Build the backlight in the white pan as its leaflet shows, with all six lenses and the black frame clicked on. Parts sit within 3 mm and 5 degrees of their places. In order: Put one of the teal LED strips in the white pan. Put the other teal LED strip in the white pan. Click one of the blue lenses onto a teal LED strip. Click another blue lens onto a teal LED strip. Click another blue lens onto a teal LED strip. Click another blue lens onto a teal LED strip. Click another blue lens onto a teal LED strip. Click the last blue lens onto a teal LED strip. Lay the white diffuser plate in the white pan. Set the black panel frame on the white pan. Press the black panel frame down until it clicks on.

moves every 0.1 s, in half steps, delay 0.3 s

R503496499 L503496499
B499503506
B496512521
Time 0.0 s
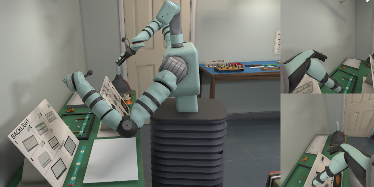C517 R457570656425562478499532595081t513490603i518589604m503590605e540506688 L414577549512562577584534459081t513510603i518411604m503411605e481602479

B492522538
B490528550
L504498483 B489530553
B490527547
B493519534
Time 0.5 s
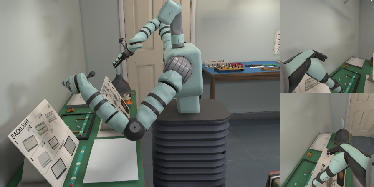C517 R451571643427562471491533594081t513490603i518589604m503590605e533506681 L418577533506563578588534466081t513510603i518411604m503411605e488602470

B497508516
hold
B500501501
B499502504
B499503506
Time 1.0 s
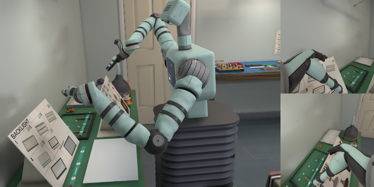C517 R447569617431562463480532593081t513490603i518589604m503590605e521507666 L427577503496562578591535477081t513510603i518411604m503411605e506602450

B499504507
B498505508
B498506510
R501500506 B498507511
B498507512
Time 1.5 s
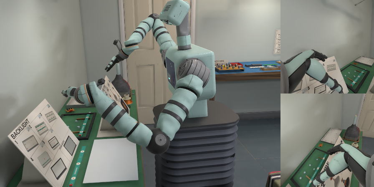C517 R446570614432562462478532592081t513490603i518589604m503590605e519506664 L428577500494562578592534479081t513510603i518411604m503411605e509602448

B497507514
B497508515
B497509515
B497510516
B497510517
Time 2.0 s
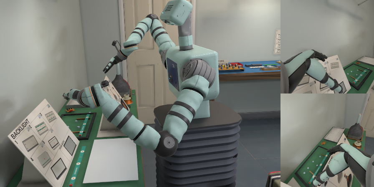C517 R444570606434562458473532591081t513490603i518589604m503590605e516506659 L432577491491562578592534483081t513510603i518411604m503411605e515602442

B497509517
B497509517
B496510517
B496510517
B497509517
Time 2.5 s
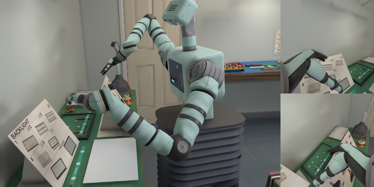C517 R443570593437562454468532589081t513490603i518589604m503590605e511506651 L439577478486562577593534489081t513510603i518411604m503411605e525602435

B497509516
B497509516
B497508515
B498508514
B498508512
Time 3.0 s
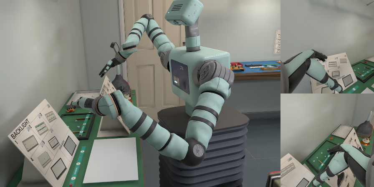C517 R444570581440562450462532587081t513490603i518589604m503590605e508506643 L447577466481562576594534495081t513510603i518411604m503411605e535602428

B498506511
B498505510
B498505509
B498504507
B499503506
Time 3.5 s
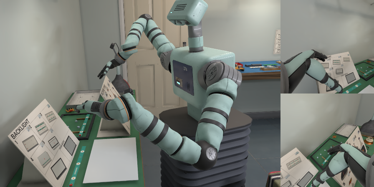C517 R444570571442562447458532585081t513490603i518589604m503590605e505506636 L453577456477562575594534500081t513510603i518411604m503411605e543602423

B500503504
B500502502
hold
B500500501
B499500502
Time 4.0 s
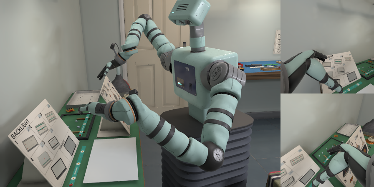C517 R444570567444562446456532584081t513490603i518589604m503590605e503506633 L456577452475562574594534502081t513510603i518411604m503411605e547602421

B499501502
B500502503
B500503504
B499503505
B499503505
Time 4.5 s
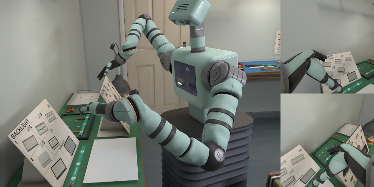C517 R445570566444562446455532583081t513490603i518589604m503590605e503506632 L457577452475562574594534503081t513510603i518411604m503411605e548602420

B499503506
B498504507
B498504508
B499504508
B499505508
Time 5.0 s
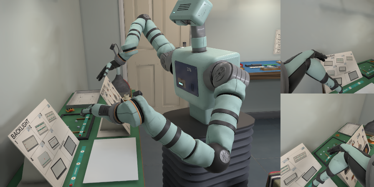C517 R445570562445562444453532582081t513490603i518589604m503590605e502506630 L459577448473562573594534505081t513510603i518411604m503411605e551602419

B498505508
B498505508
B499505509
B499505509
B500499498
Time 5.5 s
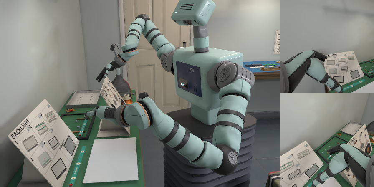C517 R446570556447562443451532581081t513490603i518589604m503590605e501506625 L464577442471562573594534508081t513510603i518411604m503411605e557602416

hold
hold
hold
hold
hold
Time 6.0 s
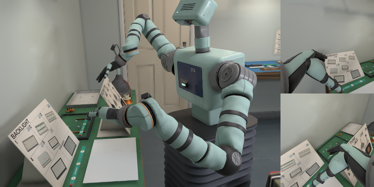C517 R446570555447562442450532581081t513490603i518589604m503590605e501506624 L465577441471562572594534508081t513510603i518411604m503411605e558602416

hold
hold
hold
hold
hold
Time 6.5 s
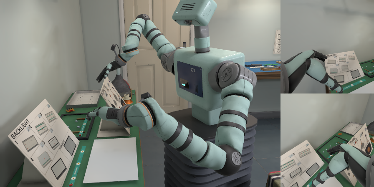C517 R446570555447562442450532581081t513490603i518589604m503590605e501506624 L465577441471562572594534508081t513510603i518411604m503411605e558602416

hold
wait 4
B501498497
B501496493
B501495491
B501496493
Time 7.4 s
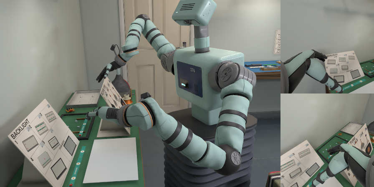C517 R446570555447562442450532581081t513490603i518589604m503590605e501506624 L465577441471562572594534508081t513510603i518411604m503411605e558602416

B500501502
Ri499500500m500493500
Ri497500500m500474495
Ri496500500m501455478
Ri496500500m502456461
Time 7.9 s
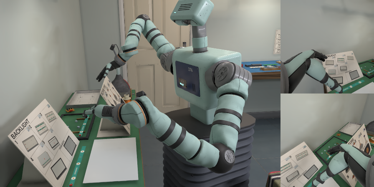C517 R445571559446562443452533581081t513490603i518589604m503590605e501506627 L462577445472563573594534507081t513510603i518411604m503411605e555602417

Rm501474463
Rm501491479
hold
Rm500499497
Rm500500498
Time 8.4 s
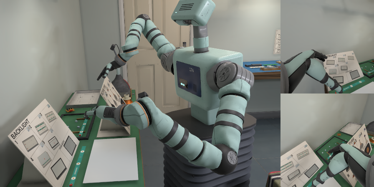C517 R446570558446562443452532581061t513490603i513588604m505538571e501506626 L463577444472562573594534507081t513510603i518411604m503411605e556602417

R503500499497502498500
R506504499487504491500e500508507
R508510496473506483500e502516518
R512514489458508476500e505524525
R516516480447512468500e502534533
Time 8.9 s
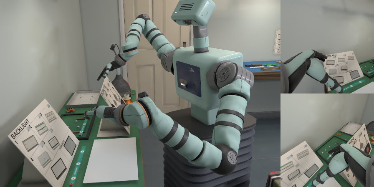C517 R446570557446562443452534581060t513489603i513588604m505537562e501506626 L463577443472562573594534507081t513510603i518411604m503411605e556602417

R520512468431516459500e498548538
R519500455416520452500e499556540
R517482444402524445500e496568541
R509462438390528438500e492580540
R497438442380532431500e488590535
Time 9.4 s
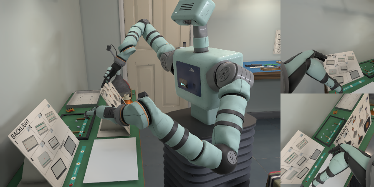C517 R449574552454546424475576560060t513489603i513588604m505537562e502515634 L463577443472562573594534507081t513510603i518411604m503411605e556602417

R479422454373536424500e482600529
R457414470367540418500e474610516
R434422493367542411500
R416444512371542406500e464616489
R406480523377542403500e462618478
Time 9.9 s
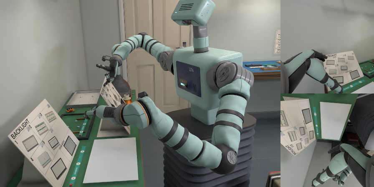C517 R448560536439489421537584460060t513489603i513588604m505537562e499535644 L463577444472562573594534507081t513510603i518411604m503411605e556602417

R405524524390542399500e459610464
R418562514404540400500e459596454
R436594497420538401500e458584444
R462612478436534407500e460574438
R487618462451528413500e464562436
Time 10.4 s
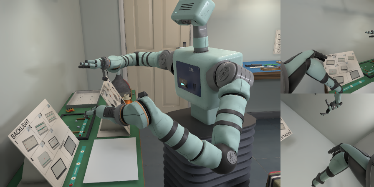C517 R423551540404502472525456414060t513489603i513588604m505537562e490564640 L463577444472562573594534507081t513510603i518411604m503411605e556602417

R510612454465524420500e468550437
R526598452479518432500e472538442
R533582455488514443500e475528449
R533562462495510455500e479520456
R527542472497506469500e487514466
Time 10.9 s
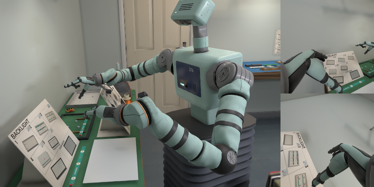C517 R415584534428567480446429455060t513489603i513588604m505537562e480583624 L463577444472562573594534507081t513510603i518411604m503411605e556602417

R519524484498502482500e492508480
R512508494500500493500e497502491
hold
hold
hold
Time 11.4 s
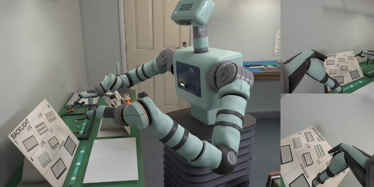C517 R423601525456587480420452464060t513489603i513588604m505537562e476589614 L463577443472562573594534507081t513510603i518411604m503411605e556602417

hold
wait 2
R503494502
R503492502
hold
hold
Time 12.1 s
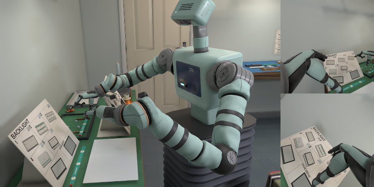C517 R423601524456588480420452464060t513489603i513588604m505537562e476589614 L463577443472562573594534507081t513510603i518411604m503411605e556602417

R503498499i500499500
R505502493501506496500t500506501i500494501
R505510486500510493500t500509499i500489494
R502526472500512493500t500512495i500490491
R501544460500516493500t500513488i500493488
R501554457501516491500t500512488i500493489
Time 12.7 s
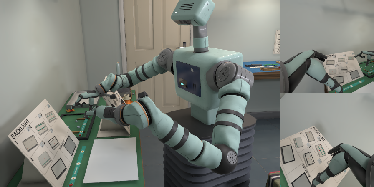C517 R423601524457588481419453465057t513491604i513584606m505537562e476589612 L463577444472562573594534507081t513510603i518411604m503411605e556602417

R498558460501514491500t500511491i500490494
R496562463502512494500t501511496i501489497e504526449
R493564468502512494500t501507499i501497500e504520452
R489564473500512493500t500504499i500497499m500500499e505520455
R487564476500512493500t500499500i500498500m500499500e505516455
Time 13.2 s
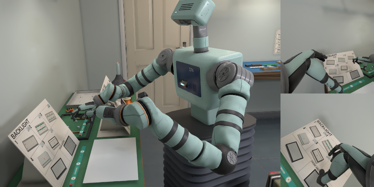C517 R423614514463592487411461477029t513510592i513567592m505537562e476599597 L463577443472562573594534507081t513510603i518411604m503411605e556602417

R486566481503512492500t500501500m500500501e505514457
R485566487503514492500t500502500m500500501e505510457
R484568491503514492500t500501499i501497499m500501500e504508459
R483564496503512492500t500505499i501493498m500500498
R488554499502508494500t500501500i500499500m500500499
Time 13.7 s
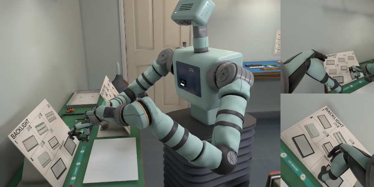C517 R420633506468595493406468487019t514516591i514561592m505536562e477604585 L463577443472562573594534507081t513510603i518411604m503411605e556602417

R494540501501506496500i499502501
R499526502m500500501
R501514503i500502500
R502506501
hold
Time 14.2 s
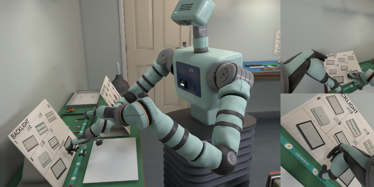C517 R416650505474597499403474496015t514520590i514558591m505537562e479607576 L463577443472562573594534507081t513510603i518411604m503411605e556602417

hold
hold
R503510495500500493500
R504524491501500484500
R505526493500500478500
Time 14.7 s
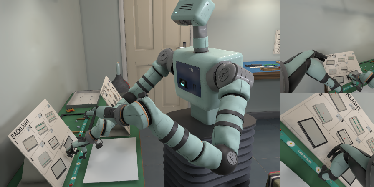C517 R416653505474597499403474496016t514519590i514560591m505537562e480607575 L463577443472562573594534507081t513510603i518411604m503411605e556602417

R503524499500500476500
R502518501500500478500
R503512502500500483500
R503508502500500490500
R501506503501500496500
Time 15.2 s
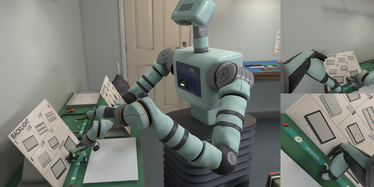C517 R417660503491600500400491496016t514519590i514559591m505537562e479606571 L463577443472562573594534507081t513510603i518411604m503411605e556602417

hold
Ri499502501
hold
hold
Ri499502501
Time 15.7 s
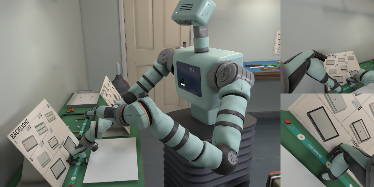C517 R418661503497600500400497496016t514519590i514559591m505537562e479605569 L463577443472562573594534507081t513510603i518411604m503411605e556602417

Rt501503500i500498501
Rt501505500i501495500
hold
R501500503i501495500
Rt500502500i500495500
hold
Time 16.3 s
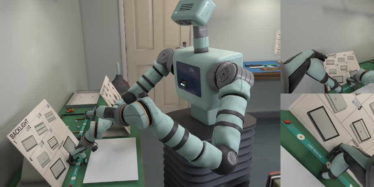C517 R418662503498600500400498496012t514522591i514557592m505537562e479605569 L463577443472562573594534507081t513510603i518411604m503411605e556602417

Rt500502500i500497500
Rt500500499i500498499
Rt500504498i501495498m500500498
R503502502t501507497i502492496m500500497
Rt501508497i502491496
Rt501509497i502490496m500500497
hold
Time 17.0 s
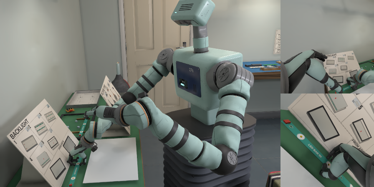C517 R418662503498600500400498496008t514524590i515552591m505537561e479605569 L463577443472562573594534507081t513510603i518411604m503411605e556602417

Rm500500497
R502500501t500509496
R502496501
R502490501m500500498
R502478501
R502470501
R502472504m500500498
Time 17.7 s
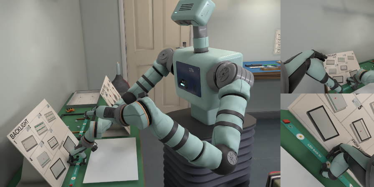C517 R418662503498600500400498496008t515524591i516552592m505537556e479605569 L463577443472562573594534507081t513510603i518411604m503411605e556602417

R501476503
R502484501
R502492501
Rt501509496m500501499
hold
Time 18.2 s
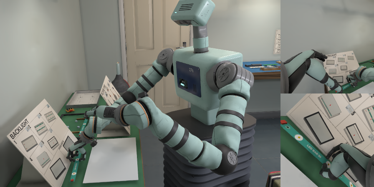C517 R418656503498600500400498496008t514524591i516552592m505537554e478605570 L463577443472562573594534507081t513510603i518411604m503411605e556602417

R502494501
R502476501
R502452504
R500430514e486486517
R496416527e483482527
R495414545501500506500e489488541
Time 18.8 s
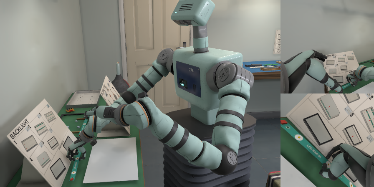C517 R418653503498600500400498496008t515524591i516552592m505538553e478604571 L463577443472562573594534507081t513510603i518411604m503411605e556602417

R496420563500500510500e493492556
R495432574500498510500
R495442581500498510500
R495446589502500511500
R497450593500500510500
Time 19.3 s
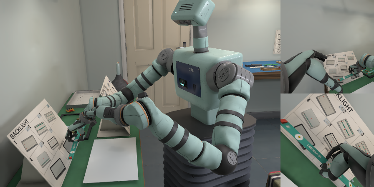C517 R416632513493600500400493495008t515524591i516552592m505538552e475602581 L463577443472562573594534507081t513510603i518411604m503411605e556602417

R498454594502500508500e511478583
R498458594502500508500e514472582
R498460594500500507500e522470581
R500462595501500506500e526468579
R502462596501500506500e530464579
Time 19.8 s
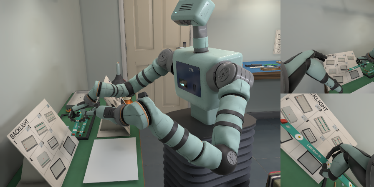C517 R415618536484599500402484494008t515524591i516552592m505538552e477598603 L463577443472562573594534507081t513510603i518411604m503411605e556602417

R500464595501502506500e534460574
R500464595501502506500
R503464594t502509496
R504464595501502503500
R504466595
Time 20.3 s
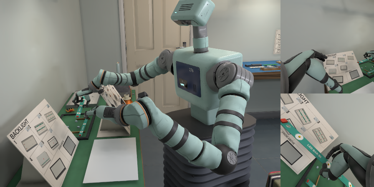C517 R414608563477597500403477494008t515524591i516552592m505538552e485589626 L463577444472562573594534507081t513510603i518411604m503411605e556602417

R506466594499502502500
R506466589
R506472575500502500500
R505478557
R504484537500502500500
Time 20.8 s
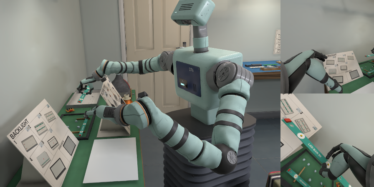C517 R414599589475597499403475495008t516524591i516552592m505538552e499574644 L463577444472562573594534507081t513510603i518411604m503411605e556602417

R503490524
R504494512500502500500
hold
hold
hold
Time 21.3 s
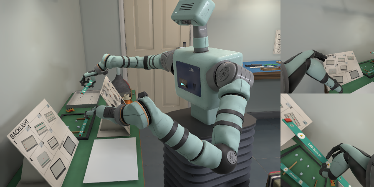C517 R414595603475597499403475496008t516524591i516552592m505538552e507570649 L463577444472562573594534507081t513510603i518411604m503411605e556602417

hold
R504496498
hold
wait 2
B498498503
B495490512
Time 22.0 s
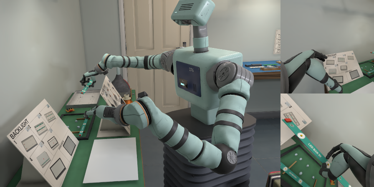C517 R415595604475597499403475497008t516524591i516552592m505538552e508570649 L463577444472562573594534507081t513510603i518411604m503411605e556602417

B490480524
B485470536
B480460546
B477453555
R501500506 B475447562
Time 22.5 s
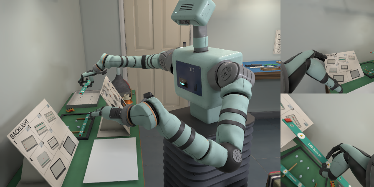C517 R412594601475597498404475492008t516524591i516552592m505538552e504570652 L468578443468562572593534512081t513510603i518411604m503411605e561602421

B474444566
B474443567
B474443566
B475446563
B477451557
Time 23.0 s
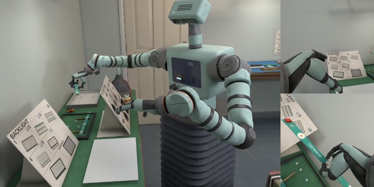C517 R399594596476597492408475470008t516524591i516552592m505538552e478570664 L490577455452562562588534533081t513510603i518411604m503411605e584602451

B480459548
B484468538
B489477527
B494488515
B496495508
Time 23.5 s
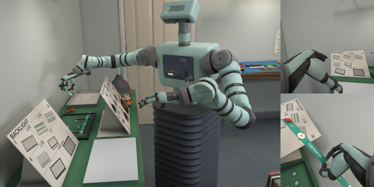C517 R388595587478597487416475451008t516524591i516552592m505538552e449570670 L506577470440563550579534551081t513510603i518411604m503411605e600602487

B491494512
B481488523
B472482536
B464476547
B457471556
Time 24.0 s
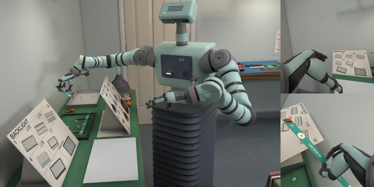C517 R387595581479597486420475446008t516524591i516552592m505538552e441570671 L513578471437562547575534556081t513510603i518411604m503411605e605602499

B452467563
B449464567
B448463569
B449464568
B451466565
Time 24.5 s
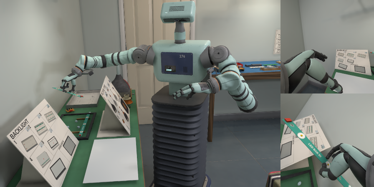C517 R394594576482597482433475431008t516524591i516552592m505538552e430570674 L540577495429562533562535570081t513510603i518411604m503411605e623602535

B456469559
B462474550
B469479540
B478485529
B488492516
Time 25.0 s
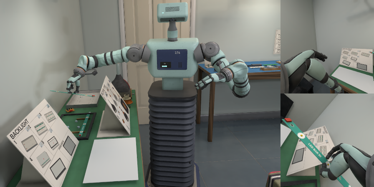C517 R403594570488597478452474416008t516524591i516552592m505538552e414570672 L564577526423562514543535583081t513510603i518411604m503411605e635602586

hold
hold
hold
hold
hold
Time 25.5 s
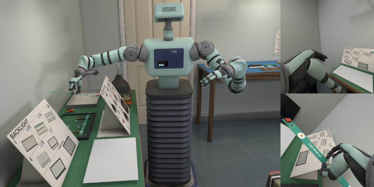C517 R406595568489597477458475413008t516524591i516552592m505538552e408570671 L570577537422562508537534586081t513510603i518411604m503411605e637602606

hold
hold
hold
hold
hold
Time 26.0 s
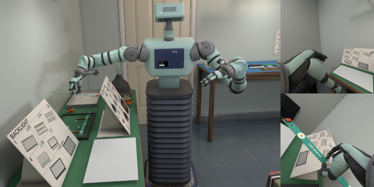C517 R406595568489597477458475413008t516524591i516552592m505538552e408570671 L570577536422563508537534586081t513510603i518411604m503411605e637602606

R496490519501504498500
R490486539502510497500
R483492564502514497500
R478504585503518495500
R473512596505518493500
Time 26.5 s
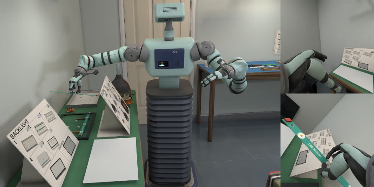C517 R405594570490597478456476414008t516524591i516552592m505538552e408569672 L570577536422562509537534586081t513510603i518411604m503411605e637602606

R473514598503518495500
R473516598503516495500
R473516598505516496500
R475518599505516496500
R475518599503514495500
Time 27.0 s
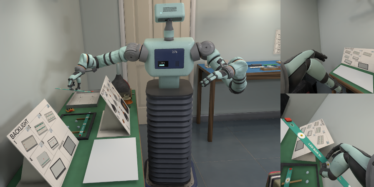C517 R398596594491598481441480421008t516524591i516552592m505538552e413575691 L570577536422562509537534586081t513510603i518411604m503411605e637602606

R475518599503514495500e554520566
R475518599504514498500
R475520599504514498500
R477520601502514497500
R478520599502514497500
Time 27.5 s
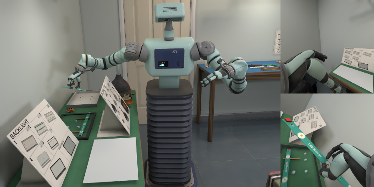C517 R390602621493599485430485430008t516524591i516552592m505538552e426581711 L570577536422562509537534586081t513510603i518411604m503411605e637602606

R478520599504514498500e556504541
R476520598504514498500e555522526
R476520598502514497500e555534516
R478522599502514497500e552522516
R478522599504514498500e547508520
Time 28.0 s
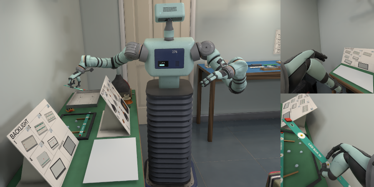C517 R383608648494599488421488439008t516524591i516552592m505538552e443583726 L570577536422562509537534586081t513510603i518411604m503411605e637602606

R479522597504514498500e539506515
R479522597502516497500e534526499
R479522597501516498500e529526496
R480526596503516499500e523512502
R480526596504516498500e518502505
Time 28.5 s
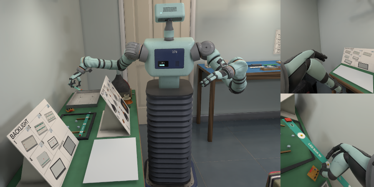C517 R376615675496599491414492450008t516524591i516552592m505538552e457588731 L570577536422562509537534586081t513510603i518411604m503411605e637602606

R480528596504516498500e511502502
R480530596506518499500e507504500
R480532596506518499500e502506497
R480534593503518499500
R482538590503518499500
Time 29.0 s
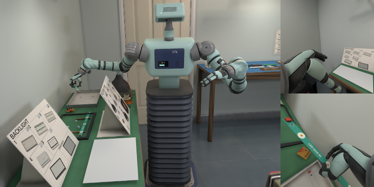C517 R370623702497600493407495464008t516524591i516552592m505538552e463592731 L570577536422562509537534586081t513510603i518411604m503411605e637602606

R483544588506520499500
R484552583506522499500
R487564571506522499500
R490572556506522499500
R493566534506516499500
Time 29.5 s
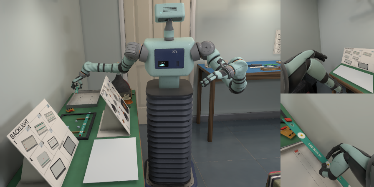C517 R365635728498600496402497481008t516524591i516552592m505538552e461593730 L570577536422562509537534586081t513510603i518411604m503411605e637602606

R495554514504508501500
R498538503
R500522500502502501500
R501510498
hold
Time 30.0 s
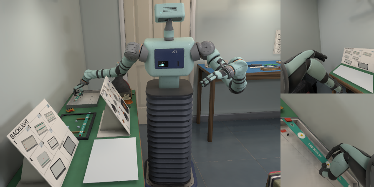C517 R363653739498600499400498494008t516524591i516552592m505538552e456597725 L570577536422562509537534586081t513510603i518411604m503411605e637602606

hold
hold
hold
R500496500
R498496499
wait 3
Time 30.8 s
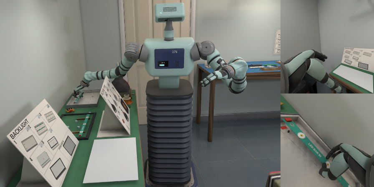C517 R363656739498600500400498495008t516524591i516552592m505538552e456599723 L570577536422562509537534586081t513510603i518411604m503411605e637602606

R502498501504498501500
R504502501509496501500
R504508501
R503512502
R502512501501500498500
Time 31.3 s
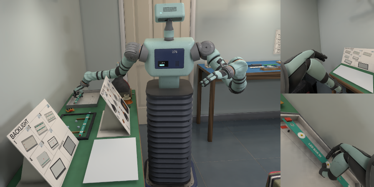C517 R363656739498600502400498494008t516524591i516552592m505538552e456599723 L570577536422562509537534586081t513510603i518411604m503411605e637602606

R500510500
R500508500
R501506498
R500504500
R502504501
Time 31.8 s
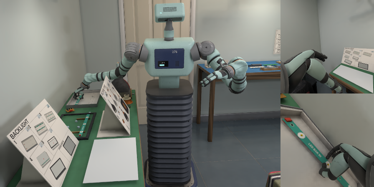C517 R363660739498600504400499493008t516524591i516552592m505538552e455600722 L570577536422562509537534586081t513510603i518411604m503411605e637602606

hold
hold
Rt500507497i501493497
Rt500503499i500498499
Rt500499500i500501500
Rt500498500
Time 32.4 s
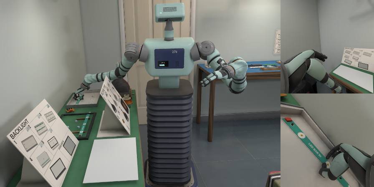C517 R363661739498600504400499493008t516524591i516552592m505538552e455600722 L570577536422562509537534586081t513510603i518411604m503411605e637602606

Rt500497500i500502500
Rt500497500i500503500
Rt499494500i499509500m500500502
Rt498492501i498512500m500499505
Rt498493501i498512500m500498506
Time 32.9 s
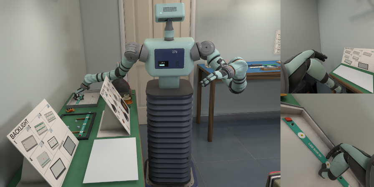C517 R363661739498600504400499493011t516522591i516552592m505538552e455600722 L570577536422562509537534586081t513510603i518411604m503411605e637602606

Rt498496499i498508499m500499506
Rt498498499i498501499m500500505
Ri499497500
Rt500501500
Rt500502500m500500501
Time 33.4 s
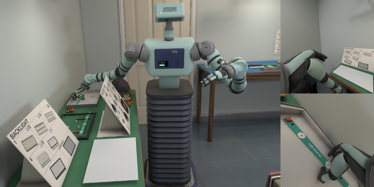C517 R363661739498600504400499493024t514514591i514566591m505536559e455600722 L570577536422562509537534586081t513510603i518411604m503411605e637602606

Ri500498500
Ri500498500
hold
R500494500t501501500i501497500
R500474500t501500500i500499500e507498505
R499450497t501503500i501496499m500500499e514492512
R500426486t500507499i501493498m500500497e517484521
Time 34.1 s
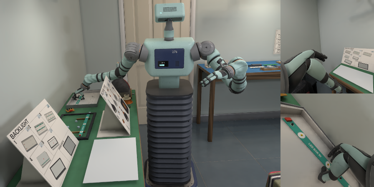C517 R363661739498600504400499493021t513516590i514562591m505536562e455600722 L570577536422562509537534586081t513510603i518411604m503411605e637602606

R501408474t500501500i500499500m500500501
R501404460499500502500t500503500i500498500m500500501
R500406447t500499500i499504501m500500502
R501410435498498503500
R503414429499496504500e502484511
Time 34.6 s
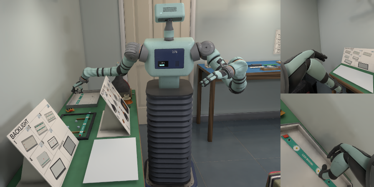C517 R363643734498600505400498493014t514520590i514557591m505536561e459597726 L570577536422562509537534586081t513510603i518411604m503411605e637602606

R503420425499496504500
R506424421497498505500
R508428418497498505500
R509430416498496506500
R511434413498496506500e472496491
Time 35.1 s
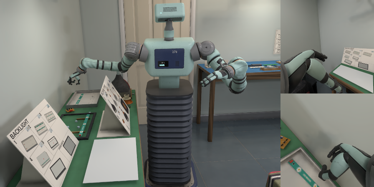C517 R364620716494600505401494492016t514520590i514560591m505536562e460591731 L570577536422562509537534586081t513510603i518411604m503411605e637602606

R511438410499496504500e464512478
R512442409499498504500e459498482
R515446408499498504500e456480489
R520448407498498503500e452472489
R522452405498498503500e449468486
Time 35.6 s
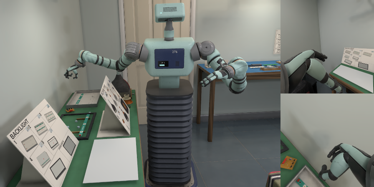C517 R366603692488599504401488489016t514520590i514560591m505536562e454589729 L570577536422562509537534586081t513510603i518411604m503411605e637602606

R523458404e442462479
R525466403e437460471
R529472401498498499500
R532478401
R535488403498500496500
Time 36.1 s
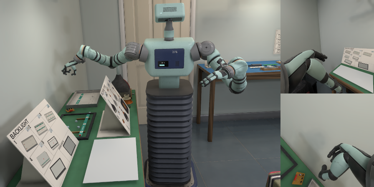C517 R372590665485599503402485488016t514520590i514560591m505536562e440581725 L570577536422562509537534586081t513510603i518411604m503411605e637602606

R540498404497500493500
R543512406498502492500
R544526411498502489500
R545542421496502488500
R543558430497504486500
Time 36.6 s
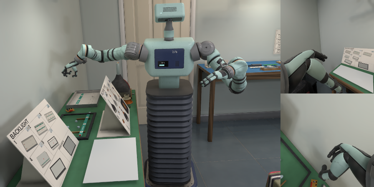C517 R382588637488599503401488488016t514520590i514560591m505536562e423567713 L570577536422562509537534586081t513510603i518411604m503411605e637602606

R541570444499504484500e473488440
R539580454497504483500
R532590464497504483500
R525596474496502485500
R521598483496502488500
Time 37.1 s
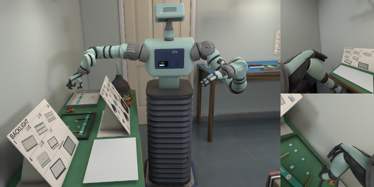C517 R394605617500600503400500492016t514520590i514560591m505536562e412557694 L570577536422562509537534586081t513510603i518411604m503411605e637602606

R518602488496502488500e498548474
R512602494497502491500e505570486
R508600498497500493500
R506584499
R506562499
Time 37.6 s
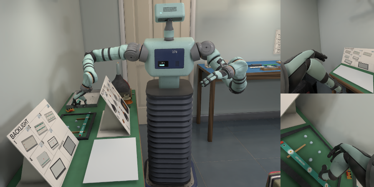C517 R400633611512599502401512495016t514520590i514560591m505536562e409562683 L570577536422562509537534586081t513510603i518411604m503411605e637602606

R506542499
R504526501
R503512502
hold
hold
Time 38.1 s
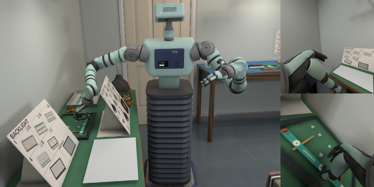C517 R401651610514599501401514495016t514520590i514560591m505536562e412578681 L570577536422562509537534586081t513510603i518411604m503411605e637602606

hold
R504510501498500506500i500499500
R508522503498502511500t500504500i500496499m500500499
R509524504498502513500t500501500i500499500m500501500
R508522503498500513500t501504499i501496499m500500499
R506516502500500510500t500499501i500500501m500500501
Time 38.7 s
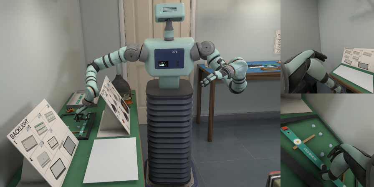C517 R401654610512599501401512495016t514520590i514560591m505536562e413581681 L570577536422562509537534586081t513510603i518411604m503411605e637602606

R502510501500500507500t500499501
hold
hold
hold
hold
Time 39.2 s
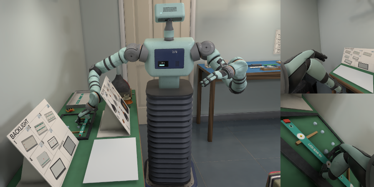C517 R402660611502600500400502496013t514521590i514557591m505536562e415587681 L570577536422562509537534586081t513510603i518411604m503411605e637602606

hold
R502498504
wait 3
Rt501505500i501495500
hold
Ri500495500
hold
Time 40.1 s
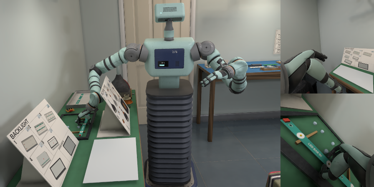C517 R402660611502600500400502496014t514521591i514558592m505536563e415587681 L570577536422562509537534586081t513510603i518411604m503411605e637602606

Rt500500499i500498499m500500499
Rt500502498i501496497m500500497
Ri501495497
Rt500504498i501495498m500500497
Rt500503499m500500497
Ri500497500
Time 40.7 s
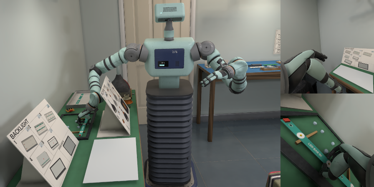C517 R402660611502600500400502496008t515524590i515553591m505537561e415587681 L570577536422562509537534586081t513510603i518411604m503411605e637602606

Rm500500497
R497494501
R490484500
R482470502t500503499i501496498m500501499
R472458505
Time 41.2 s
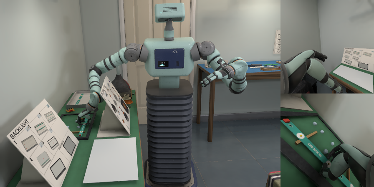C517 R402660611502600500400502496007t515525590i515552591m505537557e415587681 L570577536422562509537534586081t513510603i518411604m503411605e637602606

R463448515
R458434532501500503500
R454430549501500506500
R451440564500500507500
R452454576500500510500
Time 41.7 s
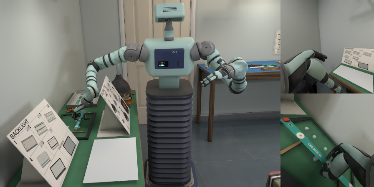C517 R394650613502600499400502496007t515525590i515552591m505537555e413579683 L570577536422562509537534586081t513510603i518411604m503411605e637602606

R456466584501500513500
R460472589501500513500e535488580 Le497500498
R464478594501500513500e551522591
R471482599501500513500e571546598
R477486601499502512500e581552590
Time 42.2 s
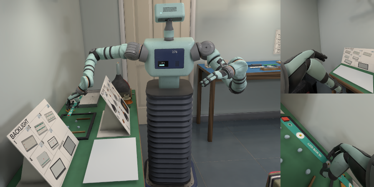C517 R381637632494600499400494495007t514525590i515552591m505538555e414561698 L570577536422562509537534586081t513510603i518411604m503411605e637602606

R482490604500502510500e586548579
R486494605502500508500e593548569
R490498602500500507500e594544558
R494500603e592538546
R499502604501502503500e590538535
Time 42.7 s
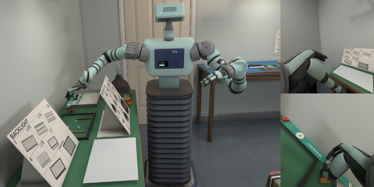C517 R373633659485599500401485495007t514525590i515552591m505538555e433570723 L570577536422562509537534586081t513510603i518411604m503411605e636602606

R502502603e584532526
R507504602e577526519
R510506602500500500500e571524513
R514508600499500497500e565520508
R519510599501500496500e555516504
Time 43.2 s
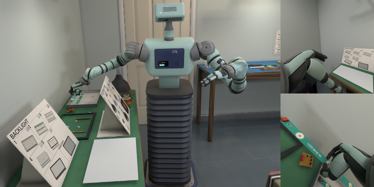C517 R372633688482598500402482495007t514525590i515551591m505538555e457580735 L570577536422562509537534586081t513510603i518411604m503411605e636602606

R525514598502500494500e552514502
R530518594501500491500e541502504
R534524592501500488500e526482511
R536526588501500488500e526480511
R539532581502500487500e522496503
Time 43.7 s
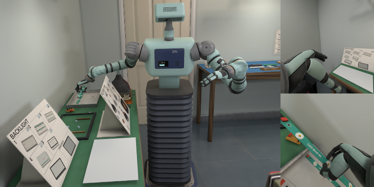C517 R377637715486599499401486495007t514525590i515551591m505538555e474585738 L570577536422562509537534586081t513510603i518411604m503411605e636602606

R537538569502500487500e512500501
R531544550501502488500e503502499
R520544531501502491500e498508496
R511540515500500493500e493516493
R505528506
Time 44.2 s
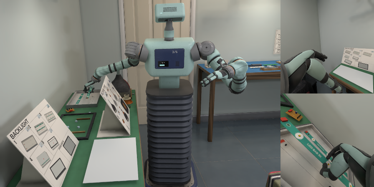C517 R387647737498600500400498495007t514525590i515551591m505538555e481582739 L570577536422562509537534586081t513510603i518411604m503411605e636602606

R502516501
hold
hold
hold
hold
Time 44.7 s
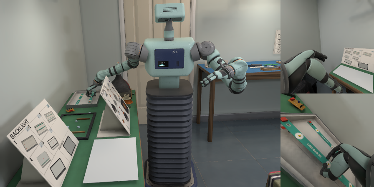C517 R390656740502600500400502495007t514525590i515551591m505538555e480585738 L570577536422562509537534586081t513510603i518411604m503411605e636602606

hold
R498498499
hold
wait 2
R500500500504504501500
R500504500506506502500
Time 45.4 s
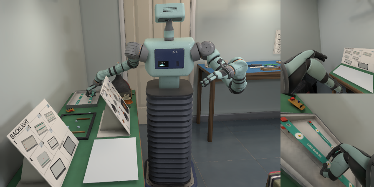C517 R389656740502600500400502495007t514525590i515551591m505538555e479585738 L570577536422562509537534586081t513510603i518411604m503411605e636602606

R500508500504504501500
R500512500
R500512500
R500510500
R500508500
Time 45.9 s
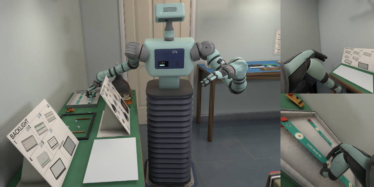C517 R389658740502600503400502499007t514525590i515551591m505538555e480587737 L570577536422562509537534586081t513510603i518411604m503411605e636602606

R502506501
R500506500
R500506500
hold
hold
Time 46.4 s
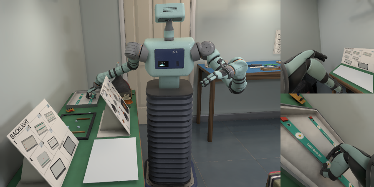C517 R389661740502600503400502499007t514525590i515551591m505538555e479588736 L570577536422562509537534586081t513510603i518411604m503411605e636602606

hold
Rt500501499i499500500m500499501
Rt500496501i499506501m500499504
Rt499492501i498511501m500500505
Rt499491501i498512501m500500505
Rt500492501i499510501m500500504
Rt500495500i499508501
Rt500497499
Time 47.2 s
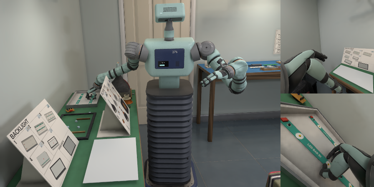C517 R389661740501600503400502499011t514522591i515555591m505537559e479589736 L570577536422562509537534586081t513510603i518411604m503411605e636602606

Ri499505501
Rt500501500
Rt500502500
Ri499503501
Ri499502502
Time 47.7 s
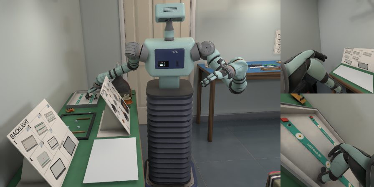C517 R390661740501600503400501499023t513515591i513564591m505537562e479589736 L570577536422562509537534586081t513510603i518411604m503411605e636602606

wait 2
R498478499t501504500i501496501
R497452493i501495500
R491434474499496504500
R488428448498492511500i500498499m500500499
R489442424496486519500t500499500i500499500m499500500
R489462407496482527500i500498500m499500500
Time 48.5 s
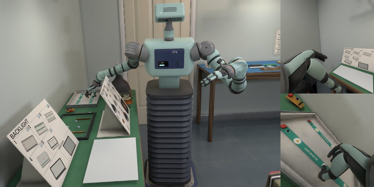C517 R389654738501600503400501498017t514519590i514560592m505537562e480586737 L570577536422562509537534586081t513510603i518411604m503411605e636602606

R493478398495480528500t500503499i501494498m500500499e530548474
R500488395493480527500t499500500i500499500m501500500e528556466
R505494394494480523500t500501500i500501500e523550467
R510500395494478515500m500500501e513542470
R517504395495478507500
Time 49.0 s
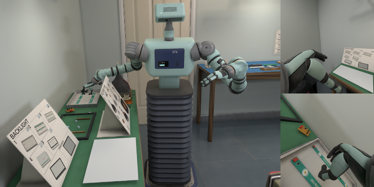C517 R386643715480598499403480484013t514520590i515556591m505536562e486589736 L570577536422562509537534586081t513510603i518411604m503411605e636602606

R522506398497478501500
R528510400501478491500
R533512403504478483500
R533516421509478477500
R532520440511478474500
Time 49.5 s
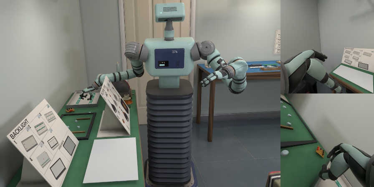C517 R390644685473596491411471465014t514520590i514558591m505536562e489601728 L570577536422562509537534586081t513510603i518411604m503411605e636602606

R525524461510482478500
R515524479507488483500
R508522491505492489500
R504518498
R502510501
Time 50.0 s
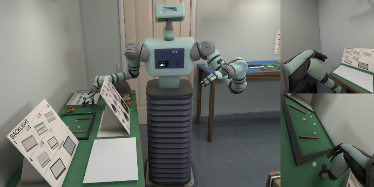C517 R399650668493600497415493448014t514520590i514558591m505536562e480603726 L570577536422562509537534586081t513510603i518411604m503411605e636602606

hold
R500498500
hold
hold
R501508498498506499500
R502518497498510499500
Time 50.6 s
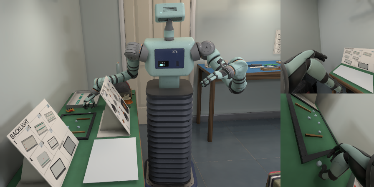C517 R400654667497600498416496446014t514520590i514558591m505536562e478603726 L570577536422562509537534586081t513510603i518411604m503411605e636602606

R502524497e505514489
R501524498500502500500e494500501
R500520500e493496503
R501512503
R501506503
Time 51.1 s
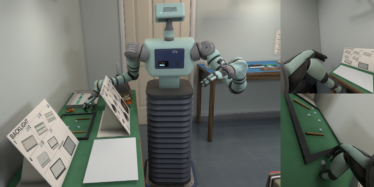C517 R400659666497600498414496449014t514520590i514558591m505536562e479606724 L570577536422562509537534586081t513510603i518411604m503411605e636602606

hold
Ri500500501
hold
Rt500502500i500498501
R501508503t501505500i501493501
R501510506i501491500
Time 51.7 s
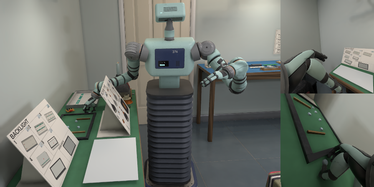C517 R400660666496600497414495450014t514520590i514558591m505536562e478606724 L570577536422562509537534586081t513510603i518411604m503411605e636602606

R501512506i500495500
Rt500502500i501495500
Rt499498500i500499500
Rt500501499i501497498m500500499
Rt500504498i501494497m500500497
Rt500505498
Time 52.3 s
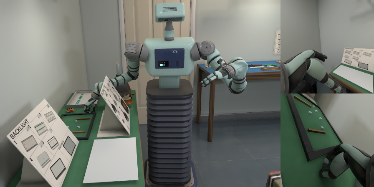C517 R400662666497600497414496450007t515524590i515552592m505536562e478606724 L570577536422562509537534586081t513510603i518411604m503411605e636602606

Rt501506498i501494498m500500497
Ri501494498m500500497
hold
Rm500500497
hold
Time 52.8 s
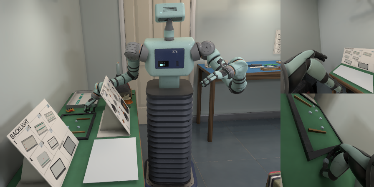C517 R400662666497600498414496450005t515525589i515550591m505537559e478606724 L570577536422562509537534586081t513510603i518411604m503411605e636602606

hold
R499476502m500500498
R497452505500502500500
R491436523499506502500
R482428544499512502500i501493497m500501498
R476442563498520503500
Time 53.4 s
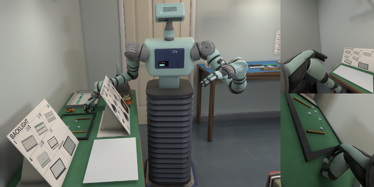C517 R400659667497600498414496450005t515526590i515550591m505537555e478605724 L570577536422562509537534586081t513510603i518411604m503411605e636602606

R472462576495528507500
R469474583495530507500
R467482587497530508500
R465488593497530508500
R466492595498532506500e512500501
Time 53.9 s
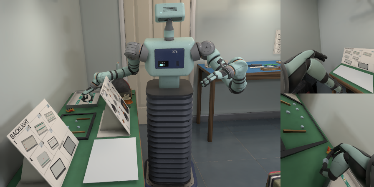C517 R394644682493600496406492467006t515526590i515550591m505538553e479597731 L570577536422562509537534586081t513510603i518411604m503411605e636602606

R465494597501532506500e504504498
R465496597501530506500e497504498
R465498597501530503500
R466500595501532503500
R467500597502532501500
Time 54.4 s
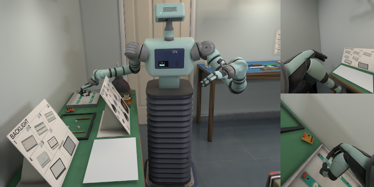C517 R383642708487599497401487495006t515526590i515550591m505538553e482595733 L570577536422562509537534586081t513510603i518411604m503411605e636602606

R466500598503532499500
R465502597503532499500
R467506594502532497500
R469506590501534496500
R471506587501534496500
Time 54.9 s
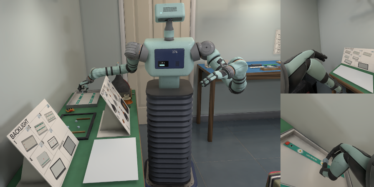C517 R374642735486599501404486525006t515526590i515550591m505538553e476593733 L570577536422562509537534586081t513510603i518411604m503411605e636602606

R474510579502532494500
R477512569500530493500
R479516558498530492500
R483520549499530494500
R489524534501526496500
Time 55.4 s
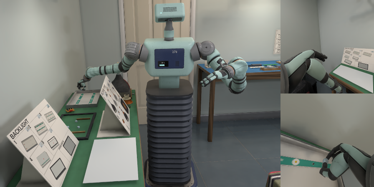C517 R366645759492600503415491553006t515526590i515550591m505538553e462591731 L570577536422562509537534586081t513510603i518411604m503411605e636602606

R495524518501518496500
R497522508501510498500
R499518502
R500510500
R502500501501500498500
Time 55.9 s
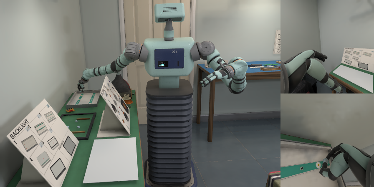C517 R362652769497600502429497570006t515526590i515550591m505538553e447590725 L570577536422562509537534586081t513510603i518411604m503411605e636602606

hold
hold
R502510501t500507497i501492496
R503524502t501513494i502487493m500500501
R502524501t502516491i504484490
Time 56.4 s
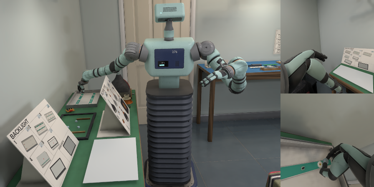C517 R362654769498600503430497571006t515526590i515550591m505538553e445590723 L570577536422562509537534586081t513510603i518411604m503411605e636602606

R500516500t502517491i503484490
R500510500t503518490i502483489
R503506499m500500499
R503506499
R502508501
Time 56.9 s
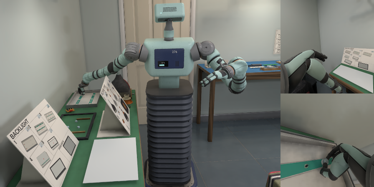C517 R362660769498600503430497571005t514526590i515550591m505538553e442591720 L570577536422562509537534586081t513510603i518411604m503411605e636602606

R502512501
R502516501
hold
hold
R502506501t502514494i503486493
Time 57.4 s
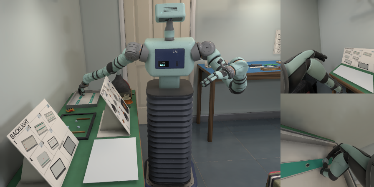C517 R362661769497600503430496571005t514526590i515550592m505538553e440591719 L570577536422562509537534586081t513510603i518411604m503411605e636602606

R502498501t501505498i501495498
R502494501t500499500i500501500
R502494501t500498500
Rt500498500i500502500
Rt500497500i500502500
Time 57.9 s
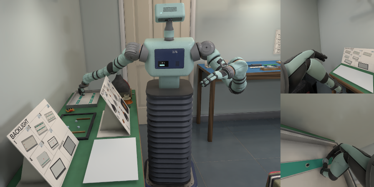C517 R362661769498600503430497571005t514526590i515550592m505538553e440591719 L570577536422562509537534586081t513510603i518411604m503411605e636602606

Rt499494501i499507500m500500502
Rt500496500i499506499m500499505
Rt500499500m500498506
R500492500m500499506
R501472498m500500505
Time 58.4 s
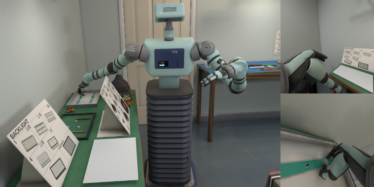C517 R362660769498600503430497571014t514520591i514556592m505537553e441591720 L570577536422562509537534586081t513510603i518411604m503411605e636602606

R500452493
R493436471501496503500
R488430448502488504500
R486444429504480508500m500500501
R486462415508472513500
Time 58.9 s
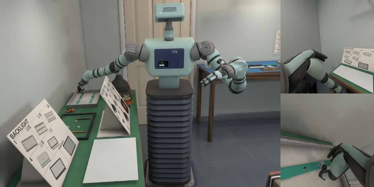C517 R362653768498600503429496571014t514521590i514558591m505536561e445590723 L570577536422562509537534586081t513510603i518411604m503411605e636602606

R489478407510468514500e540528501
R490486406509466516500
R492490402507466517500
R496494400507466517500
R500498398506466516500
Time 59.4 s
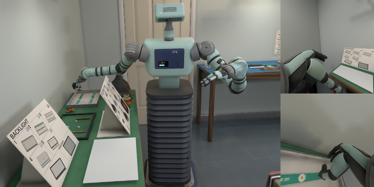C517 R358642746486599509416483552014t514521590i514558591m505536562e457593728 L570577536422562509537534586081t513510603i518411604m503411605e636602606

R504498396503466517500
R505500394503466517500
R506502392501466516500
R510502395501466513500
R512502394499466512500
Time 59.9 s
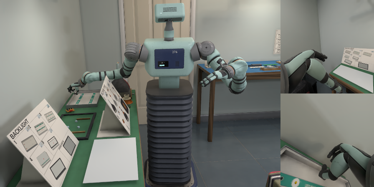C517 R357641718467594508408467522014t514521590i514558591m505536562e465601725 L570577536422562509537534586081t513510603i518411604m503411605e636602606

R517502395499466509500
R518502396498466506500
R520502397498466506500
R523502397498466503500
R524504398498466499500
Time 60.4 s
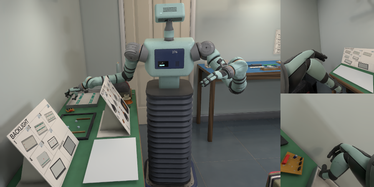C517 R361642688457590497410457493014t514521590i514558591m505536562e468607721 L570577536422562509537534586081t513510603i518411604m503411605e636602606

R526504399499466497500
R528502400501466496500
R532502401502466494500e453478501
R537502401504466491500e445474499
R538502402505466489500
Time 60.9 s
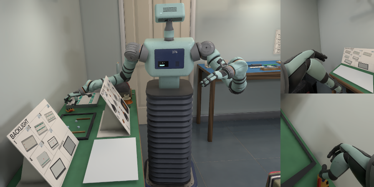C517 R367643659459590484417456466014t514521590i514558591m505536562e464607719 L570577536422562509537534586081t513510603i518411604m503411605e636602606

R538502407507466486500
R538504410510464485500
R538504417513466485500
R538504424513468485500
R537504433515468486500
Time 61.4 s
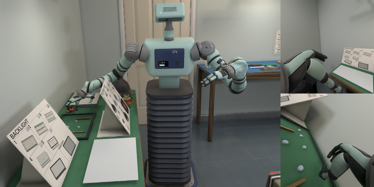C517 R378644632474594478429466439014t514521590i514558591m505536562e449602717 L570577536422562509537534586081t513510603i518411604m503411605e636602606

R535506439517468485500
R534512448519468486500
R530514457518470488500
R519514472516476491500
R511514484511482495500
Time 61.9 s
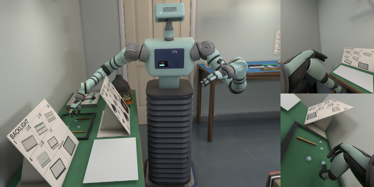C517 R389647613492599487448485416014t514521590i514558591m505536562e429591707 L570577536422562509537534586081t513510603i518411604m503411605e636602606

R507516493504488498500
R504516498
R502508501
R502500501
hold
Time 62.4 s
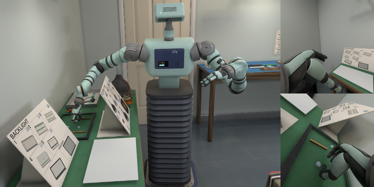C517 R393653607498600497463496407014t514521590i514558591m505536562e419584697 L570577536422562509537534586081t513510603i518411604m503411605e636602606

hold
hold
hold
R502496504
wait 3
R502508501
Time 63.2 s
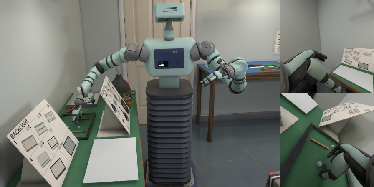C517 R393654607498600497463496407014t514521590i514558591m505536562e420585697 L570577536422562509537534586081t513510603i518411604m503411605e636602606

R504518501
R503522499498500499500
R500524500
R502520501500500500500
R502510501
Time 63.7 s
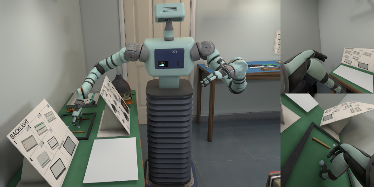C517 R394657607499600497463496407014t514521590i514558591m505536562e420586696 L570577536422562509537534586081t513510603i518411604m503411605e636602606

R502504501
hold
hold
hold
Rt501505500i501495500
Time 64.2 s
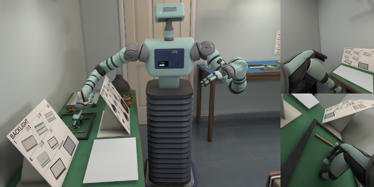C517 R394662607499600496463496407014t514521590i514558591m505536562e421589695 L570577536422562509537534586081t513510603i518411604m503411605e636602606

Ri501490500
Ri500495500
Rt500502500i500495500
Rt499498500i500499500
Rt500500499i501496499m500500499
Rt500504498i501495497m500500497
Ri501494497
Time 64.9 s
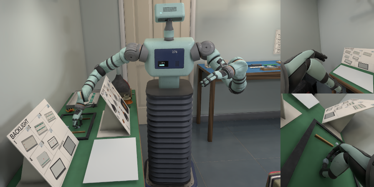C517 R394662607499600496463496407007t515525591i515552592m505536562e421590695 L570577536422562509537534586081t513510603i518411604m503411605e636602606

Rt501507497i501494497m500500497
Ri501494498m500500497
hold
Rm500500497
Ri501493497
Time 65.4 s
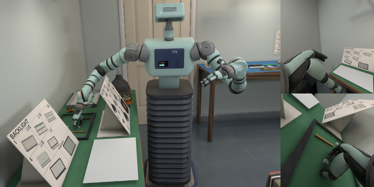C517 R394662607499600496463496407005t514525590i515550591m505536559e421590695 L570577536422562509537534586081t513510603i518411604m503411605e636602606

R501484503
R501462506m500500498
R496442517500504500500
R488430535500508500500
R486438551497516501500m500501499
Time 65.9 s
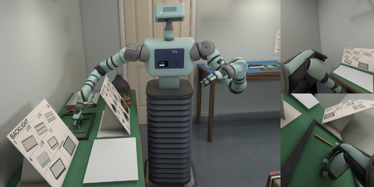C517 R394660607499600496463496407005t515525590i515550591m505536556e421589695 L570577536422562509537534586081t513510603i518411604m503411605e636602606

R486456563496526502500
R483472571495532504500
R483482574495534504500
R485488575495534504500
R485492577494534505500
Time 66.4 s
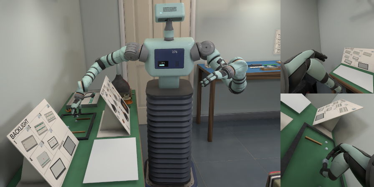C517 R390646617498600495452495413005t515525590i515550591m505537554e423579707 L570577536422562509537534586081t513510603i518411604m503411605e636602606

R488494581495534507500
R489496582497534505500
R491496584497534505500
R491498586497536505500
R492498589497536505500
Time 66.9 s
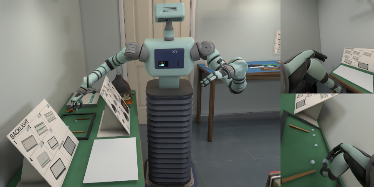C517 R385643638491599492427488433006t515525590i515550591m505537553e438585722 L570577536422562509537534586081t513510603i518411604m503411605e636602606

R492498592499534504500
R494500593499534504500
R496500594499534504500
R496500597499536504500
R496500601501536503500
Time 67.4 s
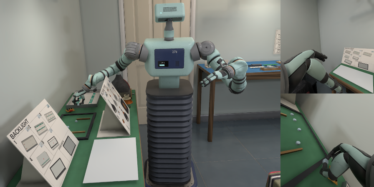C517 R382643662485599493410483461006t515525590i515550591m505537553e456589731 L570577536422562509537534586081t513510603i518411604m503411605e636602606

R497500603501536503500
R500500602501536503500
R502502606500536500500
R502502606501536498500
R503500604501536498500
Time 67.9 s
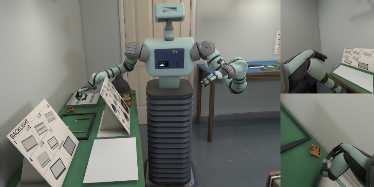C517 R381643689480598497402480493006t515525590i515550592m505537553e472591734 L570577536422562509537534586081t513510603i518411604m503411605e636602606

R505500605501536498500
R508500605501534498500
R509502603501534496500e507488507
R509502599499534494500e500486507
R509500596499534494500e497490505
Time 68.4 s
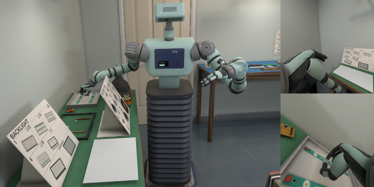C517 R381644719482598504406481527006t515525590i515550592m505537553e480590735 L570577536422562509537534586081t513510603i518411604m503411605e636602606

R511502593499534494500e495492504
R511504586497532493500
R511504578497532493500
R512506574496530495500
R513510565495530494500
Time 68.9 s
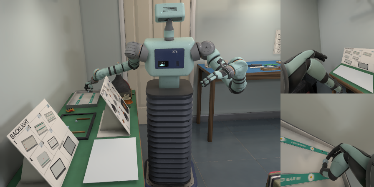C517 R384645747488599507418486556006t515525590i515550592m505537553e480587737 L570577536422562509537534586081t513510603i518411604m503411605e636602606

R512514557495532494500
R508516542496528495500e479524485
R506518526498522496500e484530481
R505518513499516497500e487520486
R501518506e490514490
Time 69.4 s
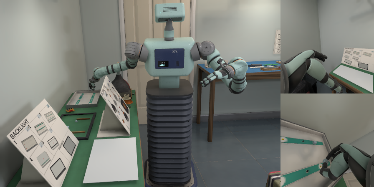C517 R388648766496600504438495578006t515526590i515550592m505537553e475586737 L570577536422562509537534586081t513510603i518411604m503411605e636602606

R499514502
R500504500
hold
hold
hold
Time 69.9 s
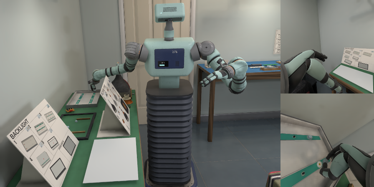C517 R389654770499600503448497585006t515526590i515550592m505537553e472592734 L570577536422562509537534586081t513510603i518411604m503411605e636602606

R500498500
hold
R499498497
hold
R500498500
hold
R502500501t501508497i502491495
R502510501t501513494i503486491
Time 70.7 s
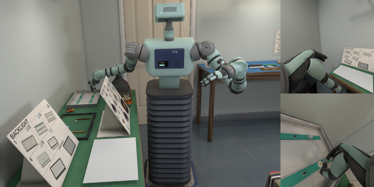C517 R389654770499600503448497585006t515526590i515550592m505537553e472592733 L570577536422562509537534586081t513510603i518411604m503411605e636602606

R501520503t502517492i504483489
R501522503t502517491
R502518501t502519490i504482488
R500510500m500501499
R500508500
R502508501
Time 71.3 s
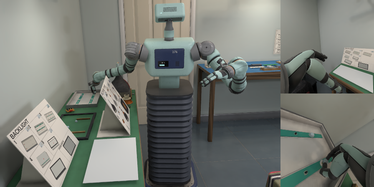C517 R389658770499600503448497585005t515525591i515549592m505537553e471593732 L570577536422562509537534586081t513510603i518411604m503411605e636602606

R502512501
R502516501500500500500
R500518500
hold
R502516501
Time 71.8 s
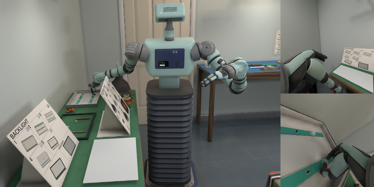C517 R389660771498600503448496585006t515525590i515549592m505538553e470594732 L570577536422562509537534586081t513510603i518411604m503411605e636602606

hold
hold
R502508501t501510496i502490495
R502500501t500500501i500499500
R502498501t500499500i500501500
R502496501t500498500i500502500
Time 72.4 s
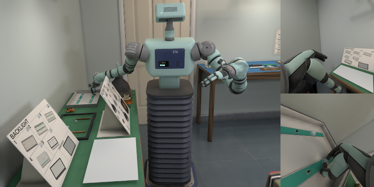C517 R389660770498600503448496585006t515526590i515550591m505538553e470595731 L570577536422562509537534586081t513510603i518411604m503411605e636602606

Rt500497500i500502500
Rt500497500i500503499
Rt499495500i499507500m500499504
Rt499498500i499506500m500500505
Rm500500505
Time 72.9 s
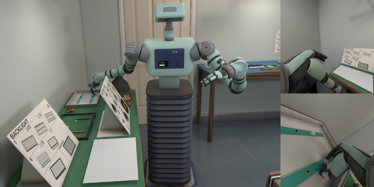C517 R389660771498600503448496585010t515523590i515552592m505538553e471594732 L570577536422562509537534586081t513510603i518411604m503411605e636602606

R500494500m500500505
R498474499m500499504
R495454494m500499504
R484438477500498500500
R469430457502492501500e500498500
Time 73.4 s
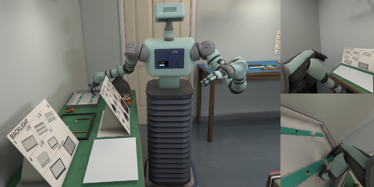C517 R389659770498600503448496585015t514520590i514558592m505538559e471594732 L570577536422562509537534586081t513510603i518411604m503411605e636602606

R459442436505482506500e498514492
R453460421509474511500
R453474414511470512500
R458482410510468514500
R462488408510468514500
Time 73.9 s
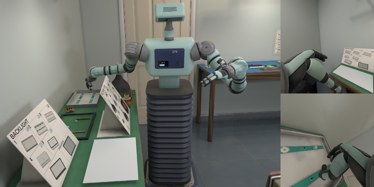C517 R381644759494600506440492580015t514520590i514558592m505537562e472593733 L570577536422562509537534586081t513510603i518411604m503411605e636602606

R463490409508468513500
R468494405507468515500
R471496405506468516500
R475498402505468513500
R478500402504468512500e489512488
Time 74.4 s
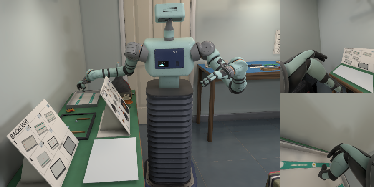C517 R369640734479597512421476557015t514520590i514558592m505537562e470597729 L570577536422562509537534586081t513510603i518411604m503411605e636602606

R482500400502468511500
R486500400502468511500
R493502401502468508500
R496502400501468506500
R501502401498468503500e480504491
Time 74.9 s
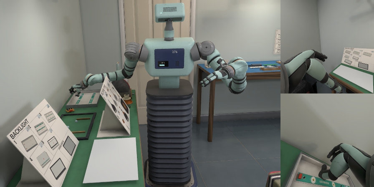C517 R363640706464593508412464530015t514520590i514558592m505537562e468603725 L570577536422562509537534586081t513510603i518411604m503411605e636602606

R505504401497468501500e477500491
R512504401498470499500e475500490
R515504401499470494500
R521506403501470491500
R527504404501470488500
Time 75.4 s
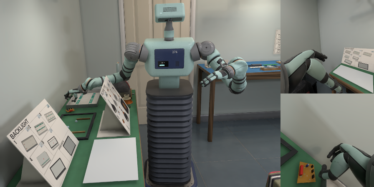C517 R363642677460592496408460502015t514520590i514558592m505537562e463606721 L570577536422562509537534586081t513510603i518411604m503411605e636602606

R533504406503470485500
R538506410505472482500
R542508418506472480500e449480486
R544510426510472478500
R543514437511474476500
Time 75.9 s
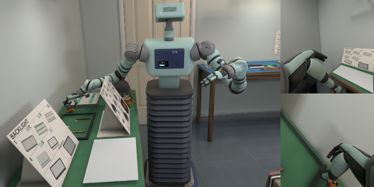C517 R370644649472595489408470475015t514520590i514558592m505537562e454605717 L570577536422562509537534586081t513510603i518411604m503411605e636602606

R540518450513476477500
R530520467511480484500
R520520482508484488500
R510518492505490493500
R506516499
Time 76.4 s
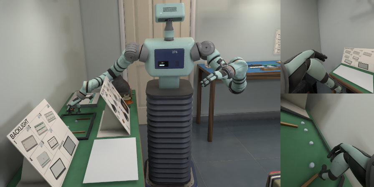C517 R382649631493600496413492451015t514520590i514558592m505537562e441600711 L570577536422562509537534586081t513510603i518411604m503411605e636602606

R502508501
hold
hold
R502498501
R502500501
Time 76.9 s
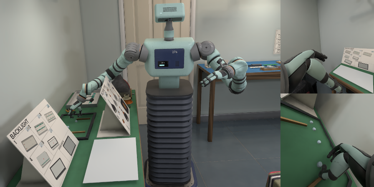C517 R384654630497600499416497446015t514520590i514558592m505537562e438600709 L570577536422562509537534586081t513510603i518411604m503411605e636602606

R501508503497498501500
R502518504
R502524504
R499524502
R500518500
R502512501
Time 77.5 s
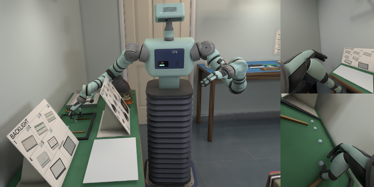C517 R385657630497600497417496445015t514520590i514558592m505537562e439601709 L570577536422562509537534586081t513510603i518411604m503411605e636602606

R502504501
R501500503
hold
hold
Rt500505500i501495500
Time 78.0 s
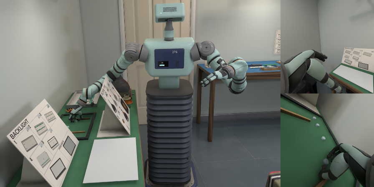C517 R384662630497600498416496445014t514520590i514558592m505537562e440603708 L570577536422562509537534586081t513510603i518411604m503411605e636602606

hold
Ri501495500
Ri500495500
Ri500495500
Rt500498500i500499500
Rt500501499i501498498m500500499
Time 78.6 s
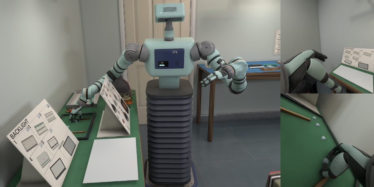C517 R384662630497600498416496445008t515525590i515553592m505537562e440603708 L570577536422562509537534586081t513510603i518411604m503411605e636602606

Rt500504498i501496497m500500497
Rt500506497i501495497
Rt501506498i501494498m500500497
Rt501506498i501494498m500500497
hold
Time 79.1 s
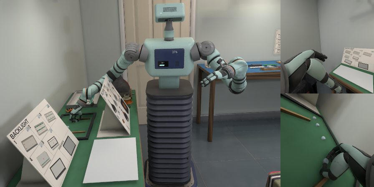C517 R384662630497600497417496445006t515525590i515551591m505537560e440603708 L570577536422562509537534586081t513510603i518411604m503411605e636602606

Rt501507498i501494498m500500497
hold
R502494501
R501474503m500500498
R498450506
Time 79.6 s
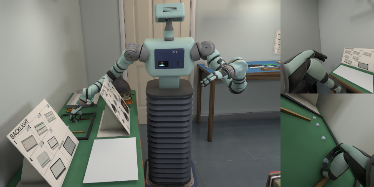C517 R384662630497600497417496445005t515526590i516550591m505537556e440603708 L570577536422562509537534586081t513510603i518411604m503411605e636602606

R490432525500504500500
R483424546499510502500i500493497m500501498
R478436567497518505500
R475456585495526507500
R477470593497530508500t500508496
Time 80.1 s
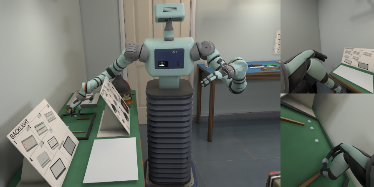C517 R383650633497600497415496447005t515526590i516550592m505537554e438598711 L570577536422562509537534586081t513510603i518411604m503411605e636602606

R480480596497530508500
R482488600497532508500
R487490603499532509500
R493494605500530507500
R497496607501530506500
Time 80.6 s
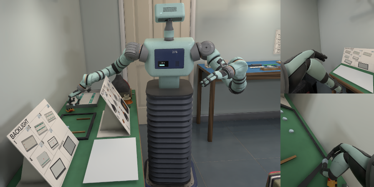C517 R376641657489599496405489470005t515526591i515550592m505538552e447592723 L570577536422562509537534586081t513510603i518411604m503411605e636602606

R499498607501532506500e550494522
R502502606499530504500
R507504607501530503500e552508509
R512504606502530501500e553520500
R518504605501530498500e548510504
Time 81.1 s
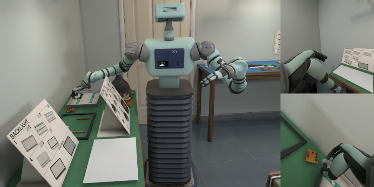C517 R374640686483599499401483500005t515526591i515550592m505538552e462591731 L570577536422562509537534586081t513510603i518411604m503411605e636602606

R522506602499530497500e539498507
R526508603501530496500e534488511
R530510601500528493500e529486510
R532514590498528492500e523492506
R533516579498528492500
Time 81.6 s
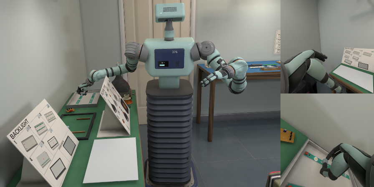C517 R378642716484599503405484528005t515526591i515550592m505538552e475592734 L570577536422562509537534586081t513510603i518411604m503411605e636602606

R531518568497526491500
R527522555497524491500
R523524538496522492500
R514524522496516495500
R508524510499510497500
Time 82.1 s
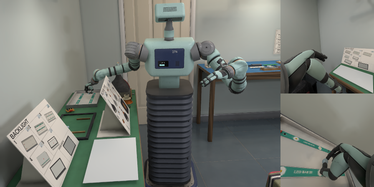C517 R387647738494600503414493551005t515526591i515550592m505538552e481590736 L570577536422562509537534586081t513510603i518411604m503411605e636602606

R503520502
R500510500
hold
R500498500
hold
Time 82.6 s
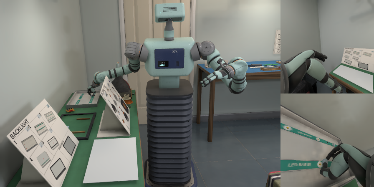C517 R390654743497600502420497560005t515526591i515550592m505538552e482593734 L570577536422562509537534586081t513510603i518411604m503411605e636602606

R502500501t501510495i502491495m500500501
R501510503t502515492i503486492
R502518504t503519489i504483489
R502520504
R500516500i504482489
R500510500m500500499
R500508500t502520488
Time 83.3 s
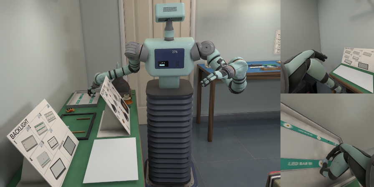C517 R390657743497600502420496560005t515526591i515550592m505538553e481594733 L570577536422562509537534586081t513510603i518411604m503411605e636602606

R502508501
R502512501
R500516500
R499518502t502518490i504482488
R499518502
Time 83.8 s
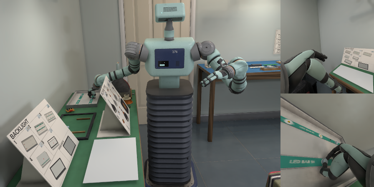C517 R390660743497600502420496560005t515526591i515550593m505538552e481595732 L570577536422562509537534586081t513510603i518411604m503411605e636602606

hold
hold
R499508502t501510496i502490495
R499500502t500500501i500499500
R499496502t500499500i500501500
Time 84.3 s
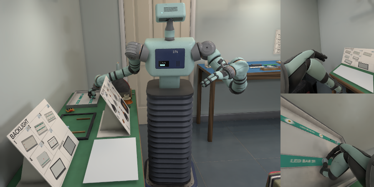C517 R390660743497600503420496560005t515526589i515550592m505538552e481596732 L571578536422562509537534586081t513510603i518411604m503411605e636602606

Rt500498500i500502500
R502496501t500497500i500502500
Rt500497500i500503500
Rt499495500i499507499m500499504
Rt499497500i499506499m500498506
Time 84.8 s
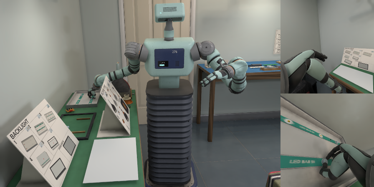C517 R390660743497600502420497560008t515525590i515552593m505538552e481595732 L570577536422562509537534586081t513510603i518411604m503411605e636602606

Rm500498506
R500494500t500500501m500500505
R498476499m500501504
R497454493m500501503
R491436474501496503500
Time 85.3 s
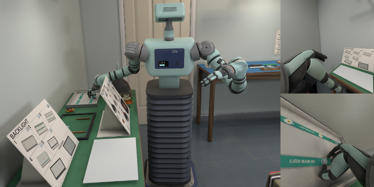C517 R390660743497600502420496560015t514520590i514559592m505536558e481595732 L570577536422562509537534586081t513510603i518411604m503411605e636602606

R483432451502490504500m500500501
R478446434506480509500
R476464422509472516500
R476478415508470520500
R479486415505470521500
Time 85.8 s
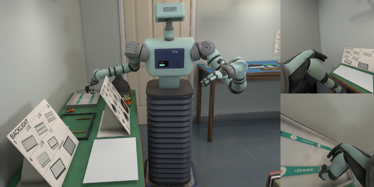C517 R387646735494600504417493555015t514520591i514559592m505537562e481591735 L570577536422562509537534586081t513510603i518411604m503411605e636602606

R481492414505470521500
R480492413505470521500e496522485
R480496409504470519500
R482498407504468519500
R483498405502468518500
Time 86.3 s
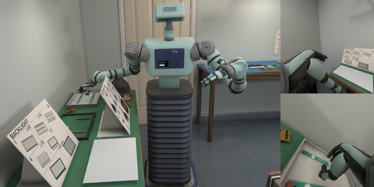C517 R381641712474596507408473529015t514520591i514559592m505537562e482597731 L570577536422562509537534586081t513510603i518411604m503411605e636602606

R485500402500468517500
R486502400500468514500
R486502400498466511500e466512486
R489502400497466508500e457506488
R491502401498468506500e454504485
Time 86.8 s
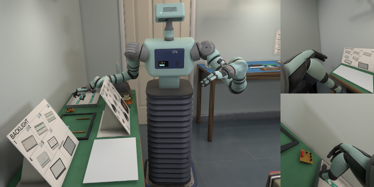C517 R375641685457590499410457500015t514520591i514559592m505537562e478604725 L570577536422562509537534586081t513510603i518411604m503411605e636602606

R492504399499468502500
R493504401498466499500
R496504400501466496500
R496504400504466491500
R499504402505468486500
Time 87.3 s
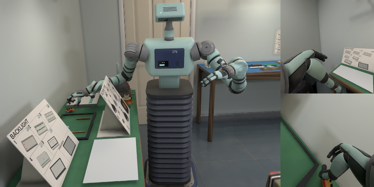C517 R372642655455588484416453473015t514520591i514559592m505537562e467607720 L570577536422562509537534586081t513510603i518411604m503411605e636602606

R502504409509468484500
R504504417513470482500e397440470
R505504426514472480500
R507506434516472480500
R508506442518474481500
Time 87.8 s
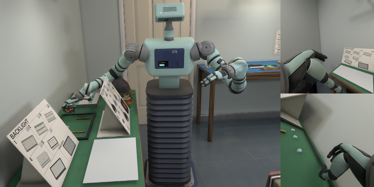C517 R373645628471593478425463446015t514520591i514559592m505537562e444601713 L570577536422562509537534586081t513510603i518411604m503411605e636602606

R509510452520476482500
R508514460520476482500
R507512473516478487500
R505512486512484494500
R503514495505490496500
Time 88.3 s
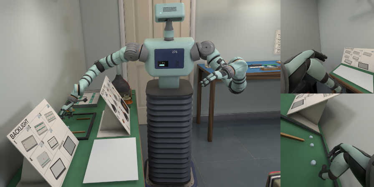C517 R375649611492599490436487424015t514520591i514559592m505537562e420583699 L570577536422562509537534586081t513510603i518411604m503411605e636602606

R504514498501496498500
R503508499
hold
hold
hold
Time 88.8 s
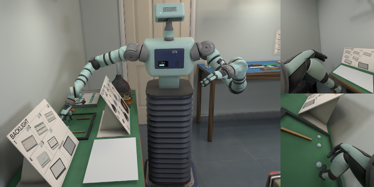C517 R376654608498600497444496417015t514520591i514559592m505537562e413576690 L570577536422562509537534586081t513510603i518411604m503411605e636602606

hold
R502496504
R502494504
R502494504
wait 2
R503508502
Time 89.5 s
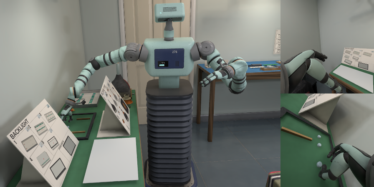C517 R376654608498600497444496417015t514520591i514559592m505537562e413576690 L570577536422562509537534586081t513510603i518411604m503411605e636602606

R504520501501500498500
R502524501
R502524501
R502518501
R502510501
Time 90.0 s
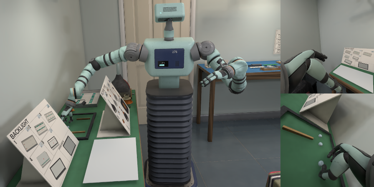C517 R376656608498600497444497417015t514520591i514559592m505537562e414578689 L570577536422562509537534586081t513510603i518411604m503411605e636602606

R502504501
hold
hold
Rt500503500i500497500
Rt501505500i501495500
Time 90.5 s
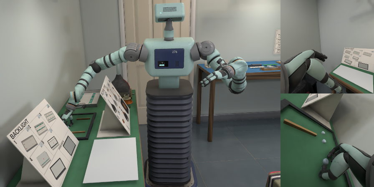C517 R376662608499600497444497417015t514520591i514559592m505537562e415581688 L570577536422562509537534586081t513510603i518411604m503411605e636602606

Ri501495500
Ri501495500
Ri500495500
Rt500501500i500495500
Rt499498499i500499499
Rt500501498i501497498m500500499
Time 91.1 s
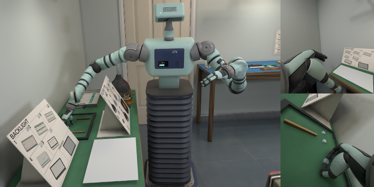C517 R376662608499600498444497417008t515525591i515554592m505537562e415581688 L570577536422562509537534586081t513510603i518411604m503411605e636602606

Rt500505497i501495497m500500497
Rt501506498
Rt501507498i501494498m500500497
Rm500500497
hold
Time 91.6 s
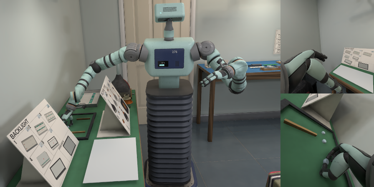C517 R376662608499600498444497417006t515525590i515550591m505537561e415581688 L570577536422562509537534586081t513510603i518411604m503411605e636602606

Ri501493497m500500497
hold
R501492503
R501472503m500500498
R500452507
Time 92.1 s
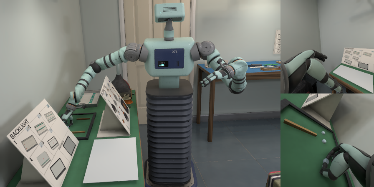C517 R376662608499600497444497417005t515526590i515550591m505537557e415581688 L570577536422562509537534586081t513510603i518411604m503411605e636602606

R493436524499504502500
R486426541497510501500m500501499
R483442559496520502500
R481464570495528504500
R479478576494530505500
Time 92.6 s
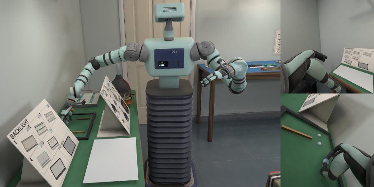C517 R375653611498600497443496418005t515525590i515550591m506537554e413574691 L570577536422562509537534586081t513510603i518411604m503411605e636602606

R480486578494530508500
R480490581494530508500
R481492584495532507500
R483496588495532507500
R486498590497532508500
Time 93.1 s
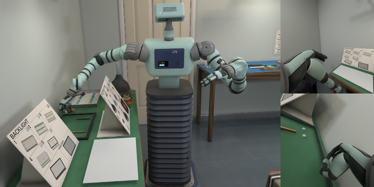C517 R370643629493600493426490434006t515525590i515550591m505538553e421572708 L570577536422562509537534586081t513510603i518411604m503411605e636602606

R487500593498532506500
R489500597498532506500
R488500601498534506500
R490500602499534504500
R492500604499532504500
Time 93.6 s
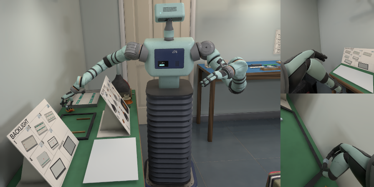C517 R364643653485599493410483459006t515525590i515550591m505538553e434579721 L570577536422562509537534586081t513510603i518411604m503411605e636602606

R493500605501532503500e538506522
R495502606502534501500e535502519
R498502605500534500500e535504517
R499500604501532498500e538520509
R500500602501532498500e538532502
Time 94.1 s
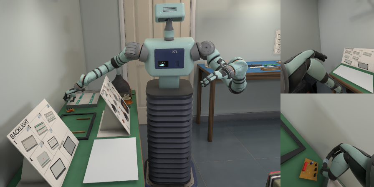C517 R361643681480598497403480489006t515525590i515550592m505538553e448582730 L570577536422562509537534586081t513510603i518411604m503411605e636602606

R503502602501532496500e529524500
R505504598500532493500e519512501
R507504592500530493500e515518496
R507504585498528492500e508514496
R508506576498528492500
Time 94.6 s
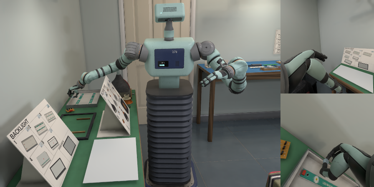C517 R360644710482598503404482520006t515525590i515550592m505538553e457586732 L570577536422562509537534586081t513510603i518411604m503411605e636602606

R507506568497528493500
R508510559496528492500
R507516549496526492500
R506518533497522493500
R504518519498516496500
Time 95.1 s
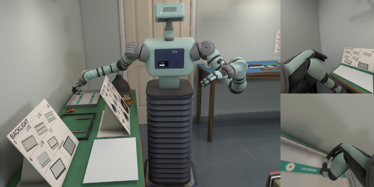C517 R362647733491600504412490546006t515525590i515550592m505538553e458588732 L570577536422562509537534586081t513510603i518411604m503411605e636602606

R503520509499508497500
R502518504
R502508501
hold
hold
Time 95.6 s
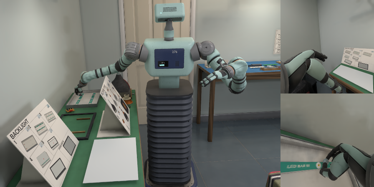C517 R364653741497600502421497561006t515525590i515550592m505538553e455590729 L570577536422562509537534586081t513510603i518411604m503411605e636602606

R502498501
hold
R500504500t501511495i502489494
R500516500t502517491i504484490
R500522500t502518491
R500518500t502519490i504483489
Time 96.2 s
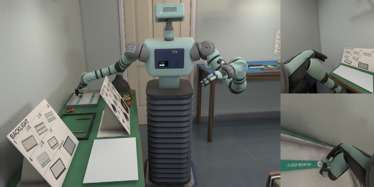C517 R364654742498600502421497561006t515525590i515550591m505538553e455591729 L570577536422562509537534586081t513510603i518411604m503411605e636602606

R502514501
R502508501
R502506501
R500508500
R503510499
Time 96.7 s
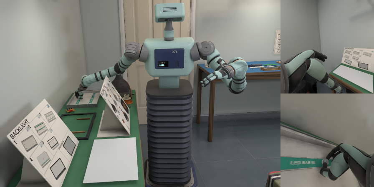C517 R364660742498600502421497561005t515526590i515550592m505538553e454593727 L570577536422562509537534586081t513510603i518411604m503411605e636602606

R502514501500502500500
R500516500
hold
hold
R500504500t501509496i502490495
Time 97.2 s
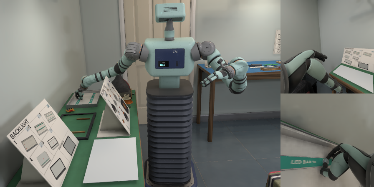C517 R364661742497600502421496562005t514526590i515550591m505538553e453594726 L570577536422562509537534586081t513510603i518411604m503411605e636602606

R500496500t500500501i500499500
R502494501t500499500i500501500
R502492501t500498500i500502500
Rt500498500i500502500
Rt500497500i500502499
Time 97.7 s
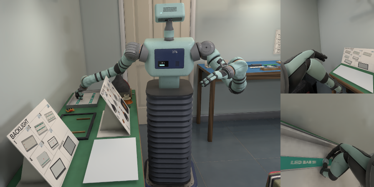C517 R364661741497600502421497562006t514525590i515550592m505538553e454594726 L570577536422562509537534586081t513510603i518411604m503411605e636602606

Rt499495500i499506499m500499503
Rt500497500m500499506
Rt500499500i499504500m500499506
Rm500500505
Rm500500504
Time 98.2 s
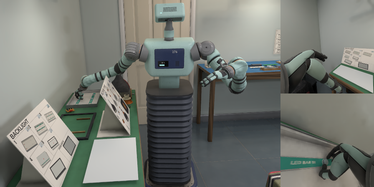C517 R364660742497600502421497562013t514521590i515556591m505537555e454594726 L570577536422562509537534586081t513510603i518411604m503411605e636602606

R501498498
hold
hold
hold
R500474500
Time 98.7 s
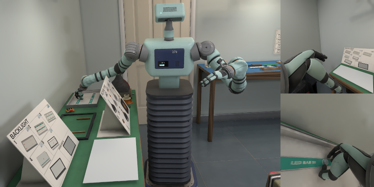C517 R364660741497600502421497562014t514520590i514558591m505536562e454594726 L570577536422562509537534586081t513510603i518411604m503411605e636602606

R499450494500498500500
R498436472501494503500
R496430449502490504500
R494442428504482508500
R495460416507474515500
R497474410506470519500
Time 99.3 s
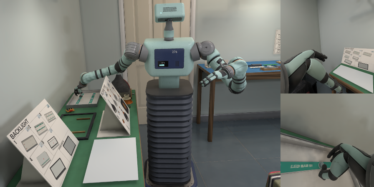C517 R363651739496600503420496560014t514521590i514558591m505536562e456591729 L570577536422562509537534586081t513510603i518411604m503411605e636602606

R498482408505468518500
R499488407505468518500
R500492405504468519500e508518491
R501494403502468518500
R502496402502468518500
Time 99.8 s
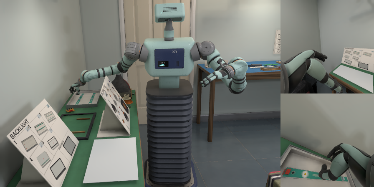C517 R362641716482598506410481539014t514521590i514558591m505536562e460592730 L570577536422562509537534586081t513510603i518411604m503411605e636602606

R503496400500468517500
R504498399500468514500
R506500400498468513500
R506500400498468511500e484514481
R508500401499468509500e476508481
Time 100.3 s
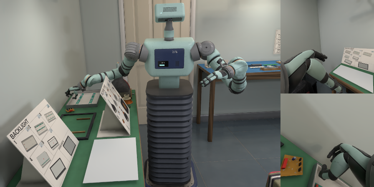C517 R361640688464593501407464510014t514521590i514558591m505536562e461599726 L570577536422562509537534586081t513510603i518411604m503411605e636602606

R508500401497468508500e473508479
R509500399497470505500e467506477
R511502400499470502500
R511502400500468500500
R512502401499468497500
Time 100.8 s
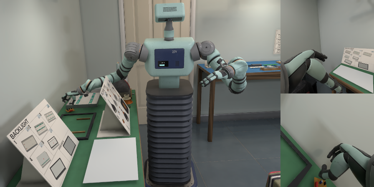C517 R363640659456589488412455483014t514521590i514558591m505536562e456604719 L570577536422562509537534586081t513510603i518411604m503411605e636602606

R515502401502470494500
R515504401504470491500
R516504404506468487500e420458461
R517504405510468485500
R518504410513468485500
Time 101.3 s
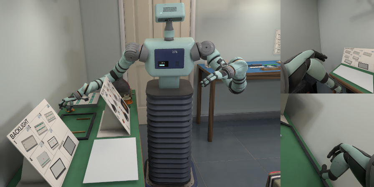C517 R367642630463590477421456458014t514521590i514558591m505536562e444603711 L570577536422562509537534586081t513510603i518411604m503411605e636602606

R517506419514470483500
R517508429517472483500
R517508436520472485500
R516512445522474486500
R514514456522476486500
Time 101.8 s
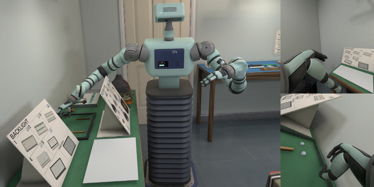C517 R372645604481596478432471432014t514521590i514558591m505536562e422591696 L570577536422562509537534586081t513510603i518411604m503411605e636602606

R509512472517478490500
R506512485511482495500
R505514493505490496500
R504516498
hold
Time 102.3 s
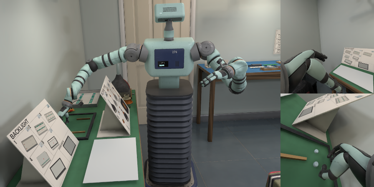C517 R376650591497600495449494414014t514521590i514558591m505536562e410576676 L570577536422562509537534586081t513510603i518411604m503411605e637602606

hold
hold
hold
hold
hold
hold
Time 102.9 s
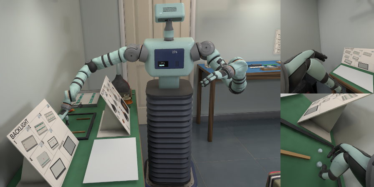C517 R376654589499600497453497412014t514521590i514558591m505536562e410577673 L570577536422562509537534586081t513510603i518411604m503411605e637602606

R502506504
R505518503
R503524502
R502524501
R502518501
R503512502
hold
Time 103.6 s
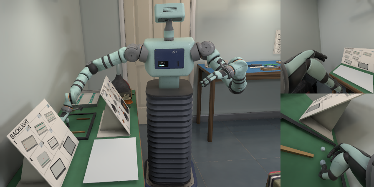C517 R377659590499600497453497412014t514521590i514558591m505536562e411580672 L570577536422562509537534586081t513510603i518411604m503411605e637602606

hold
R502496501
hold
Rt500503500i500498500
R500496500t501505500i501495500
hold
Rt500503500i500495500
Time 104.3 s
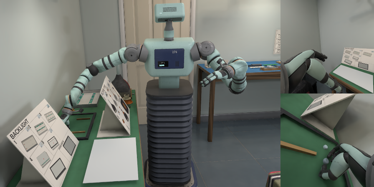C517 R377662590499600497453497412014t514521590i514558591m505536562e412583671 L570577536422562509537534586081t513510603i518411604m503411605e637602606

Rt500502500i500495500
hold
Rt500499499i500499499
Rt500502498i501497498m500500498
Rt500505497i501495497m500500497
R503496499
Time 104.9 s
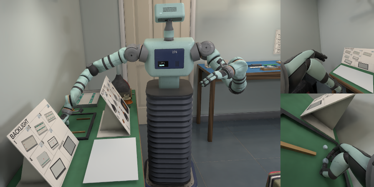C517 R376662590499600497453497412006t515525591i515552592m505536562e412583671 L570577536422562509537534586081t513510603i518411604m503411605e637602606

Rt501507498i501494498m500500497
Rm500500497
hold
Ri501494498m500500497
hold
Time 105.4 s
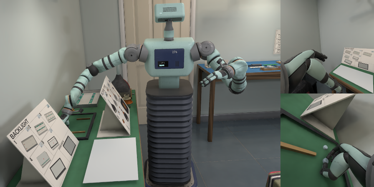C517 R377662589499600497453497412005t514526589i515551591m506537559e412583671 L570577536422562509537534586081t513510603i518411604m503411605e637602606

R501492503t500502499i500497499m500500498
R501474503m500501499
R500454507499500502500
R492442526498506503500t501503499
R484438545496512502500t501504499i501497499m500500501
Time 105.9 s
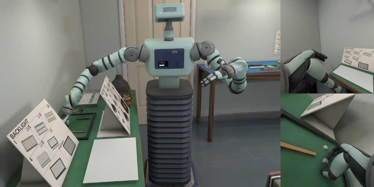C517 R377661589499600497453497412005t515526590i515550592m506537555e412582671 L570577536422562509537534586081t513510603i518411604m503411605e637602606

R483452556493518503500i501496498
R484472562491520503500t500505499i501495498m500500499
R484484569489522505500i501494497
R483488574491522506500t501506498i501493497
R483490581491524506500t501507497i501493496m500500499
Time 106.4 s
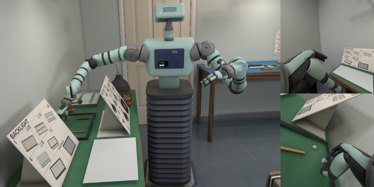C517 R373648598496600494445493417005t515526590i515550592m506537555e410571681 L570577536422562509537534586081t513510603i518411604m503411605e637602606

R486492587493524507500
R486494595493526507500
R487496600493528507500
R490498602495528507500
R492500604497528505500
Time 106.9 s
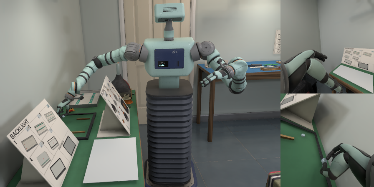C517 R368645618489599487430483431005t515526591i515550592m506537553e418576701 L570577536422562509537534586081t513510603i518411604m503411605e636602606

R493500605498530503500
R493498605499530504500
R494498603501530503500
R496498604501530498500
R499498604501532498500
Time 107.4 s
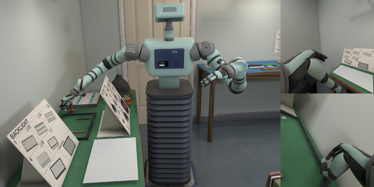C517 R364645646481597487415477453005t515526591i515550592m506537553e434582719 L570577536422562509537534586081t513510603i518411604m503411605e636602606

R500498602502532497500e537492528
R502498596502530494500e529484525
R501500590502530494500e528492519
R502502584502530494500e525502513
R503500577503530492500e529514508
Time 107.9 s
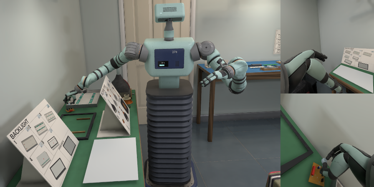C517 R363645674479598493405478479005t515526591i515550592m506537553e447582729 L570577536422562509537534586081t513510603i518411604m503411605e636602606

R503500570501528491500e529528500
R503504566501528491500e524528497
R505506559501526491500e518524495
R506506555500526490500e513526492
R506510548500526490500
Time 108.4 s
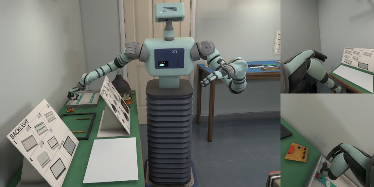C517 R363646697485599499401485507005t515526591i515550592m506537553e454584732 L570577536422562509537534586081t513510603i518411604m503411605e636602606

R504514539500526493500
R502516528499522494500
R502518518499518494500
R500518510
R501516503
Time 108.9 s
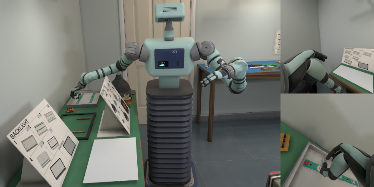C517 R365649711494600501405494531005t515526591i515550592m506537553e457589730 L570577536422562509537534586081t513510603i518411604m503411605e636602606

R502510501
hold
hold
R502496501
R502498501t501509496i502491495
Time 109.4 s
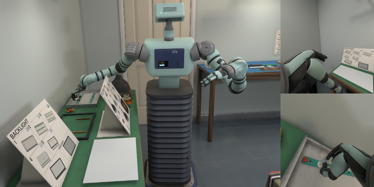C517 R365654714497600501408497539005t515526591i515550592m506537553e456592728 L570577536422562509537534586081t513510603i518411604m503411605e636602606

R502508504t502515493i503486491
R502518504t502518490i504483488
R502520504
R502516501t502519489i504482488
R502510501
R500506500
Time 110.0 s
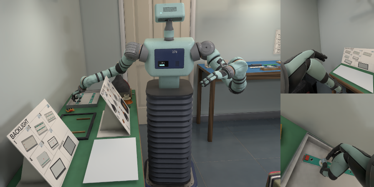C517 R365657714497600501408497539005t515526591i515550592m506537553e456593728 L570577536422562509537534586081t513510603i518411604m503411605e636602606

R502510501
R502514501
R502518501
R500520500
R500520500i503483491
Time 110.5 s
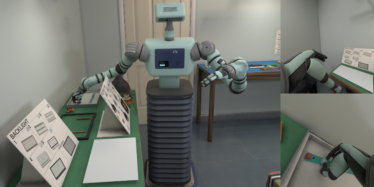C517 R365659715496600501408496539005t515526591i515550591m506537553e456595727 L570577536422562509537534586081t513510603i518411604m503411605e636602606

hold
hold
R500522500
R500524500
R500524500
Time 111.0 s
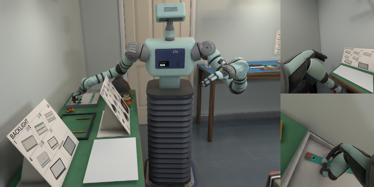C517 R365660715496600501408496539005t515526591i516549590m506537553e456595726 L571577536422562509537534586081t513510603i518411604m503411605e636602606

hold
hold
R500512500t501510496i501491497
R500502500t500501500i500499500
R500500500t500499500i500501500
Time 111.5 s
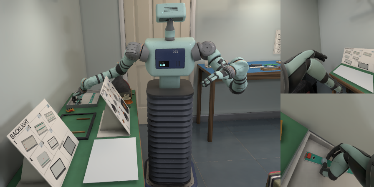C517 R365660715496600501408496539005t515526590i516549590m506537553e456595726 L571577536422562509537534586081t513510603i518411604m503411605e636602606

R502498501t500498500i500502500
Rt500497500i500503500
Rt500496500i500503500
Rt499496500i499506501m500499503
Rm500500505
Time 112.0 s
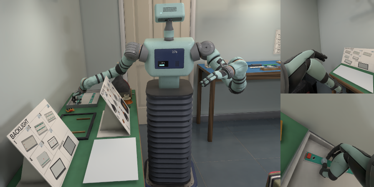C517 R365660715497600501408497539007t515524591i516551590m506537553e456595727 L570577536422562509537534586081t513510603i518411604m503411605e636602606

R500496500t500499500i499504501m500500505
R500492500i499502501m500500505
R502488501t500501500m500500504
R502486501m500500503
R500484500i500501500m500500502
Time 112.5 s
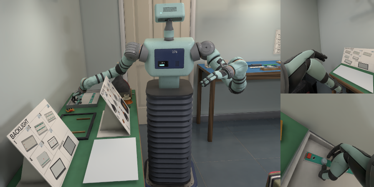C517 R365659714497600501408497539015t514520591i515557591m506537558e456595727 L570577536422562509537534586081t513510603i518411604m503411605e636602606

hold
R502494501
hold
hold
hold
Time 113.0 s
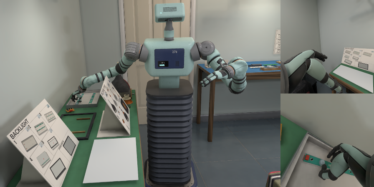C517 R365657714497600501408497539014t514521591i514558592m506537562e456594727 L570577536422562509537534586081t513510603i518411604m503411605e636602606

hold
hold
R500500500
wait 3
R502496501t500505500i500495500
hold
Ri500495500
Ri501495500
Rt500501500i500495500
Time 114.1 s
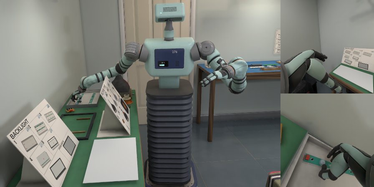C517 R365657714497600501408497539013t514521591i514557592m506537562e456594727 L570577536422562509537534586081t513510603i518411604m503411605e636602606

Rt500501500i500495500
Rt500502500i500495500
Rt501503500i501495500
Rt500503500i501495500
Rt500504500i501495499
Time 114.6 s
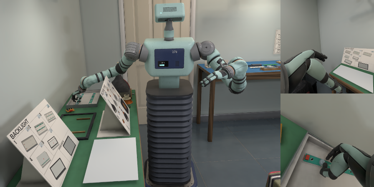C517 R365657714497600501408497539005t514526591i515550592m506537562e456594727 L570577536422562509537534586081t513510603i518411604m503411605e636602606

Rt500504500
Rt500504500
Rt500504500
Rt500505500
R502500501t500501499
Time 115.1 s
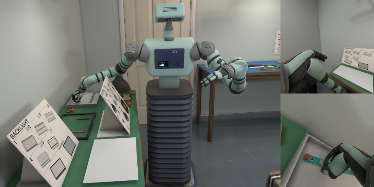C517 R365657714497600501408497539000t515530591i516543592m506537562e456594727 L570577536422562509537534586081t513510603i518411604m503411605e636602606

R502502501t500502498i500497498m500500499
R500506500m500500497
R500510500
R502512501t501502499m500500497
R501516503t501505498i501496498
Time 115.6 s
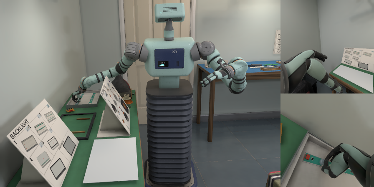C517 R365658714497600501408497539000t514533591i516542591m506537562e456594727 L570577536422562509537534586081t513510603i518411604m503411605e636602606

R499518502t501508497i501493497m500500497
R499520502
R499516502m500500497
R499508502
R499504502m500500498
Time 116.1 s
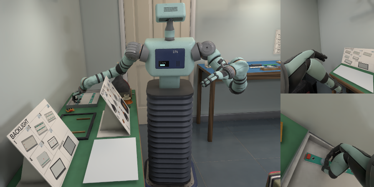C517 R365659714496600501408496539000t514533589i517542589m506537557e456595727 L571577536422562509537534586081t513510603i518411604m503411605e636602606

Rt501507497m500500498
Rm500501498
hold
hold
R499498502t501506497i500495497
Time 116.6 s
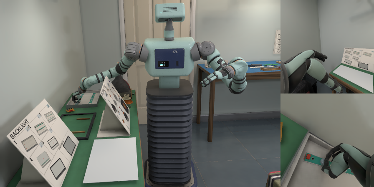C517 R365658714496600501408496539000t514533589i517541590m506537554e456595727 L570577536422562509537534586081t513510603i518411604m503411605e636602606

R500490500t500498500i499503500m500499504
R499488497t500490501i498512501m500498507
R502490494500502500500t500487501i498517501m500500506
R503488495i498514501m499500505
R501488498m499500504
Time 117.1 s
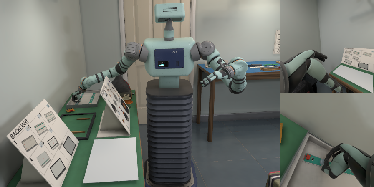C517 R365657714497600501408497539000t514532590i517543590m506537555e456594727 L570577536422562509537534586081t513510603i518411604m503411605e636602606

R500492500m500500503
R502494501
hold
hold
R501510503
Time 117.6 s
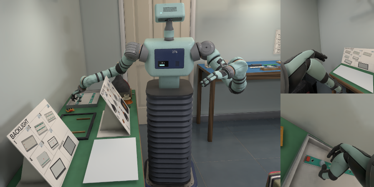C517 R365656713497600501408497540014t514521591i515558592m505537562e456594727 L570577536422562509537534586081t513510603i518411604m503411605e636602606

R501520503
R500518500
R499512502
R501506503
hold
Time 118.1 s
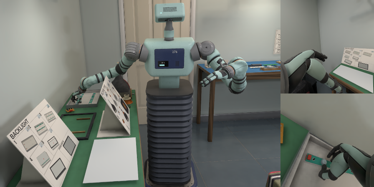C517 R365659713497600501408497539015t514520591i515559592m505537563e456595727 L570577536422562509537534586081t513510603i518411604m503411605e636602606

hold
hold
Rt500505500i500495500
hold
Ri500495500
Ri500495500
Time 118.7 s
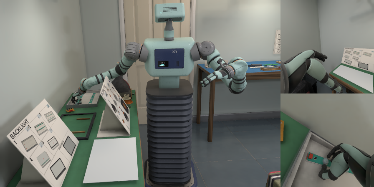C517 R365660714497600501408497539015t514520591i515558592m505537563e456596726 L570577536422562509537534586081t513510603i518411604m503411605e636602606

Ri500495500
Rt500502500i500498500
Rt500500499i500499499m500500499
Rt501503498i501496498m500500497
Rt501505497i501494496
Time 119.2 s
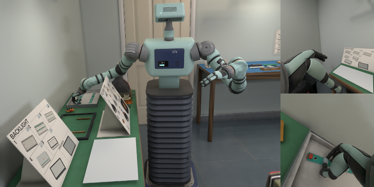C517 R365660714497600501408497539007t514525591i515551592m506537563e456596726 L570577536422562509537534586081t513510603i518411604m503411605e636602606

Rm500500497
Rt500506498i501493498m500500497
Rt500504499i500496499
Rt500502500i500498500m500500497
hold
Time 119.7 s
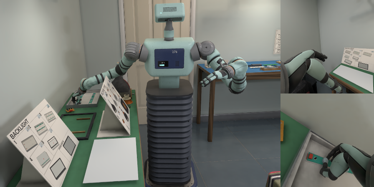C517 R365660714497600501408497539005t515526590i515550591m506537559e456596726 L570577536422562509537534586081t513510603i518411604m503411605e636602606

Rm500500498
hold
R501494503
R499494504
R501496506
hold
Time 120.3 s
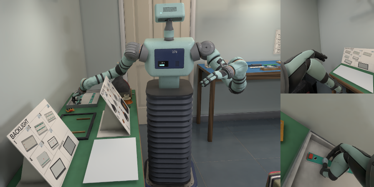C517 R365660714497600501408497539006t514525591i515550592m506537555e456596726 L570577536422562509537534586081t513510603i518411604m503411605e636602606

hold
hold
R500498500t501503498i501496498
R500502500t501506497i501493497
Rt501508497i501492496m500500499
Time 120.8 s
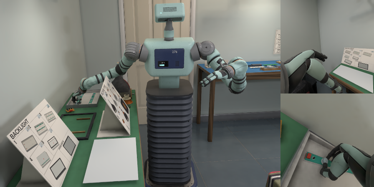C517 R365660715497600501408497540006t514525590i515551592m506537555e456595726 L570577536422562509537534586081t513510603i518411604m503411605e636602606

R501502498m500501498
R501504498t502509497i502492496
R500508500t502509496i502491495
R500510500t502511495i502489494m500500499
R501510498t502512495i502488494
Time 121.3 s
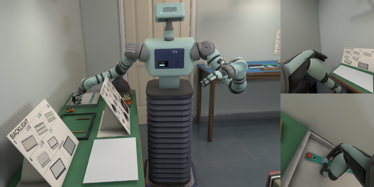C517 R365660715497600501408497540005t514526590i515550591m506537554e456596726 L570577536422562509537534586081t513510603i518411604m503411605e636602606

R501510498t502514495i502487494
Rt503515494i503485493
R499510497t503516492i503484491
hold
hold
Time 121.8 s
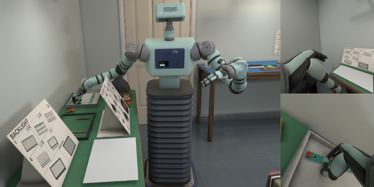C517 R365661715496600501408496540004t514527589i516549590m506538553e456596726 L570577536422562509537534586081t513510603i518411604m503411605e636602606

R500512500t504516493i503484492
R500514500
R500516500501500498500
hold
hold
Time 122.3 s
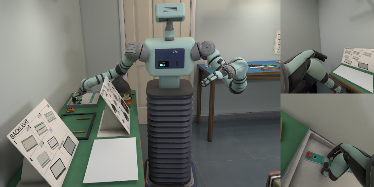C517 R365661715496600501408496539003t513528588i516549590m506538553e456596725 L570577536422562509537534586081t513510603i518411604m503411605e636602606

R498504499t502512495i502488494
R499494497t501504499i501495499
R499490497t500499500i499500500
Ri499501499
R501492498t501498500i500501499
Rt500497500i500501499
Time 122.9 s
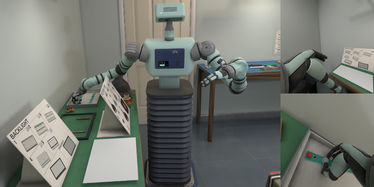C517 R365661715497600501408496539004t513527589i517550591m506538553e456596726 L570577536422562509537534586081t513510603i518411604m503411605e636602606

Rt500495501i499505500m500500501
R501498503t500494501i498507500m500499505
Rt501497501i499505501m500498506
Rm500499506
Rm500500505
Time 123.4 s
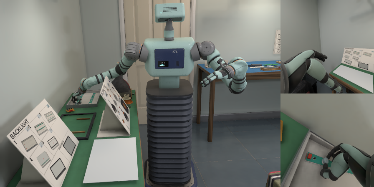C517 R365660714497600501408496539009t513523590i515553590m506538553e456596726 L570577536422562509537534586081t513510603i518411604m503411605e636602606

hold
hold
hold
R502492501m500500501
R502488501
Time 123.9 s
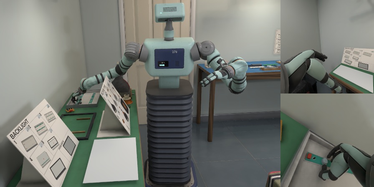C517 R365660714497600502408497539014t514520591i514558591m506536561e456596726 L570577536422562509537534586081t513510603i518411604m503411605e636602606

R500484500
R500480500
hold
hold
hold
R500498500t501505500i501495500
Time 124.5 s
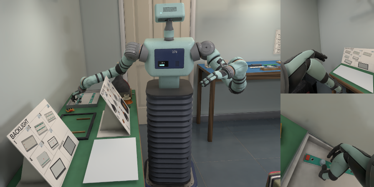C517 R365657714497600502408496539014t514520591i514558591m506536562e456594727 L570577536422562509537534586081t513510603i518411604m503411605e636602606

R497498501
hold
Ri500495500
R502500501t500502500i500495500
R502504501t500502500i500495500
R502506501t500503500i501495500
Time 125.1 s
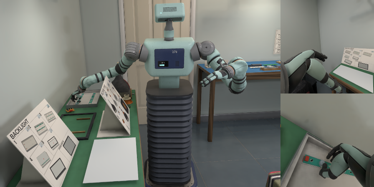C517 R364657714497600502408497539008t514524591i515553591m506536562e456594727 L570577536422562509537534586081t513510603i518411604m503411605e636602606

R503506502t500503500i501495500
R502506504t500498500i501495500
R504510505t500500499i500498499
R504514505t500503499i500497498m500500498
R502516504t500504499m500500497
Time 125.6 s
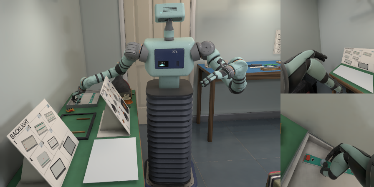C517 R365658714497600501408496539002t515527590i516547592m506536562e456595726 L570577536422562509537534586081t513510603i518411604m503411605e636602606

hold
Rm500500497
hold
hold
R502488501t500501500i500498500
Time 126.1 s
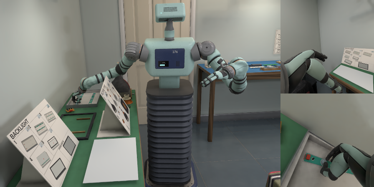C517 R365659715496600501408496539002t514527589i516547590m506537559e456595726 L570577536422562509537534586081t513510603i518411604m503411605e636602606

R501464496t500500501i500499500m500500501e501478516
R498440474501494503500t500496500i499506500m500500502
R497430452503486507500t499491501i498512500
R498442436504480512500t500493501i499511501m500500502
R500460427505474518500i499507501m499500503
R500472422502470521500
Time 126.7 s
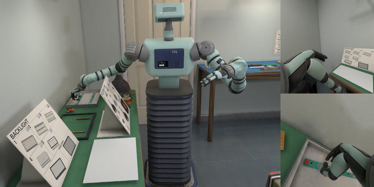C517 R365650711495600502407495536004t514526589i515549590m506536559e456592729 L570577536422562509537534586081t513510603i518411604m503411605e636602606

R501480421502470521500
R502484419501470520500
R502486416501470520500
R503490412498470520500
R505492409496468519500e494518484
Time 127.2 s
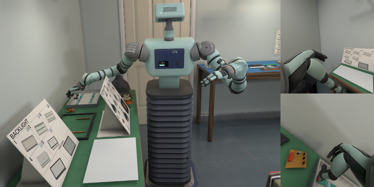C517 R364641689477597502403477511014t514521590i514558591m505536562e458594728 L570577536422562509537534586081t513510603i518411604m503411605e636602606

R507492405497468518500e488516482
R507494402497468515500
R508496401496468512500
R508496401496468509500
R509496399495468507500
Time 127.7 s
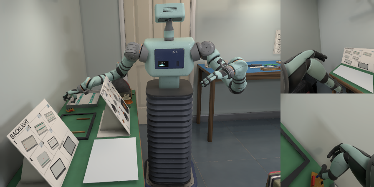C517 R365639663461592492410460483014t514520590i514558591m505536562e457600723 L570577536422562509537534586081t513510603i518411604m503411605e636602606

R511498400497468505500e454498471
R511498400499470502500
R509500402499470497500
R511500400502470494500
R512500401506470492500
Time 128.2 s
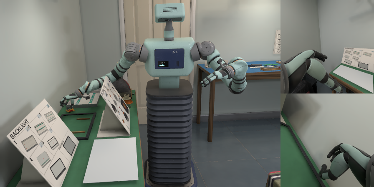C517 R367639634459588477422453459014t514520590i514558591m505536562e448603715 L570577536422562509537534586081t513510603i518411604m503411605e636602606

R515502401508470488500
R515504401510470485500
R515506408515470486500
R515508415517472485500e423422418
R515510423521474483500e431416406
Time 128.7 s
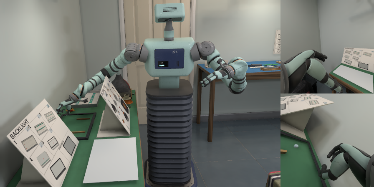C517 R371641605473592472434461436014t514520590i514558591m505536562e430597701 L570577536422562509537534586081t513510603i518411604m503411605e636602606

R515512433523474484500
R513516443522474486500
R507518454522476489500
R503520471518480491500
R507522483512486494500
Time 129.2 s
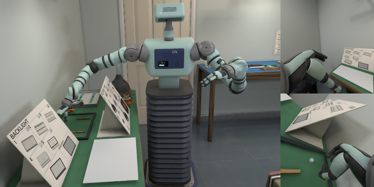C517 R376646583492599485450483415014t514520590i514558591m505536562e411579677 L570577536422562509537534586081t513510603i518411604m503411605e636602606

R507520493507492497500
R506518499
R503510499
hold
hold
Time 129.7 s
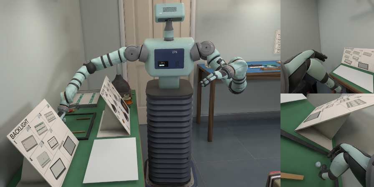C517 R377653577499600497462497408014t514520590i514558591m505536562e410576662 L570577536422562509537534586081t513510603i518411604m503411605e637602606

hold
hold
hold
R502494504
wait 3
R503506502497498501500
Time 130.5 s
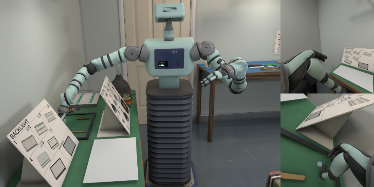C517 R377654577499600497461497408014t514520590i514558591m505536562e410578661 L570577536422562509537534586081t513510603i518411604m503411605e637602606

R503518502497496501500
R502524501
R502524501500498500500
R502518501
R502512501
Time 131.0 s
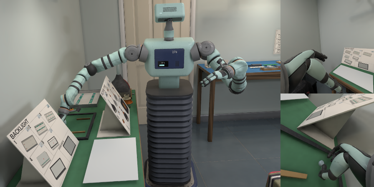C517 R377657577499600496463496407014t514520590i514558591m505536562e411579661 L570577536422562509537534586081t513510603i518411604m503411605e637602606

hold
hold
hold
Rt500505500i500495500
hold
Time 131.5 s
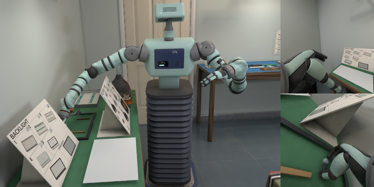C517 R377662577499600496464496407014t514520590i514558591m505536562e412584659 L570577536422562509537534586081t513510603i518411604m503411605e637602606

Ri501495500
Ri501495500
Rt500502500i501495500
Rt500498500i500499500
Rt500500499i500498498m500500499
Rt500504498i500496497m500500497
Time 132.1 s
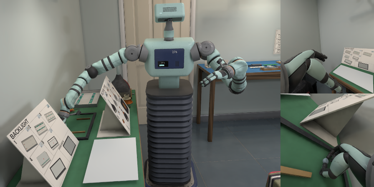C517 R377662577499600496464496407007t515525591i515553592m505536562e412584659 L570577536422562509537534586081t513510603i518411604m503411605e637602606

Rt501506497i501495497
Rm500500497
Rt501506498i501494498m501500497
hold
Rt500506498m500500497
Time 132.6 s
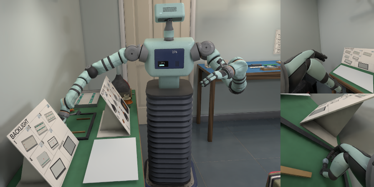C517 R377662577499600496464496407006t514525590i515551591m505536560e412584659 L570577536422562509537534586081t513510603i518411604m503411605e637602606

Ri501493497
Rt500507498m500500497
R503486502
R502464504
R499446516499504502500m500501499
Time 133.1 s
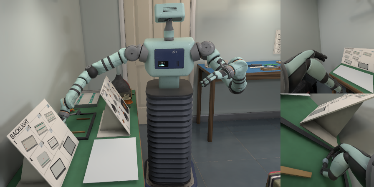C517 R377661577499600496464496407005t515526590i515550591m505536556e412584659 L570577536422562509537534586081t513510603i518411604m503411605e637602606

R500436539497512501500
R503444558494518501500
R507462568493524503500
R508476576493526503500
R508484583493528503500e518510593
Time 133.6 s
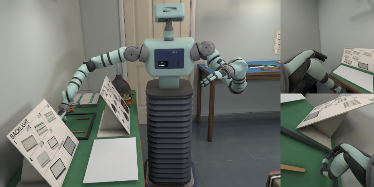C517 R376650583498600495458494410005t514526590i515550592m506537553e409574665 L570577536422562509537534586081t513510603i518411604m503411605e637602606

R506488589493528503500e528524597
R506490597494530505500
R508492601495530507500
R509492603497530505500
R510494604497530505500
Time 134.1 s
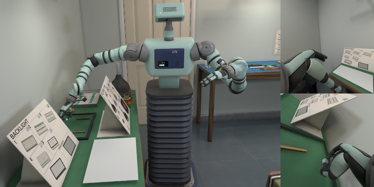C517 R378645605493599490437488423005t514526591i515550592m505537553e411570688 L570577536422562509537534586081t513510603i518411604m503411605e636602606

R510496604498530503500
R510498604498528503500
R512500606501528503500e565506567
R513500604502530501500e564502559
R513500604500530500500e566498555
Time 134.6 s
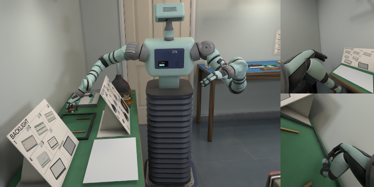C517 R380644633486598489419482444005t514526591i515550592m505537553e426577714 L570577536422562509537534586081t513510603i518411604m503411605e636602606

R513498601500528500500e568498549
R514498600501528498500e580514543
R514498602501530498500e594534533
R514500602502530497500e599540525
R514502600502530497500e595540514
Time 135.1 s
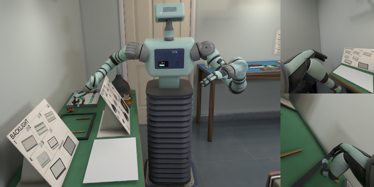C517 R383644661483598493407482468006t514526591i515550592m505537553e445577730 L570577536422562509537534586081t513510603i518411604m503411605e636602606

R515502598501530496500e588542503
R514502592502530494500e577540495
R513504587503530492500e554522496
R512508581500530493500
R511508576500530493500
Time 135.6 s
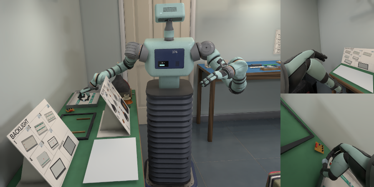C517 R387645689486599498401486496006t514526591i515550592m505537553e470587736 L570577536422562509537534586081t513510603i518411604m503411605e636602606

R509510567500530493500
R511514558500530493500t501507496i501494497m500501499
R508518545500526493500
R504520529499520494500
R501520516499514497500
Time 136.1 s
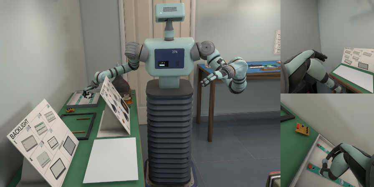C517 R390648709493600501403493524006t514526591i515550592m505537553e480589736 L570577536422562509537534586081t513510603i518411604m503411605e636602606

R502518508
R501514503
hold
hold
hold
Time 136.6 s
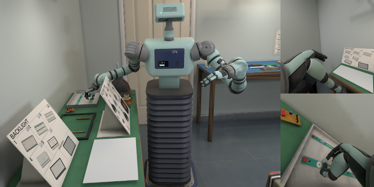C517 R391653715497600501407497537006t514526590i515550592m505538552e481592734 L570577536422562509537534586081t513510603i518411604m503411605e636602606

hold
hold
R500500500
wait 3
R501508503t502512494i502489494m500499501
R501520506t503518490i504484490
R502522504
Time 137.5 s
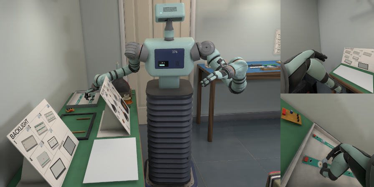C517 R391654715497600501407497537006t514526590i515550592m505538552e481593734 L570577536422562509537534586081t513510603i518411604m503411605e636602606

R502518501t503519489i504483489
R500512500
R499508502t502519489m500500499
R500510500
R500514500
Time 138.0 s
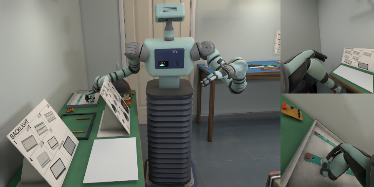C517 R391659716497600501407497537005t515526590i515550592m505537553e481595732 L570577536422562509537534586081t513510603i518411604m503411605e636602606

R499518502
R499520502
hold
Rt501518492i504481489
hold
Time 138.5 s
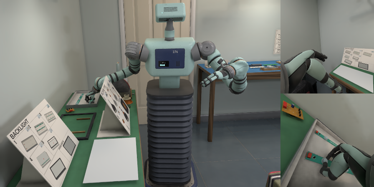C517 R391660716496600501407496537005t515527589i515550592m506537552e481596732 L571577536422562509537534586081t513510603i518411604m503411605e636602606

hold
R499510502t501509496i502490495
R499502502t500501500i500499500
R499498502t500499500i500501500
Rt500498500i500502500
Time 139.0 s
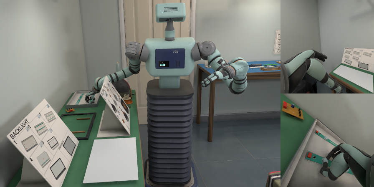C517 R391660716496600501407496537005t515527589i515551591m506537552e481596732 L571577536422562509537534586081t513510603i518411604m503411605e636602606

R500498500t500497500i500503500
R500496500t500497500i500503500
Rt499496501i499506500m500499504
Rm500499506
R500494500m500498506
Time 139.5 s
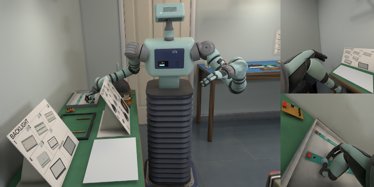C517 R391660716497600501407497537008t515525589i515553592m506537552e481596732 L570577536422562509537534586081t513510603i518411604m503411605e636602606

R498476499t499493501i499507500m500500505
R499454494t497488502i499511500m500501504
R495434475500496500500t499486506i499515506
R489422453499492502500t499485510i499517512e479470517
R486424437498484503500t500487511i499510511m500500501
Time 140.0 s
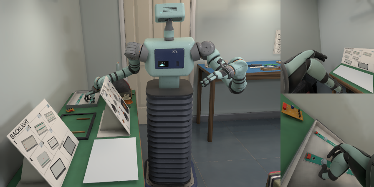C517 R391658716497600501407496537015t514520590i514560592m506536559e481595732 L570577536422562509537534586081t513510603i518411604m503411605e636602606

R487432423498476503500i500504506e474494502
R489438417498474503500i500501502e476516489
R490442413498474503500e475536476
R494446411497474505500e475548466
R497450410497474505500e465530473
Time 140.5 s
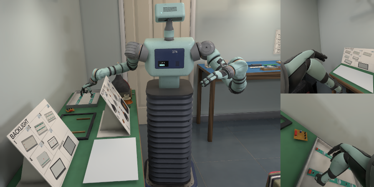C517 R388639702495600500404495526047t512499603i512579604m506537562e476590735 L570577536422562509537534586081t513510603i518411604m503411605e636602606

R498450408498474503500e451510483
R500450408498474503500e443498485
R503452407497474505500
R506454407497474505500
R509454406497476505500
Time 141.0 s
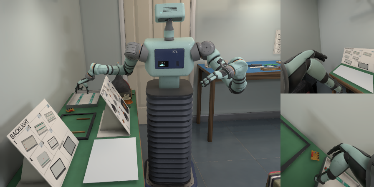C517 R387624676491600496400491501048t512498604i512581605m506537562e467597729 L570577536422562509537534586081t513510603i518411604m503411605e636602606

R510454408497476505500
R510454408497476505500
R513454407497476505500e425474465
R518456408497478505500
R522456408498478506500
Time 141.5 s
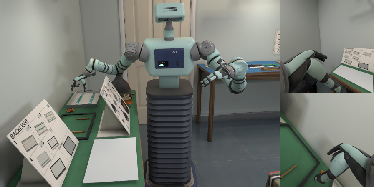C517 R389612650488599492403486478048t512498604i512581605m506537562e449596722 L570577536422562509537534586081t513510603i518411604m503411605e636602606

R524454409497476508500
R525456411495476507500
R527456412495478507500
R530456411494478508500
R533458411494476508500
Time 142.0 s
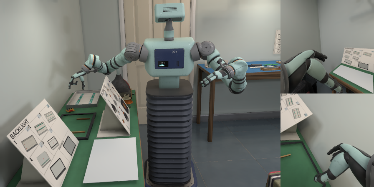C517 R393600623484598487412480457048t513498604i512581605m506537562e429589708 L570577536422562509537534586081t513510603i518411604m503411605e636602606

R536458413494476508500
R539456415493474510500
R541458419493472510500
R535468439492476509500
R523478463493480507500
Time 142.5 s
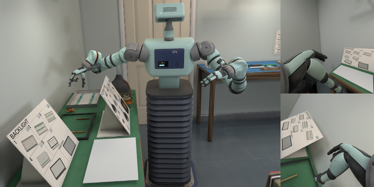C517 R402589598480596480425472440048t513498604i512581605m506537562e415581689 L570577536422562509537534586081t513510603i518411604m503411605e636602606

R515486481495486504500
R508492491496492502500
hold
R502496501500498500500
R503496502500498500500
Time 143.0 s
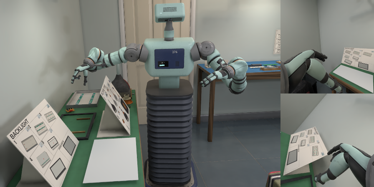C517 R409582582478593471440464429048t513498604i512581605m506537562e411577678 L570577536422562509537534586081t513510603i518411604m503411605e637602606

hold
R501498503
B502503495
B505507487
B509512478
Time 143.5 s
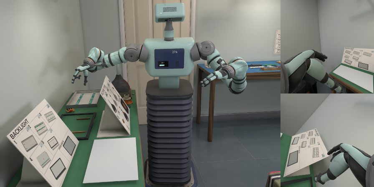C517 R410582582478593470442463427048t513498604i512581605m506537562e411577678 L570577536422562509537534586081t513510603i518411604m503411605e636602606

B512517469
B516521460
B520525453
B523529446
B525533439
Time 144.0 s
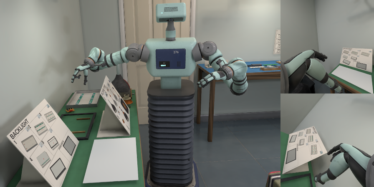C517 R409582587476593471437463431048t513498604i512581605m506537562e416577682 L565577531423563514543534584081t513510603i518411604m503411605e637602596

B527536433
B530538429
B532539425
B533540422
B534542421
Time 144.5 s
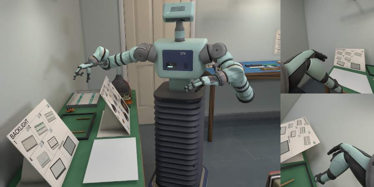C517 R408582603471593477424463447048t513498604i512581605m506537562e437577695 L549577514428562530560534572081t513510603i518411604m503411605e633602562

B534542421
B533541421
B532540423
B532539426
B530537429
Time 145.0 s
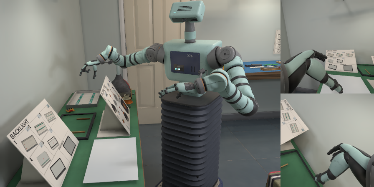C517 R414582624465593487412463471048t513498604i512581605m506537562e468577703 L522577497440562550579534551081t513510603i518411604m503411605e616602519

B527535434
B525532441
B522528447
B519524454
B515520463
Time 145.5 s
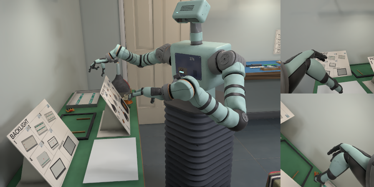C517 R424582641463593497407463497048t513498604i512581605m506537562e498577703 L493577490456562565590534528081t513510603i518411604m503411605e589602485

B512516471
B508511479
B504506489
hold
hold
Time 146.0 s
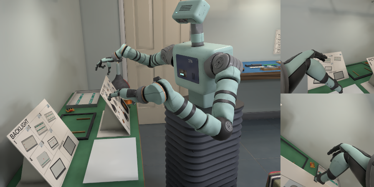C517 R432582650463593504408463512048t513498604i512581605m506537562e516577699 L475577489468562571593534512081t513510603i518411604m503411605e570602468

hold
hold
hold
R502496497
hold
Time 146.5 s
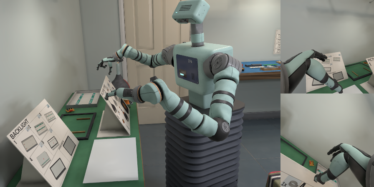C517 R434582652463593504408463514048t513498604i512581605m506537562e518577698 L473577490469562572593534510081t513510603i518411604m503411605e567602467

hold
hold
hold
hold
Li499500500m500510501
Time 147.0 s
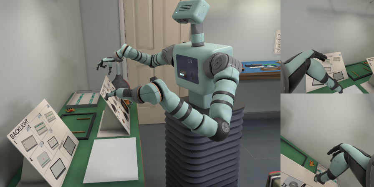C517 R433582651463593504408463514048t513498604i512581605m506537562e518577698 L473577490469562572593534511081t513510603i518411604m503411605e567602467

Li497500500m500536490
Li496500500m501550470
Li496500500m502538462
Lm502518470
Lm501505486
Lm500502494
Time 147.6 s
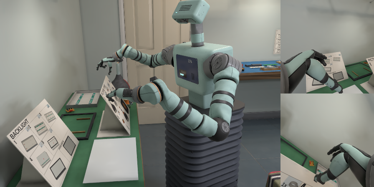C517 R433582651463593504408463514048t513498604i512581605m506537562e518577698 L473577490469562572593534511070t513510603i515411604m504445596e567602467

Lm500501495
R503492492500498500500 L503498499498500499500t500496501i500505501
R506480477499494494500 L503498499495500497500m500500498
R509474455498488492500 L502504497491498496500t500496501i500505500
R515474430498482489500 L500516493487498494500t500495500i500501499
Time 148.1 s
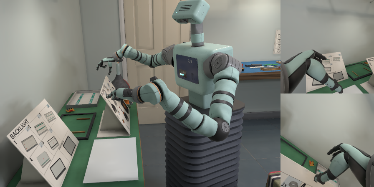C517 R433582651463593504408463514048t513498604i512581605m506537562e518577698 L473577490469562572593534511060t513511603i513412604m505464564e567602467

R518480410497480486500 L501528488484498491500t500494501i500499500
R520484404497480486500 L501538484484498491500t500498500i500494498
R524488402496480488500 L501546481485498490500t500498500i500497498
R525494403496482488500e451408469 L502546480484496491500t500493501i500502500m500500499
R527498409495486487500e445440460 L501546481486498493500t500500499i500498499m500499500
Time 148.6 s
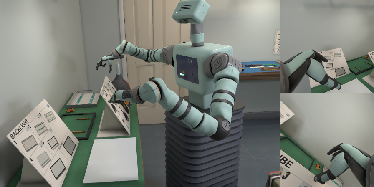C517 R436577636471596499404471503048t513498604i512581605m506537562e508564697 L473581488472571565595530509048t513503605i513422607m505464562e567600465

R527502409494488488500e431504452 L499546480487498494500t500498500i500497499e499502502
R527508404495488489500e418548439 L499548480487498494500t500493500i500501500m500500499e502510508
R530514404497488491500e417554426 L501548481486498493500t500485501i500509501m500500497e502512511
R533520406497490491500e426548420 L501548481486498493500t500486501i500510501
R537526409496494492500e436542417 L500548478487498494500m500500497
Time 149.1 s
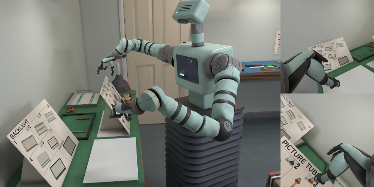C517 R443577610483598494402482490048t513498604i512581605m506537562e493548688 L473595483476581554597524507044t513500605i513423607m505463562e569601465

R539534412497498493500e444538415 L502548480487498494500m500500497
R537542419498500492500e454536415 L502548480487498494500
R537550426498502492500e465540420 L499548480486498493500m500500497
R536562435499504494500 L498548482486498493500
R533570445499506494500 L500546483486498493500m500500498
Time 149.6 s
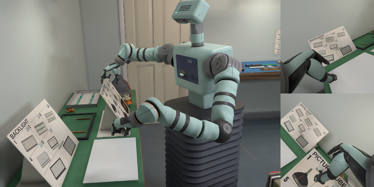C517 R452585585492599491402491484048t513498604i512581605m506537562e473560665 L472610476482588543598518506023t513485606i513436608m505463558e570604467

R532578454501508496500 L501546481486498493500m500500498
R529584464499508497500 L499546480485498494500m500500498
R524590475499510497500 L499548480485498494500m500499498
R521594483502510497500 L500548483484498491500
R517594490501506498500 L499548484484498491500
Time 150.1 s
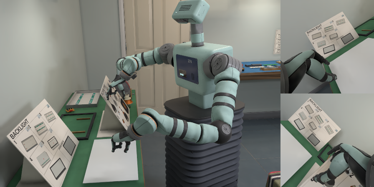C517 R461604567498600492401497489048t513498604i512581605m506537562e467572645 L472625470488594531599511506022t513484606i513436608m505463555e570606469

R512596494501504498500 L500548486483498493500
R508598498499504497500 L499548487481498492500
R504590501 L500546490482498490500
R502570501 L501536496487498494500
R501548503 L501526498492498497500
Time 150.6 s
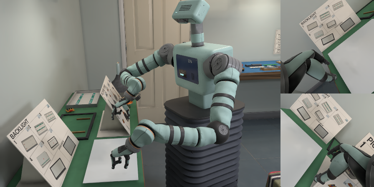C517 R466631562500600493400499496048t513498604i512581605m506537562e473589639 L471640464494598517600505506023t513484606i513436608m505462553e569607471

R502532504500500500500 L503516499
R502518501 L502508501
R502506501 L502502501
hold
hold
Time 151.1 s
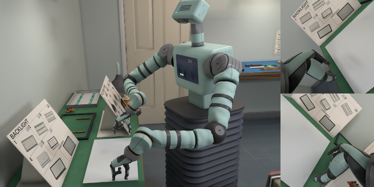C517 R467649562500600493400500497048t513498604i512581605m506537562e478597639 L471650462499600507600500507023t513484606i513435608m505462553e567609473

hold
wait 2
L502494504
hold
hold
L502496501
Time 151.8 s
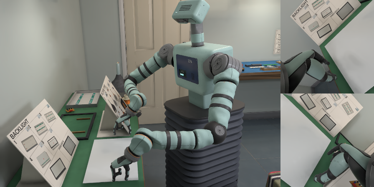C517 R467650562500600493400500497048t513498604i512581605m506537562e478598639 L471650462499600507600500507023t513484606i513435608m505462553e567609473

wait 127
R501508503 L502508504t500502500i500497500m500500501
R499520504499500502500 L501522506t500510500i500490499m500501504
R501524503 L501526506t500519499i500483497m500500505
R501524498e500504493 L501522506t500520499i500482497m500502507
R502518497 L501516506m500501506
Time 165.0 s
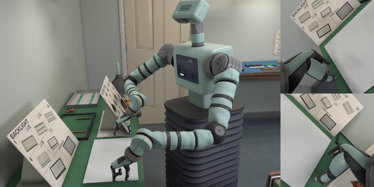C517 R466652562500600493400500497048t513498604i512581605m506537562e478598639 L472652463499600507600500507024t513485606i513434608m505462553e567609474

R502512497 L501510506
R502504497 L501504506
hold
hold
hold
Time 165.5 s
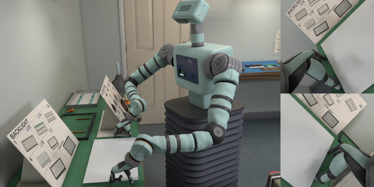C517 R466658561500600493400500497048t513498604i512581605m506537562e479599638 L471657464499600507600500507054t513506605i513415605m505464562e567611476

R501498496 L501496506
R501498491 L502496511
R501496491 L502498511
R503496492t502500500 L500498510
hold
Rt505500501i502500500 Lt504500500i501500500
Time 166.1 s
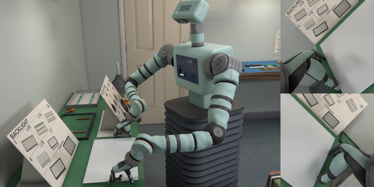C517 R466658560500600493400500497048t511498603i512581605m506537562e479600637 L471658465499600507600500507054t511506604i513415605m505464562e567611476

Lt505500500
Rt507500500i503500500 Lt506500500
R502494497t507501500 L501494506
R502486497t507501500 L501486506t507501500i502500500
R499474497t508500500 L500476507500500500500
R492462497t508500500 L499462509500498500500t508501501
R485452497500496500500i502500500 L496450509500496500500
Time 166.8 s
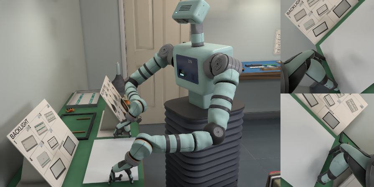C517 R466657559500600493400500497048t510498603i512581604m506537562e479600636 L471657466499600507600500507054t509506604i511415605m505464562e567611476

R475436497500494500500t509500500e475460505 L490436510500494500500t509501500i503499500
R467424499499494502500t509499500e471450507 L488424511502492501500t510500500
R462418498499492502500t510499500i503499501 L486420513502492501500
R463418497500492500500 L486418513500494500500t510500500i503499500e473484496
R463418497500494500500 L485416511500494500500t510501500
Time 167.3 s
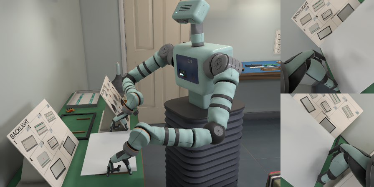C517 R461645560500600493400500494047t511499603i512581604m506537562e476595638 L470645466500600506599500511054t510506604i512416605m505464562e566609474

R466418496500494500500t510499499 L482416512501492503500t511501500
R466416496499494502500t511499500i502500500 L484418513501492503500i503499500
R466416496497494501500 L485416514500492500500
R466416496498494499500t511500500 L485416514500492500500t512500500
R466416496500494500500 L485416514502492501500t512499500i503500500
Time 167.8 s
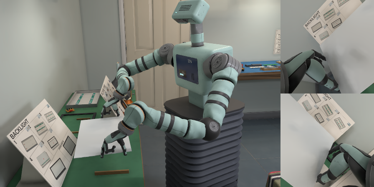C517 R451624560500600493401499487048t511498603i513580605m506537562e470581641 L466624467498600506598500518054t511507604i512415605m505464562e560604472

R467416494499492502500 L486416513502492501500
R467416494499492502500 L488416514501492503500t513499500i503501501
R467416494500494500500 L488416514499492502500t513498500i503502501
R468420493500494500500 L490418515500492500500i503504501
R473432493499492502500 L494432515502492501500t513498500
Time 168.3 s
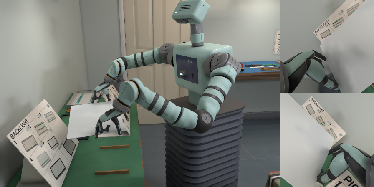C517 R440602560500600493402499479048t512498603i513581604m506537562e466569643 L462602468498600506597500524053t512506604i513416605m505464562e552594469

R480448494499494502500i501500500 L497448515502492501500i502503501
R489464495499496502500 L500464514499494502500i502503501
R495476494500496500500t511499500 L501476513499494502500i502504501
R500486493 L502486511i502505501
L502492508
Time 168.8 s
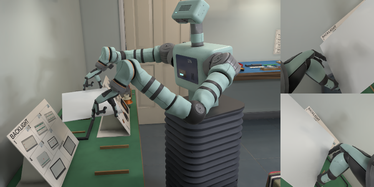C517 R432586560501600493404499473048t511498603i513581604m506537562e464559642 L460586470497600506595501531051t513505604i513418606m505464562e545584468

Li502504501
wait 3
Ri502500500 Li501503501
hold
Lt511498500
Rt511500500 L500496510502500501500
R506496495499498502500 L500496510502502501500i502501500
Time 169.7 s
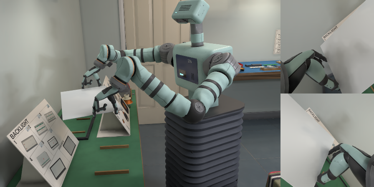C517 R431584560501600493404499471048t511498603i512580604m506537562e464558642 L460584470497600505595501533050t513505604i513422607m505464562e544583468

R506496495499496502500t511501500 L500496507502504501500t510497501
Li502500500
Rt510501500 Li502500500
Rt510501500 Lt508498500i502500500
Rt509502500
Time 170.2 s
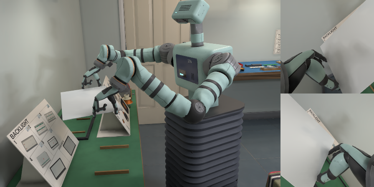C517 R431584560501600493405499469047t512499604i512581604m506537562e464559642 L460584470497600506595501531050t513505604i513422606m505464562e544583467

Ri503500500
L500496510500500500500
Rt508502500 Lt508499500
Lt507499501
Ri503499501 Li503502501
Rt507502501 Lt507498500
Lt507498500
Rt507503501 Li504502501
Lt506499500
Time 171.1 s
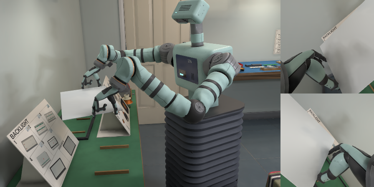C517 R431584560501600493405499469046t512501604i513581604m506537562e464559642 L460584470497600506595501531050t512505604i512421606m505464562e544583467

Rt507503500i503498501 B500499500
Rt506503500 B500497499
R505494496 Li504501500 B499495499
Lt505499500 B499494498
Rt506502500 Li504500500 B499493498
Rt505503500 Lt504499500 B499491498
Li504501501 B499491498
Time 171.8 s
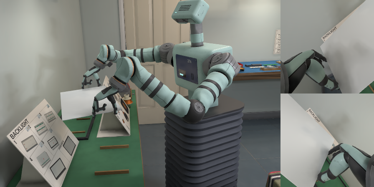C517 R430584561501600493405499470045t512502604i513581605m506537562e464558644 L460584471497600506595501531049t512504604i512421606m505464562e543583469

Ri503497500 Li504502501 B499491498
B499490497
B499490497
Rt505503501 L502494508 B498490498
B498491498
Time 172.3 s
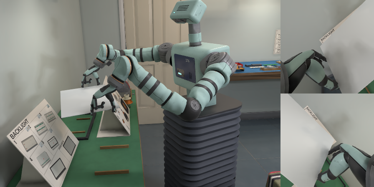C517 R429584567501600493404499471044t511502604i513581605m506537562e463558649 L457584477497600506595501530049t512503604i513420606m505464562e541583473

Rt504503501 B499492498
B499493498
B499494498
B500495499
Rt504502500 B500496499
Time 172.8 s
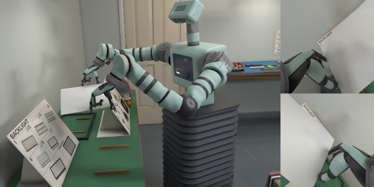C517 R427584573501600493404499472043t511503604i513580604m506537562e462558655 L455584483497600506596501530048t512503604i513420606m505464562e539583479

Ri503499501
hold
Rt503501500 B500499500
B499497499
B499495499
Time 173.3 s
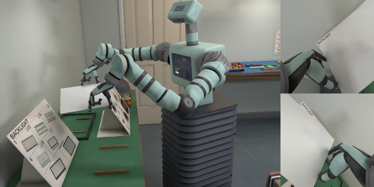C517 R426584576501600493404499472043t511503604i513580604m506537562e462558658 L453584486497600506596501529048t512503604i513420606m505464562e537583481

B499494499
B499493498
B499491497
B499491498
B499491498
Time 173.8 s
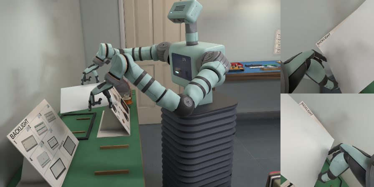C517 R426584578500600493404499473043t511503604i513581604m506537562e462558660 L453584488497600506596501529048t512503604i513420606m505464562e536583483

B499490497
B499490497
B499490498
B499491498
B499492498
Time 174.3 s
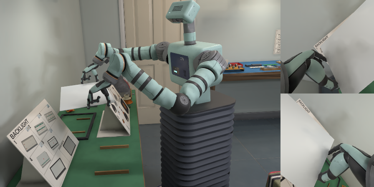C517 R424584585500600493404499474043t510503604i513581604m506537562e461558666 L450584494497600506596501528048t512503604i513421606m505464562e534583488

B499493498
B499494498
Ri503498500 B499495499
B499497499
hold
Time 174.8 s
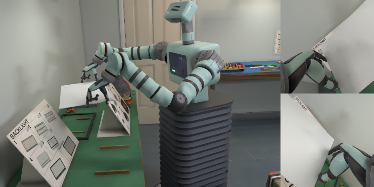C517 R423584591500600493403499475043t510503604i513581604m506537562e460558671 L448584500497600506596501527048t512503604i513420606m505464562e532583493

B500499500
Rt503502501 B500498500
B500497499
B499495499
B499493499
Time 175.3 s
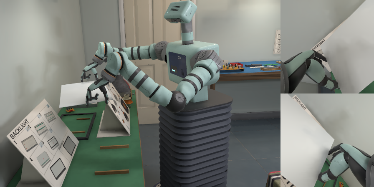C517 R422584593500600493403499475043t510503604i513580604m506537562e460558673 L447584502497600506596501527048t512503604i513420606m505464562e531583495

Rt503501500 B499493498
B499492498
Ri503499501 B499491498
Rt503500500 B499490497
B499490497
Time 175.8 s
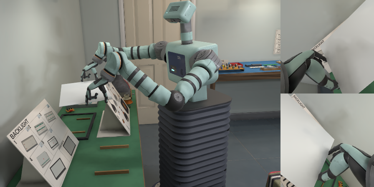C517 R421584596500600493403499475043t510503604i512580604m506537562e459558677 L446584505497600506596501526048t512503604i513421606m505464562e530583498

B499490498
B498490498
B498491497
B499492497
B500493498
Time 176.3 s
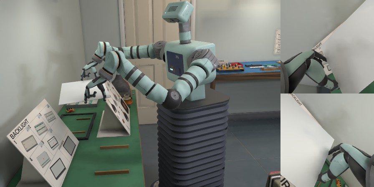C517 R420584603500600493403499476044t510502604i512581604m506537562e458558683 L444584511497600506597501526048t512503604i513421606m505464562e527583504

B499494499
B499496499
Ri504498501 B500497499
hold
hold
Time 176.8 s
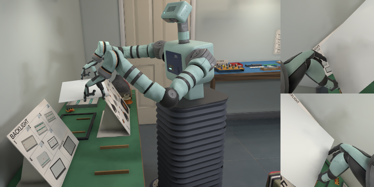C517 R419584608500600493403499477044t510502604i512581604m506537562e458558688 L442584517498600506597501525048t512503604i513421606m505464562e525583508

B500499500
Li503501500 B499497499
Rt502501500i504499500 B499495499
B499493499
B499492498
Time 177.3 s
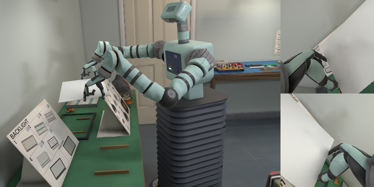C517 R418584609500600493403499477044t510502604i512580605m506537562e458558689 L441584518498600506597501525048t512503604i513421606m505464562e525583509

B499492497
Rt503501501 Li503502501 B499491498
B499490498
Rt503502501 Li503503501 B499490497
B499490497
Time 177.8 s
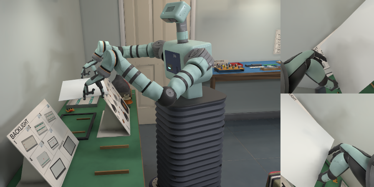C517 R418584614500600493402499478044t510502604i512580604m506537562e457558694 L440584523498600506597501524048t512503604i513421606m505464562e523583513

Rt503501500 Li503503501 B498490498
B498491498
B499492498
B499493498
Li503501500 B499495498
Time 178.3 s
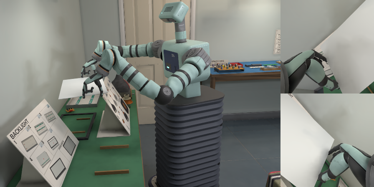C517 R416584621500600493402499479044t510502604i512581604m506537562e457558700 L437584529498600506597501523048t512503604i513422606m505464562e521583519

Rt503500500 B500496499
Li503500500 B500497500
hold
B500499499
B500498499
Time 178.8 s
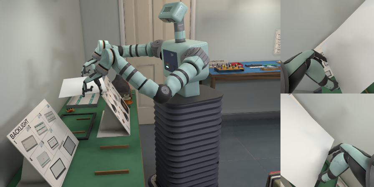C517 R415584625500600493402499480044t510502604i513581604m506537562e457558704 L436584533498600506597501522048t513503604i513422606m505464562e519583523

B499497499
Li503501501 B499495499
Li503502501 B499493499
Rt503501500 B499492498
B499492497
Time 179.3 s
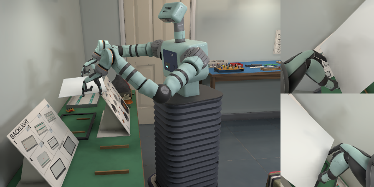C517 R415584626500600493402499480044t510502604i513581604m506537562e457558705 L436584534498600506598501522048t513503604i513422606m505464562e519583524

Li503501500 B499491498
B499490498
Ri505499501 Li503500500 B499490497
B499490497
Rt504501501 B499491498
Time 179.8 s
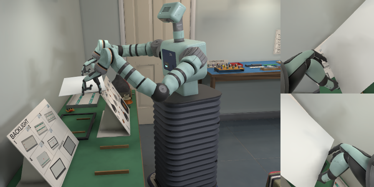C517 R414584632500600493402499481044t510502603i513581604m506537562e456558711 L434584540498600506598501521048t513503604i513422607m505464562e517583528

B499491498
Ri504498501 B499492498
B499493498
B499494498
Rt503501500 B499496499
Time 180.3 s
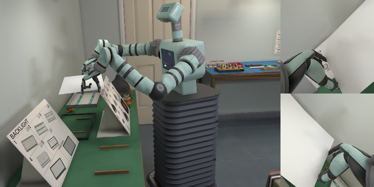C517 R413584639500600493402499482044t510502604i513581605m506537562e456558717 L432584546498600506598501520048t512503604i513421606m505464562e515583534

B499498500
Li503501500
B500499500
Li503502501 B500498499
Ri504498500 B500496499
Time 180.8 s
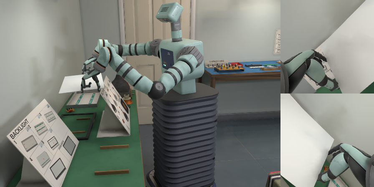C517 R412584643500600493402499482044t510502604i513581605m506537562e456558720 L431584550498600506598501520048t512503604i513421606m505464562e514583537

Li503502501 B500494499
Ri503498500 B499493498
B499493498
Ri503499500 B499492498
B498491498
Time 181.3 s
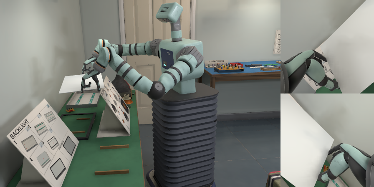C517 R412584644500600493402499482044t510502604i513580604m506537562e455558722 L430584551498600506598501520048t512503604i513422606m505464562e513583539

B498490497
Li503501500 B499490497
B499490498
Ri503499501 Li503500500 B499490498
Rt502501500 B499491497
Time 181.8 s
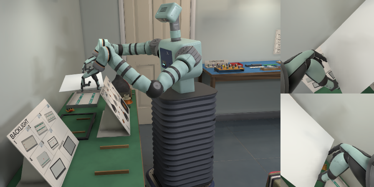C517 R411584650500600493401499483044t510502604i513580604m506537562e455558728 L429584557498600506598501519048t512503604i513422606m505464562e512583544

Li503501501 B499492498
B499493499
Li503502501 B499495499
Rt503501501 B499496499
hold
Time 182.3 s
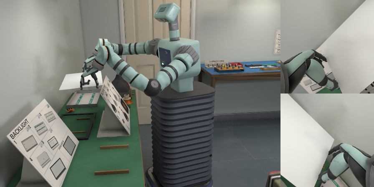C517 R410584657500600493401499484044t510502604i513581604m506537562e455558734 L427584564498600506598501518048t512503604i513421606m505464562e510583550

Li503501500
B500499499
Li503500500 B500497499
B500496499
Rt504500500 B499495499
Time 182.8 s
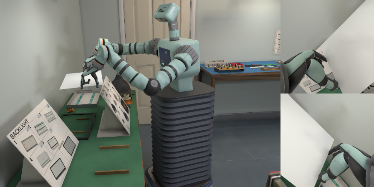C517 R410584659500600493401499484044t509502604i512581604m506537562e455558736 L427584566498600506598501518048t513503604i513422607m505464562e509583551

B499493498
Rt503500500 B499492498
Rt503500500 B499492498
Li503501501 B499491497
Li503502501 B499490497
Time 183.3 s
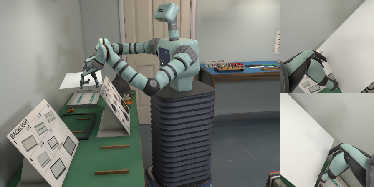C517 R410584662500600493401499485044t510502604i512581604m506537562e455558739 L426584569498600506599501517048t512503604i513421606m505464562e508583554

B499490498
B499490498
Li503501500 B498490497
Li503500500 B498491498
B499493498
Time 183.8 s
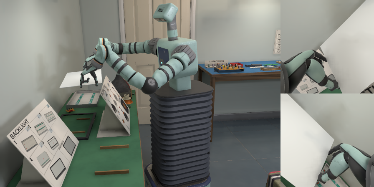C517 R409584668500600493401499486045t510501604i512581604m506537562e455558745 L424584575498600506599501516048t512503604i513422607m505464562e506583560

Ri504498501 B500494498
B500495499
B499496499
hold
Ri504499500 B500499500
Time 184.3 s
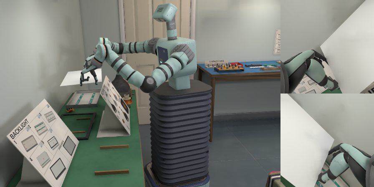C517 R408584675499600493401498486045t510501604i513580604m506537562e455558750 L422584581498600506599501515048t512503604i513421606m505464562e505583565

B500498500
Rt503501500 B500497499
B499496499
B499495499
B499493498
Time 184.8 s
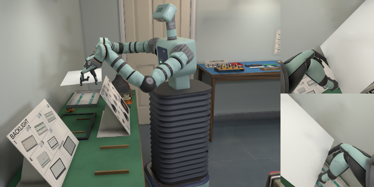C517 R408584676499600493401498487045t510501604i513580604m506537562e455558752 L422584583498600506599501515048t512503604i513421606m505464562e504583566

Li503501500 B499492498
B499491498
Rt503501500 Li503501501 B499491497
Li503501501 B499490497
Li503502501 B499490498
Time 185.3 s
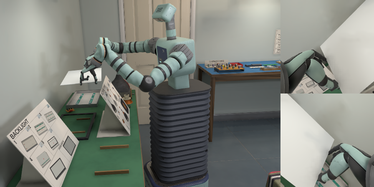C517 R408584680499600493401498487044t510502604i513580604m506537562e455558756 L421584587498600506599501515048t512503604i513421606m505464562e503583570

Ri504499501 B499490498
B499491497
Rt504501501 B498492498
Li503501500 B499492498
B499493498
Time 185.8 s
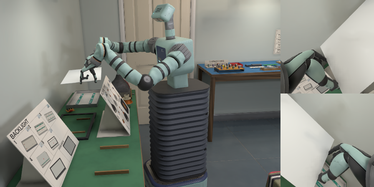C517 R407584687499600493401499488044t510502603i513581604m506537562e454558762 L419584594498600506599501514048t512503604i513422606m505464562e501583576

Li503500500 B499495499
B500497499
B500498499
hold
Ri504499500 Li503501501
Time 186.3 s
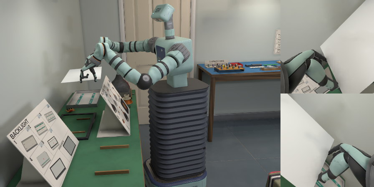C517 R406584692499600493401499489044t510502604i513581605m506537562e455558767 L418584599498600506599501513048t512503604i513422606m505464562e500583580

B500499500
Li503502501 B500498500
B499497499
Rt503500500 B499496499
Li503501500 B500495499
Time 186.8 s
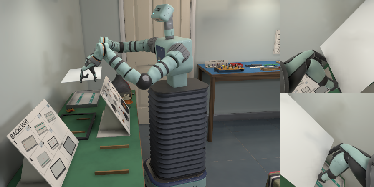C517 R406584693499600493401499489044t510502604i513581604m506537562e455558767 L418584599498600506599501513048t512503604i513421606m505464562e500583581

Li503500500 B500495499
B499494498
B499493498
Ri504498501 B499492498
B499492498
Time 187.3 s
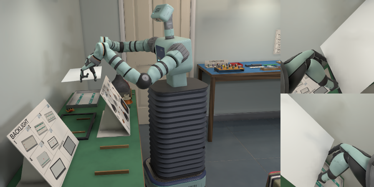C517 R406584696499600493401499489044t510502604i513581604m506537562e455558770 L417584602498600506599501512048t512503604i513422606m505464562e499583583

B499491498
B499490498
L502496508 B498490497
B498490497
B499489497
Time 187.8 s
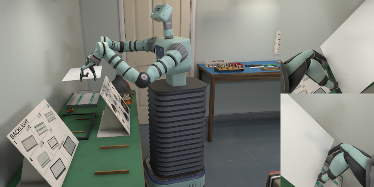C517 R405584701499600493400499490044t510502604i513580604m506537562e455558775 L416584608498600506599501512048t512503604i513421606m505464562e498583588

Ri504499501 B499488497
B498487497
B498487497
B498486496
B498486496
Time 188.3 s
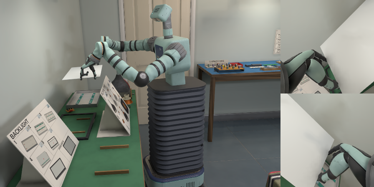C517 R405584709499600493400498491044t510502604i513580605m506537562e455558782 L415584615498600506599501511048t512503604i513421606m505464562e496583595

B498485497
Ri504499500 Li504501500 B498485496
B498485496
B498484496
B498484496
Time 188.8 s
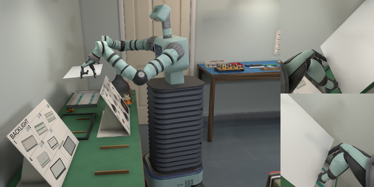C517 R404584719499600493400498493044t510502604i513581605m506537562e456558791 L413584625498600506600501509048t512503604i513421606m505464562e494583603

Li503501501 B498484496
Li503502501 B498484496
B498483496
B498483495
Li503502501 B497483495
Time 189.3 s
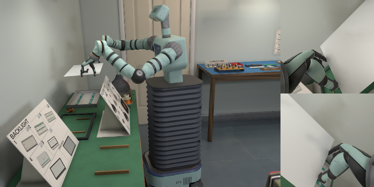C517 R404584730499600493400499494044t510502604i513581604m506537562e456558802 L411584636499600506600501508048t512503604i513421606m505464562e492583613

Ri503498500 B497483496
B498483496
B498483495
B498482495
Rt502501500i503500501 Li504501500 B498482496
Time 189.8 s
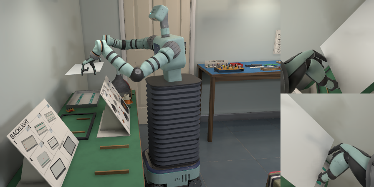C517 R404584742499600493400499496044t510502604i513580604m506537562e457558813 L409584648499600506600501506048t512503604i513422607m505464562e489583624

Li504500500 B498483496
Rt503501500 B497483496
Ri504499501 B497483496
B498484496
B498484496
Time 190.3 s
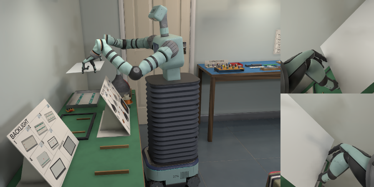C517 R403584754499600493400499498044t509502604i512581604m506537562e458558824 L407584660499600506600501504048t512503604i513422606m505464562e487583634

Ri504498500 B498484496
B498484496
Rt504501500 B498484496
Li503501500 B498485496
B498485496
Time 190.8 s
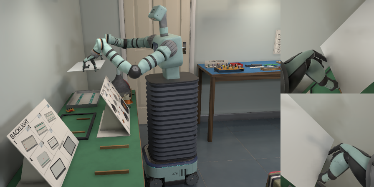C517 R403584766499600493400499499044t509502604i512581604m506537562e459558835 L406584671499600506600501503048t512503604i513421606m505464562e485583645

Ri505499501 B498486496
Rt504501501 Li503501501 B498486496
B498486496
Li503502501 B498487497
B498488497
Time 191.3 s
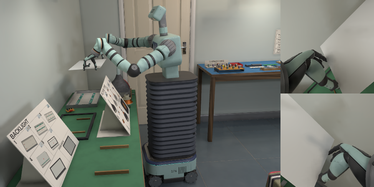C517 R404584777498600493400498501044t510503603i512581604m506537562e461558845 L405584682499600506600501501048t512503604i513422606m505464562e484583654

Rt504501500 B499489497
Ri504498501 B499489497
B499489497
Li503501500 B499490498
B499491498
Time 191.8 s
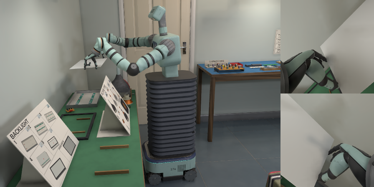C517 R404584786498600493400498502044t510503604i513581604m506537562e462558853 L404584691499600506600501500048t512503604i513422606m505464562e482583662

B498491498
B498492498
B499493498
Li503501501 B500494498
Ri503498500 B500494499
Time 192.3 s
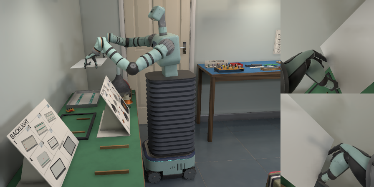C517 R404584792498600493400499503044t510503604i513581605m506537562e463558859 L403584698499600506600501499048t512503604i513422606m505464562e482583668

Li503502501 B499495499
Rt504501501 B499496499
B500497499
B500497499
Li504501500
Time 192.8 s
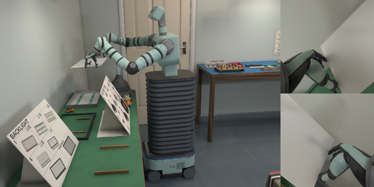C517 R404584797498600493400499504043t510502604i513580604m506537562e464558863 L403584702499600506600501498048t512503604i513422606m505464562e481583672

Ri503499501
Rt504501500 Li504500500
hold
Rt504500500
Ri504499500 Li503501501
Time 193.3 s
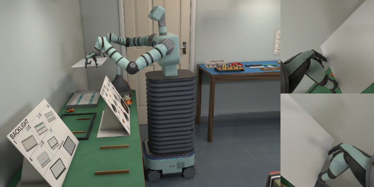C517 R405584799498600493400499504044t510502604i513580604m506537562e464558865 L403584704499600506600501498048t512503604i513422606m505464562e481583674

hold
Li503502501
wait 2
R495514497500494500500i504499501 L500514510i503501500
R483534500500492500500 L496534512502500501500i503500500
R478554500498492499500 L489554512503498499500
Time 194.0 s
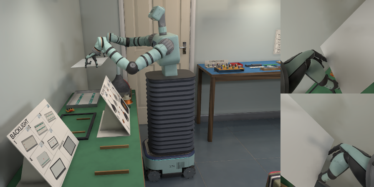C517 R405584798498600493400499504044t510502604i513580604m506537562e464558865 L403584704499600506600501498048t512503604i513422607m505464562e481583674

R478568500 L485568511
R477578501499496502500 L484578513500500500500
R477580498501496503500 L484580513
R478580497502496501500t502501500 L483580510502500501500
R479580495500496500500 L484580509502498501500
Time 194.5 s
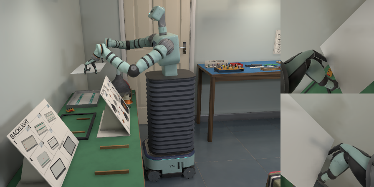C517 R399598800500600493400500500044t511502604i513581605m506537562e464566864 L399598705500600507600500500048t513503604i513421606m505464562e483588675

R480580494499496502500 L483580507
R480580494499496502500 L483582507
R480580494499496502500 L484582506502500501500
R480580491 L485580504
R481580489501496503500 L486580503501500503500i504501500
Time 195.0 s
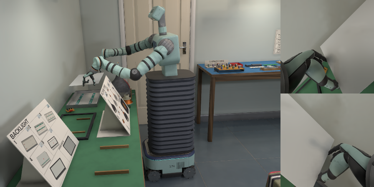C517 R392621800500600494400500498044t511502604i513581605m506537562e466578860 L394621706500600507600499502048t513503604i513421606m505464562e485595679

R481578489501494503500t501500500 L488578504501498503500
R485562490 L491564503i504501501
R492544490499496502500i503499500 L495546504
R497530491t501501500 L499530504i503502501
R500518490 L501516506
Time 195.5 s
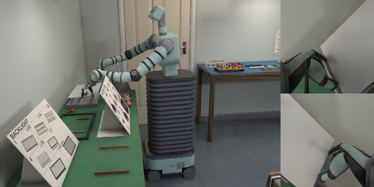C517 R385644800500600494400500496044t511502604i513581605m506537562e466587851 L389644705500600508600499504048t513503604i513422606m505464562e485599685

L501506506i503501500
L503498507502500501500
R505496493 Li503500500
Li503500500
hold
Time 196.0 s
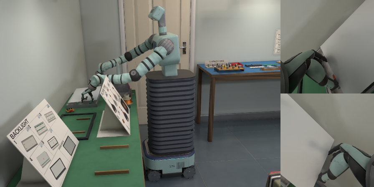C517 R384650799500600494400500495044t510502604i513580604m506537562e466590846 L389652705500600508600500504048t514503604i513422606m505464562e484599688

Ri504500501
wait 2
Li502501501
hold
Rt502501501i504498500 Li502502501
hold
R506496492 L503496507i502501500
R511500491499498502500i503499500 L504498505501502503500i502500500
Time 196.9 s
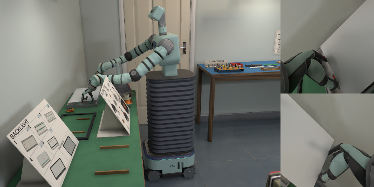C517 R384651799500600494400500495044t510503604i513581605m506537562e466590846 L389651705500600508600500505048t514503604i513422607m505464562e485599688

R513504492 L505500506501504503500i503499500
R512504494501498503500t501500500 L507504507i503499500
R508504491i503499501 L505504506501502503500
R505504493499498502500 L503502507
R500500493t501499500 L498500506
R496498492498498503500 L494498505501500503500
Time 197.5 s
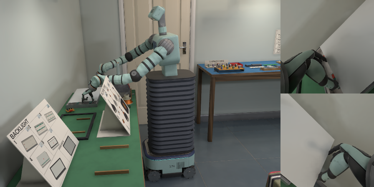C517 R385652799499600494400499496043t510503604i513581604m506537562e467592847 L389653705499600508600501504048t513503604i513422606m505464562e485600688

R496498492499498504500i504499501 L494498505
R500500493499498504500 L498500506499502504500
R503500495499498504500 L502498504501502506500
R504498498t501499499 L503496499
R503494502 L502494497
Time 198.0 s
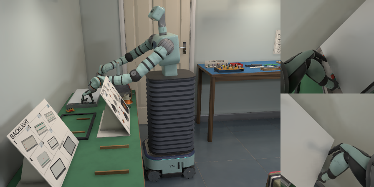C517 R384654799497600494400497496044t510502604i512581604m506537562e467592846 L388655705497600508600502504048t513503604i513421606m505464562e485600689

R503494507t501498500 L502492494
R503492507t502497500i502499500 L503480492t502499500
R503486507 L504462491t499501501i500499500
R502484504i498500499 L504464491t497503501i498496499
Ri497501499 Li498494499
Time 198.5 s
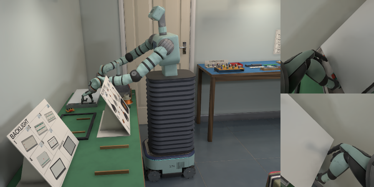C517 R384654800496600494400495496045t511501603i515580605m506537562e468593847 L388655704495600508600504503048t515503604i515422606m505464562e485600688

Lt498502500i498495499
L502496501
hold
R490498500499498497500
R466500501498498492500
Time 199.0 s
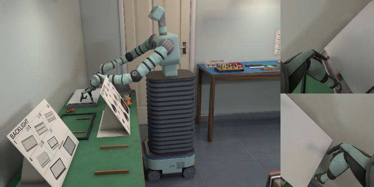C517 R384652801495600494400495495047t513498604i514580604m506537562e468592848 L388649702495600508600505503054t513506605i514416605m505464562e486600685

R462500491498500492500
R482496480
R500494476
R507494473
R505496472
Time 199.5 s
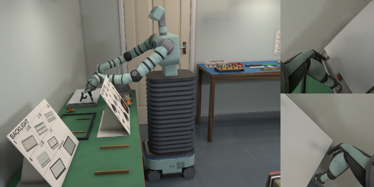C517 R378653800500600493400500495048t513498604i513580604m506537562e464589840 L388649702495600508600505503054t513506604i513415605m505464562e486600686

R504496473
R504494476 L503496499
R504490483i499501500
R504490488
R504490491
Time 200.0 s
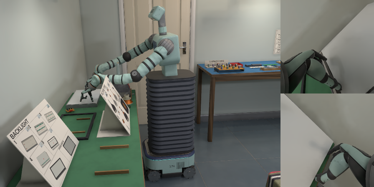C517 R378653793500600493400500495048t512498604i513580604m506537562e463589835 L388649702495600508600505503054t513506604i513415605m505464562e486600685

R505492493i501500500
R505492493e495492494
R505492493t502499500i501499500
R503492492
R503492492
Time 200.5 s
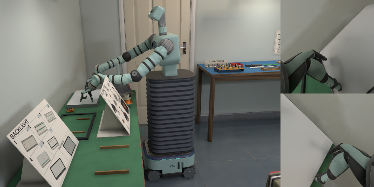C517 R378652790500600493400500495048t511498604i512581604m506537562e462589833 L388649702495600508600505503054t513506604i513415605m505464562e486600685

R505492493
R503494495
hold
hold
hold
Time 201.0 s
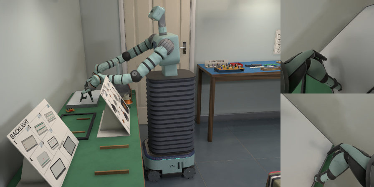C517 R378651788500600493400500495048t513498604i513580604m506537562e462588832 L388649702495600508600505503054t513506604i513415605m505464562e486600685

hold
R504496501
R506494502
hold
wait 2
R502478501499496504500 L502476504
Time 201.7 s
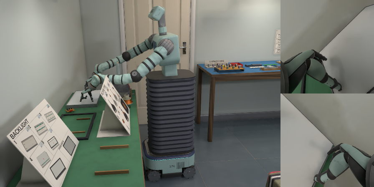C517 R378650788500600493400500495048t513498604i513580604m506537562e462588832 L388649702495600508600505503054t513506604i513415605m505464562e486600685

R497458501498492511500 L500454510499502502500
R493438503498492513500 L497438525500508507500
R491422503498492513500 L493426539503516514500
R488414504499490512500 L489418544504520519500
R488412504500492510500 L490416542505522521500
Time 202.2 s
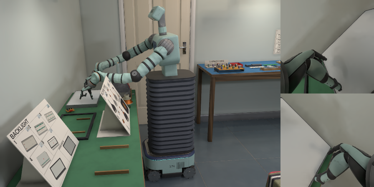C517 R377645788495600492401495491048t513498604i513580604m506537562e462587836 L387643704494600508600506502054t513506604i513415605m505464562e486599685

R491412503500494510500 L491414535506522519500
R492410504500494510500e490460518 L491410528506522516500
R495410504502494508500e490456515 L491406523505520513500
R496410502503494507500 L494406515506520512500
R498410503504496508500 L495404507508520510500
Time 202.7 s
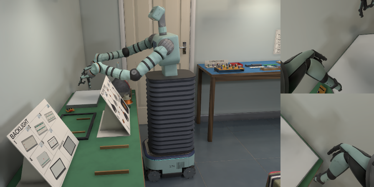C517 R373621789485599491403484484048t513498604i513580604m506537562e460580844 L384620715479597514596523483054t513506604i513415605m505464562e485597683

R499412504504496508500 L494406501507518507500
R502428501503496507500 L495424497505516503500
R502444501503498507500 L499442494504512501500
R503464502504498505500 L502462494503510502500
R503476502502498504500 L502476497503508502500
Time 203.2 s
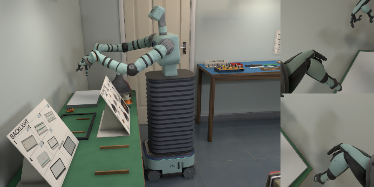C517 R371597790478597494405477479048t513498604i513580604m506537562e458569848 L381595718474593524589533468054t513506604i513415605m505464562e480587680

R503486499
R503494499502500501500
hold
L503496499
hold
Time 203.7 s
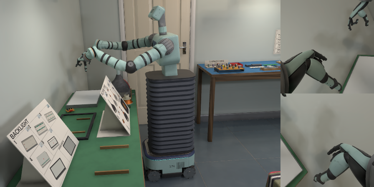C517 R371591790475597495406474477048t513498604i513580604m506537562e458565849 L381588717475593528586535462054t513506604i513415605m505464562e478582679

hold
B500502500
B501507500
R503496499 B503515501
B504524502
B505532502
B507539502
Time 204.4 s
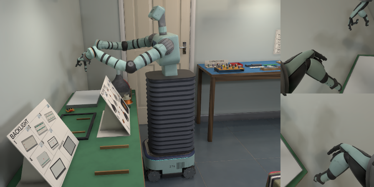C517 R371591789474597495406474477048t513498604i513580604m506537562e458565848 L381588716475593528586535462054t513506604i513415605m505464562e478582677

B508546502
B509552503
B509557504
B510560504
B511564503
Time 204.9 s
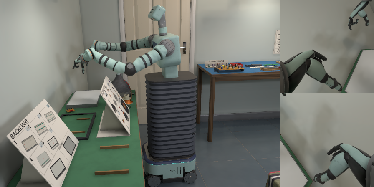C517 R370591768475597495406474476048t513498604i513580604m506537562e456565827 L380588695474593528586535463054t513506604i513415605m505464562e477582658

B511567504
B511568504
B512568504
B512568504
B511565504
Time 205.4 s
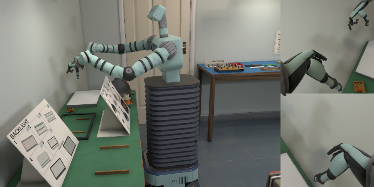C517 R368591731475597495407474475048t513498604i513580604m506537562e453565792 L379588658474593527587535464054t513506604i513415605m505464562e477582622

B510562504
B510559503
B509554503
B508549503
B507542503
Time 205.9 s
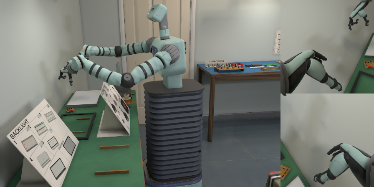C517 R366591690475597495407474473048t513498604i513580604m506537562e450565753 L378589618474593527587535466054t513506604i513415605m505464562e477582584

B506535502
B505528501
B503520501
B502511501
hold
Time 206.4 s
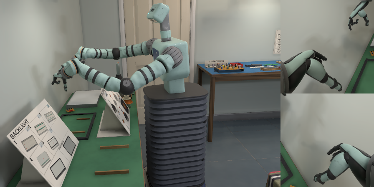C517 R366591662475597495407474472048t513498604i513580604m506537562e449565726 L378589590473592527588535467054t513506604i513415605m505464562e477582557

hold
hold
hold
hold
hold
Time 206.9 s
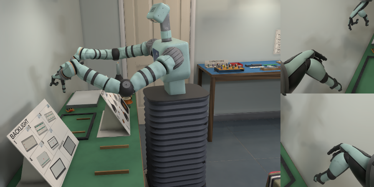C517 R365591657475597495407474472048t513498604i513580604m506537562e449565720 L378588584473593527588535467054t513506604i513415605m505464562e477582551

R503502499 L503502499
R502516501e496532492 L502516501e496516499
R502532501e493556493 L501532503e493534493
R500544500501500498500e489568495 L499544502501500498500e490546490
R498550499e491570496 L500548500e491550489
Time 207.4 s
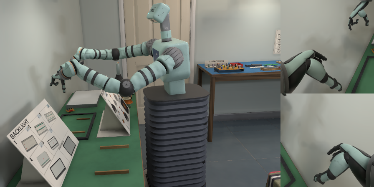C517 R365591657475597495407474472048t513498604i513580604m506537562e449565720 L378589584473593527588535467054t513506604i513415605m505464562e477582551

R501552498e491570499 L503550499e494552488
R504542501e490562500 L504542501e492548490
R504534501e490556500 L504534501e490544490
R504534501e488556499 L504534501500500500500e490544490
R502536501e488556499 L502536501e488544489
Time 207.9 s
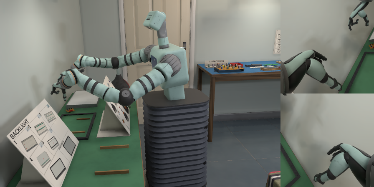C517 R365605657476597495407475472048t513498604i513580604m506537562e447583720 L378602584474593527588534467054t513506604i513415605m505464562e476595548

R500536500e487556498 L500534500e488544489
R503534499e487556498 L503536499e489544488
R504534501e487556501 L504534501e490544486
R504532501e486556500 L504530501e489542485
R503528502e485558497 L504528501e487540484
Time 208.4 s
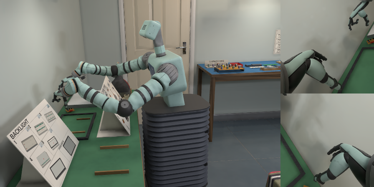C517 R365616657475597495407475472048t513498604i513580604m506537562e444599721 L378614584474593527588534467054t513506604i513415605m505464562e474608544

R503520502e482554497 L503522502e486536481
R504508501499500502500e483542496 L504508501499500502500e488522482
R504496501e492520494 L504494501e492504490
R504490501
hold
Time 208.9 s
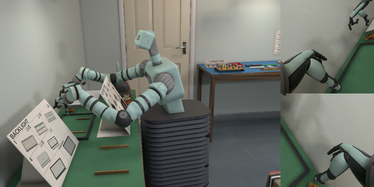C517 R365625657475597495407475472048t513498604i513580604m506537562e440615722 L378623584474593527588534467054t513506604i513415605m505464562e472619538

hold
hold
R503498499502500494500 L498506499497496498500
R511490502504498488500 L498514496493490495500
R525490505504496481500 L497534486488482492500
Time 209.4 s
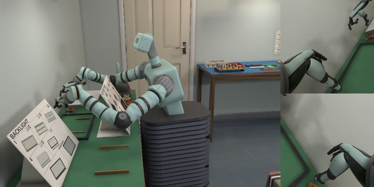C517 R366624657475597494408474472048t513498604i513580604m506537562e439617722 L379622584473593526588535467054t513506604i513415605m505464562e471620536

R541496504504498476500 L499554477485478490500
R553514498507502476500 L507564473484478489500
R561534493508508478500 L515568471483476486500
R558550487509516487500 L525562474483476483500
R550560484510522492500 L536552479483478483500
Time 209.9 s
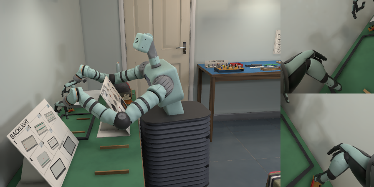C517 R371624658488599497405487470048t513498604i513580604m506537562e438614721 L377630581476596516593527475054t513506604i513415605m505464562e471621537

R541568480512524496500 L544540482483478483500
R531570480513524499500 L544530486485478483500
R520560485512518501500 L535520492489482485500
R510546492507512500500 L526512498491488489500
R506530499 L514506500494492491500
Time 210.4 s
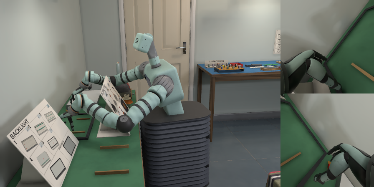C517 R385639654499600507401500485048t513498604i513580604m506537562e439619719 L385647574490599497599510493054t513506604i513415605m505464562e475624536

R504518501500502500500 L508504503496494495500
R503508499
hold
hold
hold
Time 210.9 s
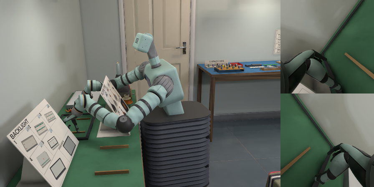C517 R388651652500599512400500496048t513498604i513580604m506537562e440624715 L391651572500599489600501505054t513506604i513415605m505464562e474625536

hold
hold
R502498501
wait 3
R503510502 L504508498498500499500
R507520505 L503520495
R505524506501500503500 L502524497
R503522507 L502522497
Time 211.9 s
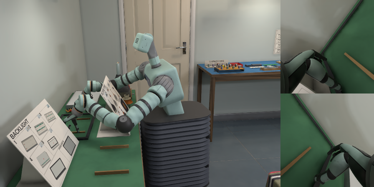C517 R387651652500599512400500496048t513498604i513580604m506537562e440624715 L391651572500599489600500505054t513506604i513415605m505464562e474625536

R502516508 L502514494
R502508508 L503508492
R503502509 L504502491
R502498511 L502498489
R500498510 L501496491
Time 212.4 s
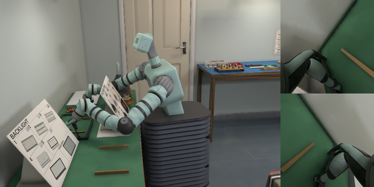C517 R388658654499599512400499496048t513498604i513580604m506537562e442627717 L392657571501599488600500505054t513506604i513415605m505464562e476627536

R502498508t499500500 L502496494
L503496495i499499500
R501496506t496501500i498500500 Lt497500500i498499500
Lt495500500
R501496506500500500500t495501500i497500500 Li497499500
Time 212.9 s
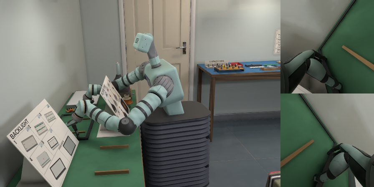C517 R388658656499599512400499495048t515498604i514580604m506537562e443628719 L392658569501599488600500505054t515507605i514415605m505464562e477627535

Li496499499
R501494506t494500500 L501494496t494500499
R499478504i497500500 L501478496t493500499
R497460505t493500500i496500500 L499458494i496498499
R491438503t493500499 L492438490t492499500
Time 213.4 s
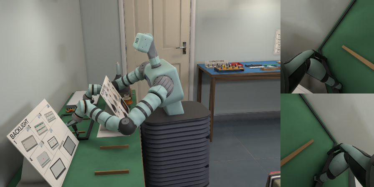C517 R388658656499599512400500495048t515498604i514581604m506537562e443628719 L392658569501599488600500505054t516507605i514416606m505464562e477627535

R482424497 L485424487
R475418497501500498500 L479416485498498499500t492499500i496499499
R474416499t492500499 L476414486t491500499
R477412506 L478412492498500499500i495499499
R481410514 L484412501498498499500t491500499
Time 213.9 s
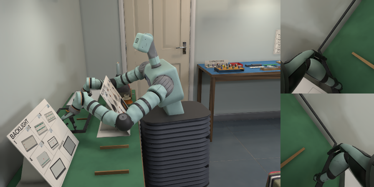C517 R385644654499599512400500495048t514498603i513581605m506537562e440622717 L389644568501599488600500505054t515506605i513415605m505464562e474621535

R489410524501500498500 L492410509498498499500
R497412529i496499499 L500410514498498499500t491500499i496500499
R505414535501500498500t491499499 L510414521498498499500
R510418538 L515418525498498499500t490501499i496500499
R513434538 L516434523
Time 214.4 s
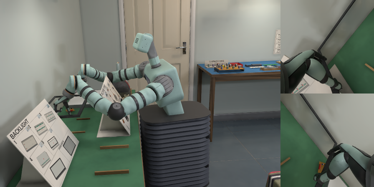C517 R380622656501599512400502494048t514499603i513581605m506537562e434609713 L384621569503599488600498505054t514506605i513414605m505464562e465608539

R513450534501500498500t493499500 L515452517
R509464526 L513466509498498499500i496500500
R506476519t493500500 L511478502
Rt493500500 L507488497t489500499
R503492509t494500499
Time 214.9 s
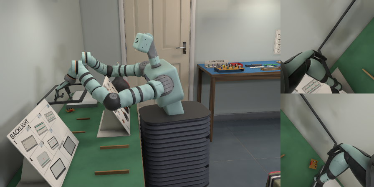C517 R382605663502599512400503494049t514497603i512580604m506537562e434597718 L387604577504599488600497506055t514506605i513415605m505464562e460597543

Lt489500498
Rt494500499
Rt494500500i497501500 L505494493
R502484508t495500500e506476509 L505484493t489501498e506482499
R504466508e514442515 L505468493i495501500e511458498
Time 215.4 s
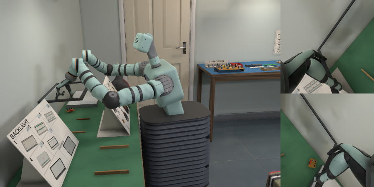C517 R383603664502599512400503493049t515497603i512580604m506537562e434594719 L388603578504599488600497506054t513506604i513414605m505464562e460595543

R506450509499502502500t495501500i497501499e520426514 L509450494499500502500i496501500e517440500
R506444509e520424509 L509442494e518434503
R504446508501502503500e519432504 L506448492e514442507
R500458507i496501499e517446500 L503460492e513454509
R497462508e517452497 L500464493t491499499e512456511
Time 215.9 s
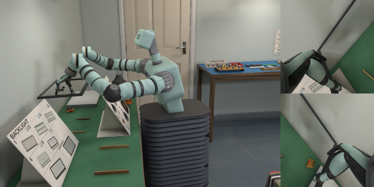C517 R383595664502599512400503493048t516498604i513580605m506537562e436583722 L389595578504599488600497507055t512507604i512415605m505464562e462586543

R497460508e515452496 L500460493e512454511
R500462507i495501499e515456496 L503462492t491498499i498500500e512458511
R502460508e513454495 L503460492t491498499e511456512
R500462507500502500500e513456495 L503462492t491497499e511458512
R500462507e512456494 L501464491t492496500e510460514
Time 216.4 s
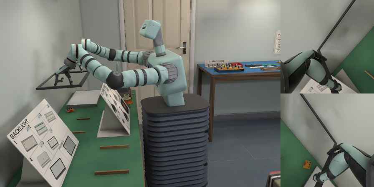C517 R383583664502599512400502493048t516498604i514581604m506537562e441566722 L389583578504599488600497507054t512507604i512415605m505464562e466570545

R497464508e512456494 L500466493t492496500e509460516
R497474508e512462494 L500472493498500499500e510464514
R497488508501502498500e508476496 L500488493i498503500e505478511
Rt495500500i496500500 L500500493e501496506
hold
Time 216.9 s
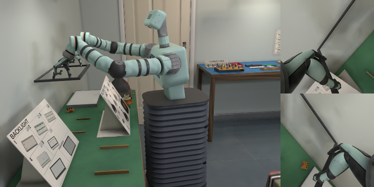C517 R383573664502599512400503493048t516498604i513581604m506537562e445552721 L388573578504599488600497506052t513504604i513413605m505464562e469558549

R498498506 L501498491500500500500
Li497503501
Rt495500499
hold
hold
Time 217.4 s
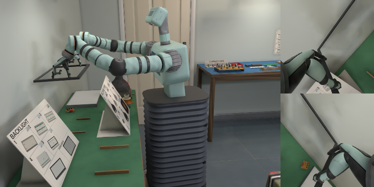C517 R382573664503599512400504493048t515498604i512581605m506537562e446549720 L388573578505599488600496506052t513503604i513414604m505464562e469555550

hold
Rt495499500 Lt491497499i497504500
B500499500
B499494500
Li497503501 B498486500
Rt495500500 B497479499
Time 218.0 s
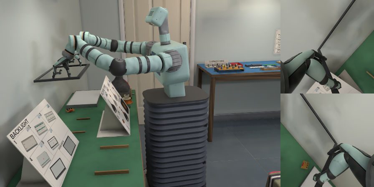C517 R383573664503599512400504493048t515498603i512581605m506537562e446549720 L388573578504599488600496506052t513503604i513415605m505464562e469555550

B496472499
B494464499
B493457498
Rt495501500i496501499 B493452498
B492447498
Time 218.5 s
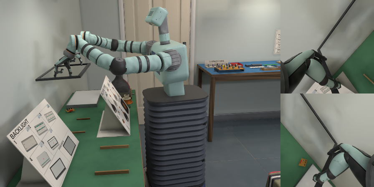C517 R383573673503599512400504494049t515497604i512580605m506537562e446549729 L388573587504599488600496506051t513503604i513415605m505464562e469555559

B491442498
Rt495501500 Li496503500 B491439498
Rt495501500 B490435498
Rt495502500 B490433497
B490432497
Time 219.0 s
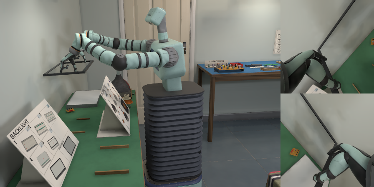C517 R383573702503599512400504494048t515498604i512581604m506537562e447549758 L387573616504599488600496505051t513503604i513415605m505464562e469555587

Ri497500499 B489431497
Rt496502500 Li497499499 B489431498
B490432498
Rt496502500 Li498498499 B490434497
Rt495503500 Lt491497499 B490437497
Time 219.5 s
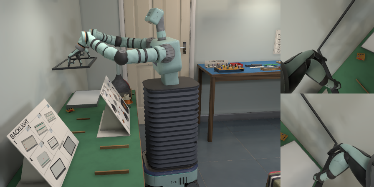C517 R383573742503599512400504495048t515499604i513581604m506537562e448549797 L387573656504599488600496504050t513503604i512418606m505464562e468555626

Li498497498 B491441498
Ri496499500 B492445498
Li497497498 B492450498
B493456499
Rt495503500 Li498497498 B494462499
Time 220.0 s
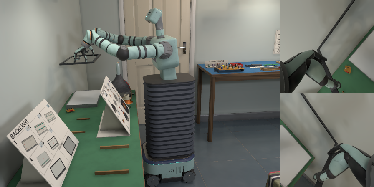C517 R384573780503599512400504496047t516500604i513581604m506537562e449549834 L387572694504599488600496503049t513503604i512417606m505464562e468555663

Li498497498 B495469499
Rt496503500 Li498496498 B497476499
Li498496497 B498483499
Ri497498500 Li498496497 B499491500
Li498496497
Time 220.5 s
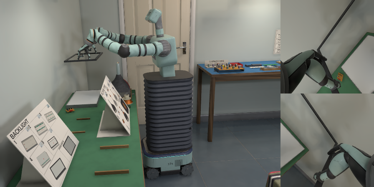C517 R385573805503599512400504497046t516500604i513581604m506537562e450549858 L388572719504599488600496503050t513502604i513416605m505464562e468555687

Li497496497
Rt495503500 Lt492499500i497496497
Ri496497500 Li497496497
Li497496497
Lt493501499i497496497
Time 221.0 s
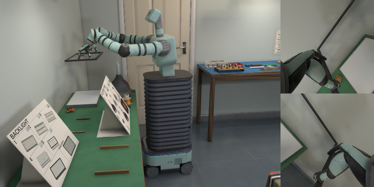C517 R385573809503599512400504497046t516501604i513581604m506537562e450549862 L387573723504599488600496503050t513501604i513413605m505464562e468555692

Li497496497
Rt496504500 Li497496497
Ri497497501 Lt494501499i497496497
Li497496497
R504496501500500500500 L504496501500500500500i497497497
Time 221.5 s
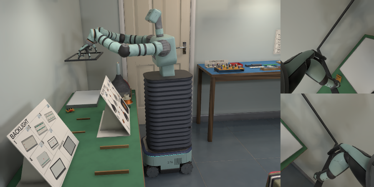C517 R385573809503599512400504497045t516501604i512581604m506537562e450549863 L387573723504599488600496503050t513500604i513412604m505464562e468555692

R505502496i497497500 L508502496i497497497
R506516487500500500500 L513516482500498500500t495501499i497497497
R505532475502498501500 L513534467t496501500i498497498
R505550462i499499499 L511552456501498503500t497500500i499497497
R502566455 L508566450i499497497
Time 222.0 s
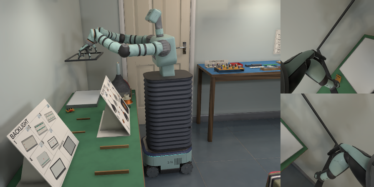C517 R386574808503599512400504496043t515502604i511580605m506537562e450549862 L388573723504599488600496502050t512501604i511412604m505464562e468556691

R496572456i500499499 L503574451500498500500t498500500i500497498
R493576461499498502500t497502500 L497576454t498501499i500497497
R491576467 L496578461500498500500i500497497
R490578472i500500501 L495578465t498501499i499497497
R491582474 L494580469499498502500t498501500i499497497
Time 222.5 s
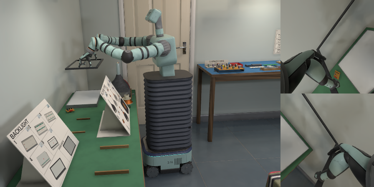C517 R386589798503599513400504495043t515503604i511580604m506537562e448557856 L389589712504599489600497504050t512500604i512412604m505464562e474565683

R492582477 L494582474t499501501i500497498
R491584482501498503500t497501500i500499500 L496584478i500496498
R492584487t497500500 L495586482t499500500i499496497
R494584491 L497586486t499501499i499496497
R496586495 L500586490i499496497
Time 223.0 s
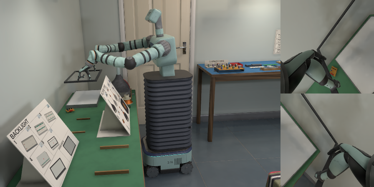C517 R382612789503599512400504494042t514504604i512581605m506537562e448569847 L387612703504599489600497506051t513501604i512412604m505464562e477576681

R499586497 L500586493i499496497
R502578501t497499500 L502578497499498502500t499500500i499496497
R502562504 L503560499t499501500i499496497
R502544504 L503542499i499496497
R503528502 L503528499i499497497
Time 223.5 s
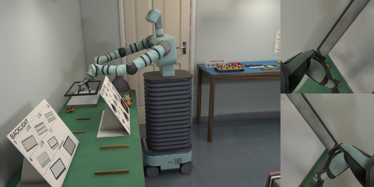C517 R380636785502599513400503493042t514504604i513580604m506537562e451580839 L386636700504599489600497506051t514501604i513412604m505464562e479587685

R502514504 L503516499t499500500i499497497
R502504504t497499500 L503504499500500500500i499497497
Li499496497
Lt499501500
Li498496497
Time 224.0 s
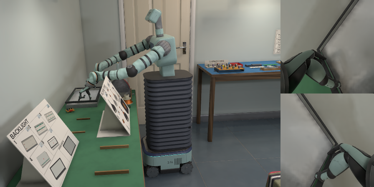C517 R380648785502599513400503493043t514503604i513580604m506537562e453586835 L385648699503599489600497506051t514502604i513412604m505464562e479591689

R502498504t497499499 L501498498i498496497
R499502504501500498500 L498502496t500501500
R498506503499500497500t497498499 L496504495499500497500i499496497
R495506504499500497500t496498500 L497504498
R497506505t496498500 L498504499499500497500i498496497
R502504504501500498500 L501504498i498496497
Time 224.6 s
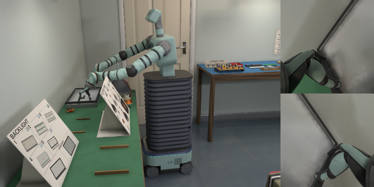C517 R380649785502599513400503493043t515502604i513580604m506537562e453586834 L385649699504599489600497506051t515502604i513412604m505464562e478591690

R507502505i500501500 L506502499i498496497
R508500506 L510498500i498496497
R511498505 L513498499
R511498505 L510498500499498502500i497496497
R508498506501500503500i499500500e498496506 L507496500i497497497
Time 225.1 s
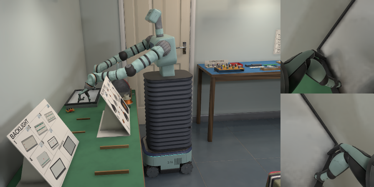C517 R379651785505599513400506494044t515501604i513580604m506537562e454586831 L384651699506599489600495505052t515502604i513412604m505464562e477591692

R505500506501500506500 L506498499499500504500i497497497
R505500503499500504500t496497499 L504498501498500506500t498502500i497497497
R504498498i499499500 L504496505i497497497
R502496494 L500494510i498498498
R501496491 L501494513t498501501i498498498
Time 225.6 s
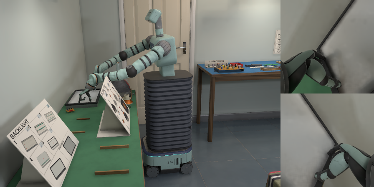C517 R380652785502599513400503494044t515503604i513581604m506537562e453586833 L385652699504599489600496505052t515502604i513411604m505464562e479592690

R503490492i501499500 L503488509t499502501i500498498
R504478501t501498500 L503478502i502501501
R504474505i501500500 L503474499t500501500i502502501
Li502502501
Rt501499500
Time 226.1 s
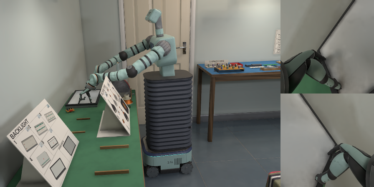C517 R380651783502599512400502494046t511500603i512581604m506537562e454586831 L385651701503599488600498506055t513505605i510412604m505464562e479592690

hold
Li500501500
R498496506501500503500 L497496498
R488498514 L486496488501500503500
R480500518499500504500 L476498481
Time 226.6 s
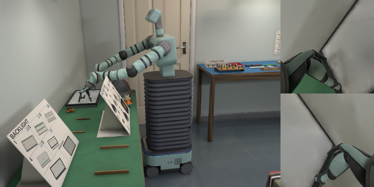C517 R380649784502599512400502494048t512498603i513580604m506537562e453585833 L385649701503599488600498506055t513506605i513414605m505464562e479592689

R478500521498502506500 L473498479499500504500
R485502519499502504500 L481498482
R493504510 L493500493
R501506503 L503504499
R506504502 L504504501
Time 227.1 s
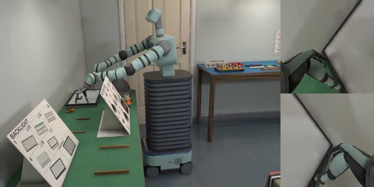C517 R375649787498599512400499494048t512498603i513580604m506537562e453585832 L379649696501599488600500506054t513506605i513415605m505464562e475589694

R506504502 L503504502
R503508502 L503504502
R503510502t501499501 L503504502
hold
R503506502 L503500502t501500500
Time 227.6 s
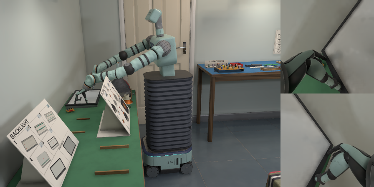C517 R374651788498599512400499494047t512498603i513580604m506537562e453585831 L379651695500599488600500506054t512506604i513415605m505464562e473589697

R502500504501500503500t502498500 L504494501
R502498504 L503492499
hold
hold
Rt502499500
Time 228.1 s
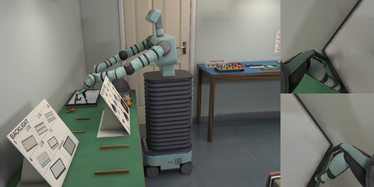C517 R374650788498599512400499495048t512498604i513580604m506537562e453585830 L379651695500599488600500506054t512506604i513415605m505464562e474589697

hold
Rt502499499
hold
L505496503
hold
L506496502
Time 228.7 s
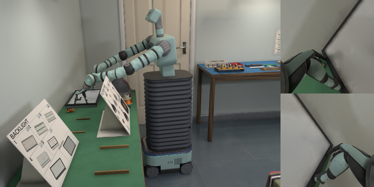C517 R374650788498599512400499494048t513498603i513580604m506537562e453585831 L379650695500599488600500506055t513507604i513415605m505464562e474589696

hold
Rt502500500
hold
R504502501t502500501 L503500502
R504508501500500500500 L503504502
R506512502 L503506502499502497500
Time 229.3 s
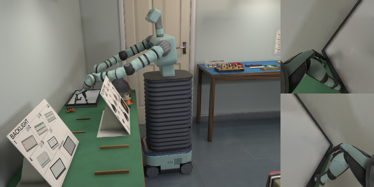C517 R374650788498599512400498494049t513497603i513580604m506537562e453585831 L379650695500599488600500506054t513506604i513415605m505464562e474589696

R506514502500500500500t502500500 L504508501t501500500
R503518502 L503512502
R502520504500500500500 L502512501
R502520504
Rt503498500
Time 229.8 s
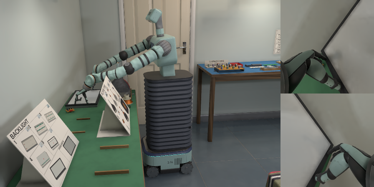C517 R374651788499599512400500494047t512499603i513580604m506537562e454585829 L379651696501599488600500505055t513506604i512414604m505464562e473589698

Li502502501
Rt503498500
Lt502501500i502503501
Rt503497500
R502518504 Li502503501
R502510504 L503502499
R502500504 L503492499i503503501
R502492504499500504500 L500482507502500501500
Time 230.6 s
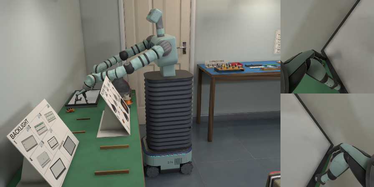C517 R374651788499599512400500494047t512499603i512580604m506537562e454585828 L379651696501599488600500505055t512506604i512414605m505464562e472588700

R501486506496496509500t501499500 L496472517501500506500i501503501
R502468508491492516500t499501501 L492460536501502516500t499500500i499499500e506494485
R503448514490488522500 L492450553503502524500i498498500
R506432519490488522500t499502500e495480577 L501438554505504528500
R508422523490488522500e498474577 L514428544507506529500
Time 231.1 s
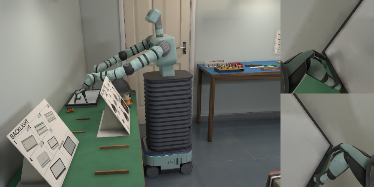C517 R373650788496599511400496493050t515496603i513580604m506537562e453586833 L377649697500599489600501505054t514507604i515417606m505464562e474589696

R514418522490490522500e504478576 L528422527508508527500
R520418521491492520500e508482569 L538422512509508526500
R521434519492494519500e510486556 L538436502507508522500
R521452515493494514500e510492541 L531452497506508516500
R515470510496496509500 L521472495505506511500
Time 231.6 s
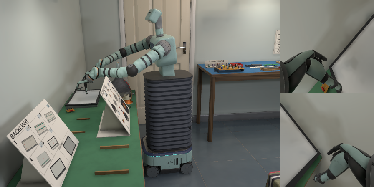C517 R374632792474597500405474484048t513498603i513580604m506537562e452581855 L378631709474596493597526501054t513507604i513417606m505464562e481590684

R507486507498498506500 L512486496503504507500
R503494502498498503500 L504492498
hold
hold
hold
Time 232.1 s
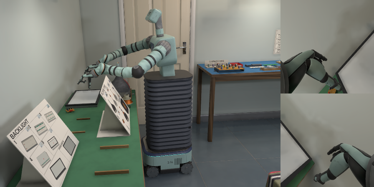C517 R378620796462592494409462481048t513498603i513580604m506537562e455579866 L384620709460592499592540497054t513507604i513417606m505464562e490590674

L504496501
hold
hold
hold
hold
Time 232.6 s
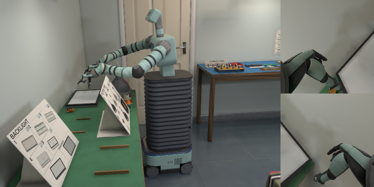C517 R378620795462592493410461481048t513498603i513580604m506537562e455579867 L385620708460592500592540497054t513507604i513417606m505464562e490590674

hold
hold
hold
hold
hold
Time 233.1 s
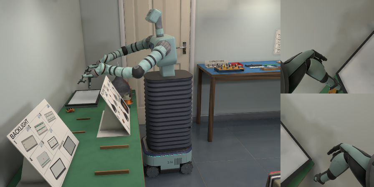C517 R378620795462592493410461481048t513498603i513580604m506537562e455579867 L385620708460592500592540497054t513507604i513417606m505464562e490590674

hold
hold
hold
hold
hold
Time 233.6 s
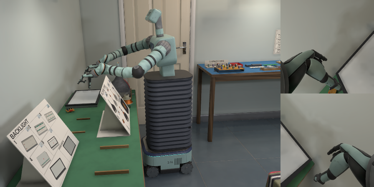C517 R378620795462592493410461481048t513498603i513580604m506537562e455579867 L385620708460592500592540497054t513507604i513417606m505464562e490590674

done
